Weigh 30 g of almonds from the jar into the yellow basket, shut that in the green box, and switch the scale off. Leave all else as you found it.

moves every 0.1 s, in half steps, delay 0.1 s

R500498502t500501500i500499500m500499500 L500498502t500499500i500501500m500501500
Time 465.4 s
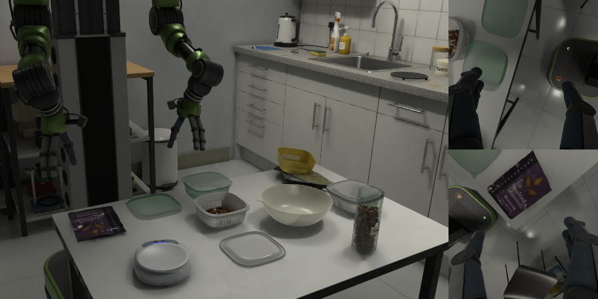C518 R402609536510599489492489401126t500425646i512574647m488574647e367527603 L473617606490593463434521572126t500575645i512426647m488426647e452528684

R500494502498502500500t500509500i500491500m500491500 L512492498498492498500t500491500i500509500m500509500
R502486500498506498500t500512500i500488500m500488500 L533482492497480494500t500488500i500512500m500512500
R504476499497510496500t500511500i500489500m500489500 L562466486496462487500t500489500i500511500m500511500
R504466497495514493500t500510499i500490499m500490499 L589450479494446483500t500489500i500511500m500511500
R507456495493518491500t500505500i500499500m500499500 L608438478492434481500t500489500i500511500m500511500
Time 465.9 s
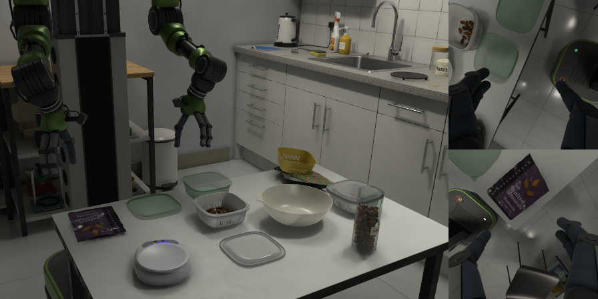C518 R402607535511598487488488401107t500437646i512561647m488561647e367527604 L481613604500592461425526561107t500563646i512438647m488438647e451528684

R509448495491522491500t500506501i500496501m500496501 L618430479492428481500t500489500i500511500m500511500
R511442495489524489500t500503500i500497500m500497500 L619424487490424483500t500489500i500511500m500511500
R511436493490528487500t500504500i500496500m500496500 L618418495488424484500t500489500i500511500m500511500
R511432491490530487500 L614416505486422486500t500489500i500511500m500511500
R511430491488530486500t500501500 L609414512485422488500t500489500i500511500m500511500
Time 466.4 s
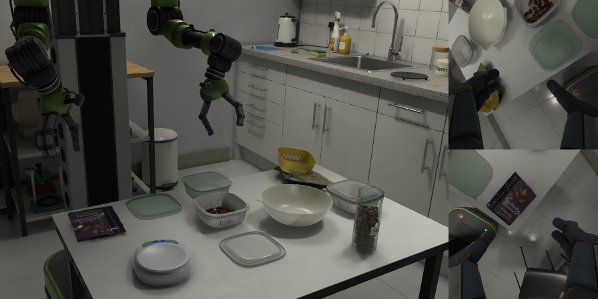C518 R404595534516596478470483406093t500445646i512555647m488555647e364528611 L507597601533588464409539512075t500547646i512455647m488455647e451528684

R511430491488530486500t500510500i500492500m500492500 L602412521483422492500t500489500i500512500m500512500
R513430492488530484500t500501500i500498500m500498500 L595408527481424493500t500488500i500512500m500512500
R513430492488530484500t500506500i500496500m500496500 L591406532478424497500t500488500i500512500m500512500
R513428492488530486500t500496499i500502499m500502499 L584406537476424499500t500498500i500501500m500501500
R513428492488530486500 L577406542474426501500t500492498i500506499m500506499
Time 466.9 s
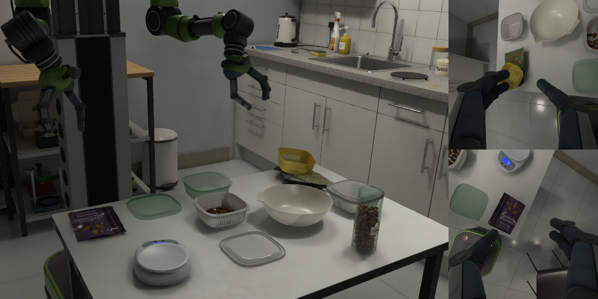C518 R407580531519592465447480418084t500450646i512551647m488551647e362528618 L530577606553582479421540454042t500530646i512471647m488471647e450528684

R513428492490530487500 L571404546472426500500t500495500i500505500m500505500
R513430494490530487500t500498500i500501500m500501500 L564402549467428502500t500492498i500506499m500506499
R513430492488530486500 L558402550465428504500t500486496i500511497m500511497
R513434492488530486500 L552402553461430505500t500497499i500503499m500503499
R511438493490528487500 L546400552459432505500t500493499i500506499m500506499
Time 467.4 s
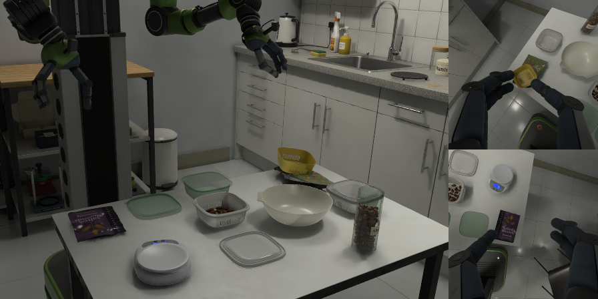C518 R411564528518586453428479434090t500446645i512553646m488553646e360528623 L545556616559580492458522412022t500519643i512479645m488479645e450528683

R509444493490524487500 L539400554457436506500t500507503i500497502m500497502
R509450493491520489500 L532402551455440506500
R507458495493516491500 L524412546459448505500
R504466497495514493500 L517428537465458504500
R502478498497510496500 L511452524477472503500
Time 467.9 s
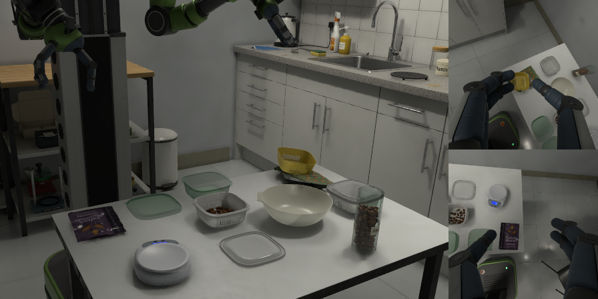C518 R413553527517582445416482448090t500446645i512553646m488553646e359528625 L553535626558581493502490401029t500524646i512478647m488478647e450528683

L506474513488484500500
hold
hold
hold
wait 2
R497498504
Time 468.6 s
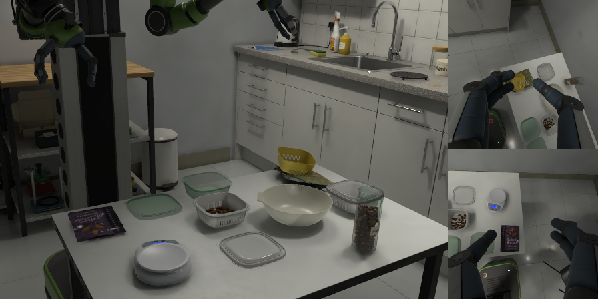C518 R413551526516581443414483451090t500446645i512553646m488553646e359528626 L554531628559581492511482402029t500524646i512478647m488478647e450528683

L496498503
hold
hold
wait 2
R498502502 L500502502
R498508502e500510500 L500508502e502510498
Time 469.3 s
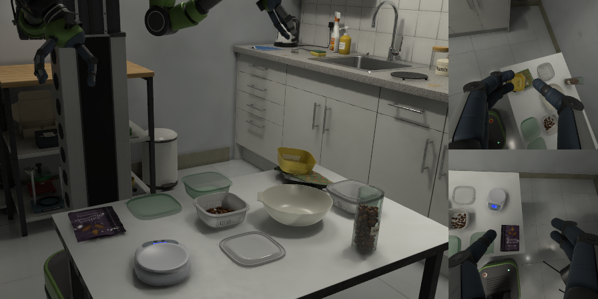C518 R413551526516581443414483451090t500446645i512553646m488553646e359528626 L554531629559581492511482402029t500524646i512478647m488478647e449528683

R498518502e500520500 L498520502e502520498
R498530502e500534500 L498530502e502534498
R498540502e500544500 L498540502e502544498
R498550502e500550502 L498550502e502550500
R500560502e499552504 L498560502e498552502
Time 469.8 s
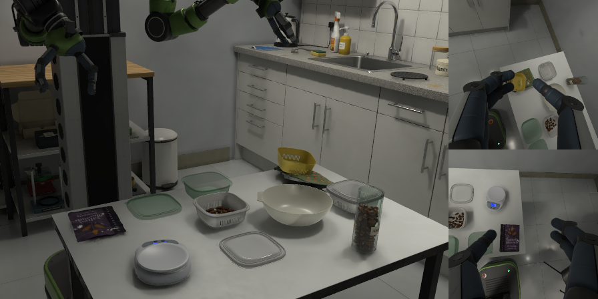C518 R413557526516581443414483451090t500446645i512553646m488553646e359533626 L554537629559581492511482402029t500524646i512478647m488478647e449533683

R500564502e497552504 L498564502e496552501
R500558502e500552502 L498558502e498552500
R498552502e500552500 L500552502e502552500
R498550500e500552500 L500550502e502552498
R498550500e500552500 L500552502e502552498
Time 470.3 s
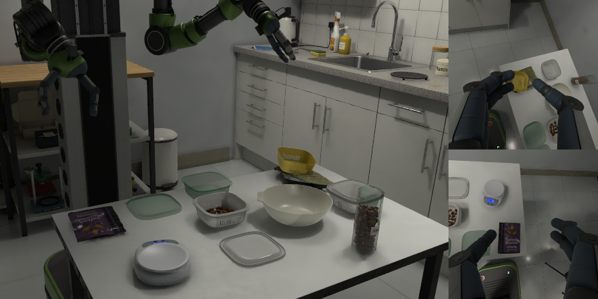C518 R413570527516581443414483451090t500446645i512553646m488553646e359545627 L554550629559581492511482402029t500524646i512478647m488478647e449545683

R500548502e500552500 L498550502e502552498
R500550502e500552500 L498550502e502552500
R498548502e500552500 L498548502e502552498
R498552502e500552500 L498550502e502552500
R498552502e500552500 L498552502e500552500
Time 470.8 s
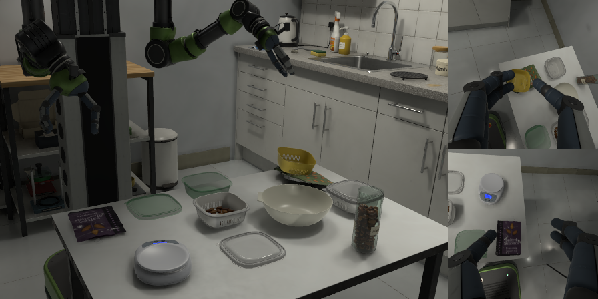C518 R413581526516581443414483451090t500446645i512553646m488553646e359556627 L554561629559581492511482402029t500524646i512478647m488478647e449556683

R500550502e500552500 L498550502e502552500
R500550502e500552500 L498552502e502552498
R498550502e500552500 L500550502e502552498
R498552500e500552500 L500552502e502552498
R498550500e500552500 L500550502e502552498
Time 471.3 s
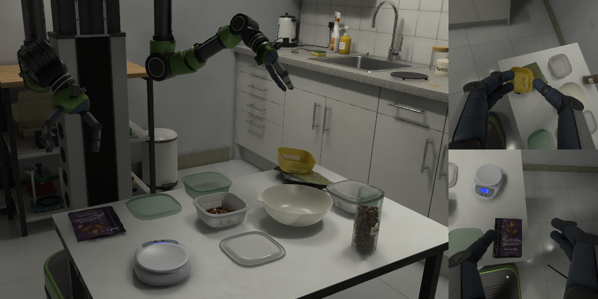C518 R413592527516581443414483451090t500446645i512553646m488553646e359567627 L554572629559581492511482402029t500524646i512478647m488478647e449568683

R500550502e500552500 L498550502e502552500
R500550502e500552500 L498550502e502552500
R500550502e500552500 L498550502e502552498
R498550502e500552500 L498550502e502552498
R498550502e500552500 L498550502e502552498
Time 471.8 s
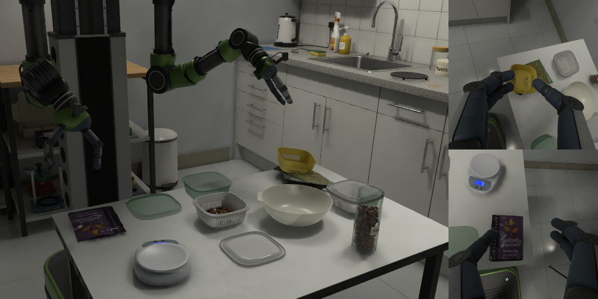C518 R413604527516581443414483451090t500446645i512553646m488553646e359579627 L554584629559581492511482402029t500524646i512478647m488478647e449579683

R498546502e500552500 L498546502e504552499
R498538500e501552496 L500538502e508552497
R500528500e501540496 L500528502e508540497
R500516500e500524498 L500516500500500500500e506524497
hold
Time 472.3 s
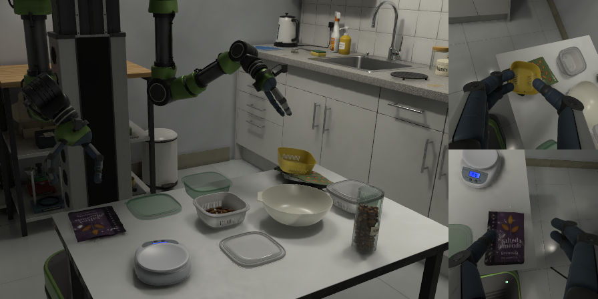C518 R413613526516581443414483451090t500446645i512553646m488553646e359590626 L554593629559581492511483402029t500524646i512478647m488478647e449590683

R498502502 L498500502
hold
hold
hold
L500504502t500499500i500501500m500501500
L505522505501500504500
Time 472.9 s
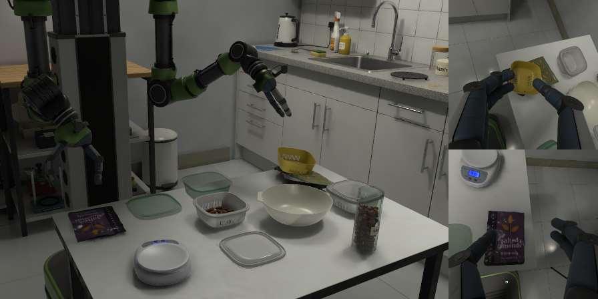C518 R413613526516581443414483451090t500446645i512553646m488553646e359591626 L554594629559581492511483402029t500524646i512478647m488478647e450591683

L515546510505500511500
L524576515508502517500
L532598520509502521500
L532610520509502521500
L528608520510500519500
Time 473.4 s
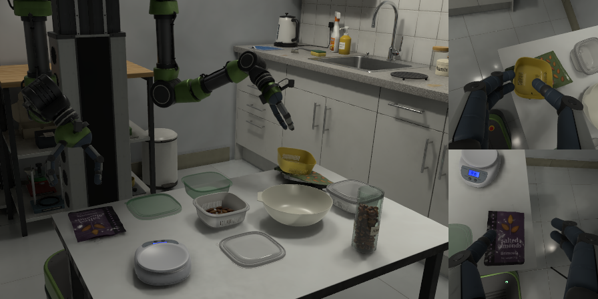C518 R413613526516581443414483451090t500446645i512553646m488553646e359591626 L557605631551586495512487401028t500523646i512478647m488478647e452591681

L517594512506500513500
L507576507
L501556504
L500542502
L500524502500500500500
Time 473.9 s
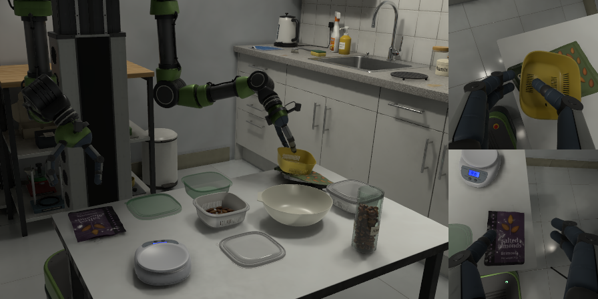C518 R413613526516581443414483451090t500446645i512553646m488553646e359591626 L561625633543590499513493401028t500523646i512478647m488478647e455591680

hold
hold
hold
L500502500498502500500t500495500i500505500m500505500
L500504500498506500500t500494500
L502506500496506499500i500505500m500505500
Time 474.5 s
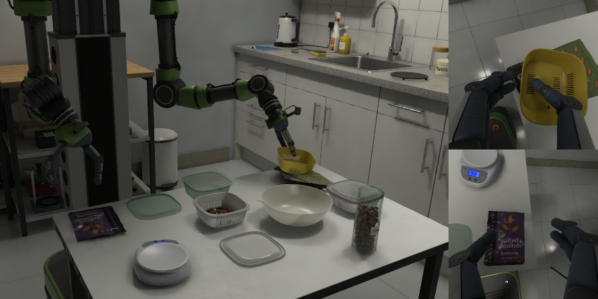C518 R413613526516581443414483451090t500446645i512553646m488553646e359591626 L561629633543590498512493401024t500521646i512480647m488480647e455591680

L502504502496506499500t500494500i500505500m500505500
Lt500494500i500505500m500505500
Lt500494500i500505500m500505500
Lt500494500i500506500m500506500
Lt500494500i500506500m500506500
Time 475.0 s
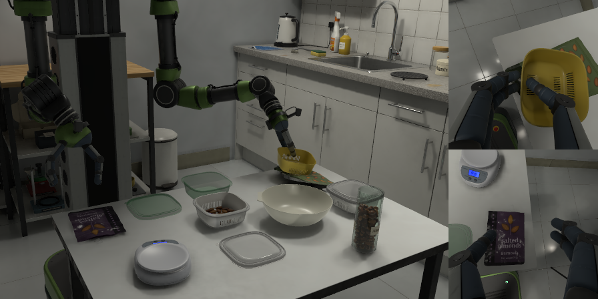C518 R413613526516581443414483451090t500446645i512553646m488553646e359591626 L562629633543590495509491401008t500512646i512487647m488487647e455591680

Lt500494500i500506500m500506500
Li500506500m500506500
Lt500495497i500504498m500504498
L498496500t500489494i500508496m500508496
L498478500t500485491i500511494m500511494
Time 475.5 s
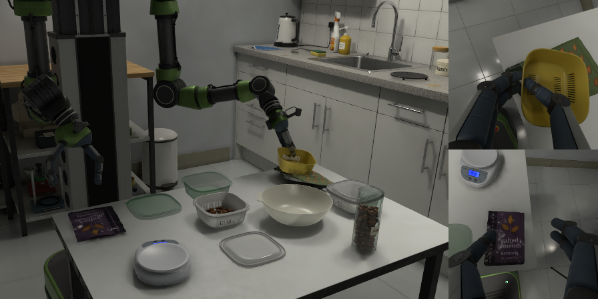C518 R413613526516581443414483451090t500446645i512553646m488553646e359591626 L562629633543590495509491401000t500508646i512492648m488492648e455591680

L498454500
L500422502t500486493i500511495m500512495
L500404502
L500406502
L498422502
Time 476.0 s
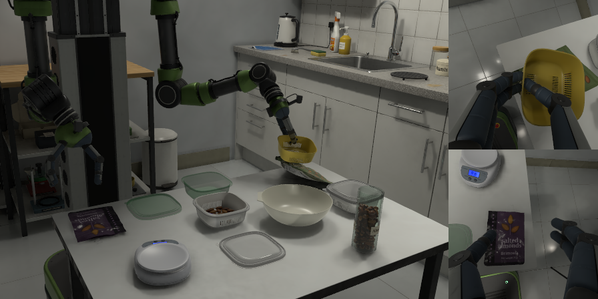C518 R413613526516581443414483451090t500446645i512553646m488553646e359591626 L562618633543590495509491401000t500507645i512493646m488493647e457591680

L498450502
hold
hold
hold
hold
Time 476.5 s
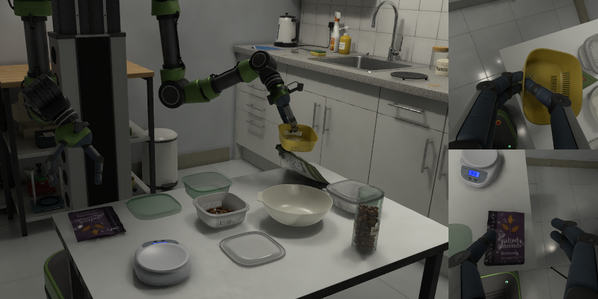C518 R413613526516581443414483451090t500446645i512553646m488553646e359591626 L562608633543590496509491401000t500507645i512493646m488492647e460591679

hold
hold
B501500500
B507502500
B519504500
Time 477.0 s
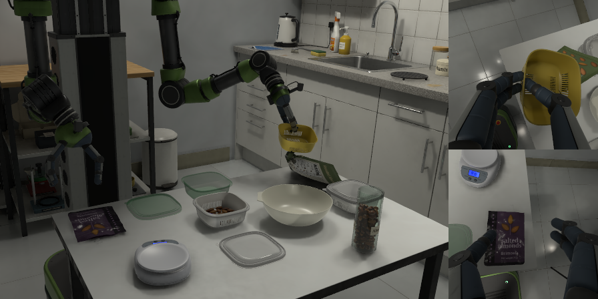C518 R413613526516581443414483451090t500446645i512553646m488553646e359591626 L562608633543590495509491401000t500507645i512494646m488492647e460591679

B533507500
B545509500
Li500509496m500513494 B552511500
B554511501
B552511501
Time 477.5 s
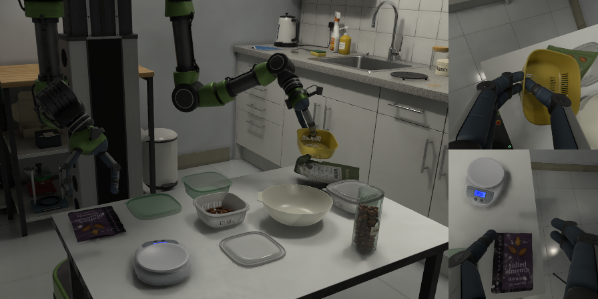C518 R429614511516581443414483451090t500446645i512553646m488553646e372591613 L577608618543590496509491401000t500507645i512494646m488492647e473591665

R495496505498500500500 B547510500
B538508500
B525505500
B512502500
hold
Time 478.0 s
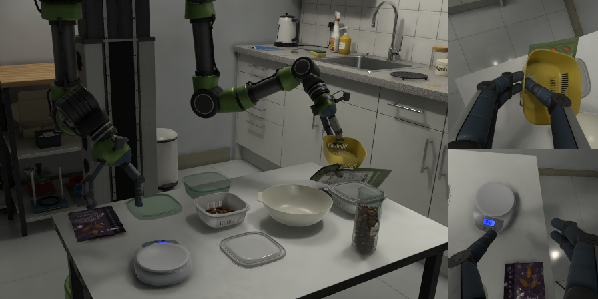C518 R444614496516581443415482451090t500446645i512553646m488553646e389591597 L593609603543590496509491401000t500507645i512494646m488492647e490591649

hold
hold
hold
hold
hold
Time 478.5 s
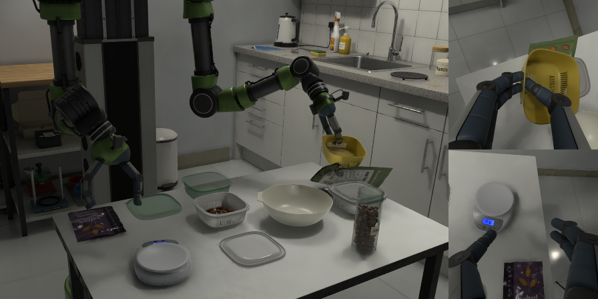C518 R443613497516580443414482451090t500446645i512553646m488553646e389591596 L592608604543590496509491401000t500507645i512494646m488492647e490591649

hold
hold
hold
hold
R500500500
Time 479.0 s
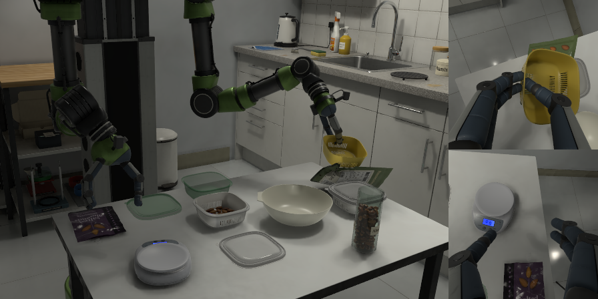C518 R443613497516580443414482451090t500446645i512553646m488553646e389591596 L592608604543590496509491401000t500507645i512494646m488492647e490591649

hold
hold
R498498502
Li500508497m500514493
hold
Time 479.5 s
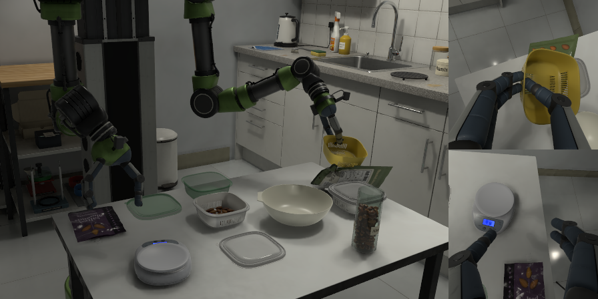C518 R443613496516580443415482451090t500446645i512553646m488553646e389591596 L592608603543590496509491401000t500507645i512494646m488493647e490591649

hold
hold
hold
hold
hold
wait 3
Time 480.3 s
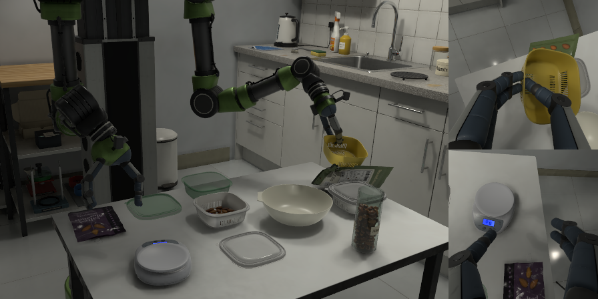C518 R443613496516580443415482451090t500446645i512553646m488553646e389591596 L592608604543590496509491401000t500507645i512493646m488493646e490591649

hold
hold
hold
L491502511500504500500
L481508520500508500500
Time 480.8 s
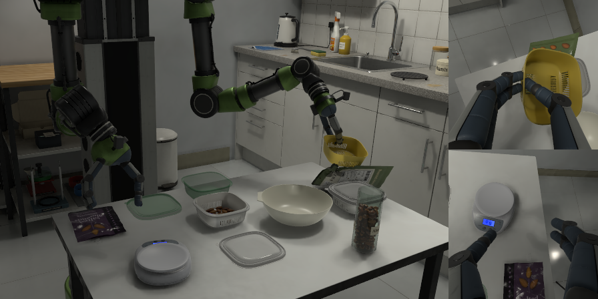C518 R443613496516581443415482451090t500446645i512553646m488553646e389591596 L592608604543590496509491401000t500507645i512493646m488493646e490591649

L475512525500510500500
L472512527500512500500
L474512527500512500500
L474512529500512500500
L474512527500512500500
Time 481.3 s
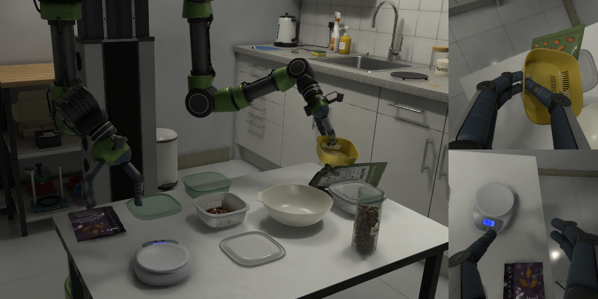C518 R443613496516580443414482451090t500446645i512553646m488553646e389591596 L588611608543590493502491400000t500507645i512493646m488493646e485591651

L475512525500510500500
L484508518500508500500i500510496m500512494
hold
hold
hold
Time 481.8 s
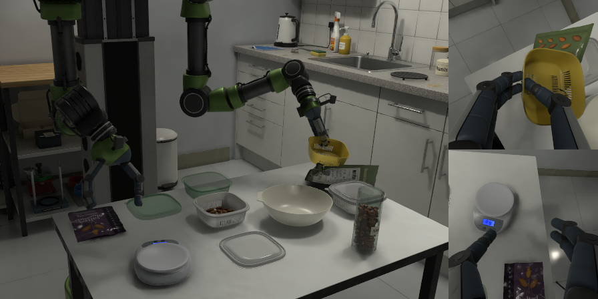C518 R443613496516580443414482451090t500446645i512553646m488553646e389591596 L584613613542590490495491401000t500507645i512493647m488493646e481591651

hold
hold
hold
hold
hold
hold
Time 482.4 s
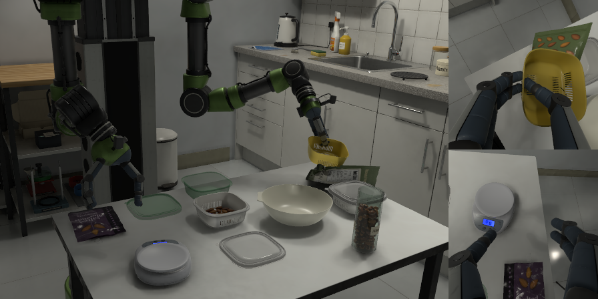C518 R443613496516580443415482451090t500446645i512553646m488553646e389591596 L584613613542590490495491401000t500507645i512493647m488493646e481591651

hold
hold
hold
hold
hold
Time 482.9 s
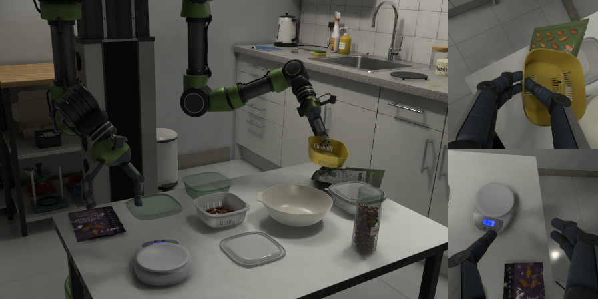C518 R443613496516581443415482451090t500446645i512553646m488553646e389591596 L584613612542590490495491401000t500507645i512493647m488493646e481591651

hold
hold
hold
hold
hold
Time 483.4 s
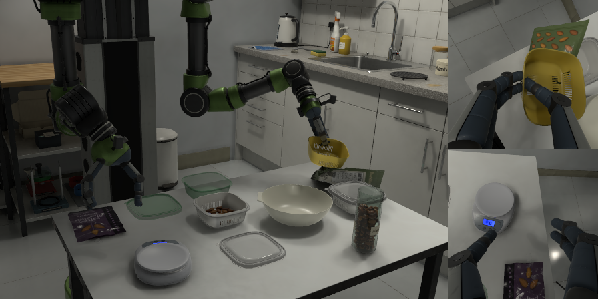C518 R443613496516581443415482451090t500446645i512553646m488553646e389591596 L584613612542590490495491401000t500507645i512493647m488493646e481591651

L499498496 B499500501
L498498488 B498501503
L499498478498502500500 B496502506
L498500467498504500500 B493503508
L499500458498506500500 B491503511
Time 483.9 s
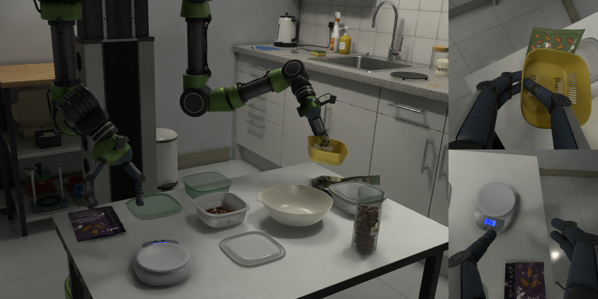C518 R444613497517581443415483450090t500446645i512553646m488553646e389591597 L584613613542590490495491400000t500507645i512493647m488493646e481591653

L499498445500506500500 B490503513
L498498435500508500500i500511495 B489504515
L500498425500508500500 B487505516
L500498421500508500500 B486505517
L500498419498508500500 B486505518
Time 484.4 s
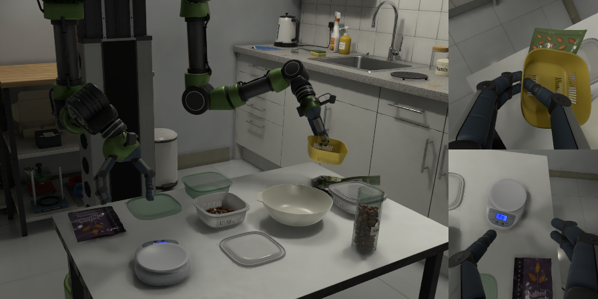C518 R450613504519581444418482446090t500446645i512553646m488553646e390591601 L584613614542590490495491400000t500507645i512493647m488493646e483591661

L499498415498510500500 B486505519
L498498411498510500500 B485506520
L500498411500510500500 B485506520
L499498415500510500500 B485505519
L498498419498510500500 B486505518
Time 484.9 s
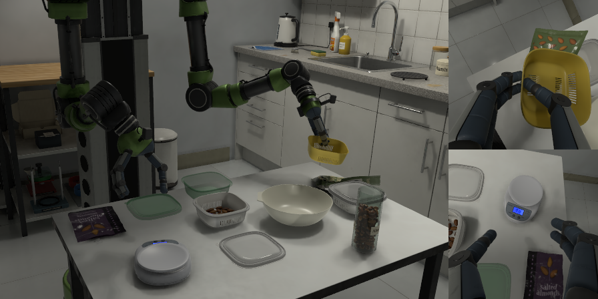C518 R457613515523581445422482440090t500446645i512553646m488553646e390591607 L584613614542590490496491400000t500507645i512493647m488493646e486591669

L498498423498508498500 B487505516
L499498429498508500500 B489504515
L500498436500506500500 B490503513
R498500500 L499498445500506500500 B491503512
L498498455 B493503509
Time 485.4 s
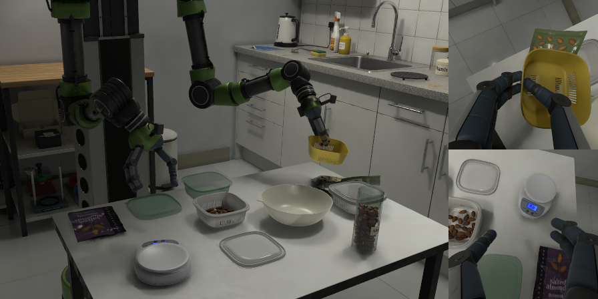C518 R463613523527580447425482436090t500446645i512553646m488553646e390591611 L584613614542590490496491401000t500507645i512493647m488493646e488590675

L498498469498504500500 B495502507
L499498480 B497501504
hold
hold
hold
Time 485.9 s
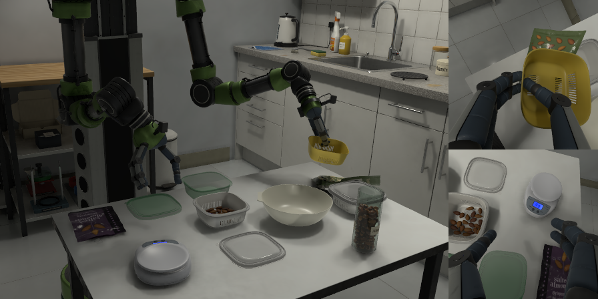C518 R465613527528580448427482434090t500446645i512553646m488553646e390591613 L584613613542590490495491401000t500507645i512493647m488493646e489589676

hold
hold
L492476497
L483452488500502500500
L466434467498508500500
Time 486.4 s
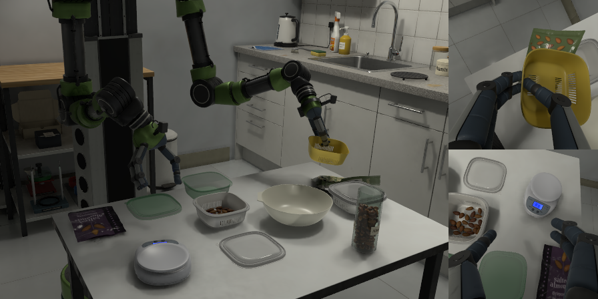C518 R464613527528580448427482434090t500446645i512553646m488553646e390591613 L584613613542590489495491401000t500507645i512493647m488493646e489589676

L446436447498516498500
L431456426498524498500
L423480413496530497500
L420498405496534497500
L420508403496534497500
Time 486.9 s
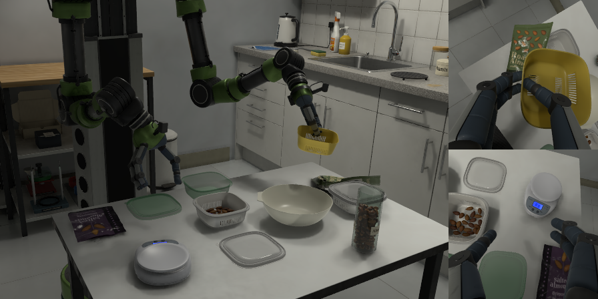C518 R464613527528581448427482434090t500446645i512553646m488553646e390591613 L573602600542589483483490402000t500507645i512493647m488493646e489589673

L420508403496536497500t500487494i500512494m500511495
L420508403494536497500
L418506403494536497500
L418508403494536497500
L420506403496536497500
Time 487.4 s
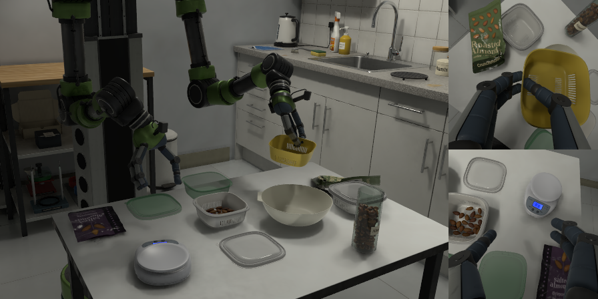C518 R464613527528581448427482434090t500446645i512553646m488553646e390591613 L555604579537588470457488410000t500507645i512493646m488493646e487588670

L420508403496536497500
L420508403496536497500
L420506403494536497500
L420506403494534497500
L420506403494534497500
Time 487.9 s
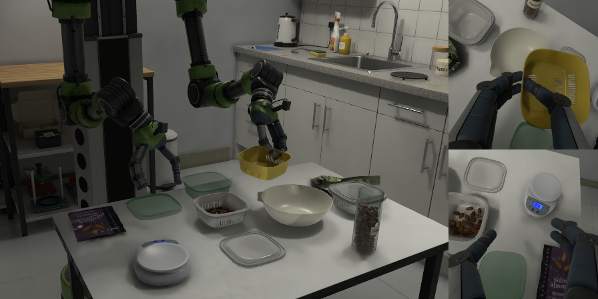C518 R464613527528581448427482434090t500446645i512553646m488553646e390591613 L538606557530586459435487425000t500507645i512493646m488493646e488586661

L422506403494536497500
L422508403496536499500
L422506403496536497500
L424506405496534497500
L434504421496530497500
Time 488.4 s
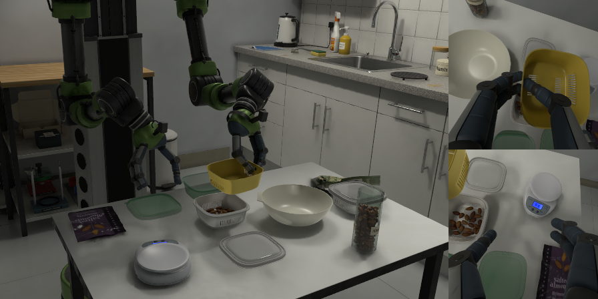C518 R464613527528581448427482434090t500446645i512553646m488553646e390591613 L520608534520584450417487446000t500507645i512493646m488493646e489582649

L448504439496524499500
L468500464
L484498484
hold
hold
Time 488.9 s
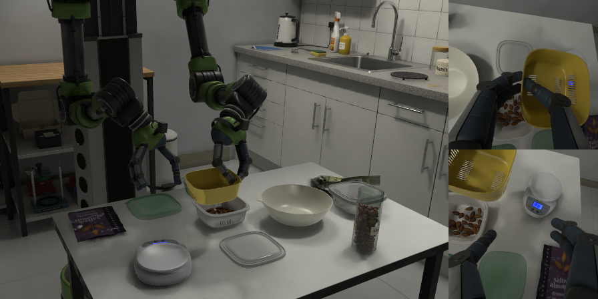C518 R464613526528581448427483434090t500446645i512553646m488553646e390591613 L510609521512583446410487459000t500507645i512493646m488493646e489577639

hold
hold
hold
L502498502
L504498503
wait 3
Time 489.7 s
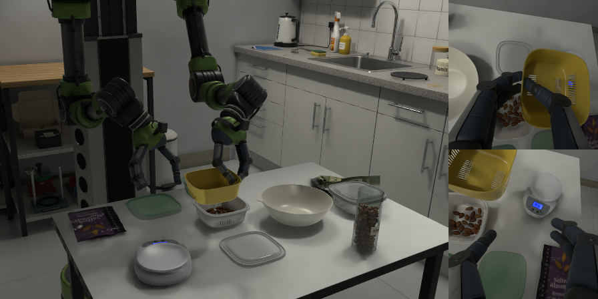C518 R464613527528581448427483434090t500446645i512553646m488553646e390591613 L510609521512583446410487459000t500507645i512493646m488493646e489577639

B501500499
B508497489
B521491472
L500502498 B534485455
B541482446
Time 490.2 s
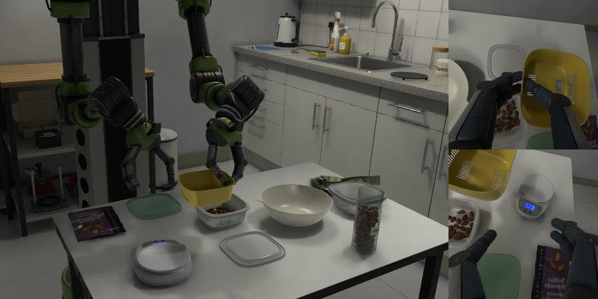C518 R459612520525580445423482439090t500446645i512553646m488553646e390591610 L505607513509583444407486465000t500507645i512493646m488493646e490577633

B541482445
B534485454
B521491471
L496488516
hold
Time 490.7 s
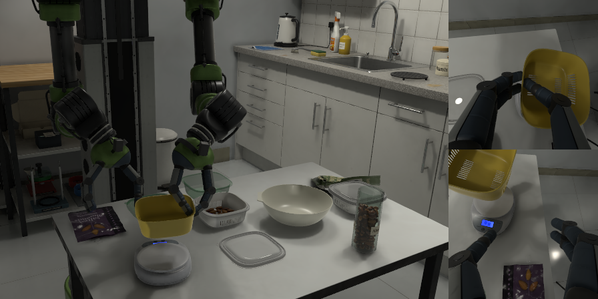C518 R443615495516581444415483451090t500446645i512553646m488553646e389591597 L487610481501584445403487479000t500507645i512493646m488493646e491577602

hold
hold
hold
hold
hold
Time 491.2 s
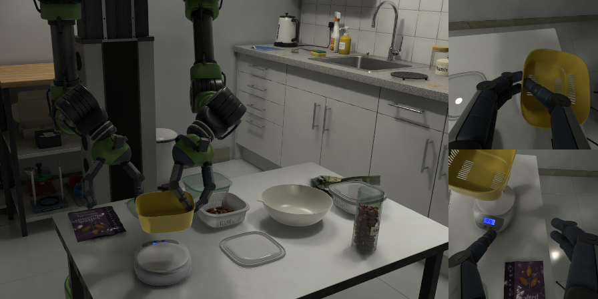C518 R443613498516580443415482451090t500446645i512553646m488553646e389591597 L487608483501583444403487479000t500507645i512493646m488493646e491577602

hold
hold
hold
hold
hold
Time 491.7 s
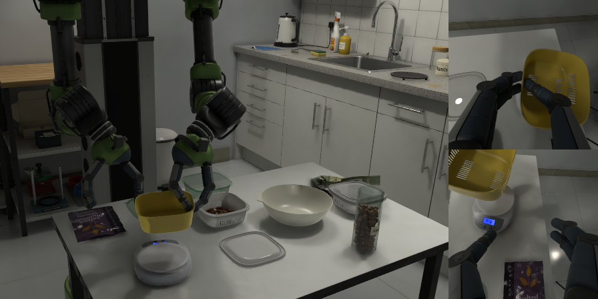C518 R443613497516580443415483451090t500446645i512553646m488553646e389591597 L487608483501583444403487479000t500507645i512493646m488493646e491577602

L500524502500498500500
L497548504
L496576503500496502500
L498586502
L500580502
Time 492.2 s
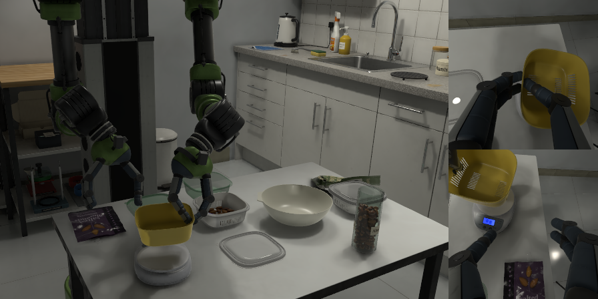C518 R443613497516580443415483451090t500446645i512553646m488553646e389591597 L486617483501583445404486478000t500507645i512493646m488493646e490577603

L500562502
L499542504
L499530504
L499518504
L499510504500498500500
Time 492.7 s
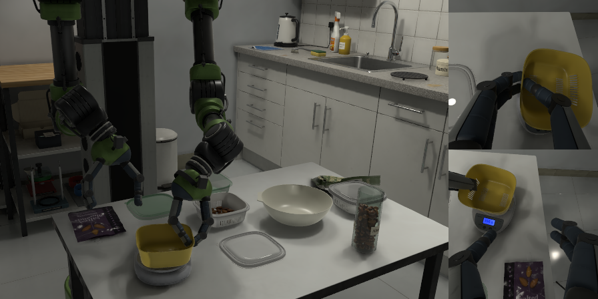C518 R443613497516581443415483451090t500446645i512553646m488553646e389591597 L486629482501583444404486477000t500507645i512493646m488493646e490577603

hold
hold
hold
L500502502t500491496i500510496m500508497
R500500502 L500498502500500500500t500497499i500503499m500503499
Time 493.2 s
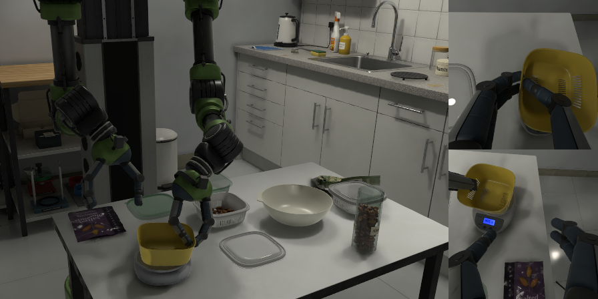C518 R443613497516580443415482451090t500446645i512553646m488553646e389591597 L487629483502583444404486476000t500507645i512493646m488493646e490577603

L500496502t500501500i500499500m500499500
R502502502 L500492502t500502500i500498500m500498500
R510514501 L500470502t500503500i500497500m500497500
R520530501 L503444504t500504500i500496500m500496500
R533554498 L523424513496496497500t500513500i500489500m500488500
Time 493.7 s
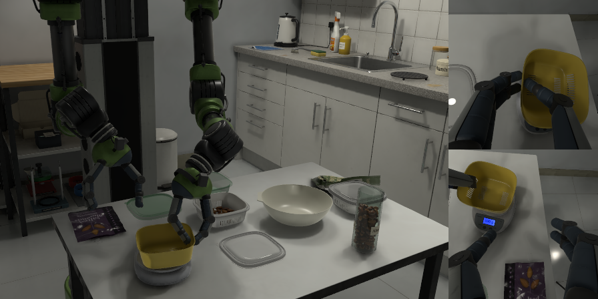C518 R444615497516581443415483451090t500446645i512553646m488553646e389591597 L487626482502583444404486476002t500510645i512490647m488490647e490578603

R539568497 L547420524495492495500t500520500i500481500m500481500
R535570494 L578442538491486491500t500526500i500475500m500475500
R525562495500500500500 L601468547487482488500t500528500i500472500m500474500
R513550494 L616492555486478486500t500526500i500473500m500473500
R507540495 L621498558486476484500
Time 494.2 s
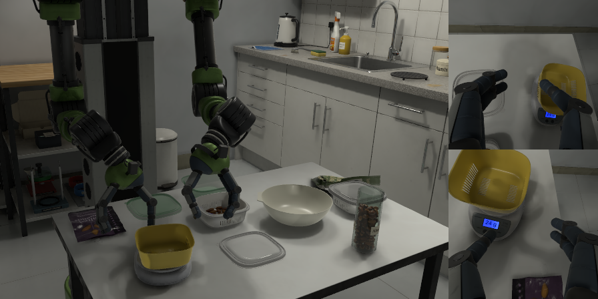C518 R451628496516581443415482451090t500446645i512553646m488553646e389591596 L498614488509580440405489470053t500536645i512466647m488466647e492581610

R503530496 L621500558486476484500
R500524498 L619500558486478484500
R500516498 L619500558486478486500
L619500558486478486500t500501500
R500504500 L622500556486476486500
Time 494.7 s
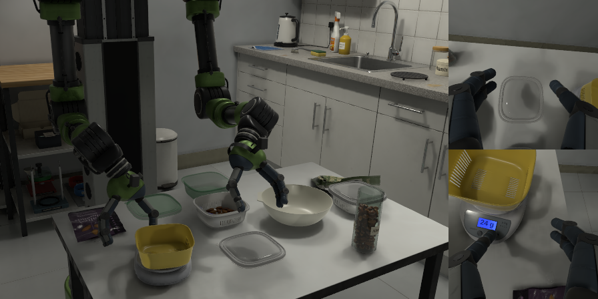C518 R451635494516581443415483451090t500446645i512553646m488553646e389591595 L528614501530570435411495454089t500554645i512448647m488447647e494586624

R500502500 L622500556488476484500
R498492502t500499500 L620500556488476484500
R497478506 L620500556486476484500
R497460510 L620500556486478486500
R498446516500498498500 L616500555486478486500
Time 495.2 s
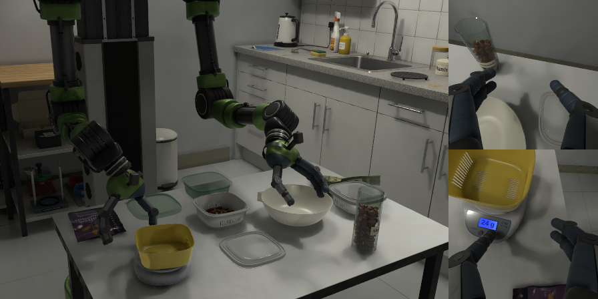C518 R451633495516581443415483451090t500446645i512553646m488553646e389591595 L555614513548559435420499440089t500554645i512447647m488447647e496588632

R503450527505488491500 L601498547488480486500
R509464538511474481500 L580500539491484489500
R517494541514462474500 L549500525495490493500
R521516539516458472500
R520526531514462474500
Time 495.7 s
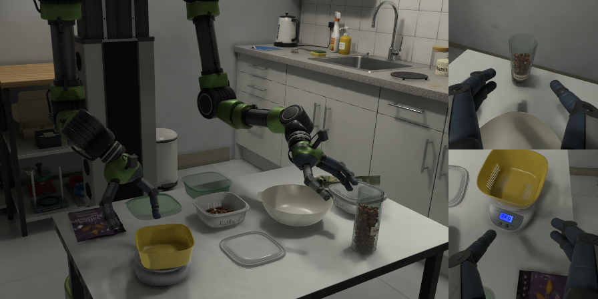C518 R454626502534581452422495437090t500446645i512553646m488553646e389591597 L574614521560550437428500431089t500554645i512447647m488447647e498588634

R515524524511470477500
R508514515506482485500
R505506509
hold
R500500502
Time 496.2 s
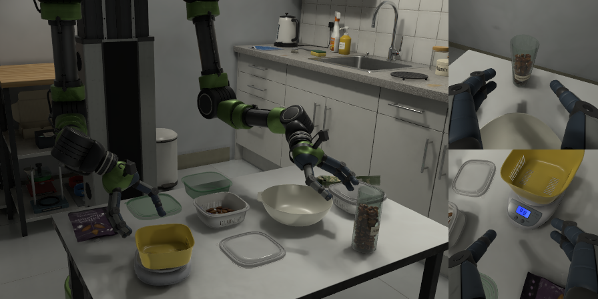C518 R457630506551578464434509425090t500446645i512553646m488553646e390591595 L574614521560550438428500431089t500554645i512447647m488447647e498588635

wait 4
L498498500
hold
hold
L498498502
hold
hold
L511510489t500495500i500504500m500505500
L527524475
L546534456t500495500
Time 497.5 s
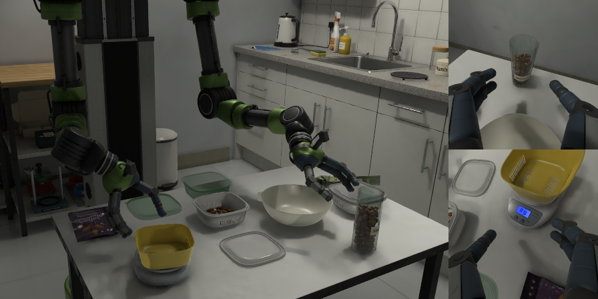C518 R457630506551578464434509425090t500446645i512553646m488553646e390591595 L575615520560550438428500431086t500552645i512449647m488449647e498588634

L553538446500498500500t500498500i500501500m500501500
L551530448t500493500i500505500m500505500
L544522457t500498500i500501500m500501500
L532512468t500493500i500505500m500505500
L525508475t500502500i500500499m500499500
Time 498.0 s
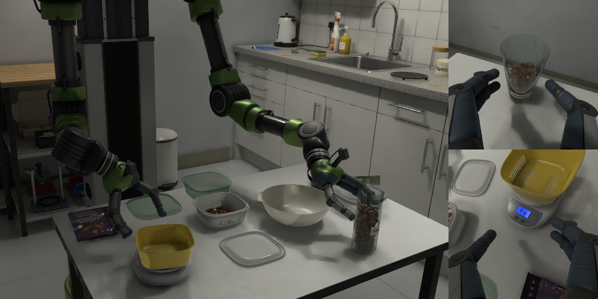C518 R457630506551578464434509425090t500446645i512553646m488553646e390591595 L586622509561550438429500430075t500546645i512453647m488454647e508583623

L514504486t500503500
L507502493i500499500
Li500499500
L500498502
hold
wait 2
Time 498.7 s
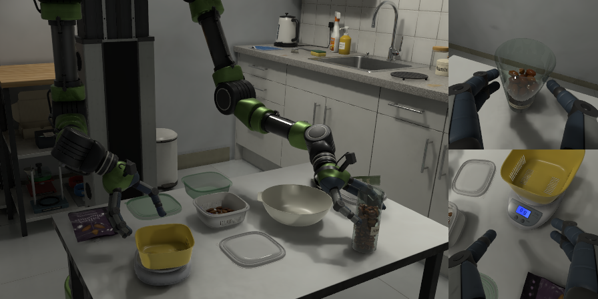C518 R457630506551578464434509425090t500446645i512553646m488553646e390591595 L588623507561550438429500430078t500548645i512453646m488453647e512580618

L498500502t500495500i500505500m500505500
L498502502
L498504502500502500500t500495500i500505500
Lt500495500i500505500m500505500
Lt500495500i500505500m500505500
Lt500495500i500505500m500505500
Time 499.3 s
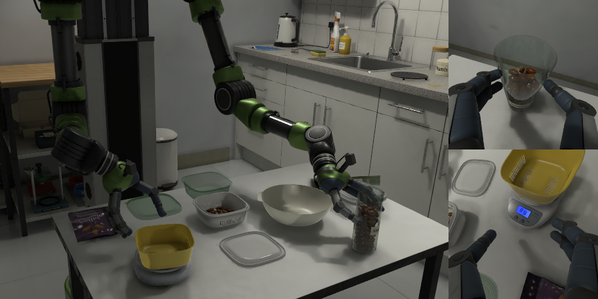C518 R457630506551578464434509425090t500446645i512553646m488553646e390591595 L588624507560550438428500431066t500542645i512459646m488459647e512580618

Lt500495500i500505500m500505500
Lt500495500i500505500m500505500
Lt500495500i500505500m500501500
Lt500495500i500505500m500499500
Lt500496499i500503499m500504499
Lt500486497i500510498m500513498
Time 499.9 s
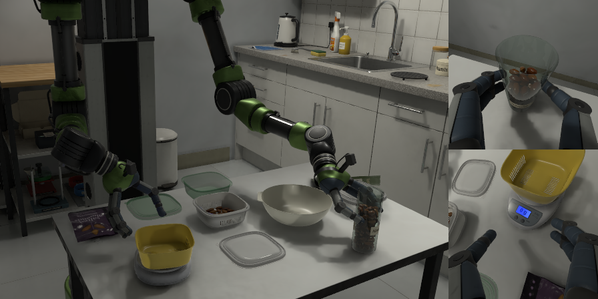C518 R457630506551578464434509425090t500446645i512553646m488553646e390591595 L588624507560550438428500431054t500535646i512465647m488463647e512580618

Lt500478493i500518496m500519496
Lt500475493i500520496m500520496
L500488502t500475492i500521495m500521495
L500474502t500476493
L500448502
L494426499500502498500
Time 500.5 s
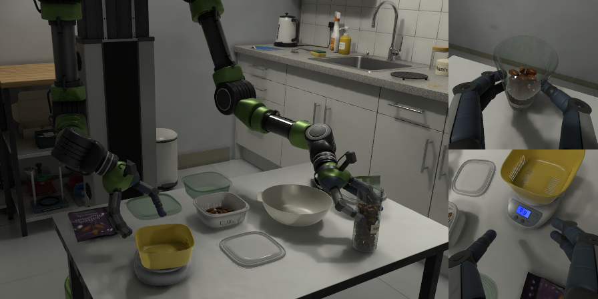C518 R457630506551578464434509425090t500446645i512553646m488553646e390591595 L588622507560550438428500431050t500533645i512466646m488465646e512580619

L477404493501508494500
L456398482500516488500
L427416470501526480500
L405446457501534474500
L389478451502540470500
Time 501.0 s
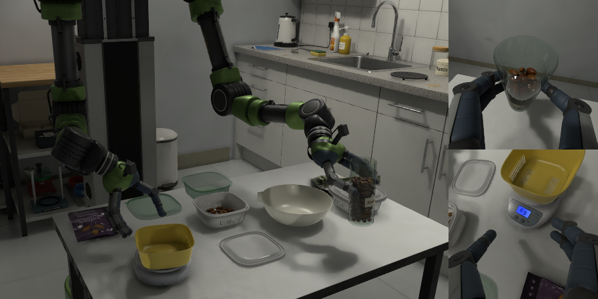C518 R457630506551578464434509425090t500446645i512553646m488553646e390591595 L582605504558547433423505437050t500533645i512466646m488465646e509582620

L384496448502544470500
L382506448502546468500
L382508446502546468500
L382510446502546468500
L382508446500546470500
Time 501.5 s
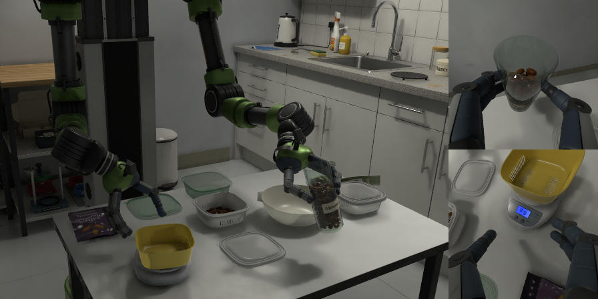C518 R457630506551578464434509425090t500446645i512553646m488553646e390591595 L554604491541536416410528467050t500533645i512466646m488465646e504583618

L382508446500546470500
L382508446502546470500
L382508448502544468500
L382508448502544468500
L382508446502546468500
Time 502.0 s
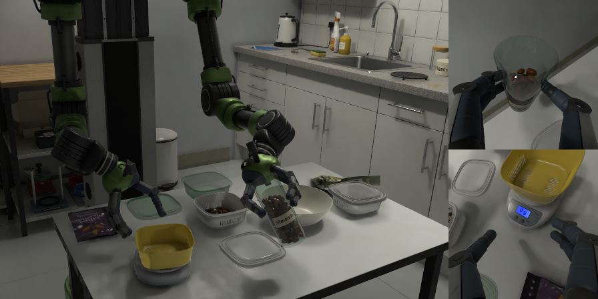C518 R457630506551578464434509425090t500446645i512553646m488553646e390591595 L528606478518529406413549499050t500533645i512466646m488465646e500581612

L386508447502546468500
L393508452502544466500
L403510457503540462500
L422510468501534458500
L440510478500530454500
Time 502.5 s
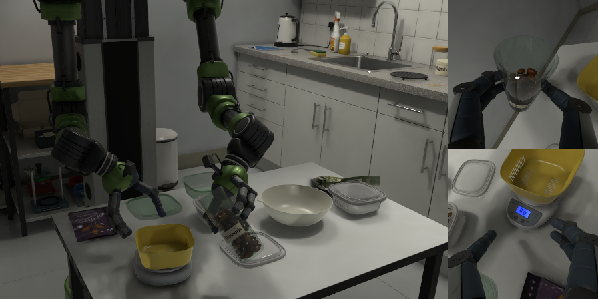C518 R457630506551578464434509425090t500446645i512553646m488553646e390591595 L504609467495530405433570525050t500533645i512466646m488465646e497575601

L463512489500524452500
L478510497499520449500
L488512502497516447500
L493512505497514447500
L495510505498512455500
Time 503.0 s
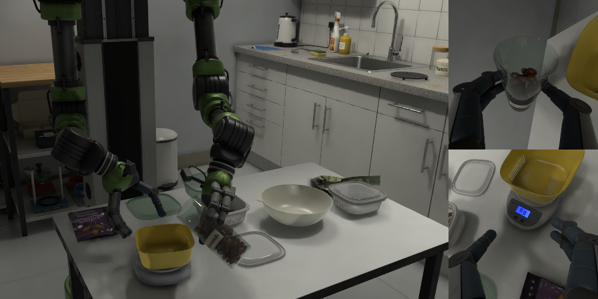C518 R457630506551578464434509425090t500446645i512553646m488553646e390591595 L497612465490532406468589533050t500533645i512466646m488465646e493573597

L497508504499510464500
L497502504499506478500
hold
hold
hold
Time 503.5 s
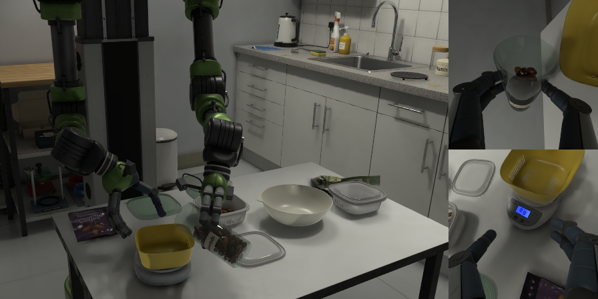C518 R457630506551578464434509425090t500446645i512553646m488553646e390591595 L496614465491533406489593534050t500533645i512466646m488465646e491573597

L502498502498500500500
hold
hold
hold
hold
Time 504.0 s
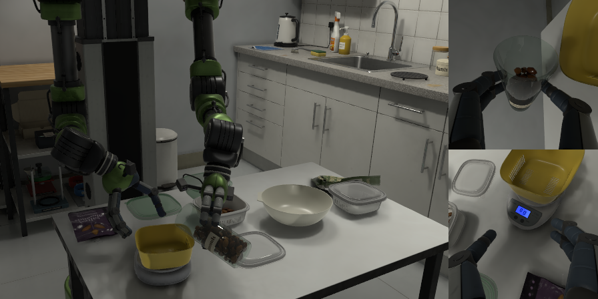C518 R457630506551578464434509425090t500446645i512553646m488553646e390591595 L496614465491532406489594533050t500533645i512466646m488465646e491573597

hold
L497494504497500490500
L493494505497500477500
L489494507493502461500
L489494509492502451500
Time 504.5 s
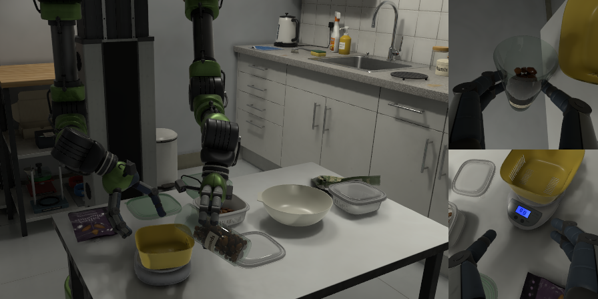C518 R457630506551578464434509425090t500446645i512553646m488553646e390591595 L496614465494532406497595532050t500533645i512466646m488465646e490574598

L489494511490502450500
L489492509492502455500
L491494507493502463500
L493496507494502469500
L497496506497500479500
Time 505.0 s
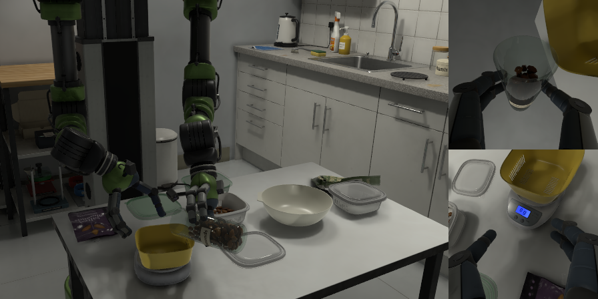C518 R457630506551578464434509425090t500446645i512553646m488553646e390591595 L494613466502528404529592527050t500533645i512466646m488465646e485577602

hold
hold
L500496502
hold
hold
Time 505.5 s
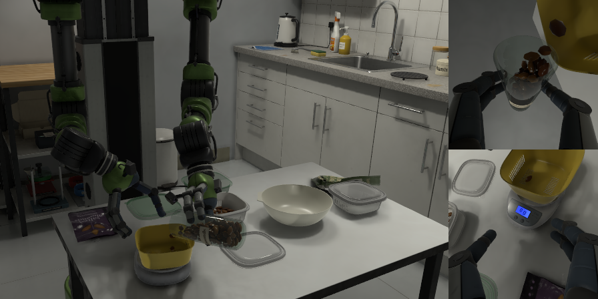C518 R457630506551578464434509425090t500446645i512553646m488553646e390591595 L493613467504527404535590526050t500533645i512466646m488465646e484577602

L499496504498500500500
hold
hold
hold
L502498502
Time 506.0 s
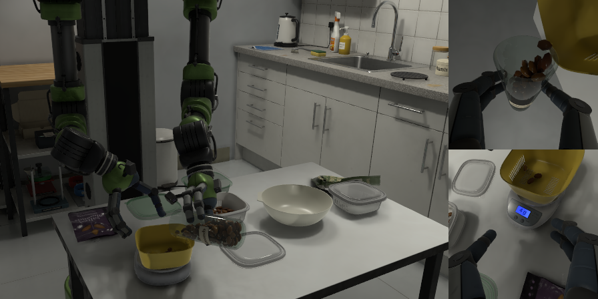C518 R457630506551578464434509425090t500446645i512553646m488553646e390591595 L493613467504526404535590526050t500533645i512466646m488465646e484577602

hold
hold
L460494529497500496500
L431492547495500493500
L464494526495500493500
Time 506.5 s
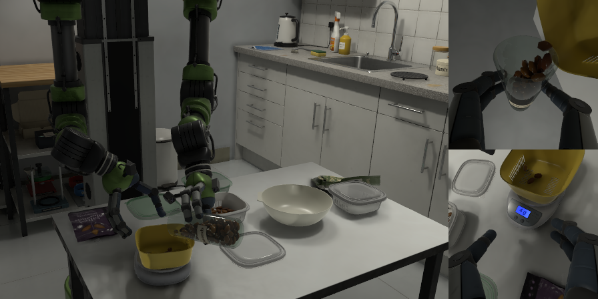C518 R457630505551578464434509425090t500446645i512553646m488553646e390591595 L490613469504525403536590525050t500533645i512466646m488465646e483578603

L530492484
L557494467
hold
hold
hold
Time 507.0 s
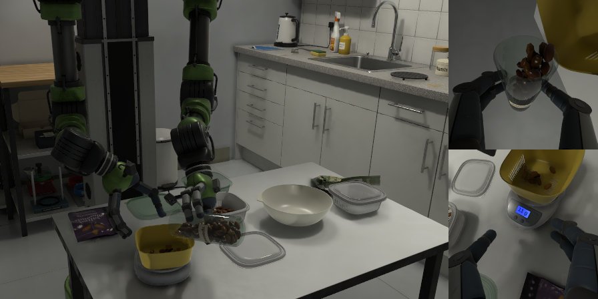C518 R457630505551578464434509425090t500446645i512553646m488553646e390591595 L493612467504524403538590524050t500533645i512466646m488465646e483578604

hold
hold
hold
hold
hold
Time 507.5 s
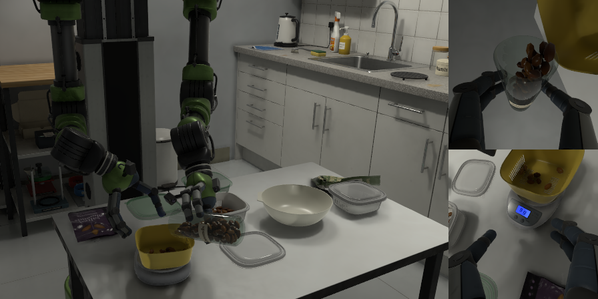C518 R457630506551578464434509425090t500446645i512553646m488553646e390591595 L493612467504524403538589523050t500533645i512466646m488465646e483578604

hold
hold
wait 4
L462498527502500500500
L436498544
L471498522502500502500
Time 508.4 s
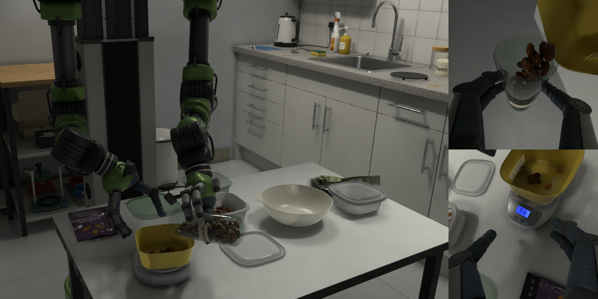C518 R457630506551578464434509425090t500446645i512553646m488553646e390591595 L492612468504524403538589524050t500533645i512466646m488465646e483578604

L535496482
L559496467
L539498479
L513498496
hold
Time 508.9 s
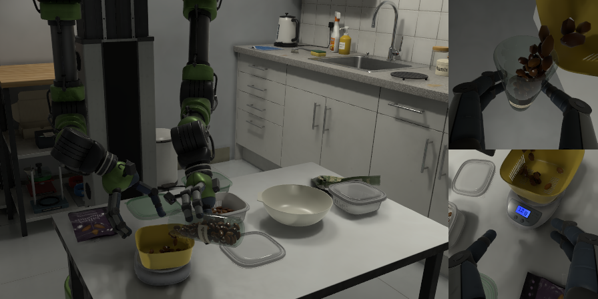C518 R457630505551578464434509425090t500446645i512553646m488553646e390591595 L493613467504525403537590525050t500533645i512466646m488465646e484578603

hold
hold
hold
hold
hold
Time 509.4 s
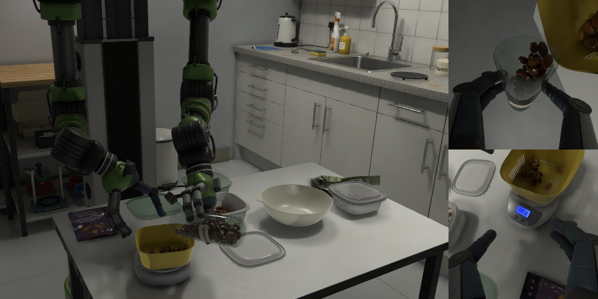C518 R457630506551578464434509425090t500446645i512553646m488553646e390591595 L493612467504525403537590525050t500533645i512466646m488465646e484578603

hold
L500498502502500502500
L493500505505500507500
L463498523
L436498540
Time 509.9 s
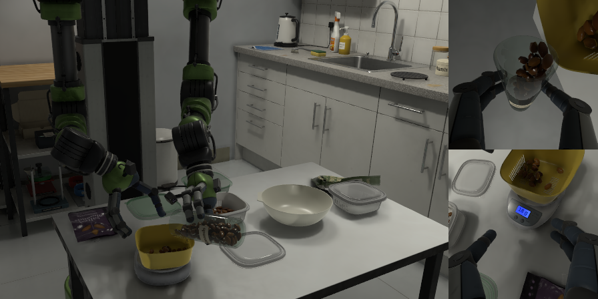C518 R457630506551578464434509425090t500446645i512553646m488553646e390591595 L493613467504526403536590525050t500533645i512466646m488465646e484577603

L473498519
L533496482
L557494467
hold
hold
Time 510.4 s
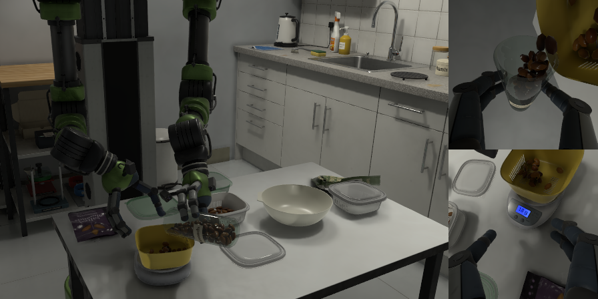C518 R457630506551578464434509425090t500446645i512553646m488553646e390591595 L492613467504527404534590527050t500533645i512466646m488465646e483577603

L501496504
hold
hold
hold
hold
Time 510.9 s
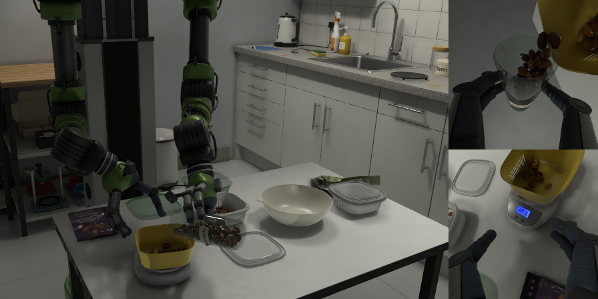C518 R457630506551578464434509425090t500446645i512553646m488553646e390591595 L493613467503527404534590527050t500533645i512466646m488465646e484577602

hold
hold
hold
hold
L460494527496498497500
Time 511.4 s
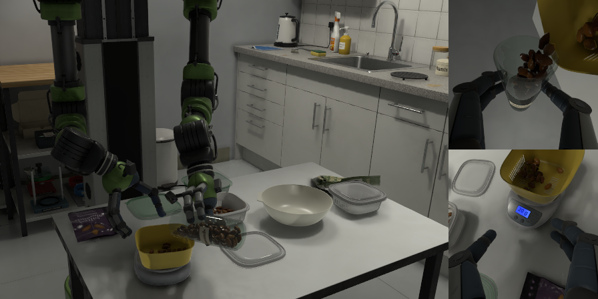C518 R457630506551578464434509425090t500446645i512553646m488553646e390591595 L493613467503527404534590527050t500533645i512466646m488465646e484577602

L432492546495498493500
L467494524
L530492484497500496500
L557494467
L539498479
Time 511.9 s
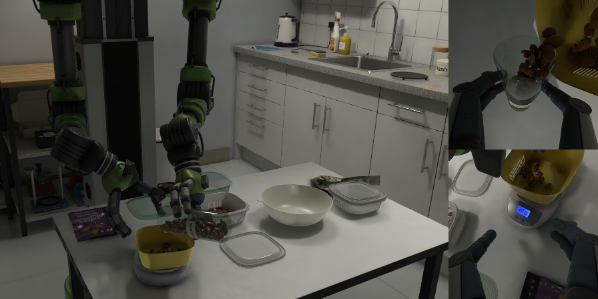C518 R457630506551578464434509425090t500446645i512553646m488553646e390591595 L488612470505525403537590525050t500533645i512466646m488465646e482579606

hold
hold
hold
hold
hold
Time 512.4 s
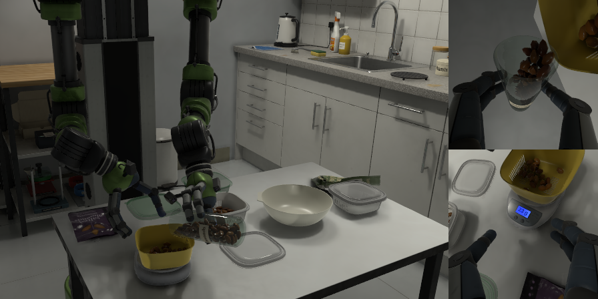C518 R457630506551578464434509425090t500446645i512553646m488553646e390591595 L493612467505525403537590525050t500533645i512466646m488465646e483578603

hold
hold
hold
hold
L502502502503500506500
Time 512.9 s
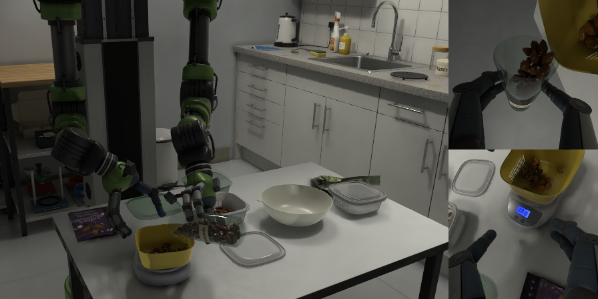C518 R457630506551578464434509425090t500446645i512553646m488553646e390591595 L493612467505525403537590525050t500533645i512466646m488465646e483578603

L497506504505500511500
L465504524505500511500
L440500541
L473498521
L533496482
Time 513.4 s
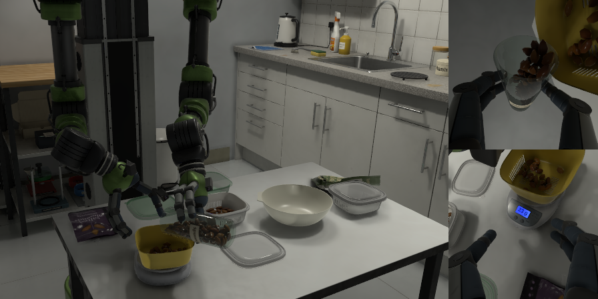C518 R457630505551578464434509425090t500446645i512553646m488553646e390591595 L487614471503528404532591528050t500533645i512466646m488465646e482579605

L555496469
L539498479
hold
hold
hold
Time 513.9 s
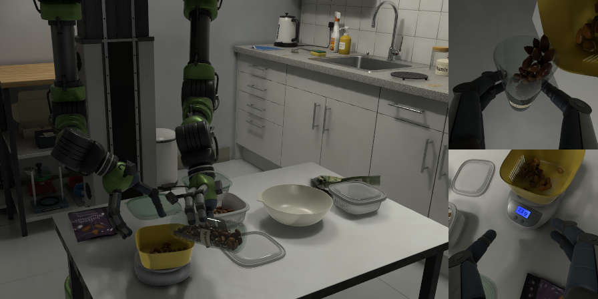C518 R457630505551578464434509425090t500446645i512553646m488553646e390591595 L494614466503528404532591528050t500533645i512466646m488465646e484577602

hold
hold
hold
hold
L462496527
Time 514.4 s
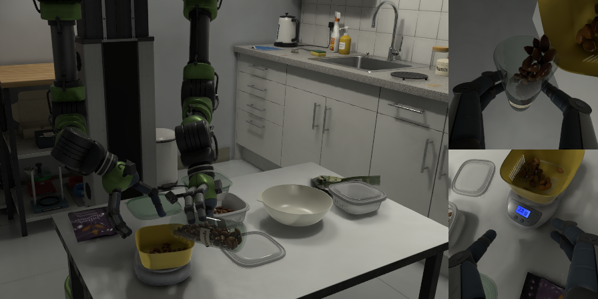C518 R457630506551578464434509425090t500446645i512553646m488553646e390591595 L494614466503528404532591528050t500533645i512466646m488465646e484577602

L436496544502502500500
L469496522
L533496482
L557496467
hold
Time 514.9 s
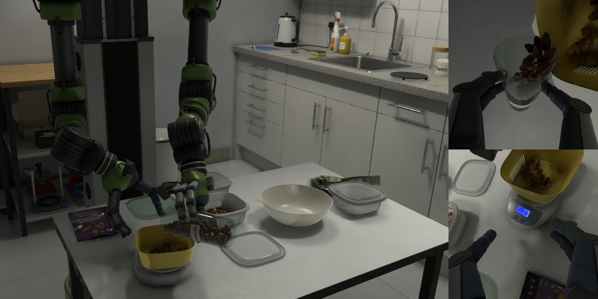C518 R457630506551578464434509425090t500446645i512553646m488553646e390591595 L489613469503529404532590528050t500533645i512466646m488465646e483578604

hold
hold
hold
hold
hold
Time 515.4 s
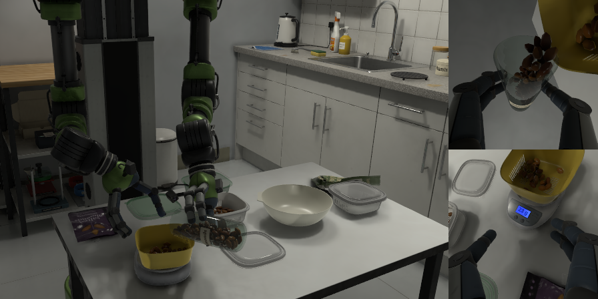C518 R457630506551578464434509425090t500446645i512553646m488553646e390591595 L494613467502529404532590528050t500533645i512466646m488465646e484577601

hold
hold
hold
L460496529496500497500
L434496546
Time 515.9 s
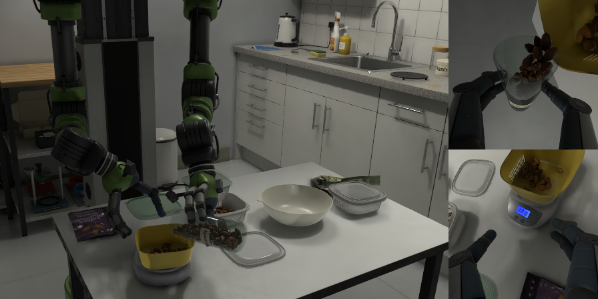C518 R457630506551578464434509425090t500446645i512553646m488553646e390591595 L494613467502529404532591528050t500533645i512466646m488465646e484577601

L467498524496498497500
L533496482498498498500
L555496467
L539498479
hold
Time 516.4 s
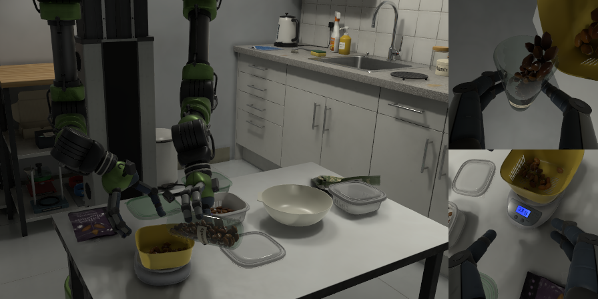C518 R457630506551578464434509425090t500446645i512553646m488553646e390591595 L493613467504528404533590527050t500533645i512466646m488465646e484577603

hold
hold
hold
hold
hold
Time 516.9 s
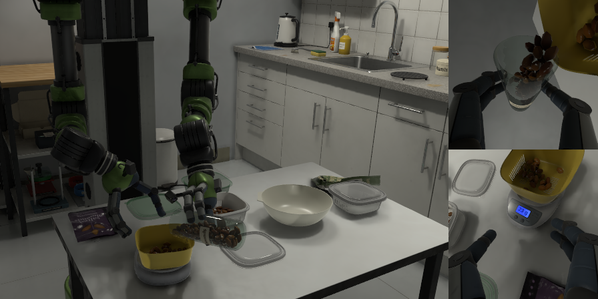C518 R457630506551578464434509425090t500446645i512553646m488553646e390591595 L493613467504528404533590527050t500533645i512466646m488465646e484577602

L502498502
hold
hold
L460496527498502498500
L434496544
L467496524
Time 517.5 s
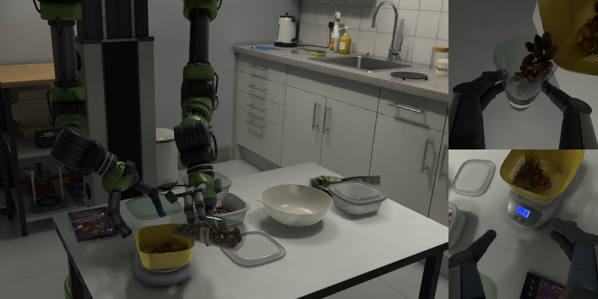C518 R457630506551578464434509425090t500446645i512553646m488553646e390591595 L492613467503528404533590527050t500533645i512466646m488465646e484577603

L530494484498500498500
L555496469
L539500479
hold
hold
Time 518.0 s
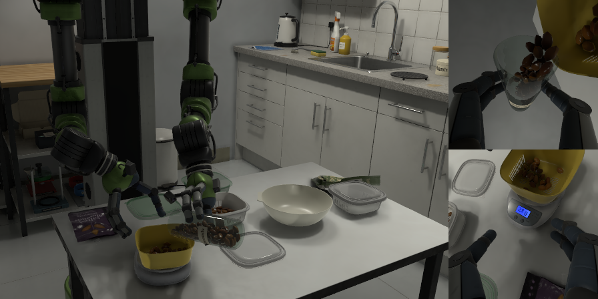C518 R457630505551578464434509425090t500446645i512553646m488553646e390591595 L493613467503527404534590526050t500533645i512466646m488465646e484577602

hold
hold
hold
hold
hold
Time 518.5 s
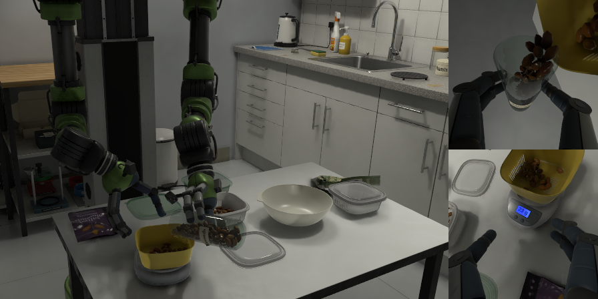C518 R457630506551578464434509425090t500446645i512553646m488553646e390591595 L493613467503527404534590526050t500533645i512466646m488465646e484577602

hold
L460494527498500500500
L434494546496498497500
L467496524
L530494484
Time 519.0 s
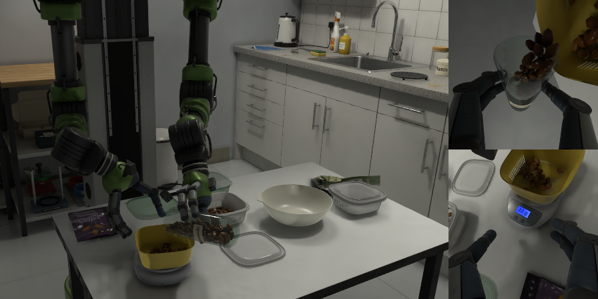C518 R457630506551578464434509425090t500446645i512553646m488553646e390591595 L488613470503527404535590526050t500533645i512466646m488465646e482579606

L557494467
L539498479
hold
hold
hold
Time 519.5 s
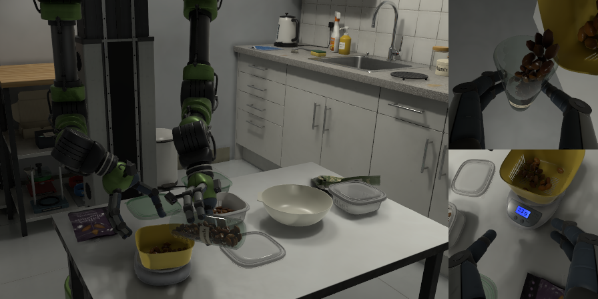C518 R457630505551578464434509425090t500446645i512553646m488553646e390591595 L493613467504526403535590526050t500533645i512466646m488465646e484577603

hold
hold
hold
hold
hold
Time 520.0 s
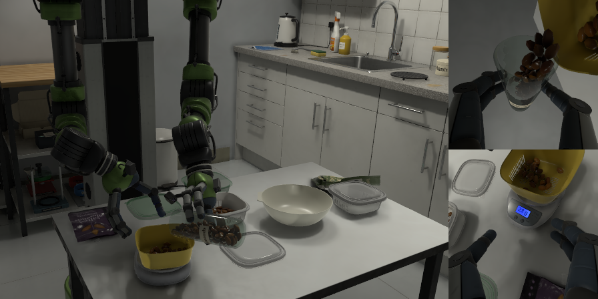C518 R457630506551578464434509425090t500446645i512553646m488553646e390591595 L493613467504526403535590526050t500533645i512466646m488465646e484577603

hold
L460496527
L434498544498502498500
L467498522
L533494482
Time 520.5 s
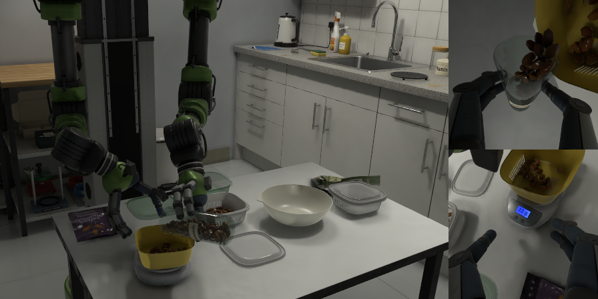C518 R457630506551578464434509425090t500446645i512553646m488553646e390591595 L486613471504526403536590525050t500533645i512466646m488465646e482579606

L557494467
L539498479
hold
hold
hold
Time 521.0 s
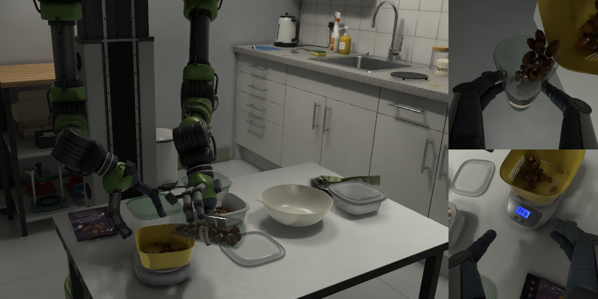C518 R457630505551578464434509425090t500446645i512553646m488553646e390591595 L493613466504525403536590525050t500533645i512466646m488465646e484578603

hold
hold
hold
hold
hold
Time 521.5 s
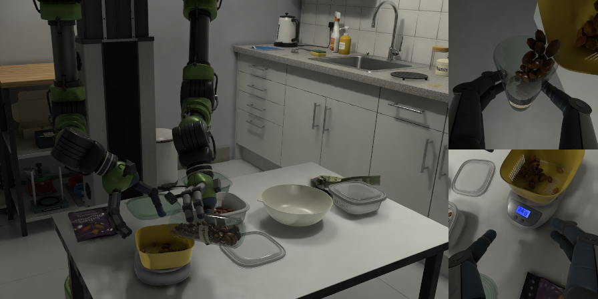C518 R457630506551578464434509425090t500446645i512553646m488553646e390591595 L493613467504525403536590525050t500533645i512466646m488465646e484578603

L460496527500500498500
L434498544500498498500
L469498522
L532496484
L557494467
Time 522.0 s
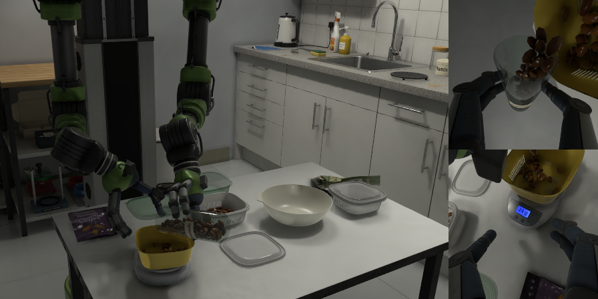C518 R457630506551578464434509425090t500446645i512553646m488553646e390591595 L487613471505525403537590525050t500533645i512466646m488465646e481580607

L539498479
hold
hold
hold
hold
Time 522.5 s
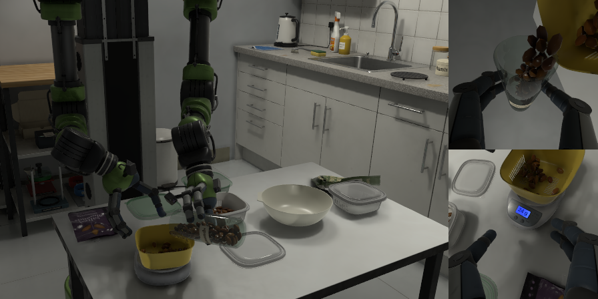C518 R457630506551578464434509425090t500446645i512553646m488553646e390591595 L493612467505525403536590525050t500533645i512466646m488465646e484577603

hold
hold
hold
hold
L460496529
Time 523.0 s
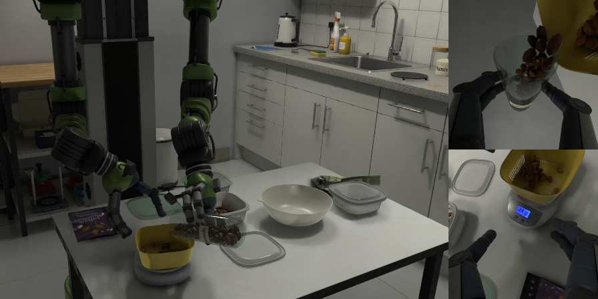C518 R457630506551578464434509425090t500446645i512553646m488553646e390591595 L493613467505525403536590525050t500533645i512466646m488465646e483577603

L434496546498502500500
L467498522
L533494482
L557494467
L539498479
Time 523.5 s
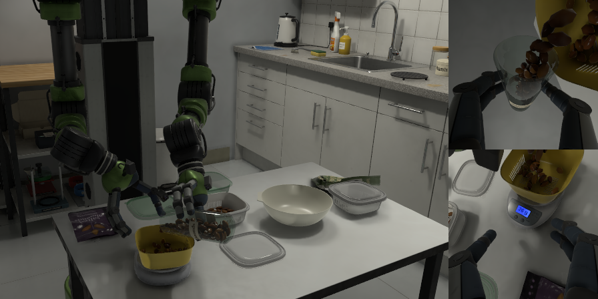C518 R457630506551578464434509425090t500446645i512553646m488553646e390591595 L490612469504525403537590524050t500533645i512466646m488465646e482579606

hold
hold
hold
hold
hold
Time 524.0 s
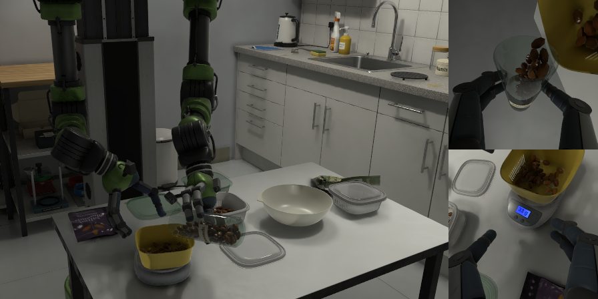C518 R457630506551578464434509425090t500446645i512553646m488553646e390591595 L493612467504525403537590524050t500533645i512466646m488465646e484578603

hold
hold
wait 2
Rt500497501i500503501m500503501
Rt500490501i500510501m500510501
Rt500484501i500515501m500515501
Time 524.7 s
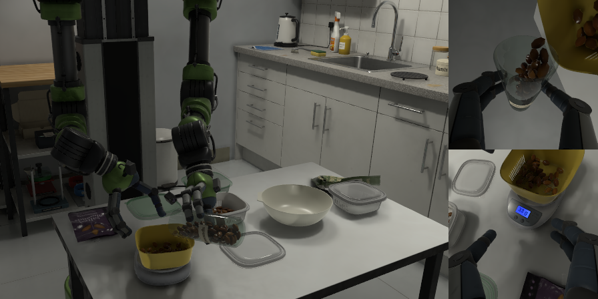C518 R457630506551578464434509425092t500445645i512554647m488554647e390591595 L493612467504525403537590525050t500533645i512466646m488465646e484578603

Rt500484499i500513500m500513500
Rt500489499i500510499m500510499
Rt500494499i500507499m500507499
hold
hold
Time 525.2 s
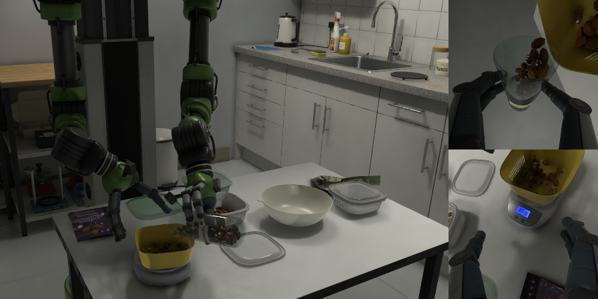C518 R457630506551578464434509425126t500426645i512572647m488572647e390591595 L493612467504525403537590525050t500533645i512466646m488465646e484578603

Rt500505500i500495500m500495500 L502500502501500504500
Rt500513500i500488500m500488500 L504502501505500511500
Ri500488500m500488500 L506502499506500515500
Rt500511500i500489500m500489500 L506502499508500517500
Rt500511500i500489500m500489500 L508504497509500525500
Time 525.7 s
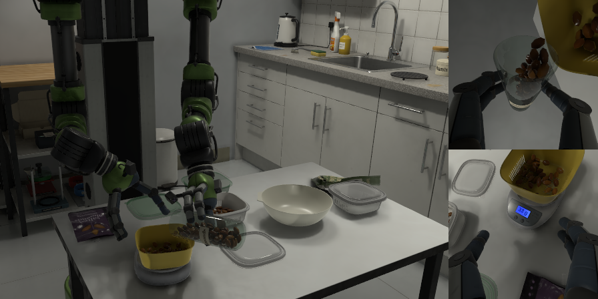C518 R457630506551578464434509425111t500435646i512564647m488564647e390591595 L493613467503527404532591527050t500533645i512466646m488465646e484577602

Rt500512500i500489500m500489500 L510504497510498534500
Rt500511500i500489500m500489500 L513500496508498547500
Rt500511498i500489498m500489498 L512496498507496555500
Rt500512493i500489494m500489494 L512488504504494561500
Rt500512489i500488489m500488489 L509488511506490563500
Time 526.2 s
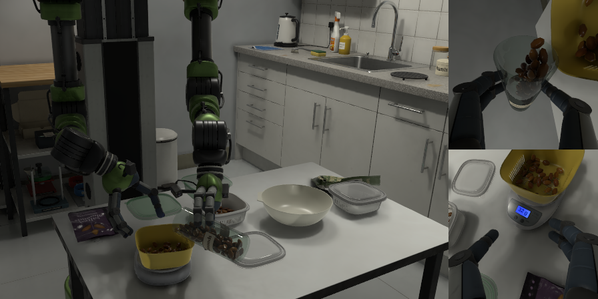C518 R457630506551578464434509425080t500451645i512548647m488548647e390591595 L495614465496533406505594533050t500533645i512466646m488465646e488574598

Rt500513486i500487486m500487486 L505484523506486563500
Rt500512489i500488489m500488489 L500482530508484562500
Rt500511494i500489494m500489494 L497482538512482562500
R498494502t500510498i500490498m500490498 L499482540512482562500
R494478499t500502499i500498499m500498499 L499482542514480560500
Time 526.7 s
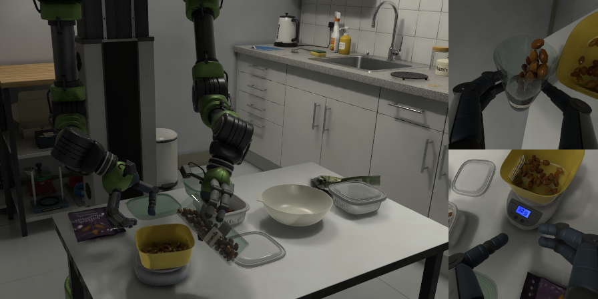C518 R457630506551578464434509425041t500470630i512529631m488529631e390591595 L496612470489535407458583536050t500533645i512466646m488465646e493575600

R491458495502500502500t500507497i500494498m500494498 L498486548514480560500
R490434487502502502500t500502499i500498499m500498499 L493488556517480559500
R491420479505508505500t500508497i500494498m500494498 L489492565519482559500
R504424466513518510500t500500502i500499501m500499501 L488496573521482557500
R520438454520530517500t500503500i500498500m500498500 L488498579521482557500
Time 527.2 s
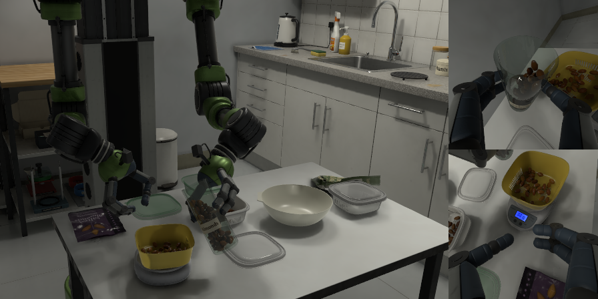C518 R455621503550579465433509426026t500478628i512522629m488522629e391591592 L495610480486541410421550535050t500533645i512466646m488465646e495580608

R537460446526540519500t500498502i500501501m500501501 L487500581523480557500
R546478443527544522500 L488502579521482555500
R552492442529546522500 L490518563518484545500
R552496442529546522500 L492532543512490530500
R552496444529546522500 L495530524506494517500
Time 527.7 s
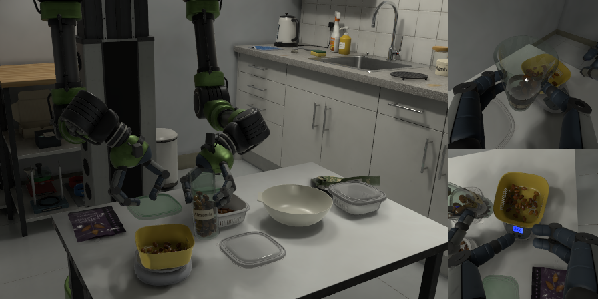C518 R462613492528591470414510450025t500479629i512521630m488521630e398590575 L492611497480549415404508528050t500533645i512466646m488465646e493586621

R550496444527546522500 L499516510501498506500
R545496451525540521500
R535496460520534517500
R521494477513520510500
R509496491
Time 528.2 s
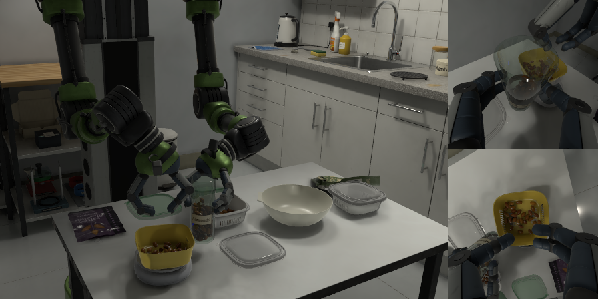C518 R472613480505599485402502481026t500478629i512521630m488521630e410583557 L492615499478550416403500525050t500533645i512466646m488465646e493586624

hold
hold
R499498504498500500500 L500498502
hold
hold
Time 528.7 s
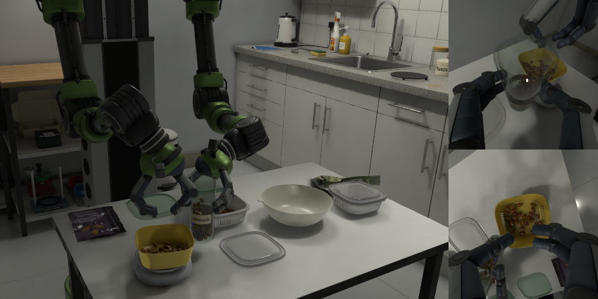C518 R473613479502599487401500485026t500478629i512521630m488521630e412582555 L492615500478550416403501525050t500533645i512466646m488465646e493586624

R500498502t500503506i500493503m500493503
Rt500507505
Rt500507505
Rt500507504i500493502m500493502
Rt500507504i500493502m500493502
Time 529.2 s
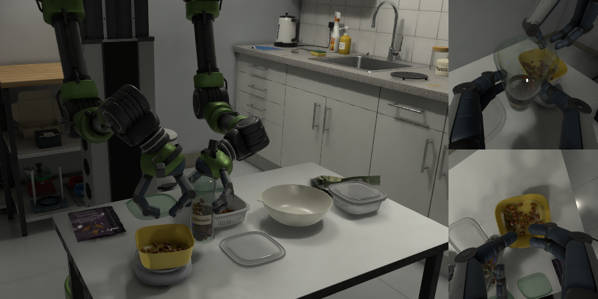C518 R473613479502599487401500485015t500483634i512515633m488515633e412582555 L492615499478550416403501525050t500533645i512466646m488465646e493586624

Rt500503505i500493502m500493502
Rt500499505i500495502m500495502
Rt500495506i500498503m500498503
Rt500493505i500501503m500501503
Ri500502504m500502504
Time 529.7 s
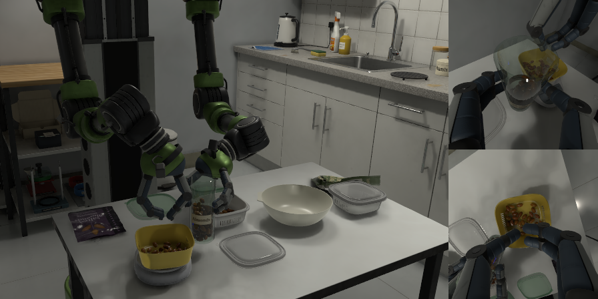C518 R473613479502599487401500485005t500486642i512508636m488508636e412582555 L492615499478550416403501525050t500533645i512466646m488465646e493586624

Rt500497502i500503504m500503504
Ri500503504m500503504
Ri500504504m500504504
R498500502t500499495i500508495m500508495
R484504502491500495500t500498484i500510490m500510490
R469510504481500487500
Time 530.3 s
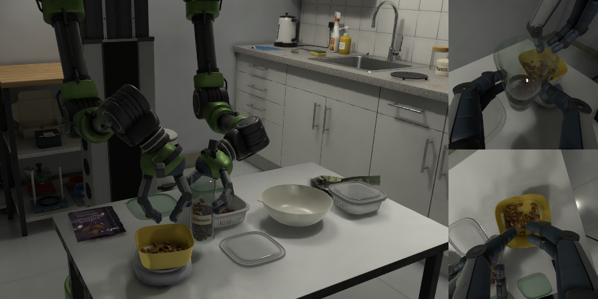C518 R473613479502599487401500485016t500481645i512514642m488514642e412582555 L492615499478550416403501525050t500533645i512466646m488465646e493586624

R453514506472498480500t500496489i500507494m500507494
R445516507467498476500i500503497m500503497
R441524504463498475500i500501498m500501498
R441532504463498475500
R453544504470498482500
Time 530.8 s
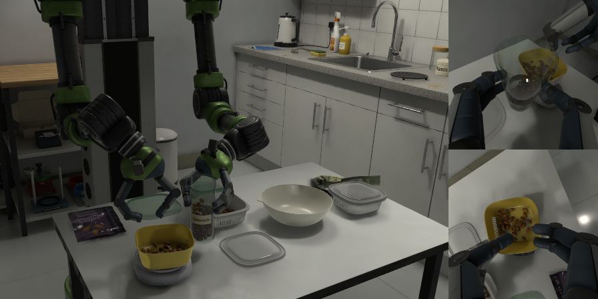C518 R465615479514595471402509483028t500477630i512522631m488522631e402588569 L492615499478550416403501525050t500533645i512466646m488465646e493586624

R467552504479500487500
R486552502489500492500
R494544503
R498528502498500500500
hold
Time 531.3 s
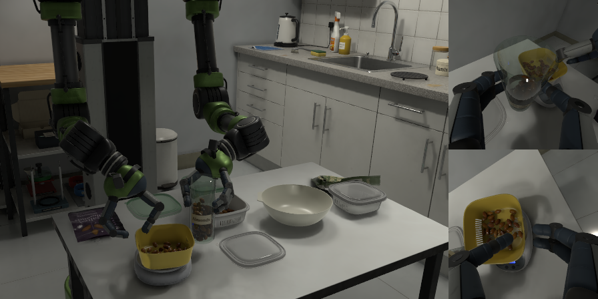C518 R457626479525586455404518480028t500477629i512522631m488522631e395591581 L492615499478550416403501525050t500533645i512466646m488465646e493586624

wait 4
R502496502
hold
R502496502
hold
hold
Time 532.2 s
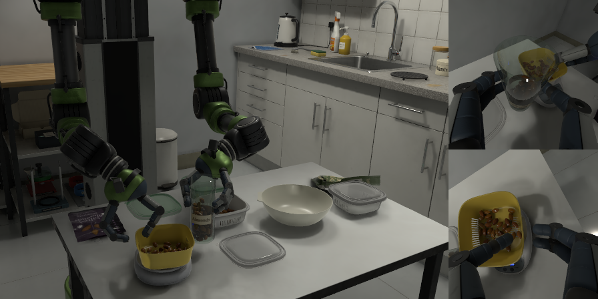C518 R458628479525586455404517480028t500477629i512522631m488522631e395591581 L492615499478550416403501525050t500533645i512466646m488465646e493586624

Rt500498502i500502502m500502502
Rt500487511i500513510m500513510
Rt500468517i500532517m500532517
Rt500456514i500540514m500540514
Rt500462506i500535507m500535507
Rt500478500
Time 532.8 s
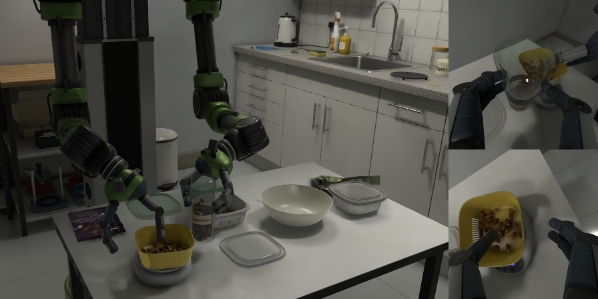C518 R458628479525586455404517480098t500441647i512556648m488556648e395591581 L492615499478550416403501525050t500533645i512466646m488465646e493586624

Rt500490498i500513498m500513498
hold
hold
R500500502t500508500i500492500m500492500 L517480506500496500500
Rt500512500i500488500m500488500 L537462511500490500500
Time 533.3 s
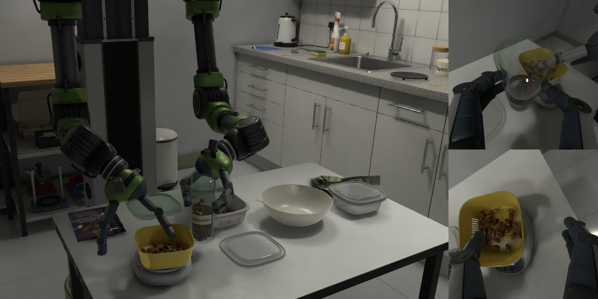C518 R458628479525586455404517480126t500425645i512573647m488573647e395591581 L492615499478550416403501525050t500533645i512466646m488465646e493586624

Rt500512500i500488500m500488500 L564444516500480500500
Rt500511499i500490499m500490499 L586440517500474500500
R499496504t500511500i500489500m500489500 L605450516498468500500
Rt500512500i500489500m500489500 L615466515498464500500
Rt500512500i500488500m500488500 L619482514500462500500
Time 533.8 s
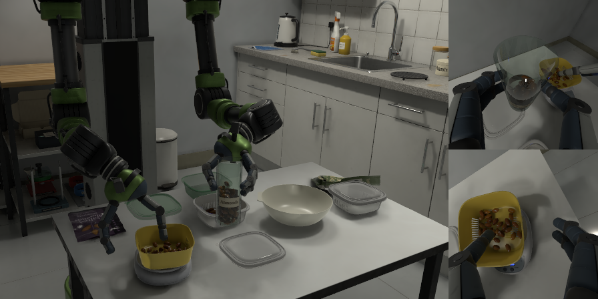C518 R458628479525586455404517480093t500444645i512555647m488555647e395591581 L509605502493550414400501509050t500533645i512466646m488465646e494587627

R500498500t500512500i500488500m500488500 L621490512500460500500
R501496496502498500500t500512500i500488500m500488500 L622494510500460500500
R501494492506496501500t500512500i500488500m500488500 L624496508498460500500
R502494488508494501500t500512500i500488500m500488500 L624494508498460500500
R502494486508494501500t500512500i500488500m500488500 L624494508498460500500
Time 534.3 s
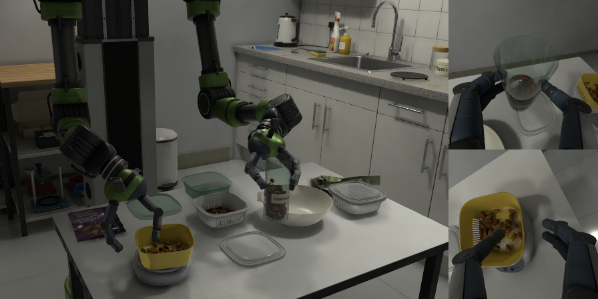C518 R458627478525586456404517479062t500460646i512539647m488539647e396590580 L534603504516550415402500482050t500533645i512466646m488465646e498587628

R502494486508494503500t500512500i500488500m500488500 L622494510500460500500
R502492486508494503500t500503499i500498499m500498499 L622496510500460500500
Rt500511497i500491498m500491498 L622494510500460498500
Rt500502500i500498500m500498500 L622494508500460498500
Rt500510498i500492499m500492499 L620504508500460500500
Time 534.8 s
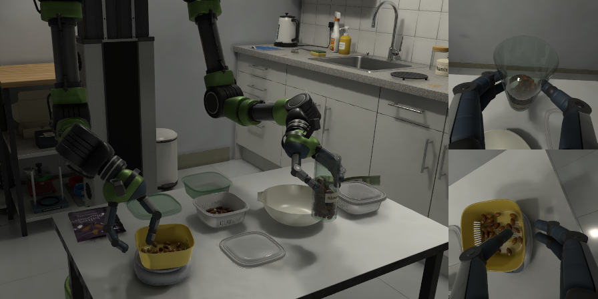C518 R458627475526589462404517476032t500476644i512525646m488525646e398589573 L565603505543549424413500451050t500533645i512466646m488465646e503585625

Rt500500501i500499501m500499501 L616516507500462500500
Rt500505499i500496499m500496499 L596546506500468500500
Rt500512496i500490497m500490497 L572570507500476498500
Rt500498501i500500501m500500501 L542580505
L518574504500494500500
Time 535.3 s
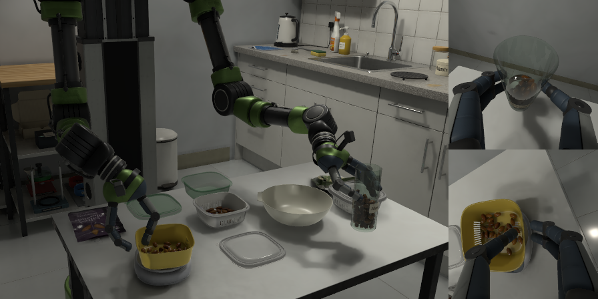C518 R459627475525589462404517476015t500485642i512517645m488517645e398589573 L587612506559550437427500432050t500533645i512466646m488465646e510582620

L504552503
L498534502
Ri500501500m500501500 L498524502
L498520502
hold
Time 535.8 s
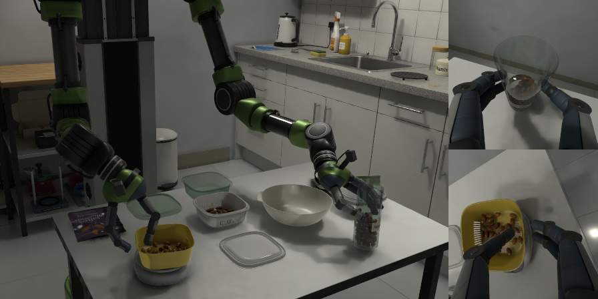C518 R458626475526589462404517476027t500477645i512521647m488521647e398589573 L588622507560550437428500431050t500533645i512466646m488465646e512581619

hold
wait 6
Rt500504500i500495500m500495500 L498498502t500487497i500510498m500511498
R500496500 L498500502t500501500i500501500m500501500
R498498500t500504500i500495500m500495500 Lt500501500i500499500m500499500
R498500500502502498500t500504500i500494500m500494500 L498496502t500502500i500497500m500497500
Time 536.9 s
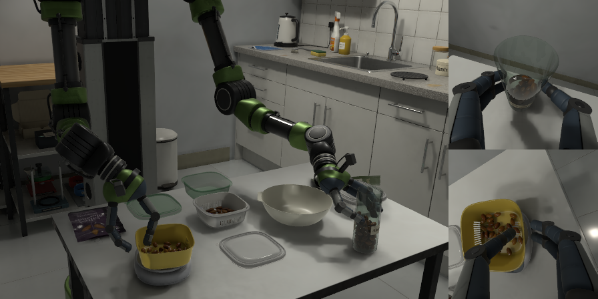C518 R458626475526589462404517476024t500479645i512520647m488520647e398589573 L588624507560550437428500431051t500533645i512466646m488465646e512580619

Rt500504500i500494500m500494500 Lt500503500i500496500m500496500
Rt500504500i500494500m500494500 L496494503t500508500i500492500m500492500
R498498500500500500500t500504501i500494500m500494500 L484488516t500517500i500485500m500485500
Rt500504501i500494500m500494500 L472478531t500516500i500486500
Rt500505500i500494500m500494500 L459464555500498500500t500511500i500490500
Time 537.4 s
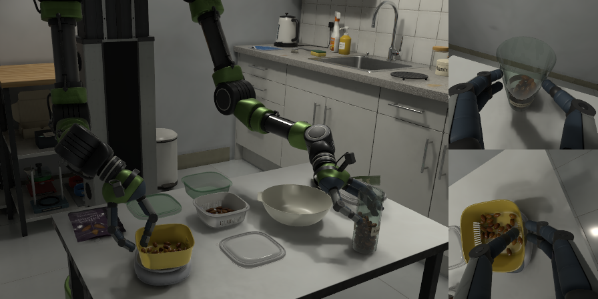C518 R458627475526589463404518477008t500485645i512511647m488511647e398589572 L588623507560550437428500431069t500543645i512457646m488456647e511581619

Rt500506500i500495500m500495500 L454454575504496503500
Rt500506499 L467452595509494509500
Rt500503498i500497498m500497498 L488456605514492516500
Rt500508495i500493496m500492496 L508462612517490520500
R502496502t500513493i500488494m500488494 L517468615519488523500
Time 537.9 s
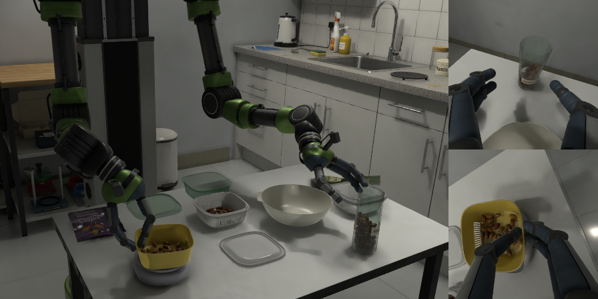C518 R458627475526589463404518477000t500490646i512506647m488506648e398589572 L580614523559555441430500429089t500554645i512447646m488448646e501587632

R501474504t500515493 L523468616521488523500
R505450509 L523468616521488523500
R521432527498496500500 L523468614521488523500
R542430552500494500500 L522470612521488523500
R563450577500492500500 L520474597517490520500
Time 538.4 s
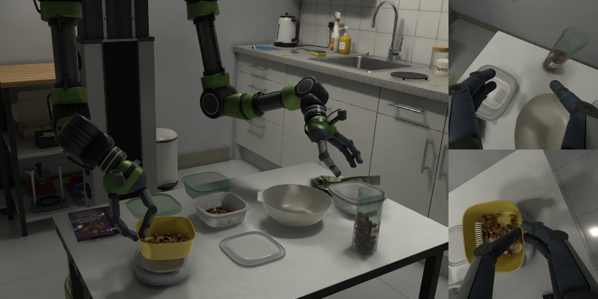C518 R459620476526589463405518476000t500491645i512505646m488505646e398589572 L584608548553572456436500423089t500554645i512447646m488448646e500589639

R575472590500490500500 L516480577514492516500
R582490599500488500500 L510488548509494509500
R584494600500488498500
R582496601500488498500
R582496599500488498500
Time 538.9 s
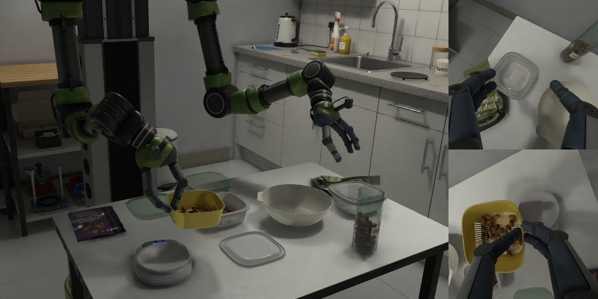C518 R476614495528589465406517469000t500491645i512505646m488505646e399590579 L587605564547581466441500419089t500554645i512447646m488448646e503588640

R582498601500488500500
R584496600500488498500
R582496599500490498500
R582496599502488498500
R582496599502488498500
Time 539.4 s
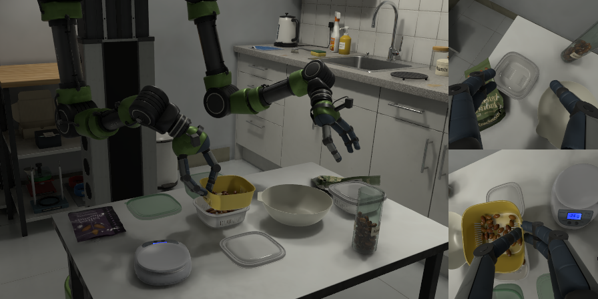C518 R494613517531589467409517461000t500491645i512505646m488505646e399591584 L588604564547581466441501419089t500554645i512447646m488448646e503588640

R582494599500488498500
R582494599500488500500
R578496597500490500500
R568498583500490500500m500488494
R554496568500492498500
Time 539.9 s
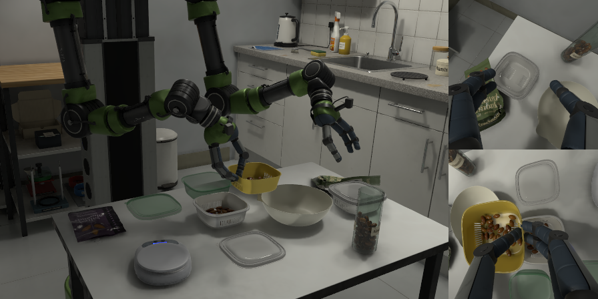C518 R513613538533589470413517454000t500491645i512505646m488505646e405590584 L588604564547581466441501419089t500554645i512447646m488448646e503588640

R531498540
R514496520
hold
hold
hold
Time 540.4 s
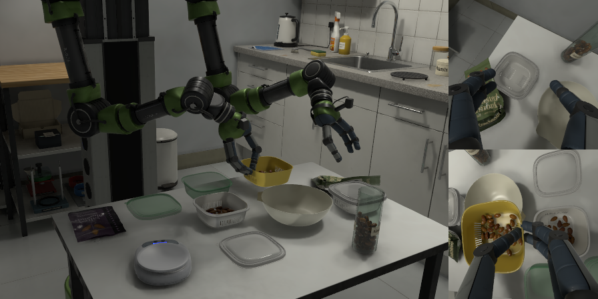C518 R520612547535589471415517451000t500491645i512505646m488505646e408589584 L588605564547581466441501419089t500554645i512447646m488448646e503588640

hold
hold
R496500499
hold
hold
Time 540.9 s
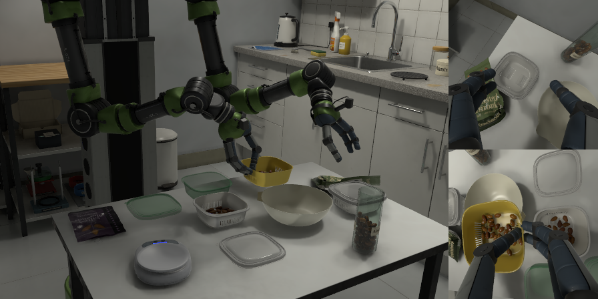C518 R520612547535589471415517451000t500491645i512505646m488505646e408590584 L588605564547581466441500419089t500554645i512447646m488448646e503588640

R496498499
hold
hold
hold
B499500500
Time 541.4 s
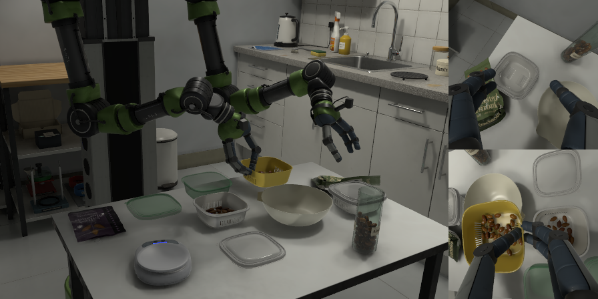C518 R520612547535589471415517451000t500491645i512505646m488505646e408590584 L588605564547581466441500419089t500554645i512447646m488448646e503588640

B492498500
B479496500
L494494503500500500500 B464493500
B452490501
B445488501
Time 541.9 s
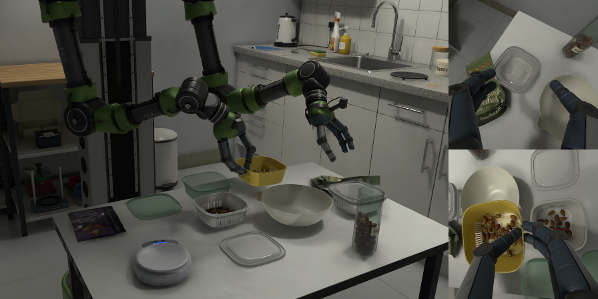C518 R515613552534590472415517451000t500491645i512505646m488505646e402590590 L583605568547582466441501419089t500554645i512447646m488448646e497588646

B443488501
B446489500
B453490500
B464493500
B478496500
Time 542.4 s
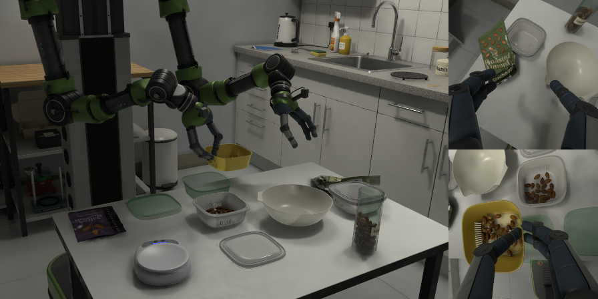C518 R493612574535589471415518451000t500491645i512505646m488505646e381590610 L560604591547581466441500419089t500554645i512447646m488448646e476588666

L502502498
hold
hold
hold
hold
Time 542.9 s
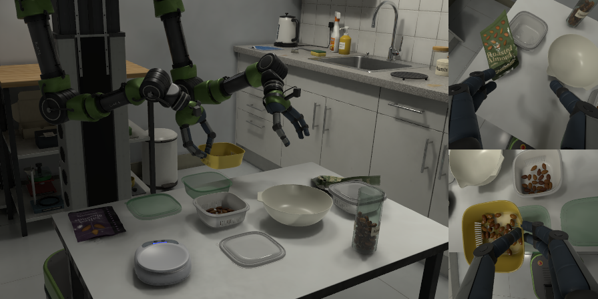C518 R490613577535589471415517451000t500491645i512505646m488505646e377590614 L557605594547582466441501419089t500554645i512447646m488448646e472588670

hold
hold
hold
hold
hold
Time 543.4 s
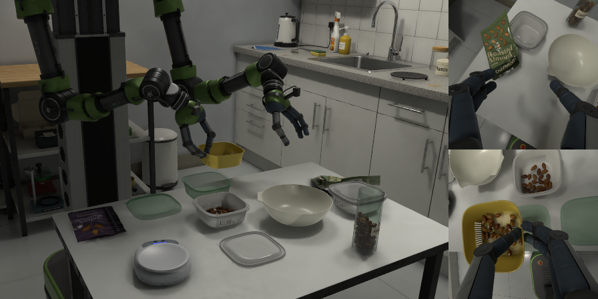C518 R489612578535589471415517451000t500491645i512505646m488505646e377590615 L557604595547582466441500419089t500554645i512447646m488448646e472588670

hold
hold
R483506492497500504500
R468514482495500509500
R455524472492500515500
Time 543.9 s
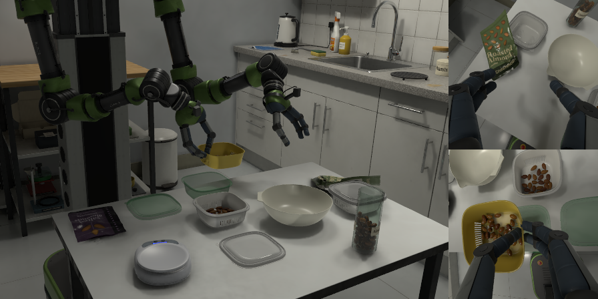C518 R489613577534589471415517451000t500491645i512505646m488505646e377590615 L557604594547582466441500419089t500554645i512447646m488448646e472588670

R452530469490500517500
R461542477490500515500
R474554486492500511500
R487554494497500508500
R494544497
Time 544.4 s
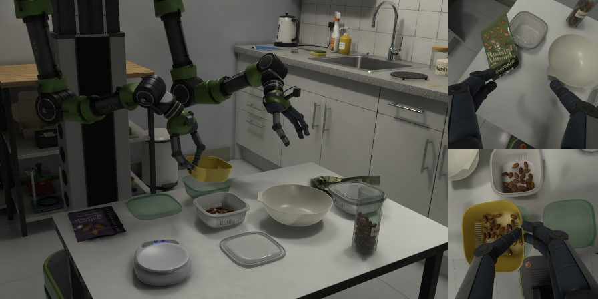C518 R480621572525590465414504450000t500491645i512505646m488505646e374590615 L557604594547582466441500419089t500554645i512447646m488448646e472588670

R498534500500500502500
R498528502498500502500
R498518502
hold
hold
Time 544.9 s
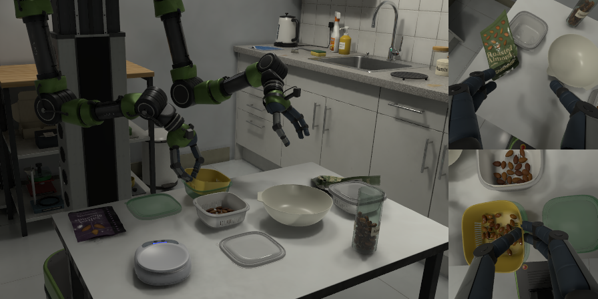C518 R480629571522591464413501450000t500491645i512505646m488505646e373590616 L557604594547582466441500419089t500554645i512447646m488448646e472588670

hold
hold
hold
hold
Rt500513494m500488494
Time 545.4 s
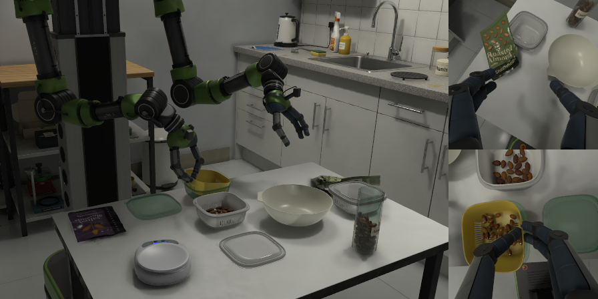C518 R480629571522591464414501450000t500491645i512505646m488505646e373590616 L557604594547582466441500419089t500554645i512447646m488448646e472588670

hold
hold
hold
hold
hold
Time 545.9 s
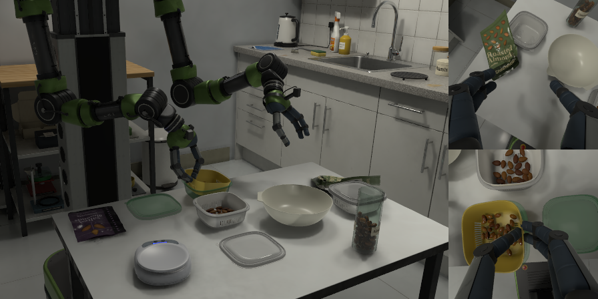C518 R480629571522591464414501450000t500491645i512505646m488505646e373590616 L557604594547582466441500419089t500554645i512447646m488448646e472588670

R498500502t500511495i500491496m500490495
Rt500505498i500496498m500496498
Rt500499500i500501500m500501500
R498498500t500498500i500502500m500502500
Rt500497500i500503500m500503500
R498494500t500496500i500504500m500504500
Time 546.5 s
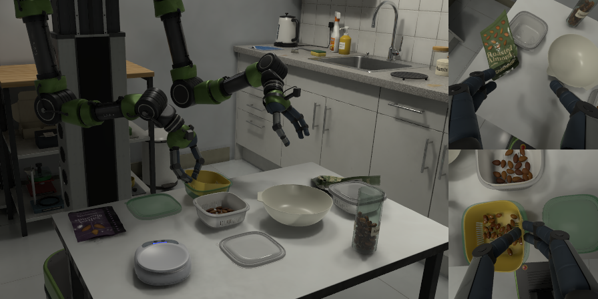C518 R480629571522591464414501450001t500489645i512506646m488507647e373590616 L557604594547582466441500419089t500554645i512447646m488448646e472588670

R496480501t500490500i500512500m500512500
R490460501t500488500i500515500m500514500
R469444502498500498500t500491500
R443438501499500496500m500507500
R417446503497500494500
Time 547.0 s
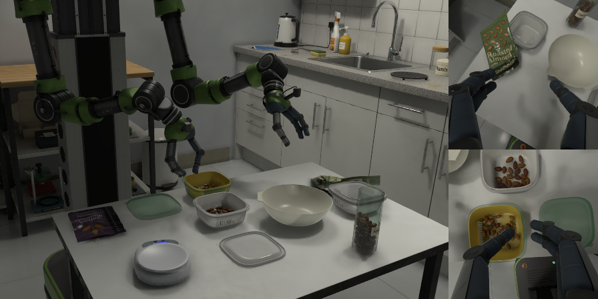C518 R478624571523590464414502450025t500477645i512520646m488520647e372590616 L557605594547582466441500419089t500554645i512447646m488448646e472588670

R403456503495500491500
R395464504495500491500
R399468503495500491500
R413474503497500492500
R431480503497502494500
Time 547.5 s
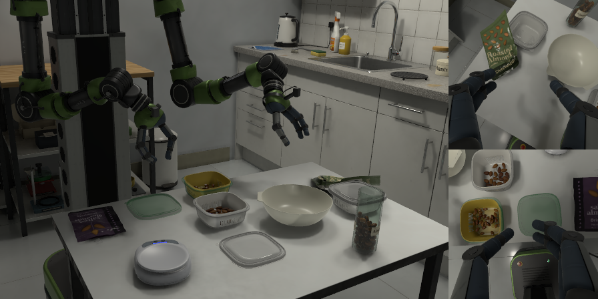C518 R457613572529588461414506449030t500476645i512523646m488523647e355591624 L557604594547582466441500419089t500554645i512447646m488448646e472588670

R459488503
R482494502
hold
hold
hold
hold
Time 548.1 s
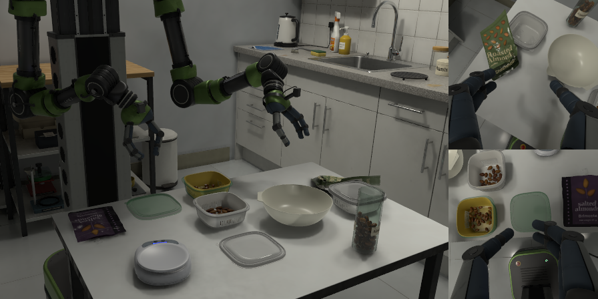C518 R450611572530587460414507450030t500476645i512523646m488523647e347590629 L557605594547582466441501419089t500554645i512447646m488448646e472588670

Ri500501500m500501500
Rt500488503i500512503m500512503
Rt500465502i500536502m500537502
Rt500441494i500560493m500560493
Rt500437482i500564482m500564482
Rt500453480i500548480m500547480
Rt500474483i500526484m500526484
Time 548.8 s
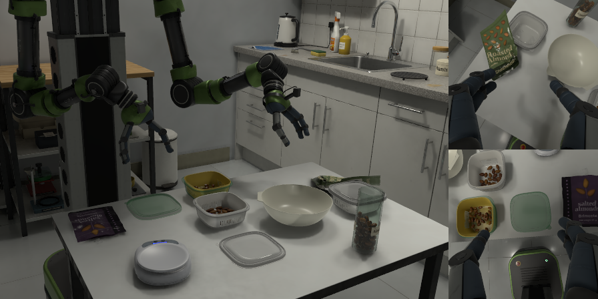C518 R450611572530587460414507450126t500423643i512576644m488576644e348590629 L557604594547582466441501419089t500554645i512447646m488448646e472588670

Ri500511492
hold
Rt500503502i500496502m500496502
Rt500513509i500487508m500487508
R498500502t500513509m500487508
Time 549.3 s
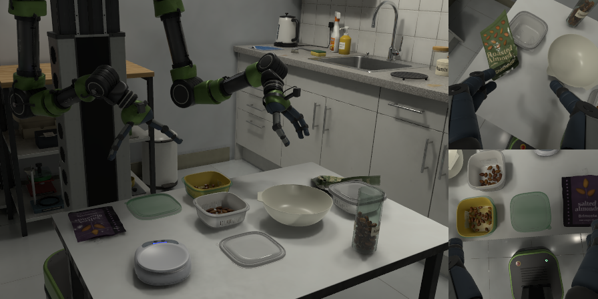C518 R450611572530587460414507450126t500399628i512601629m488601630e348590629 L557604594547582466441501419089t500554645i512447646m488448646e472588670

Rt500512508i500488508m500488508
Rt500501500i500498501m500497501
R498498500t500505503i500494503m500494503
R498500498502500502500t500499500i500498501m500499500
R504510486509500507500t500506504i500494504m500496503
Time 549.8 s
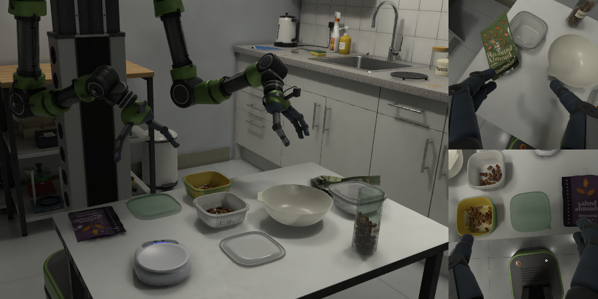C518 R450612572530587460414507450126t500411636i512588638m488587638e347590629 L557604594547582466441501419089t500554645i512447646m488448646e472588670

R510526473518498514500t500510505i500492504m500493504
R516542454531498524500t500503502i500499501m500500501
R522556438540500533500t500502501i500499500m500501500
R525566431545500538500t500505503i500497502m500498501
R525574431545500538500t500498499i500502500m500501500
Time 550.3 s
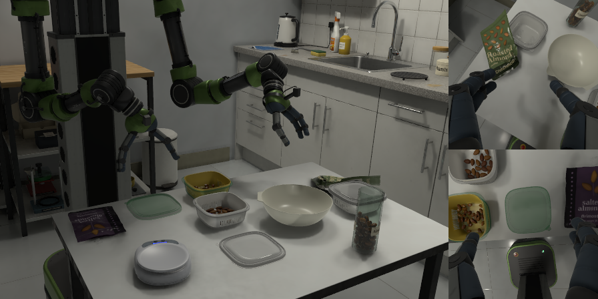C518 R452618566519595475413504450126t500417641i512582641m488583641e361591621 L557604594547582466441501419089t500554645i512447646m488448646e472588670

R517580448535498529500
R508582467524500519500
R502574486i500501499
R499558496
R498544500t500499500
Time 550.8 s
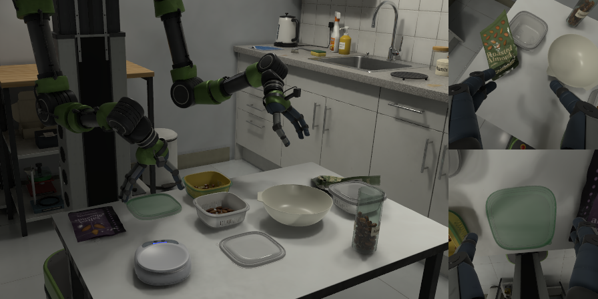C518 R456636556499600499413499451126t500416640i512584641m488584641e377588605 L557605594547582466441501419089t500554645i512447646m488448646e472588670

R498534502
R500522500
hold
hold
R498498502
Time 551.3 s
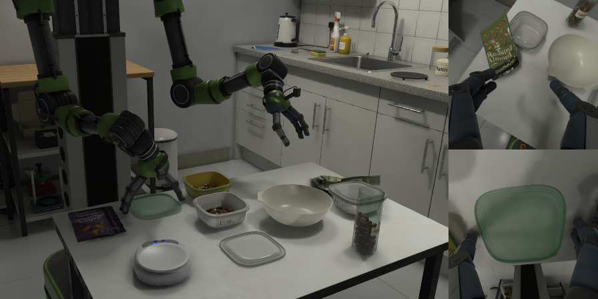C518 R456643555499600499413499451126t500415640i512584641m488584641e377588606 L557604594547582466441501419089t500554645i512447646m488448646e472588670

hold
Rt500506503i500496502m500494503
R500500500t500514506i500488506m500487506
R502502500m500487506
R502504500t500510503i500490504m500490503
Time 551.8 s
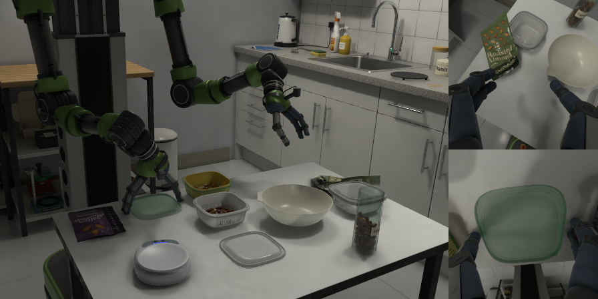C518 R456643555499600499413499451126t500422643i512578644m488577644e377589606 L557604594547582466441501419089t500554645i512447646m488448646e472588670

Rt500507503i500503499m500502499
R498508500t500512505i500499500m500499501
Rt500517506i500495502m500494503
R496508499t500517506i500492503m500490504
Ri500491503
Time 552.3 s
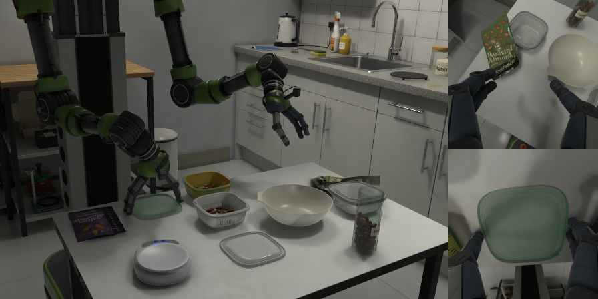C518 R457643556500600500413500450126t500425645i512577644m488577645e378588605 L557604594547582466441500419089t500554645i512447646m488448646e472588670

Rt500517505i500491504m500489504
R496506499
hold
R496504501i500490503m500489504
R494502501
hold
R496498499
R496496501
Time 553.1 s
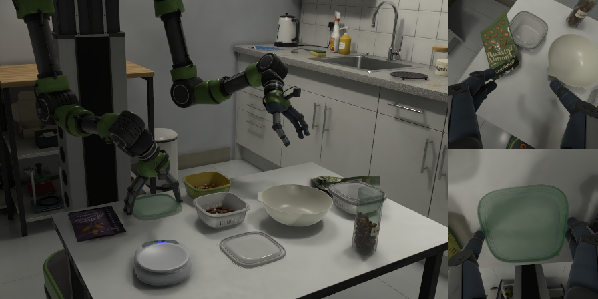C518 R456643555500600500413500451126t500426645i512577644m488577645e377588605 L557604594547582466441501419089t500554645i512447646m488448646e472588670

R496490501
R498486502
Rt500515504i500489504m500487504
hold
hold
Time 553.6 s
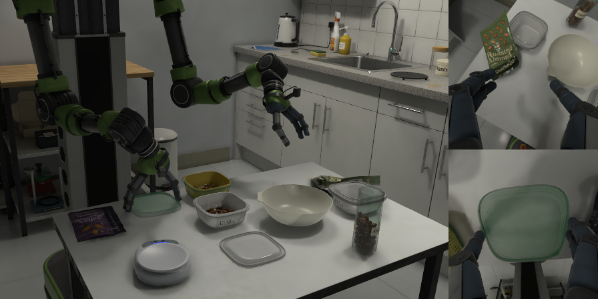C518 R456641555499600499413499451126t500427645i512577644m488577644e378588605 L557604594547582466441501419089t500554645i512447646m488448646e472588670

hold
R498486500
R498470500
R500446502
R505432507t500513504i500488505m500486505
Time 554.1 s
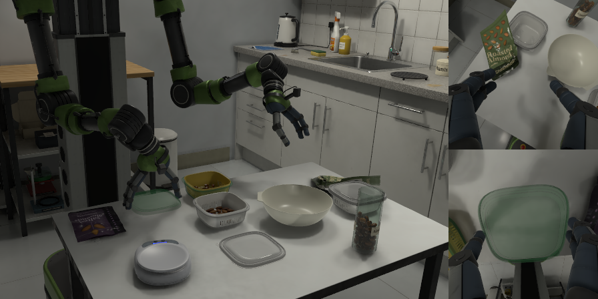C518 R456638555499600499413499451126t500427645i512577644m488577644e378588605 L557604594547582466441501419089t500554645i512447646m488448646e472588670

R529432522
R559444540
R584468555
R597486563
R600500566502500498500
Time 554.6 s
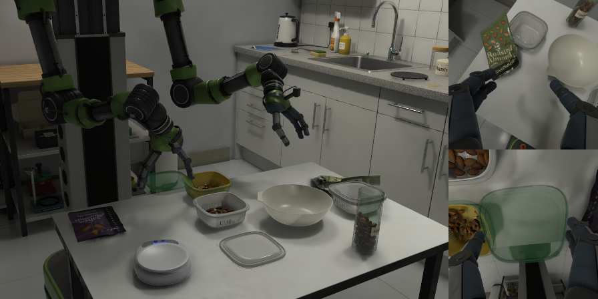C518 R467627562499600499413498451126t500426645i512577645m488577645e383587604 L557604594547582466441501419089t500554645i512447646m488448646e472588670

R600504566
R595504563
R585504558
R567502545
R546500532
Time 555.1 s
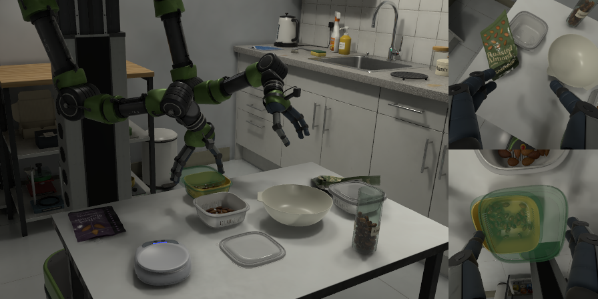C518 R488628576499600500413499451126t500426645i512577645m488577645e395583604 L557604594547582466441501419089t500554645i512447646m488448646e472588670

R524498517
hold
R500498502500500498500
hold
hold
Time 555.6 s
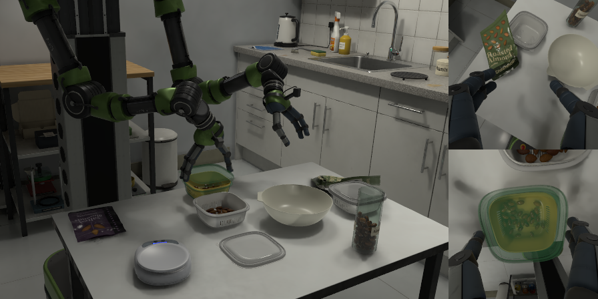C518 R493628579500600500413500451126t500426645i512577645m488577645e399582604 L557604594547582466441500419089t500554645i512447646m488448646e472588670

R498506502497502496500
R499512504495504495500
R499514504495504495500
R498514502
R498512500t500512503i500488504m500485505
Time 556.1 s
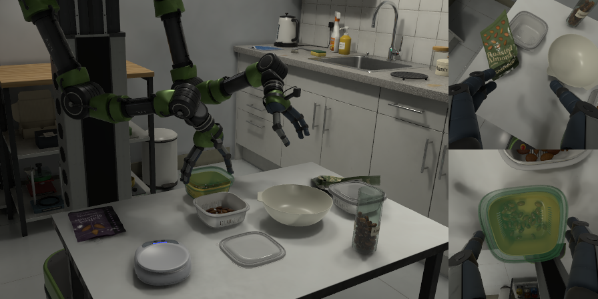C518 R493630579502600497412500452126t500426645i512577645m488577645e397582605 L557604594547582466441500419089t500554645i512447646m488448646e472588670

R498512500
R498510502
R498510502
R498510502
hold
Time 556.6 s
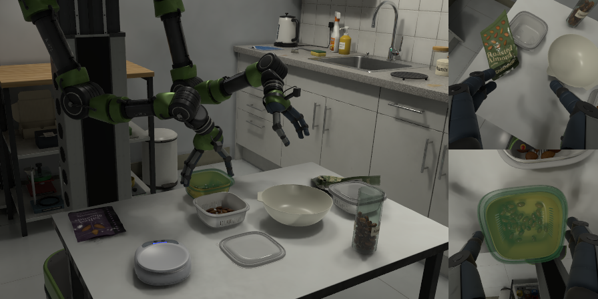C518 R493632579502600497412500452126t500426644i512576645m488576645e397583606 L557604594547582466441500419089t500554645i512447646m488448646e472588670

hold
R496504499t500510504i500492503m500490504
R496500499t500503501i500497501m500496501
R498498500t500499500i500501500m500501500
R498496500t500498500i500502499m500502499
R498488500t500497500i500503498m500503498
R496480499t500496499i500504497m500504497
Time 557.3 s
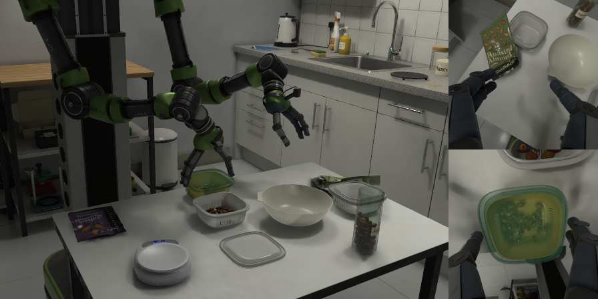C518 R493632579502600497412500452126t500424644i512578644m488578644e397583606 L557605594547582466441500419089t500554645i512447646m488448646e472588670

R496472499502500500500t500495498i500503498m500503498
R494472499506500503500t500496498i500501500m500501500
R496478499506500503500t500498499i500499501m500499501
R496490499
Rt500501500
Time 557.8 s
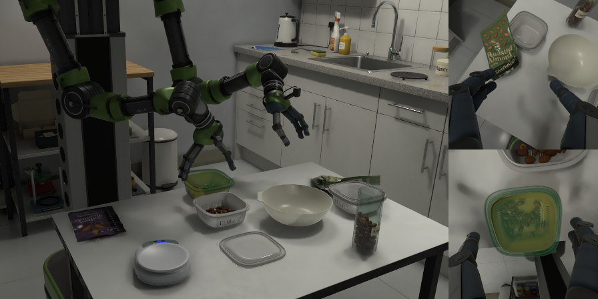C518 R493627579501600499412500452126t500418642i512581643m488581642e398582605 L557604594547582466441500419089t500554645i512447646m488448646e472588670

hold
hold
Rt500504502i500496502m500497502
R498496500500500502500t500510504i500488504m500489504
R498498500t500510503i500489503
Rt500509502i500491502m500490502
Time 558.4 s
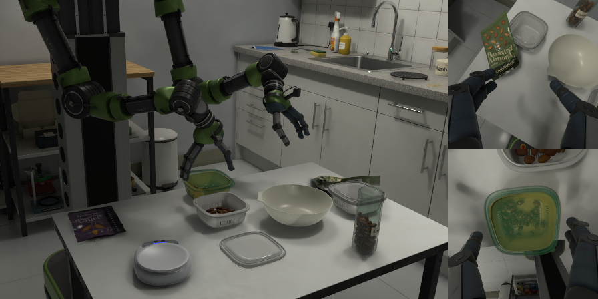C518 R493627579500600500412500452126t500425644i512573646m488574645e398582605 L557604594547582466441500419089t500554645i512447646m488448646e472588670

R498500502t500513500i500488500m500487500
Rt500512500i500488500m500488500
Rt500507500i500497500m500497500
Rt500505501i500497501m500497501
Rt500503500i500497500m500496500
Rt500505500i500495500m500495500
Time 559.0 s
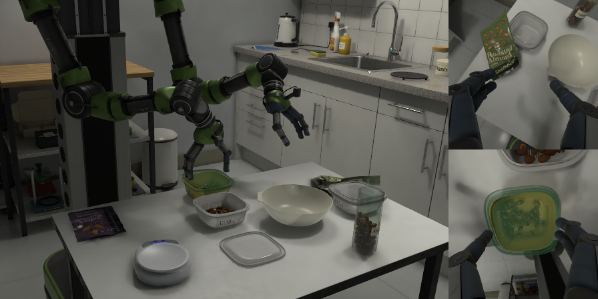C518 R493627579500600500412499452104t500440646i512561647m488561647e399582604 L557604594547582466441500419089t500554645i512447646m488448646e472588670

Rt500509501i500493501m500493501
Rt500500499i500499500m500499500
R498500500t500498500
R498502500t500496499
R498506500
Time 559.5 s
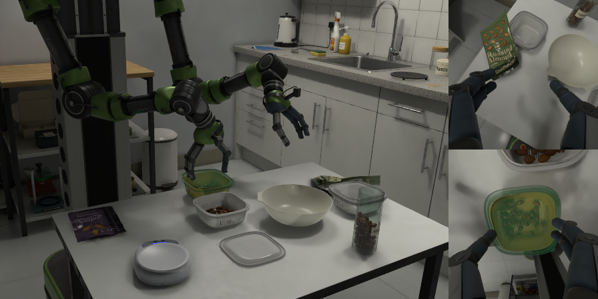C518 R493627579500600500412499452091t500446646i512555647m488555647e399582604 L557604594547582466441500419089t500554645i512447646m488448646e472588670

R498510502
R496514501
R496518501
R496522499
R496528499
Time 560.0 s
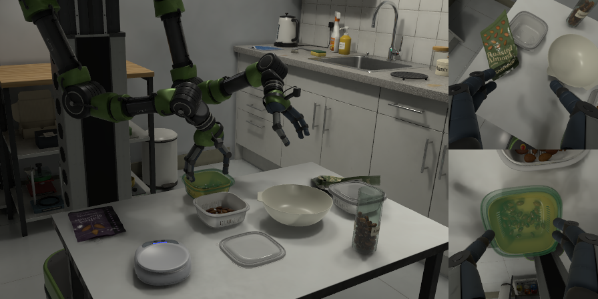C518 R493629579500600499412499452096t500443645i512556647m488556647e399582605 L557604594547582466441500419089t500554645i512447646m488448646e472588670

R496534499i500499500
R494538499
R494540499
R492542499t500498501i500497501m500497501
hold
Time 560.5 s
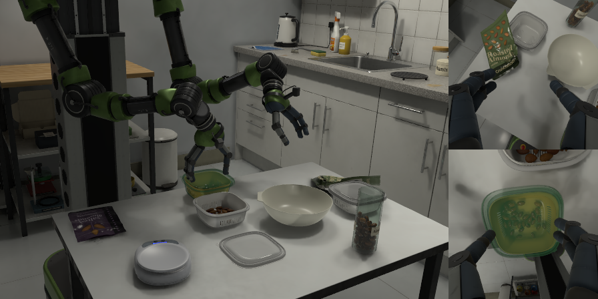C518 R493629579500600499412499453096t500444645i512558646m488558646e400581604 L557604595547581466441500419089t500554645i512447646m488448646e472588670

Rt500497501i500496501
R492542499502500500500m500496502
Ri500495501
Rt500497500m500496502
Ri500495502m500495502
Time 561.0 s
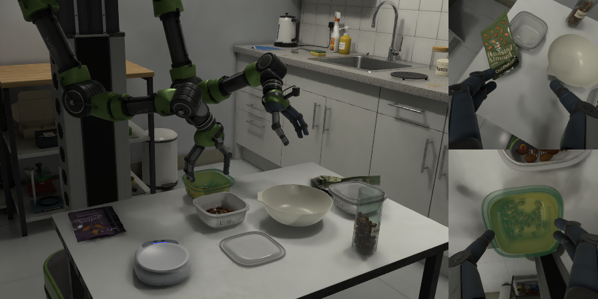C518 R493629579500600499412500453099t500442645i512558646m488558645e399581604 L556604595547581466441500419089t500554645i512447646m488448646e472588670

Rm500495503
Rt500501501i500494503m500494503
Ri500492503m500493503
R490542499t500501501m500492503
R490544499t500503500i500495501m500495501
R490546499t500507501i500493501m500493501
Ri500494501
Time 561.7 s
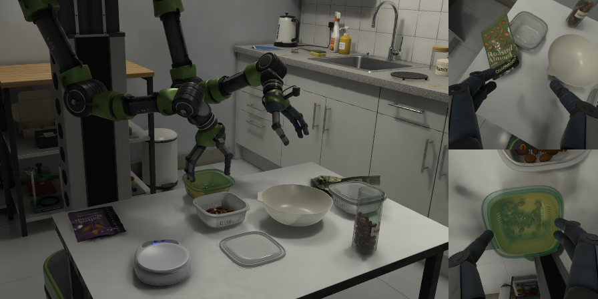C518 R494629579498600498412498453101t500441645i512559646m488559646e400581604 L557604595547581466441500419089t500554645i512447646m488448646e472588670

hold
Rm500493502
hold
hold
R488546498i500494502
R488548498t500505501m500494502
R488550498t500504501i500495502
Rm500495502
Rt500503501
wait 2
R488538498
R488526498
R488514498
R488506498t500504501i500495501
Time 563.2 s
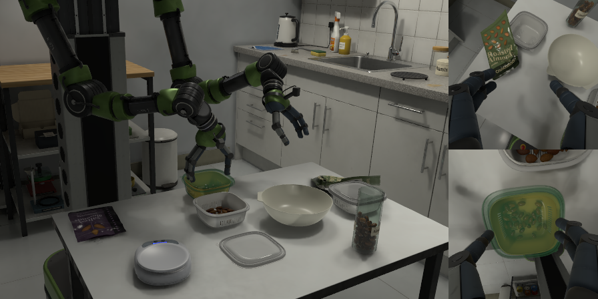C518 R494629579499600498412498453101t500442645i512559646m488560646e400581604 L557604595547581466441500419089t500554645i512447646m488448646e472588670

R488504498t500506501i500494501m500494501
Rt500507501m500494501
R490504501i500495501
hold
R492506501
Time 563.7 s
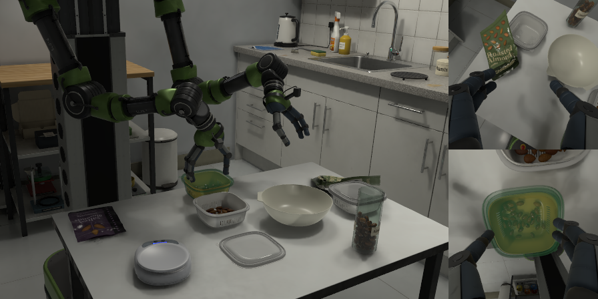C518 R493629578499600500412499453096t500442645i512556647m488556647e399582604 L557604594547582466441500419089t500554645i512447646m488448646e472588670

Rt500503500i500498500m500498500
R494508501t500503500i500498500m500498500
Rt500502500
Ri500499500m500499500
Rt500501500
hold
Ri500500501
R494514501
R492520501i500499500
R492528501t500500501i500501500m500501500
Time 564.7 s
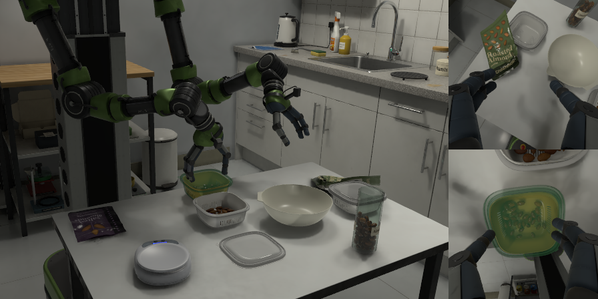C518 R493629578499600499412499453094t500444645i512555647m488555646e398582605 L557604594547582466441500419089t500554645i512447646m488448646e472588670

R490534501
R488538500
R488540500t500502500i500498501m500497502
R488534498t500500499i500499501m500499501
hold
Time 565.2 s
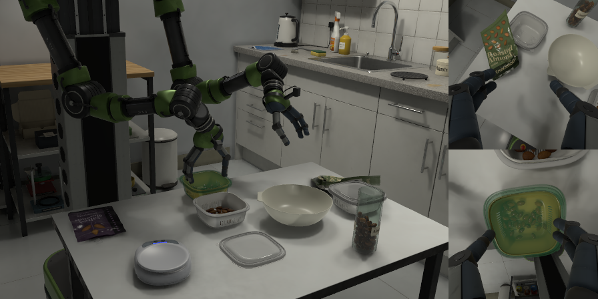C518 R492630579499600499412499453096t500444646i512557646m488557645e398582605 L557604595547581466441500419089t500554645i512447646m488448646e472588670

Rt500502500i500497501m500497501
R490534499t500500501i500499501m500499501
Rt500502501i500497501m500496501
hold
hold
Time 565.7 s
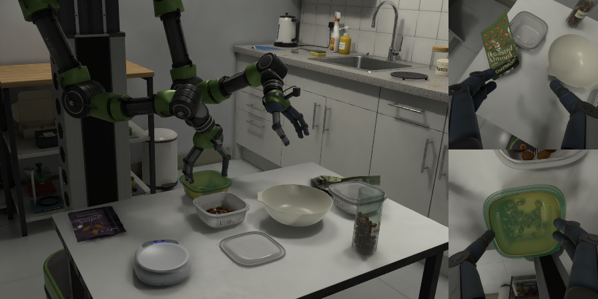C518 R492630579499600499412498453096t500443645i512556646m488556645e399582605 L557604595547581466441500419089t500554645i512447646m488448646e472588670

R491494493500500498500m500497501
R488460482496500499500t500499500i500500501m500500501
R474450448490498497500t500497501i500504501m500504501
R460456418483498494500i500505500m500505500
R445480396477496493500i500504500m500504500
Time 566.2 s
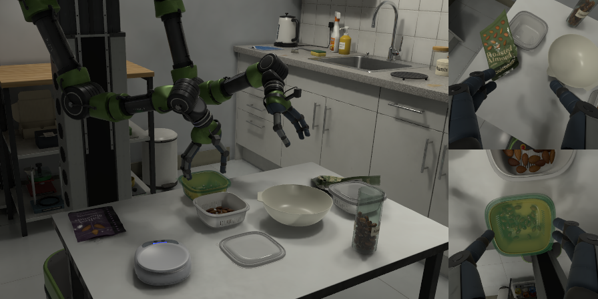C518 R491626575499600496412497453097t500442645i512556646m488556646e398582604 L557605594547582466441500419089t500554645i512447646m488448646e472589670

R440494387475496493500m500502500
R441500381473496492500
R441506381473498492500
R443506380473498492500
R441506381474496495500
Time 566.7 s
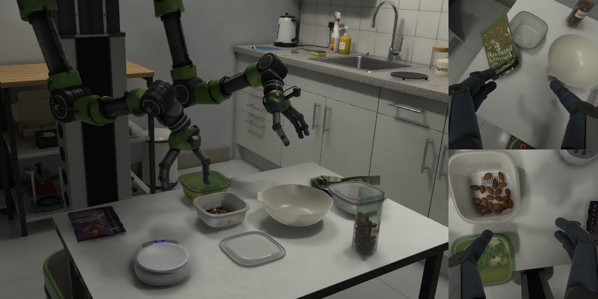C518 R478624547505597476413493451103t500439646i512560647m488560646e390584601 L557604594547582466441500419089t500554645i512447646m488448646e472588670

R441504381474496495500
R441504383472496494500
R441504381473498492500
R441506383473498492500
R443506382473498492500
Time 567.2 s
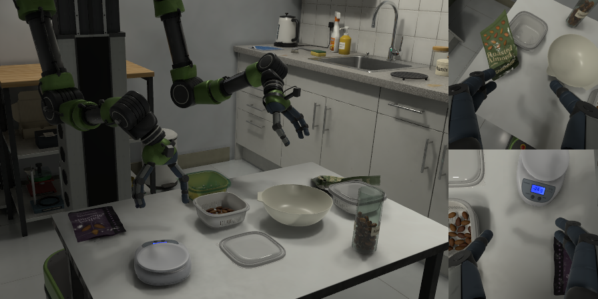C518 R465625521511590458414488451103t500439646i512560647m488560646e385585597 L557604594547582466441500419089t500554645i512447646m488448646e472588670

R444506386474496495500
R450504401478496495500
R460502422482498496500
R474500452488500496500
hold
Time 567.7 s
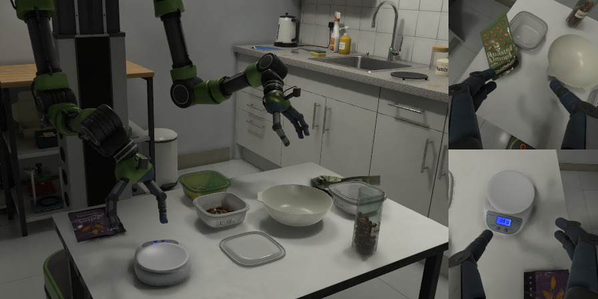C518 R455626498516582445414483451103t500439646i512560647m488560646e382584592 L557604594547582466441501419089t500554645i512447646m488448646e472588670

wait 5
R500500502
hold
hold
hold
R500516498
R501534494498498500500
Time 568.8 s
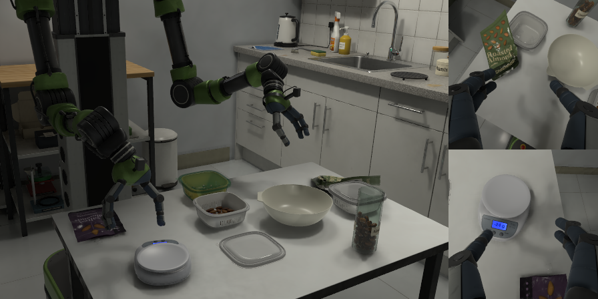C518 R454626497516581443414483452103t500439646i512560647m488560646e381584591 L557604594547582466441501419089t500554645i512447646m488448646e472588670

R501542492
R501538490
R501530492
R501524496
R498516498
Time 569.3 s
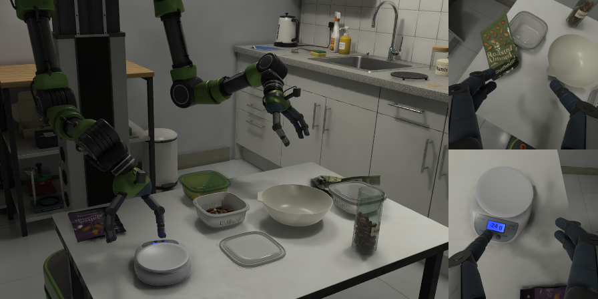C518 R455634495516580443415482451103t500439646i512560647m488560646e382583590 L557604594547582466441501419089t500554645i512447646m488448646e472588670

R498512500
Rt500499499
R498508502
R497498504
R497482508
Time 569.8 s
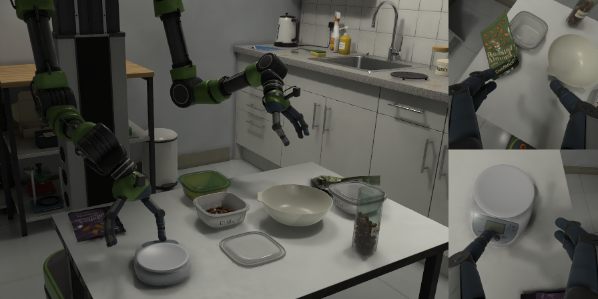C518 R455635495518580443414484451104t500439645i512560647m488560646e382583589 L557604594547582466441500419089t500554645i512447646m488448646e472588670

R496464512
R494446515500500502500
R489424525503500496500
R481410534505502493500
R472406545508502485500
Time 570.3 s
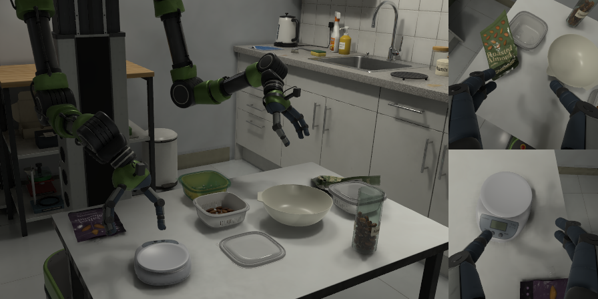C518 R454627497517581443415484451104t500439645i512560647m488560646e381584591 L557604594547582466441501419089t500554645i512447646m488448646e472588670

R465410552511502481500
R467424548511502481500
R473440539510502485500
R483464524507502491500
R492482511503500494500
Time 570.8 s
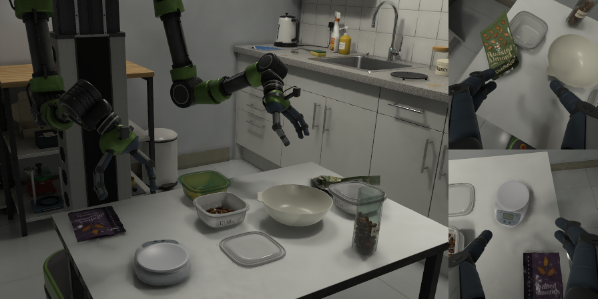C518 R449609507526582448413497452104t500439645i512560647m488560646e375587598 L557604594547582466441501419089t500554645i512447646m488448646e472588670

hold
hold
hold
L516514502499492504500t500503500i500497500m500497500
R498500502 L536530505497482508500t500512500i500488500m500488500
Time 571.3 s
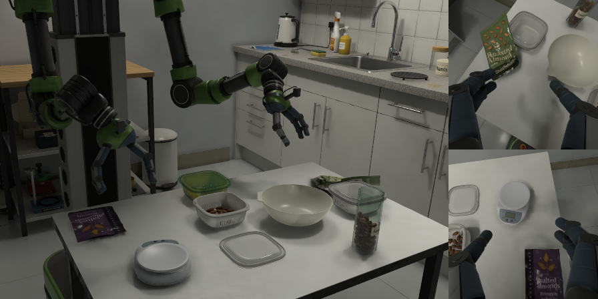C518 R448607508528582450413500451104t500439645i512560647m488560646e374588598 L557604594547582466441501419089t500554645i512447646m488448646e472588670

L558548506496470512500t500519501i500483501m500483501
L570558507496464514500t500518500i500482500m500482500
L576564508496462514500
L576562508494462513500
L567556509494464513500
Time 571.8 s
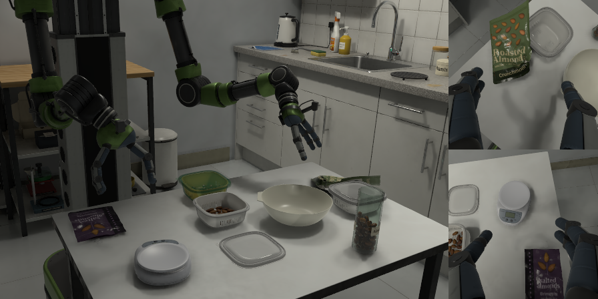C518 R448607508528582450413500451104t500439645i512560647m488560646e374588598 L571616595546585475462494408126t500575645i512426647m488427647e477587668

L555546509496470512500
L535528507497480506500
L516514502
hold
L498498500500500500500
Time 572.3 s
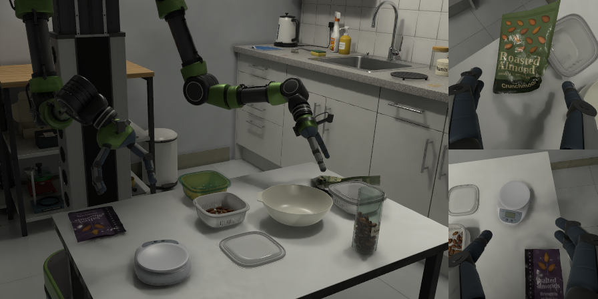C518 R448607508528582450413500451104t500439645i512560647m488560646e374588599 L580624597544588481479489403126t500575645i512426647m488426646e483584666

hold
hold
L506512499508496503500
L512528498513492506500
L515540496513492508500
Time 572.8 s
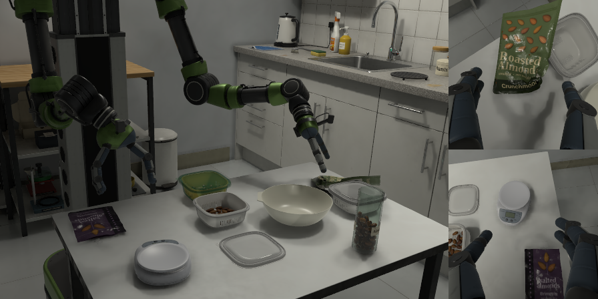C518 R448607508528582449413500451104t500439645i512560647m488560646e374588599 L581625596543589483480491402126t500575645i512426647m488426646e484584665

L511544495509494505500
L506540499
L502532500
L500528502
L498526502500500500500
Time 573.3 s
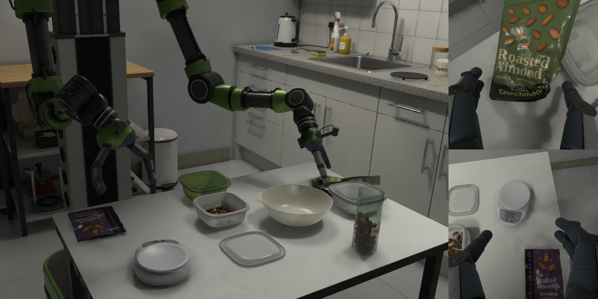C518 R448607508528582450413500451104t500439645i512560647m488560646e374588599 L583634596541591490483496401126t500575645i512426647m488426646e488582662

L498528502
L498526502
L498518502
hold
hold
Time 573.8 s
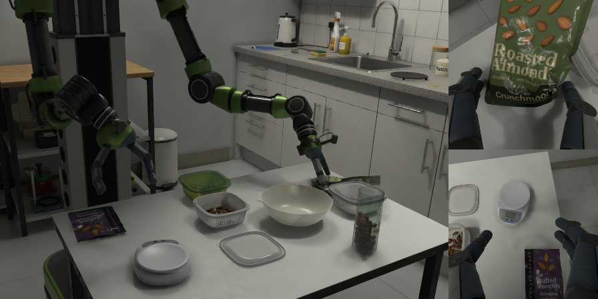C518 R448607508528582450413500451104t500439645i512560647m488560646e374588599 L583640596541591490483496401126t500575645i512426647m488426646e488582662

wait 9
L498498500t500492500i500508500m500508500
Lt500487500i500512500m500512500
Lt500488500i500512500m500512500
Lt500489500i500511500m500511500
Lt500488500i500511500m500512500
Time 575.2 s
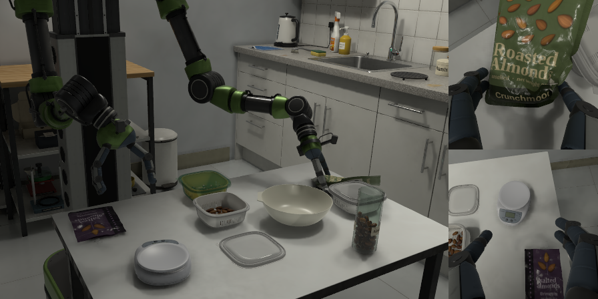C518 R448607508528582450413500451104t500439645i512560647m488560646e374588599 L583640596541591490483496401110t500564646i512437647m488437647e488582662

Lt500488500i500511500m500512500
Lt500499500i500500499m500501500
Lt500496500i500503500m500504500
Lt500495500i500503500m500505500
hold
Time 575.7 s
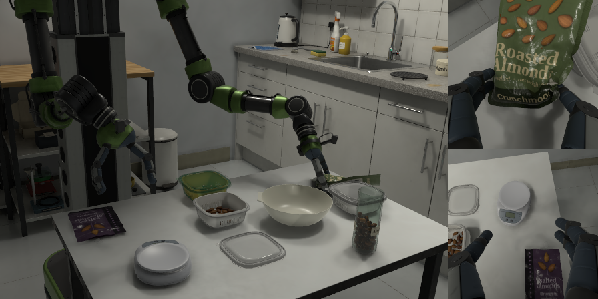C518 R448607508528582450413500451104t500439645i512560647m488560646e374588599 L583640596541591490483496401092t500554645i512446647m488444646e488582662

hold
Lt500496500i500504500m500505500
Lt500496500i500504500m500505500
Lt500496500i500504500
Lt500495500i500504500m500505500
Li500504500
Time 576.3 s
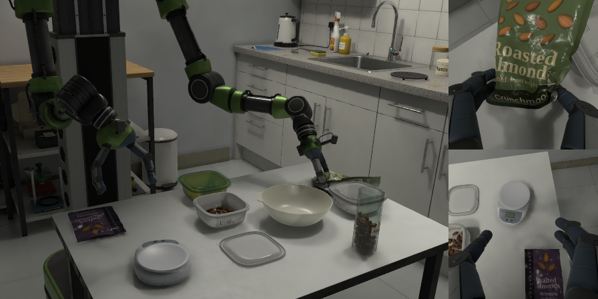C518 R448607508528582450413500451104t500439645i512560647m488560646e374588599 L583640596541591490483497401082t500549645i512451646m488449646e488582662

hold
Lm500504500
Li500503500
hold
Lt500499500i500502500
hold
L495498507
L489496521
L483494536500502500500
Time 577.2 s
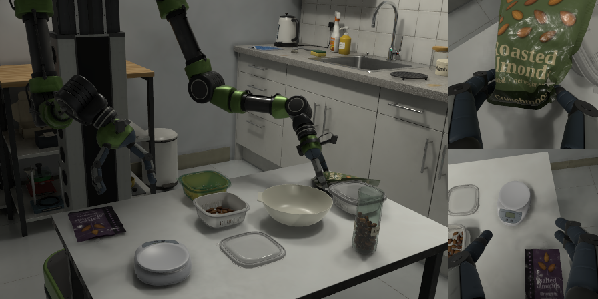C518 R448607508528582450413500451104t500439645i512560647m488560646e374588599 L583640596541591490483497401078t500547645i512453646m488452646e488582662

L478492548500504500500
L475492553500508500500
L473494555500510500500
L471494555500514500500
L469496552500518500500
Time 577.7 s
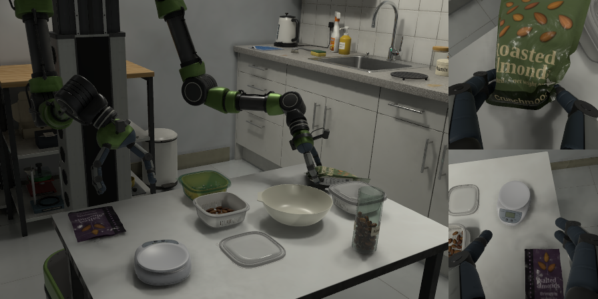C518 R448607508528582450413500451104t500439645i512560647m488560646e374588599 L578639606541591488479496402077t500547645i512453646m488452646e482585668

L469496548500522500500
L470498544500526500500
L471498537500528500500
L474500531500528500500
L477500523500528500500
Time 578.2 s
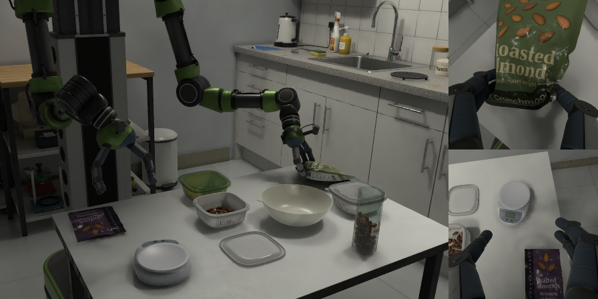C518 R448607508528582450413500451104t500439645i512560647m488560646e374588598 L571639616538591481461496408077t500547645i512454646m488452646e476588673

L479500521500528500500
L480500517502528500500
L480500516502528500500
L482500514500528500500
L482500512500528500500
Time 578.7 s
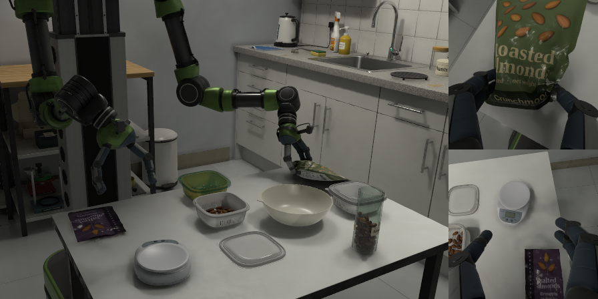C518 R448607508528582450413500451104t500439645i512560647m488560646e374588598 L567639620533591474443497418077t500547645i512454646m488452646e476588675

L485500510500528502500
L485500508500528502500
L485498506500528500500
L485498506500528500500
L485500506500528500500
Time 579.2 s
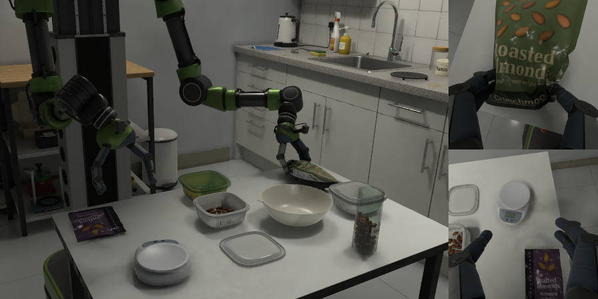C518 R448607508528582450413500451104t500439645i512560647m488560646e374588598 L564639622527591467427497432077t500547645i512454646m488452646e478587675

L485500506500526500500
L487500506500522500500
hold
hold
hold
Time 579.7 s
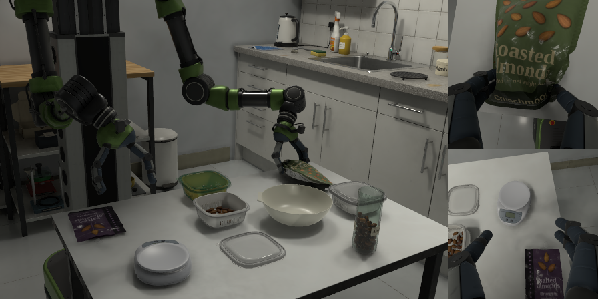C518 R448607508528582449413500451104t500439645i512560647m488560646e374588598 L561640623521591463417497445077t500547645i512454646m488452646e481587675

hold
hold
hold
L498500500
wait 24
L498500500t500500501i500499501m500501501
Lt500510502i500491502m500492502
Lt500522502i500479502m500480502
Lt500523500i500476500m500477500
Lt500517499m500482499
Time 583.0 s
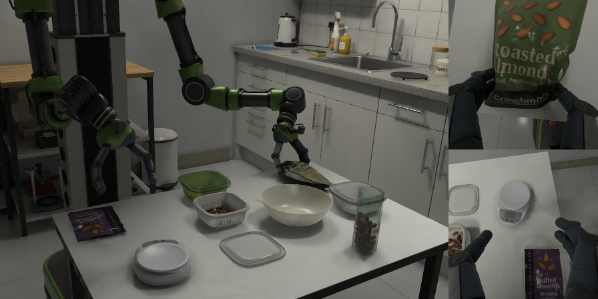C518 R448607508528582449413500451104t500439645i512560647m488560646e374588598 L561640622521591463417497445096t500557647i512444648m488444648e481587675

L500496500t500509498i500491498
Lm500497499
hold
L498498502
hold
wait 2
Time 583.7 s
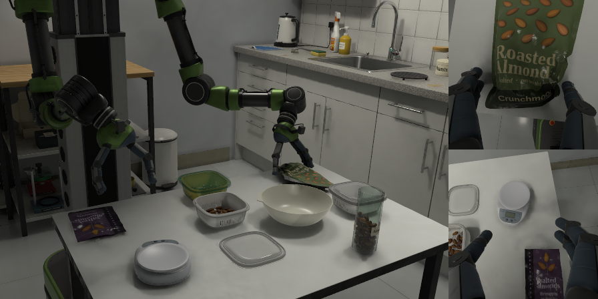C518 R448607508528582449413500451104t500439645i512560647m488560646e374588598 L561640622521591463417497445126t500575645i512426647m488426646e481587675

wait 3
L498496500
L498484500
L498470500
L498456502
L498448502
L496436501498494498500
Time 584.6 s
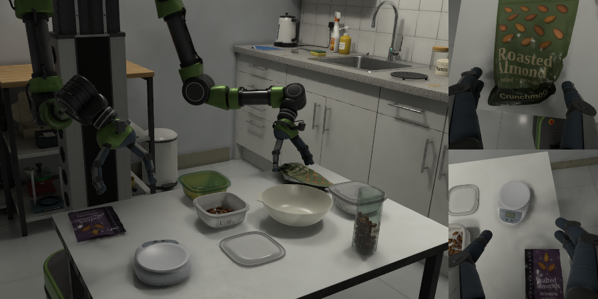C518 R448607508528582449413500451104t500439645i512560647m488560646e374588598 L561636622521591463417497445126t500575645i512426647m488426646e481587675

L490426501497486494500
L484426498493476491500
L480430497492468487500
L476438497490464487500
L476440499490462485500
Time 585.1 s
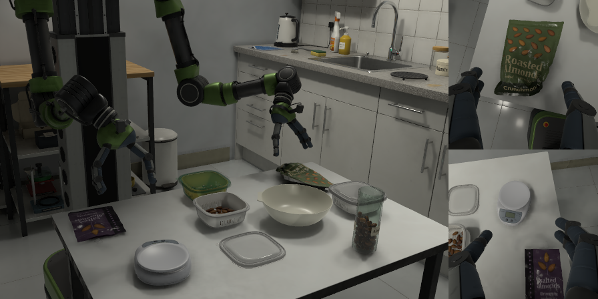C518 R448607508528582449413500452104t500439645i512560647m488560646e374588598 L560621622530588464424499435126t500575645i512426647m488426646e475588676

L476446499490464487500
L480452499489470489500
L486468498493480493500
L494484499497490496500
hold
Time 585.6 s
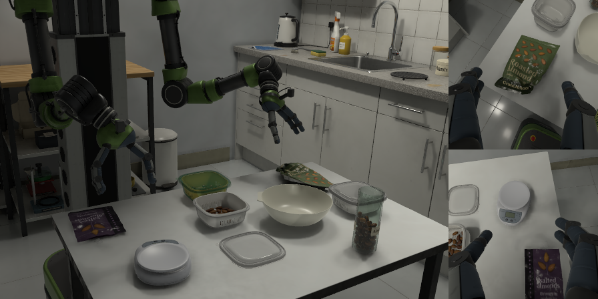C518 R448607508528582449413500452104t500439645i512560647m488560646e374588598 L556610622546582467442500418126t500575645i512426647m488426646e462591679

hold
hold
hold
hold
hold
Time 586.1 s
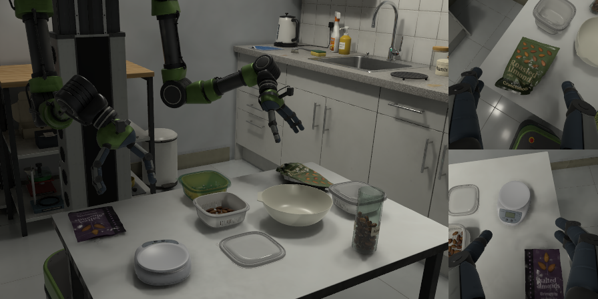C518 R448607508528582450413500451104t500439645i512560647m488560646e374588598 L556610622547582468443500418126t500575645i512426647m488426646e461591679

hold
hold
hold
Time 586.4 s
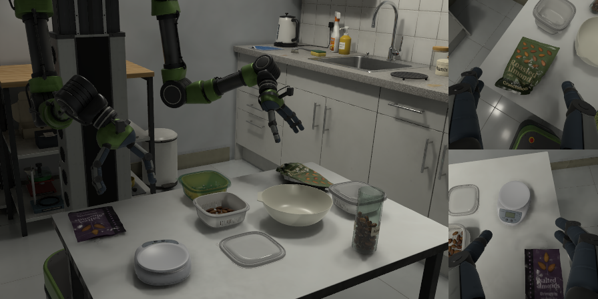C518 R448607508528582450413500451104t500439645i512560647m488560646e374588598 L556610622547582468443500418126t500575645i512426647m488426646e461591679

L498498502
done
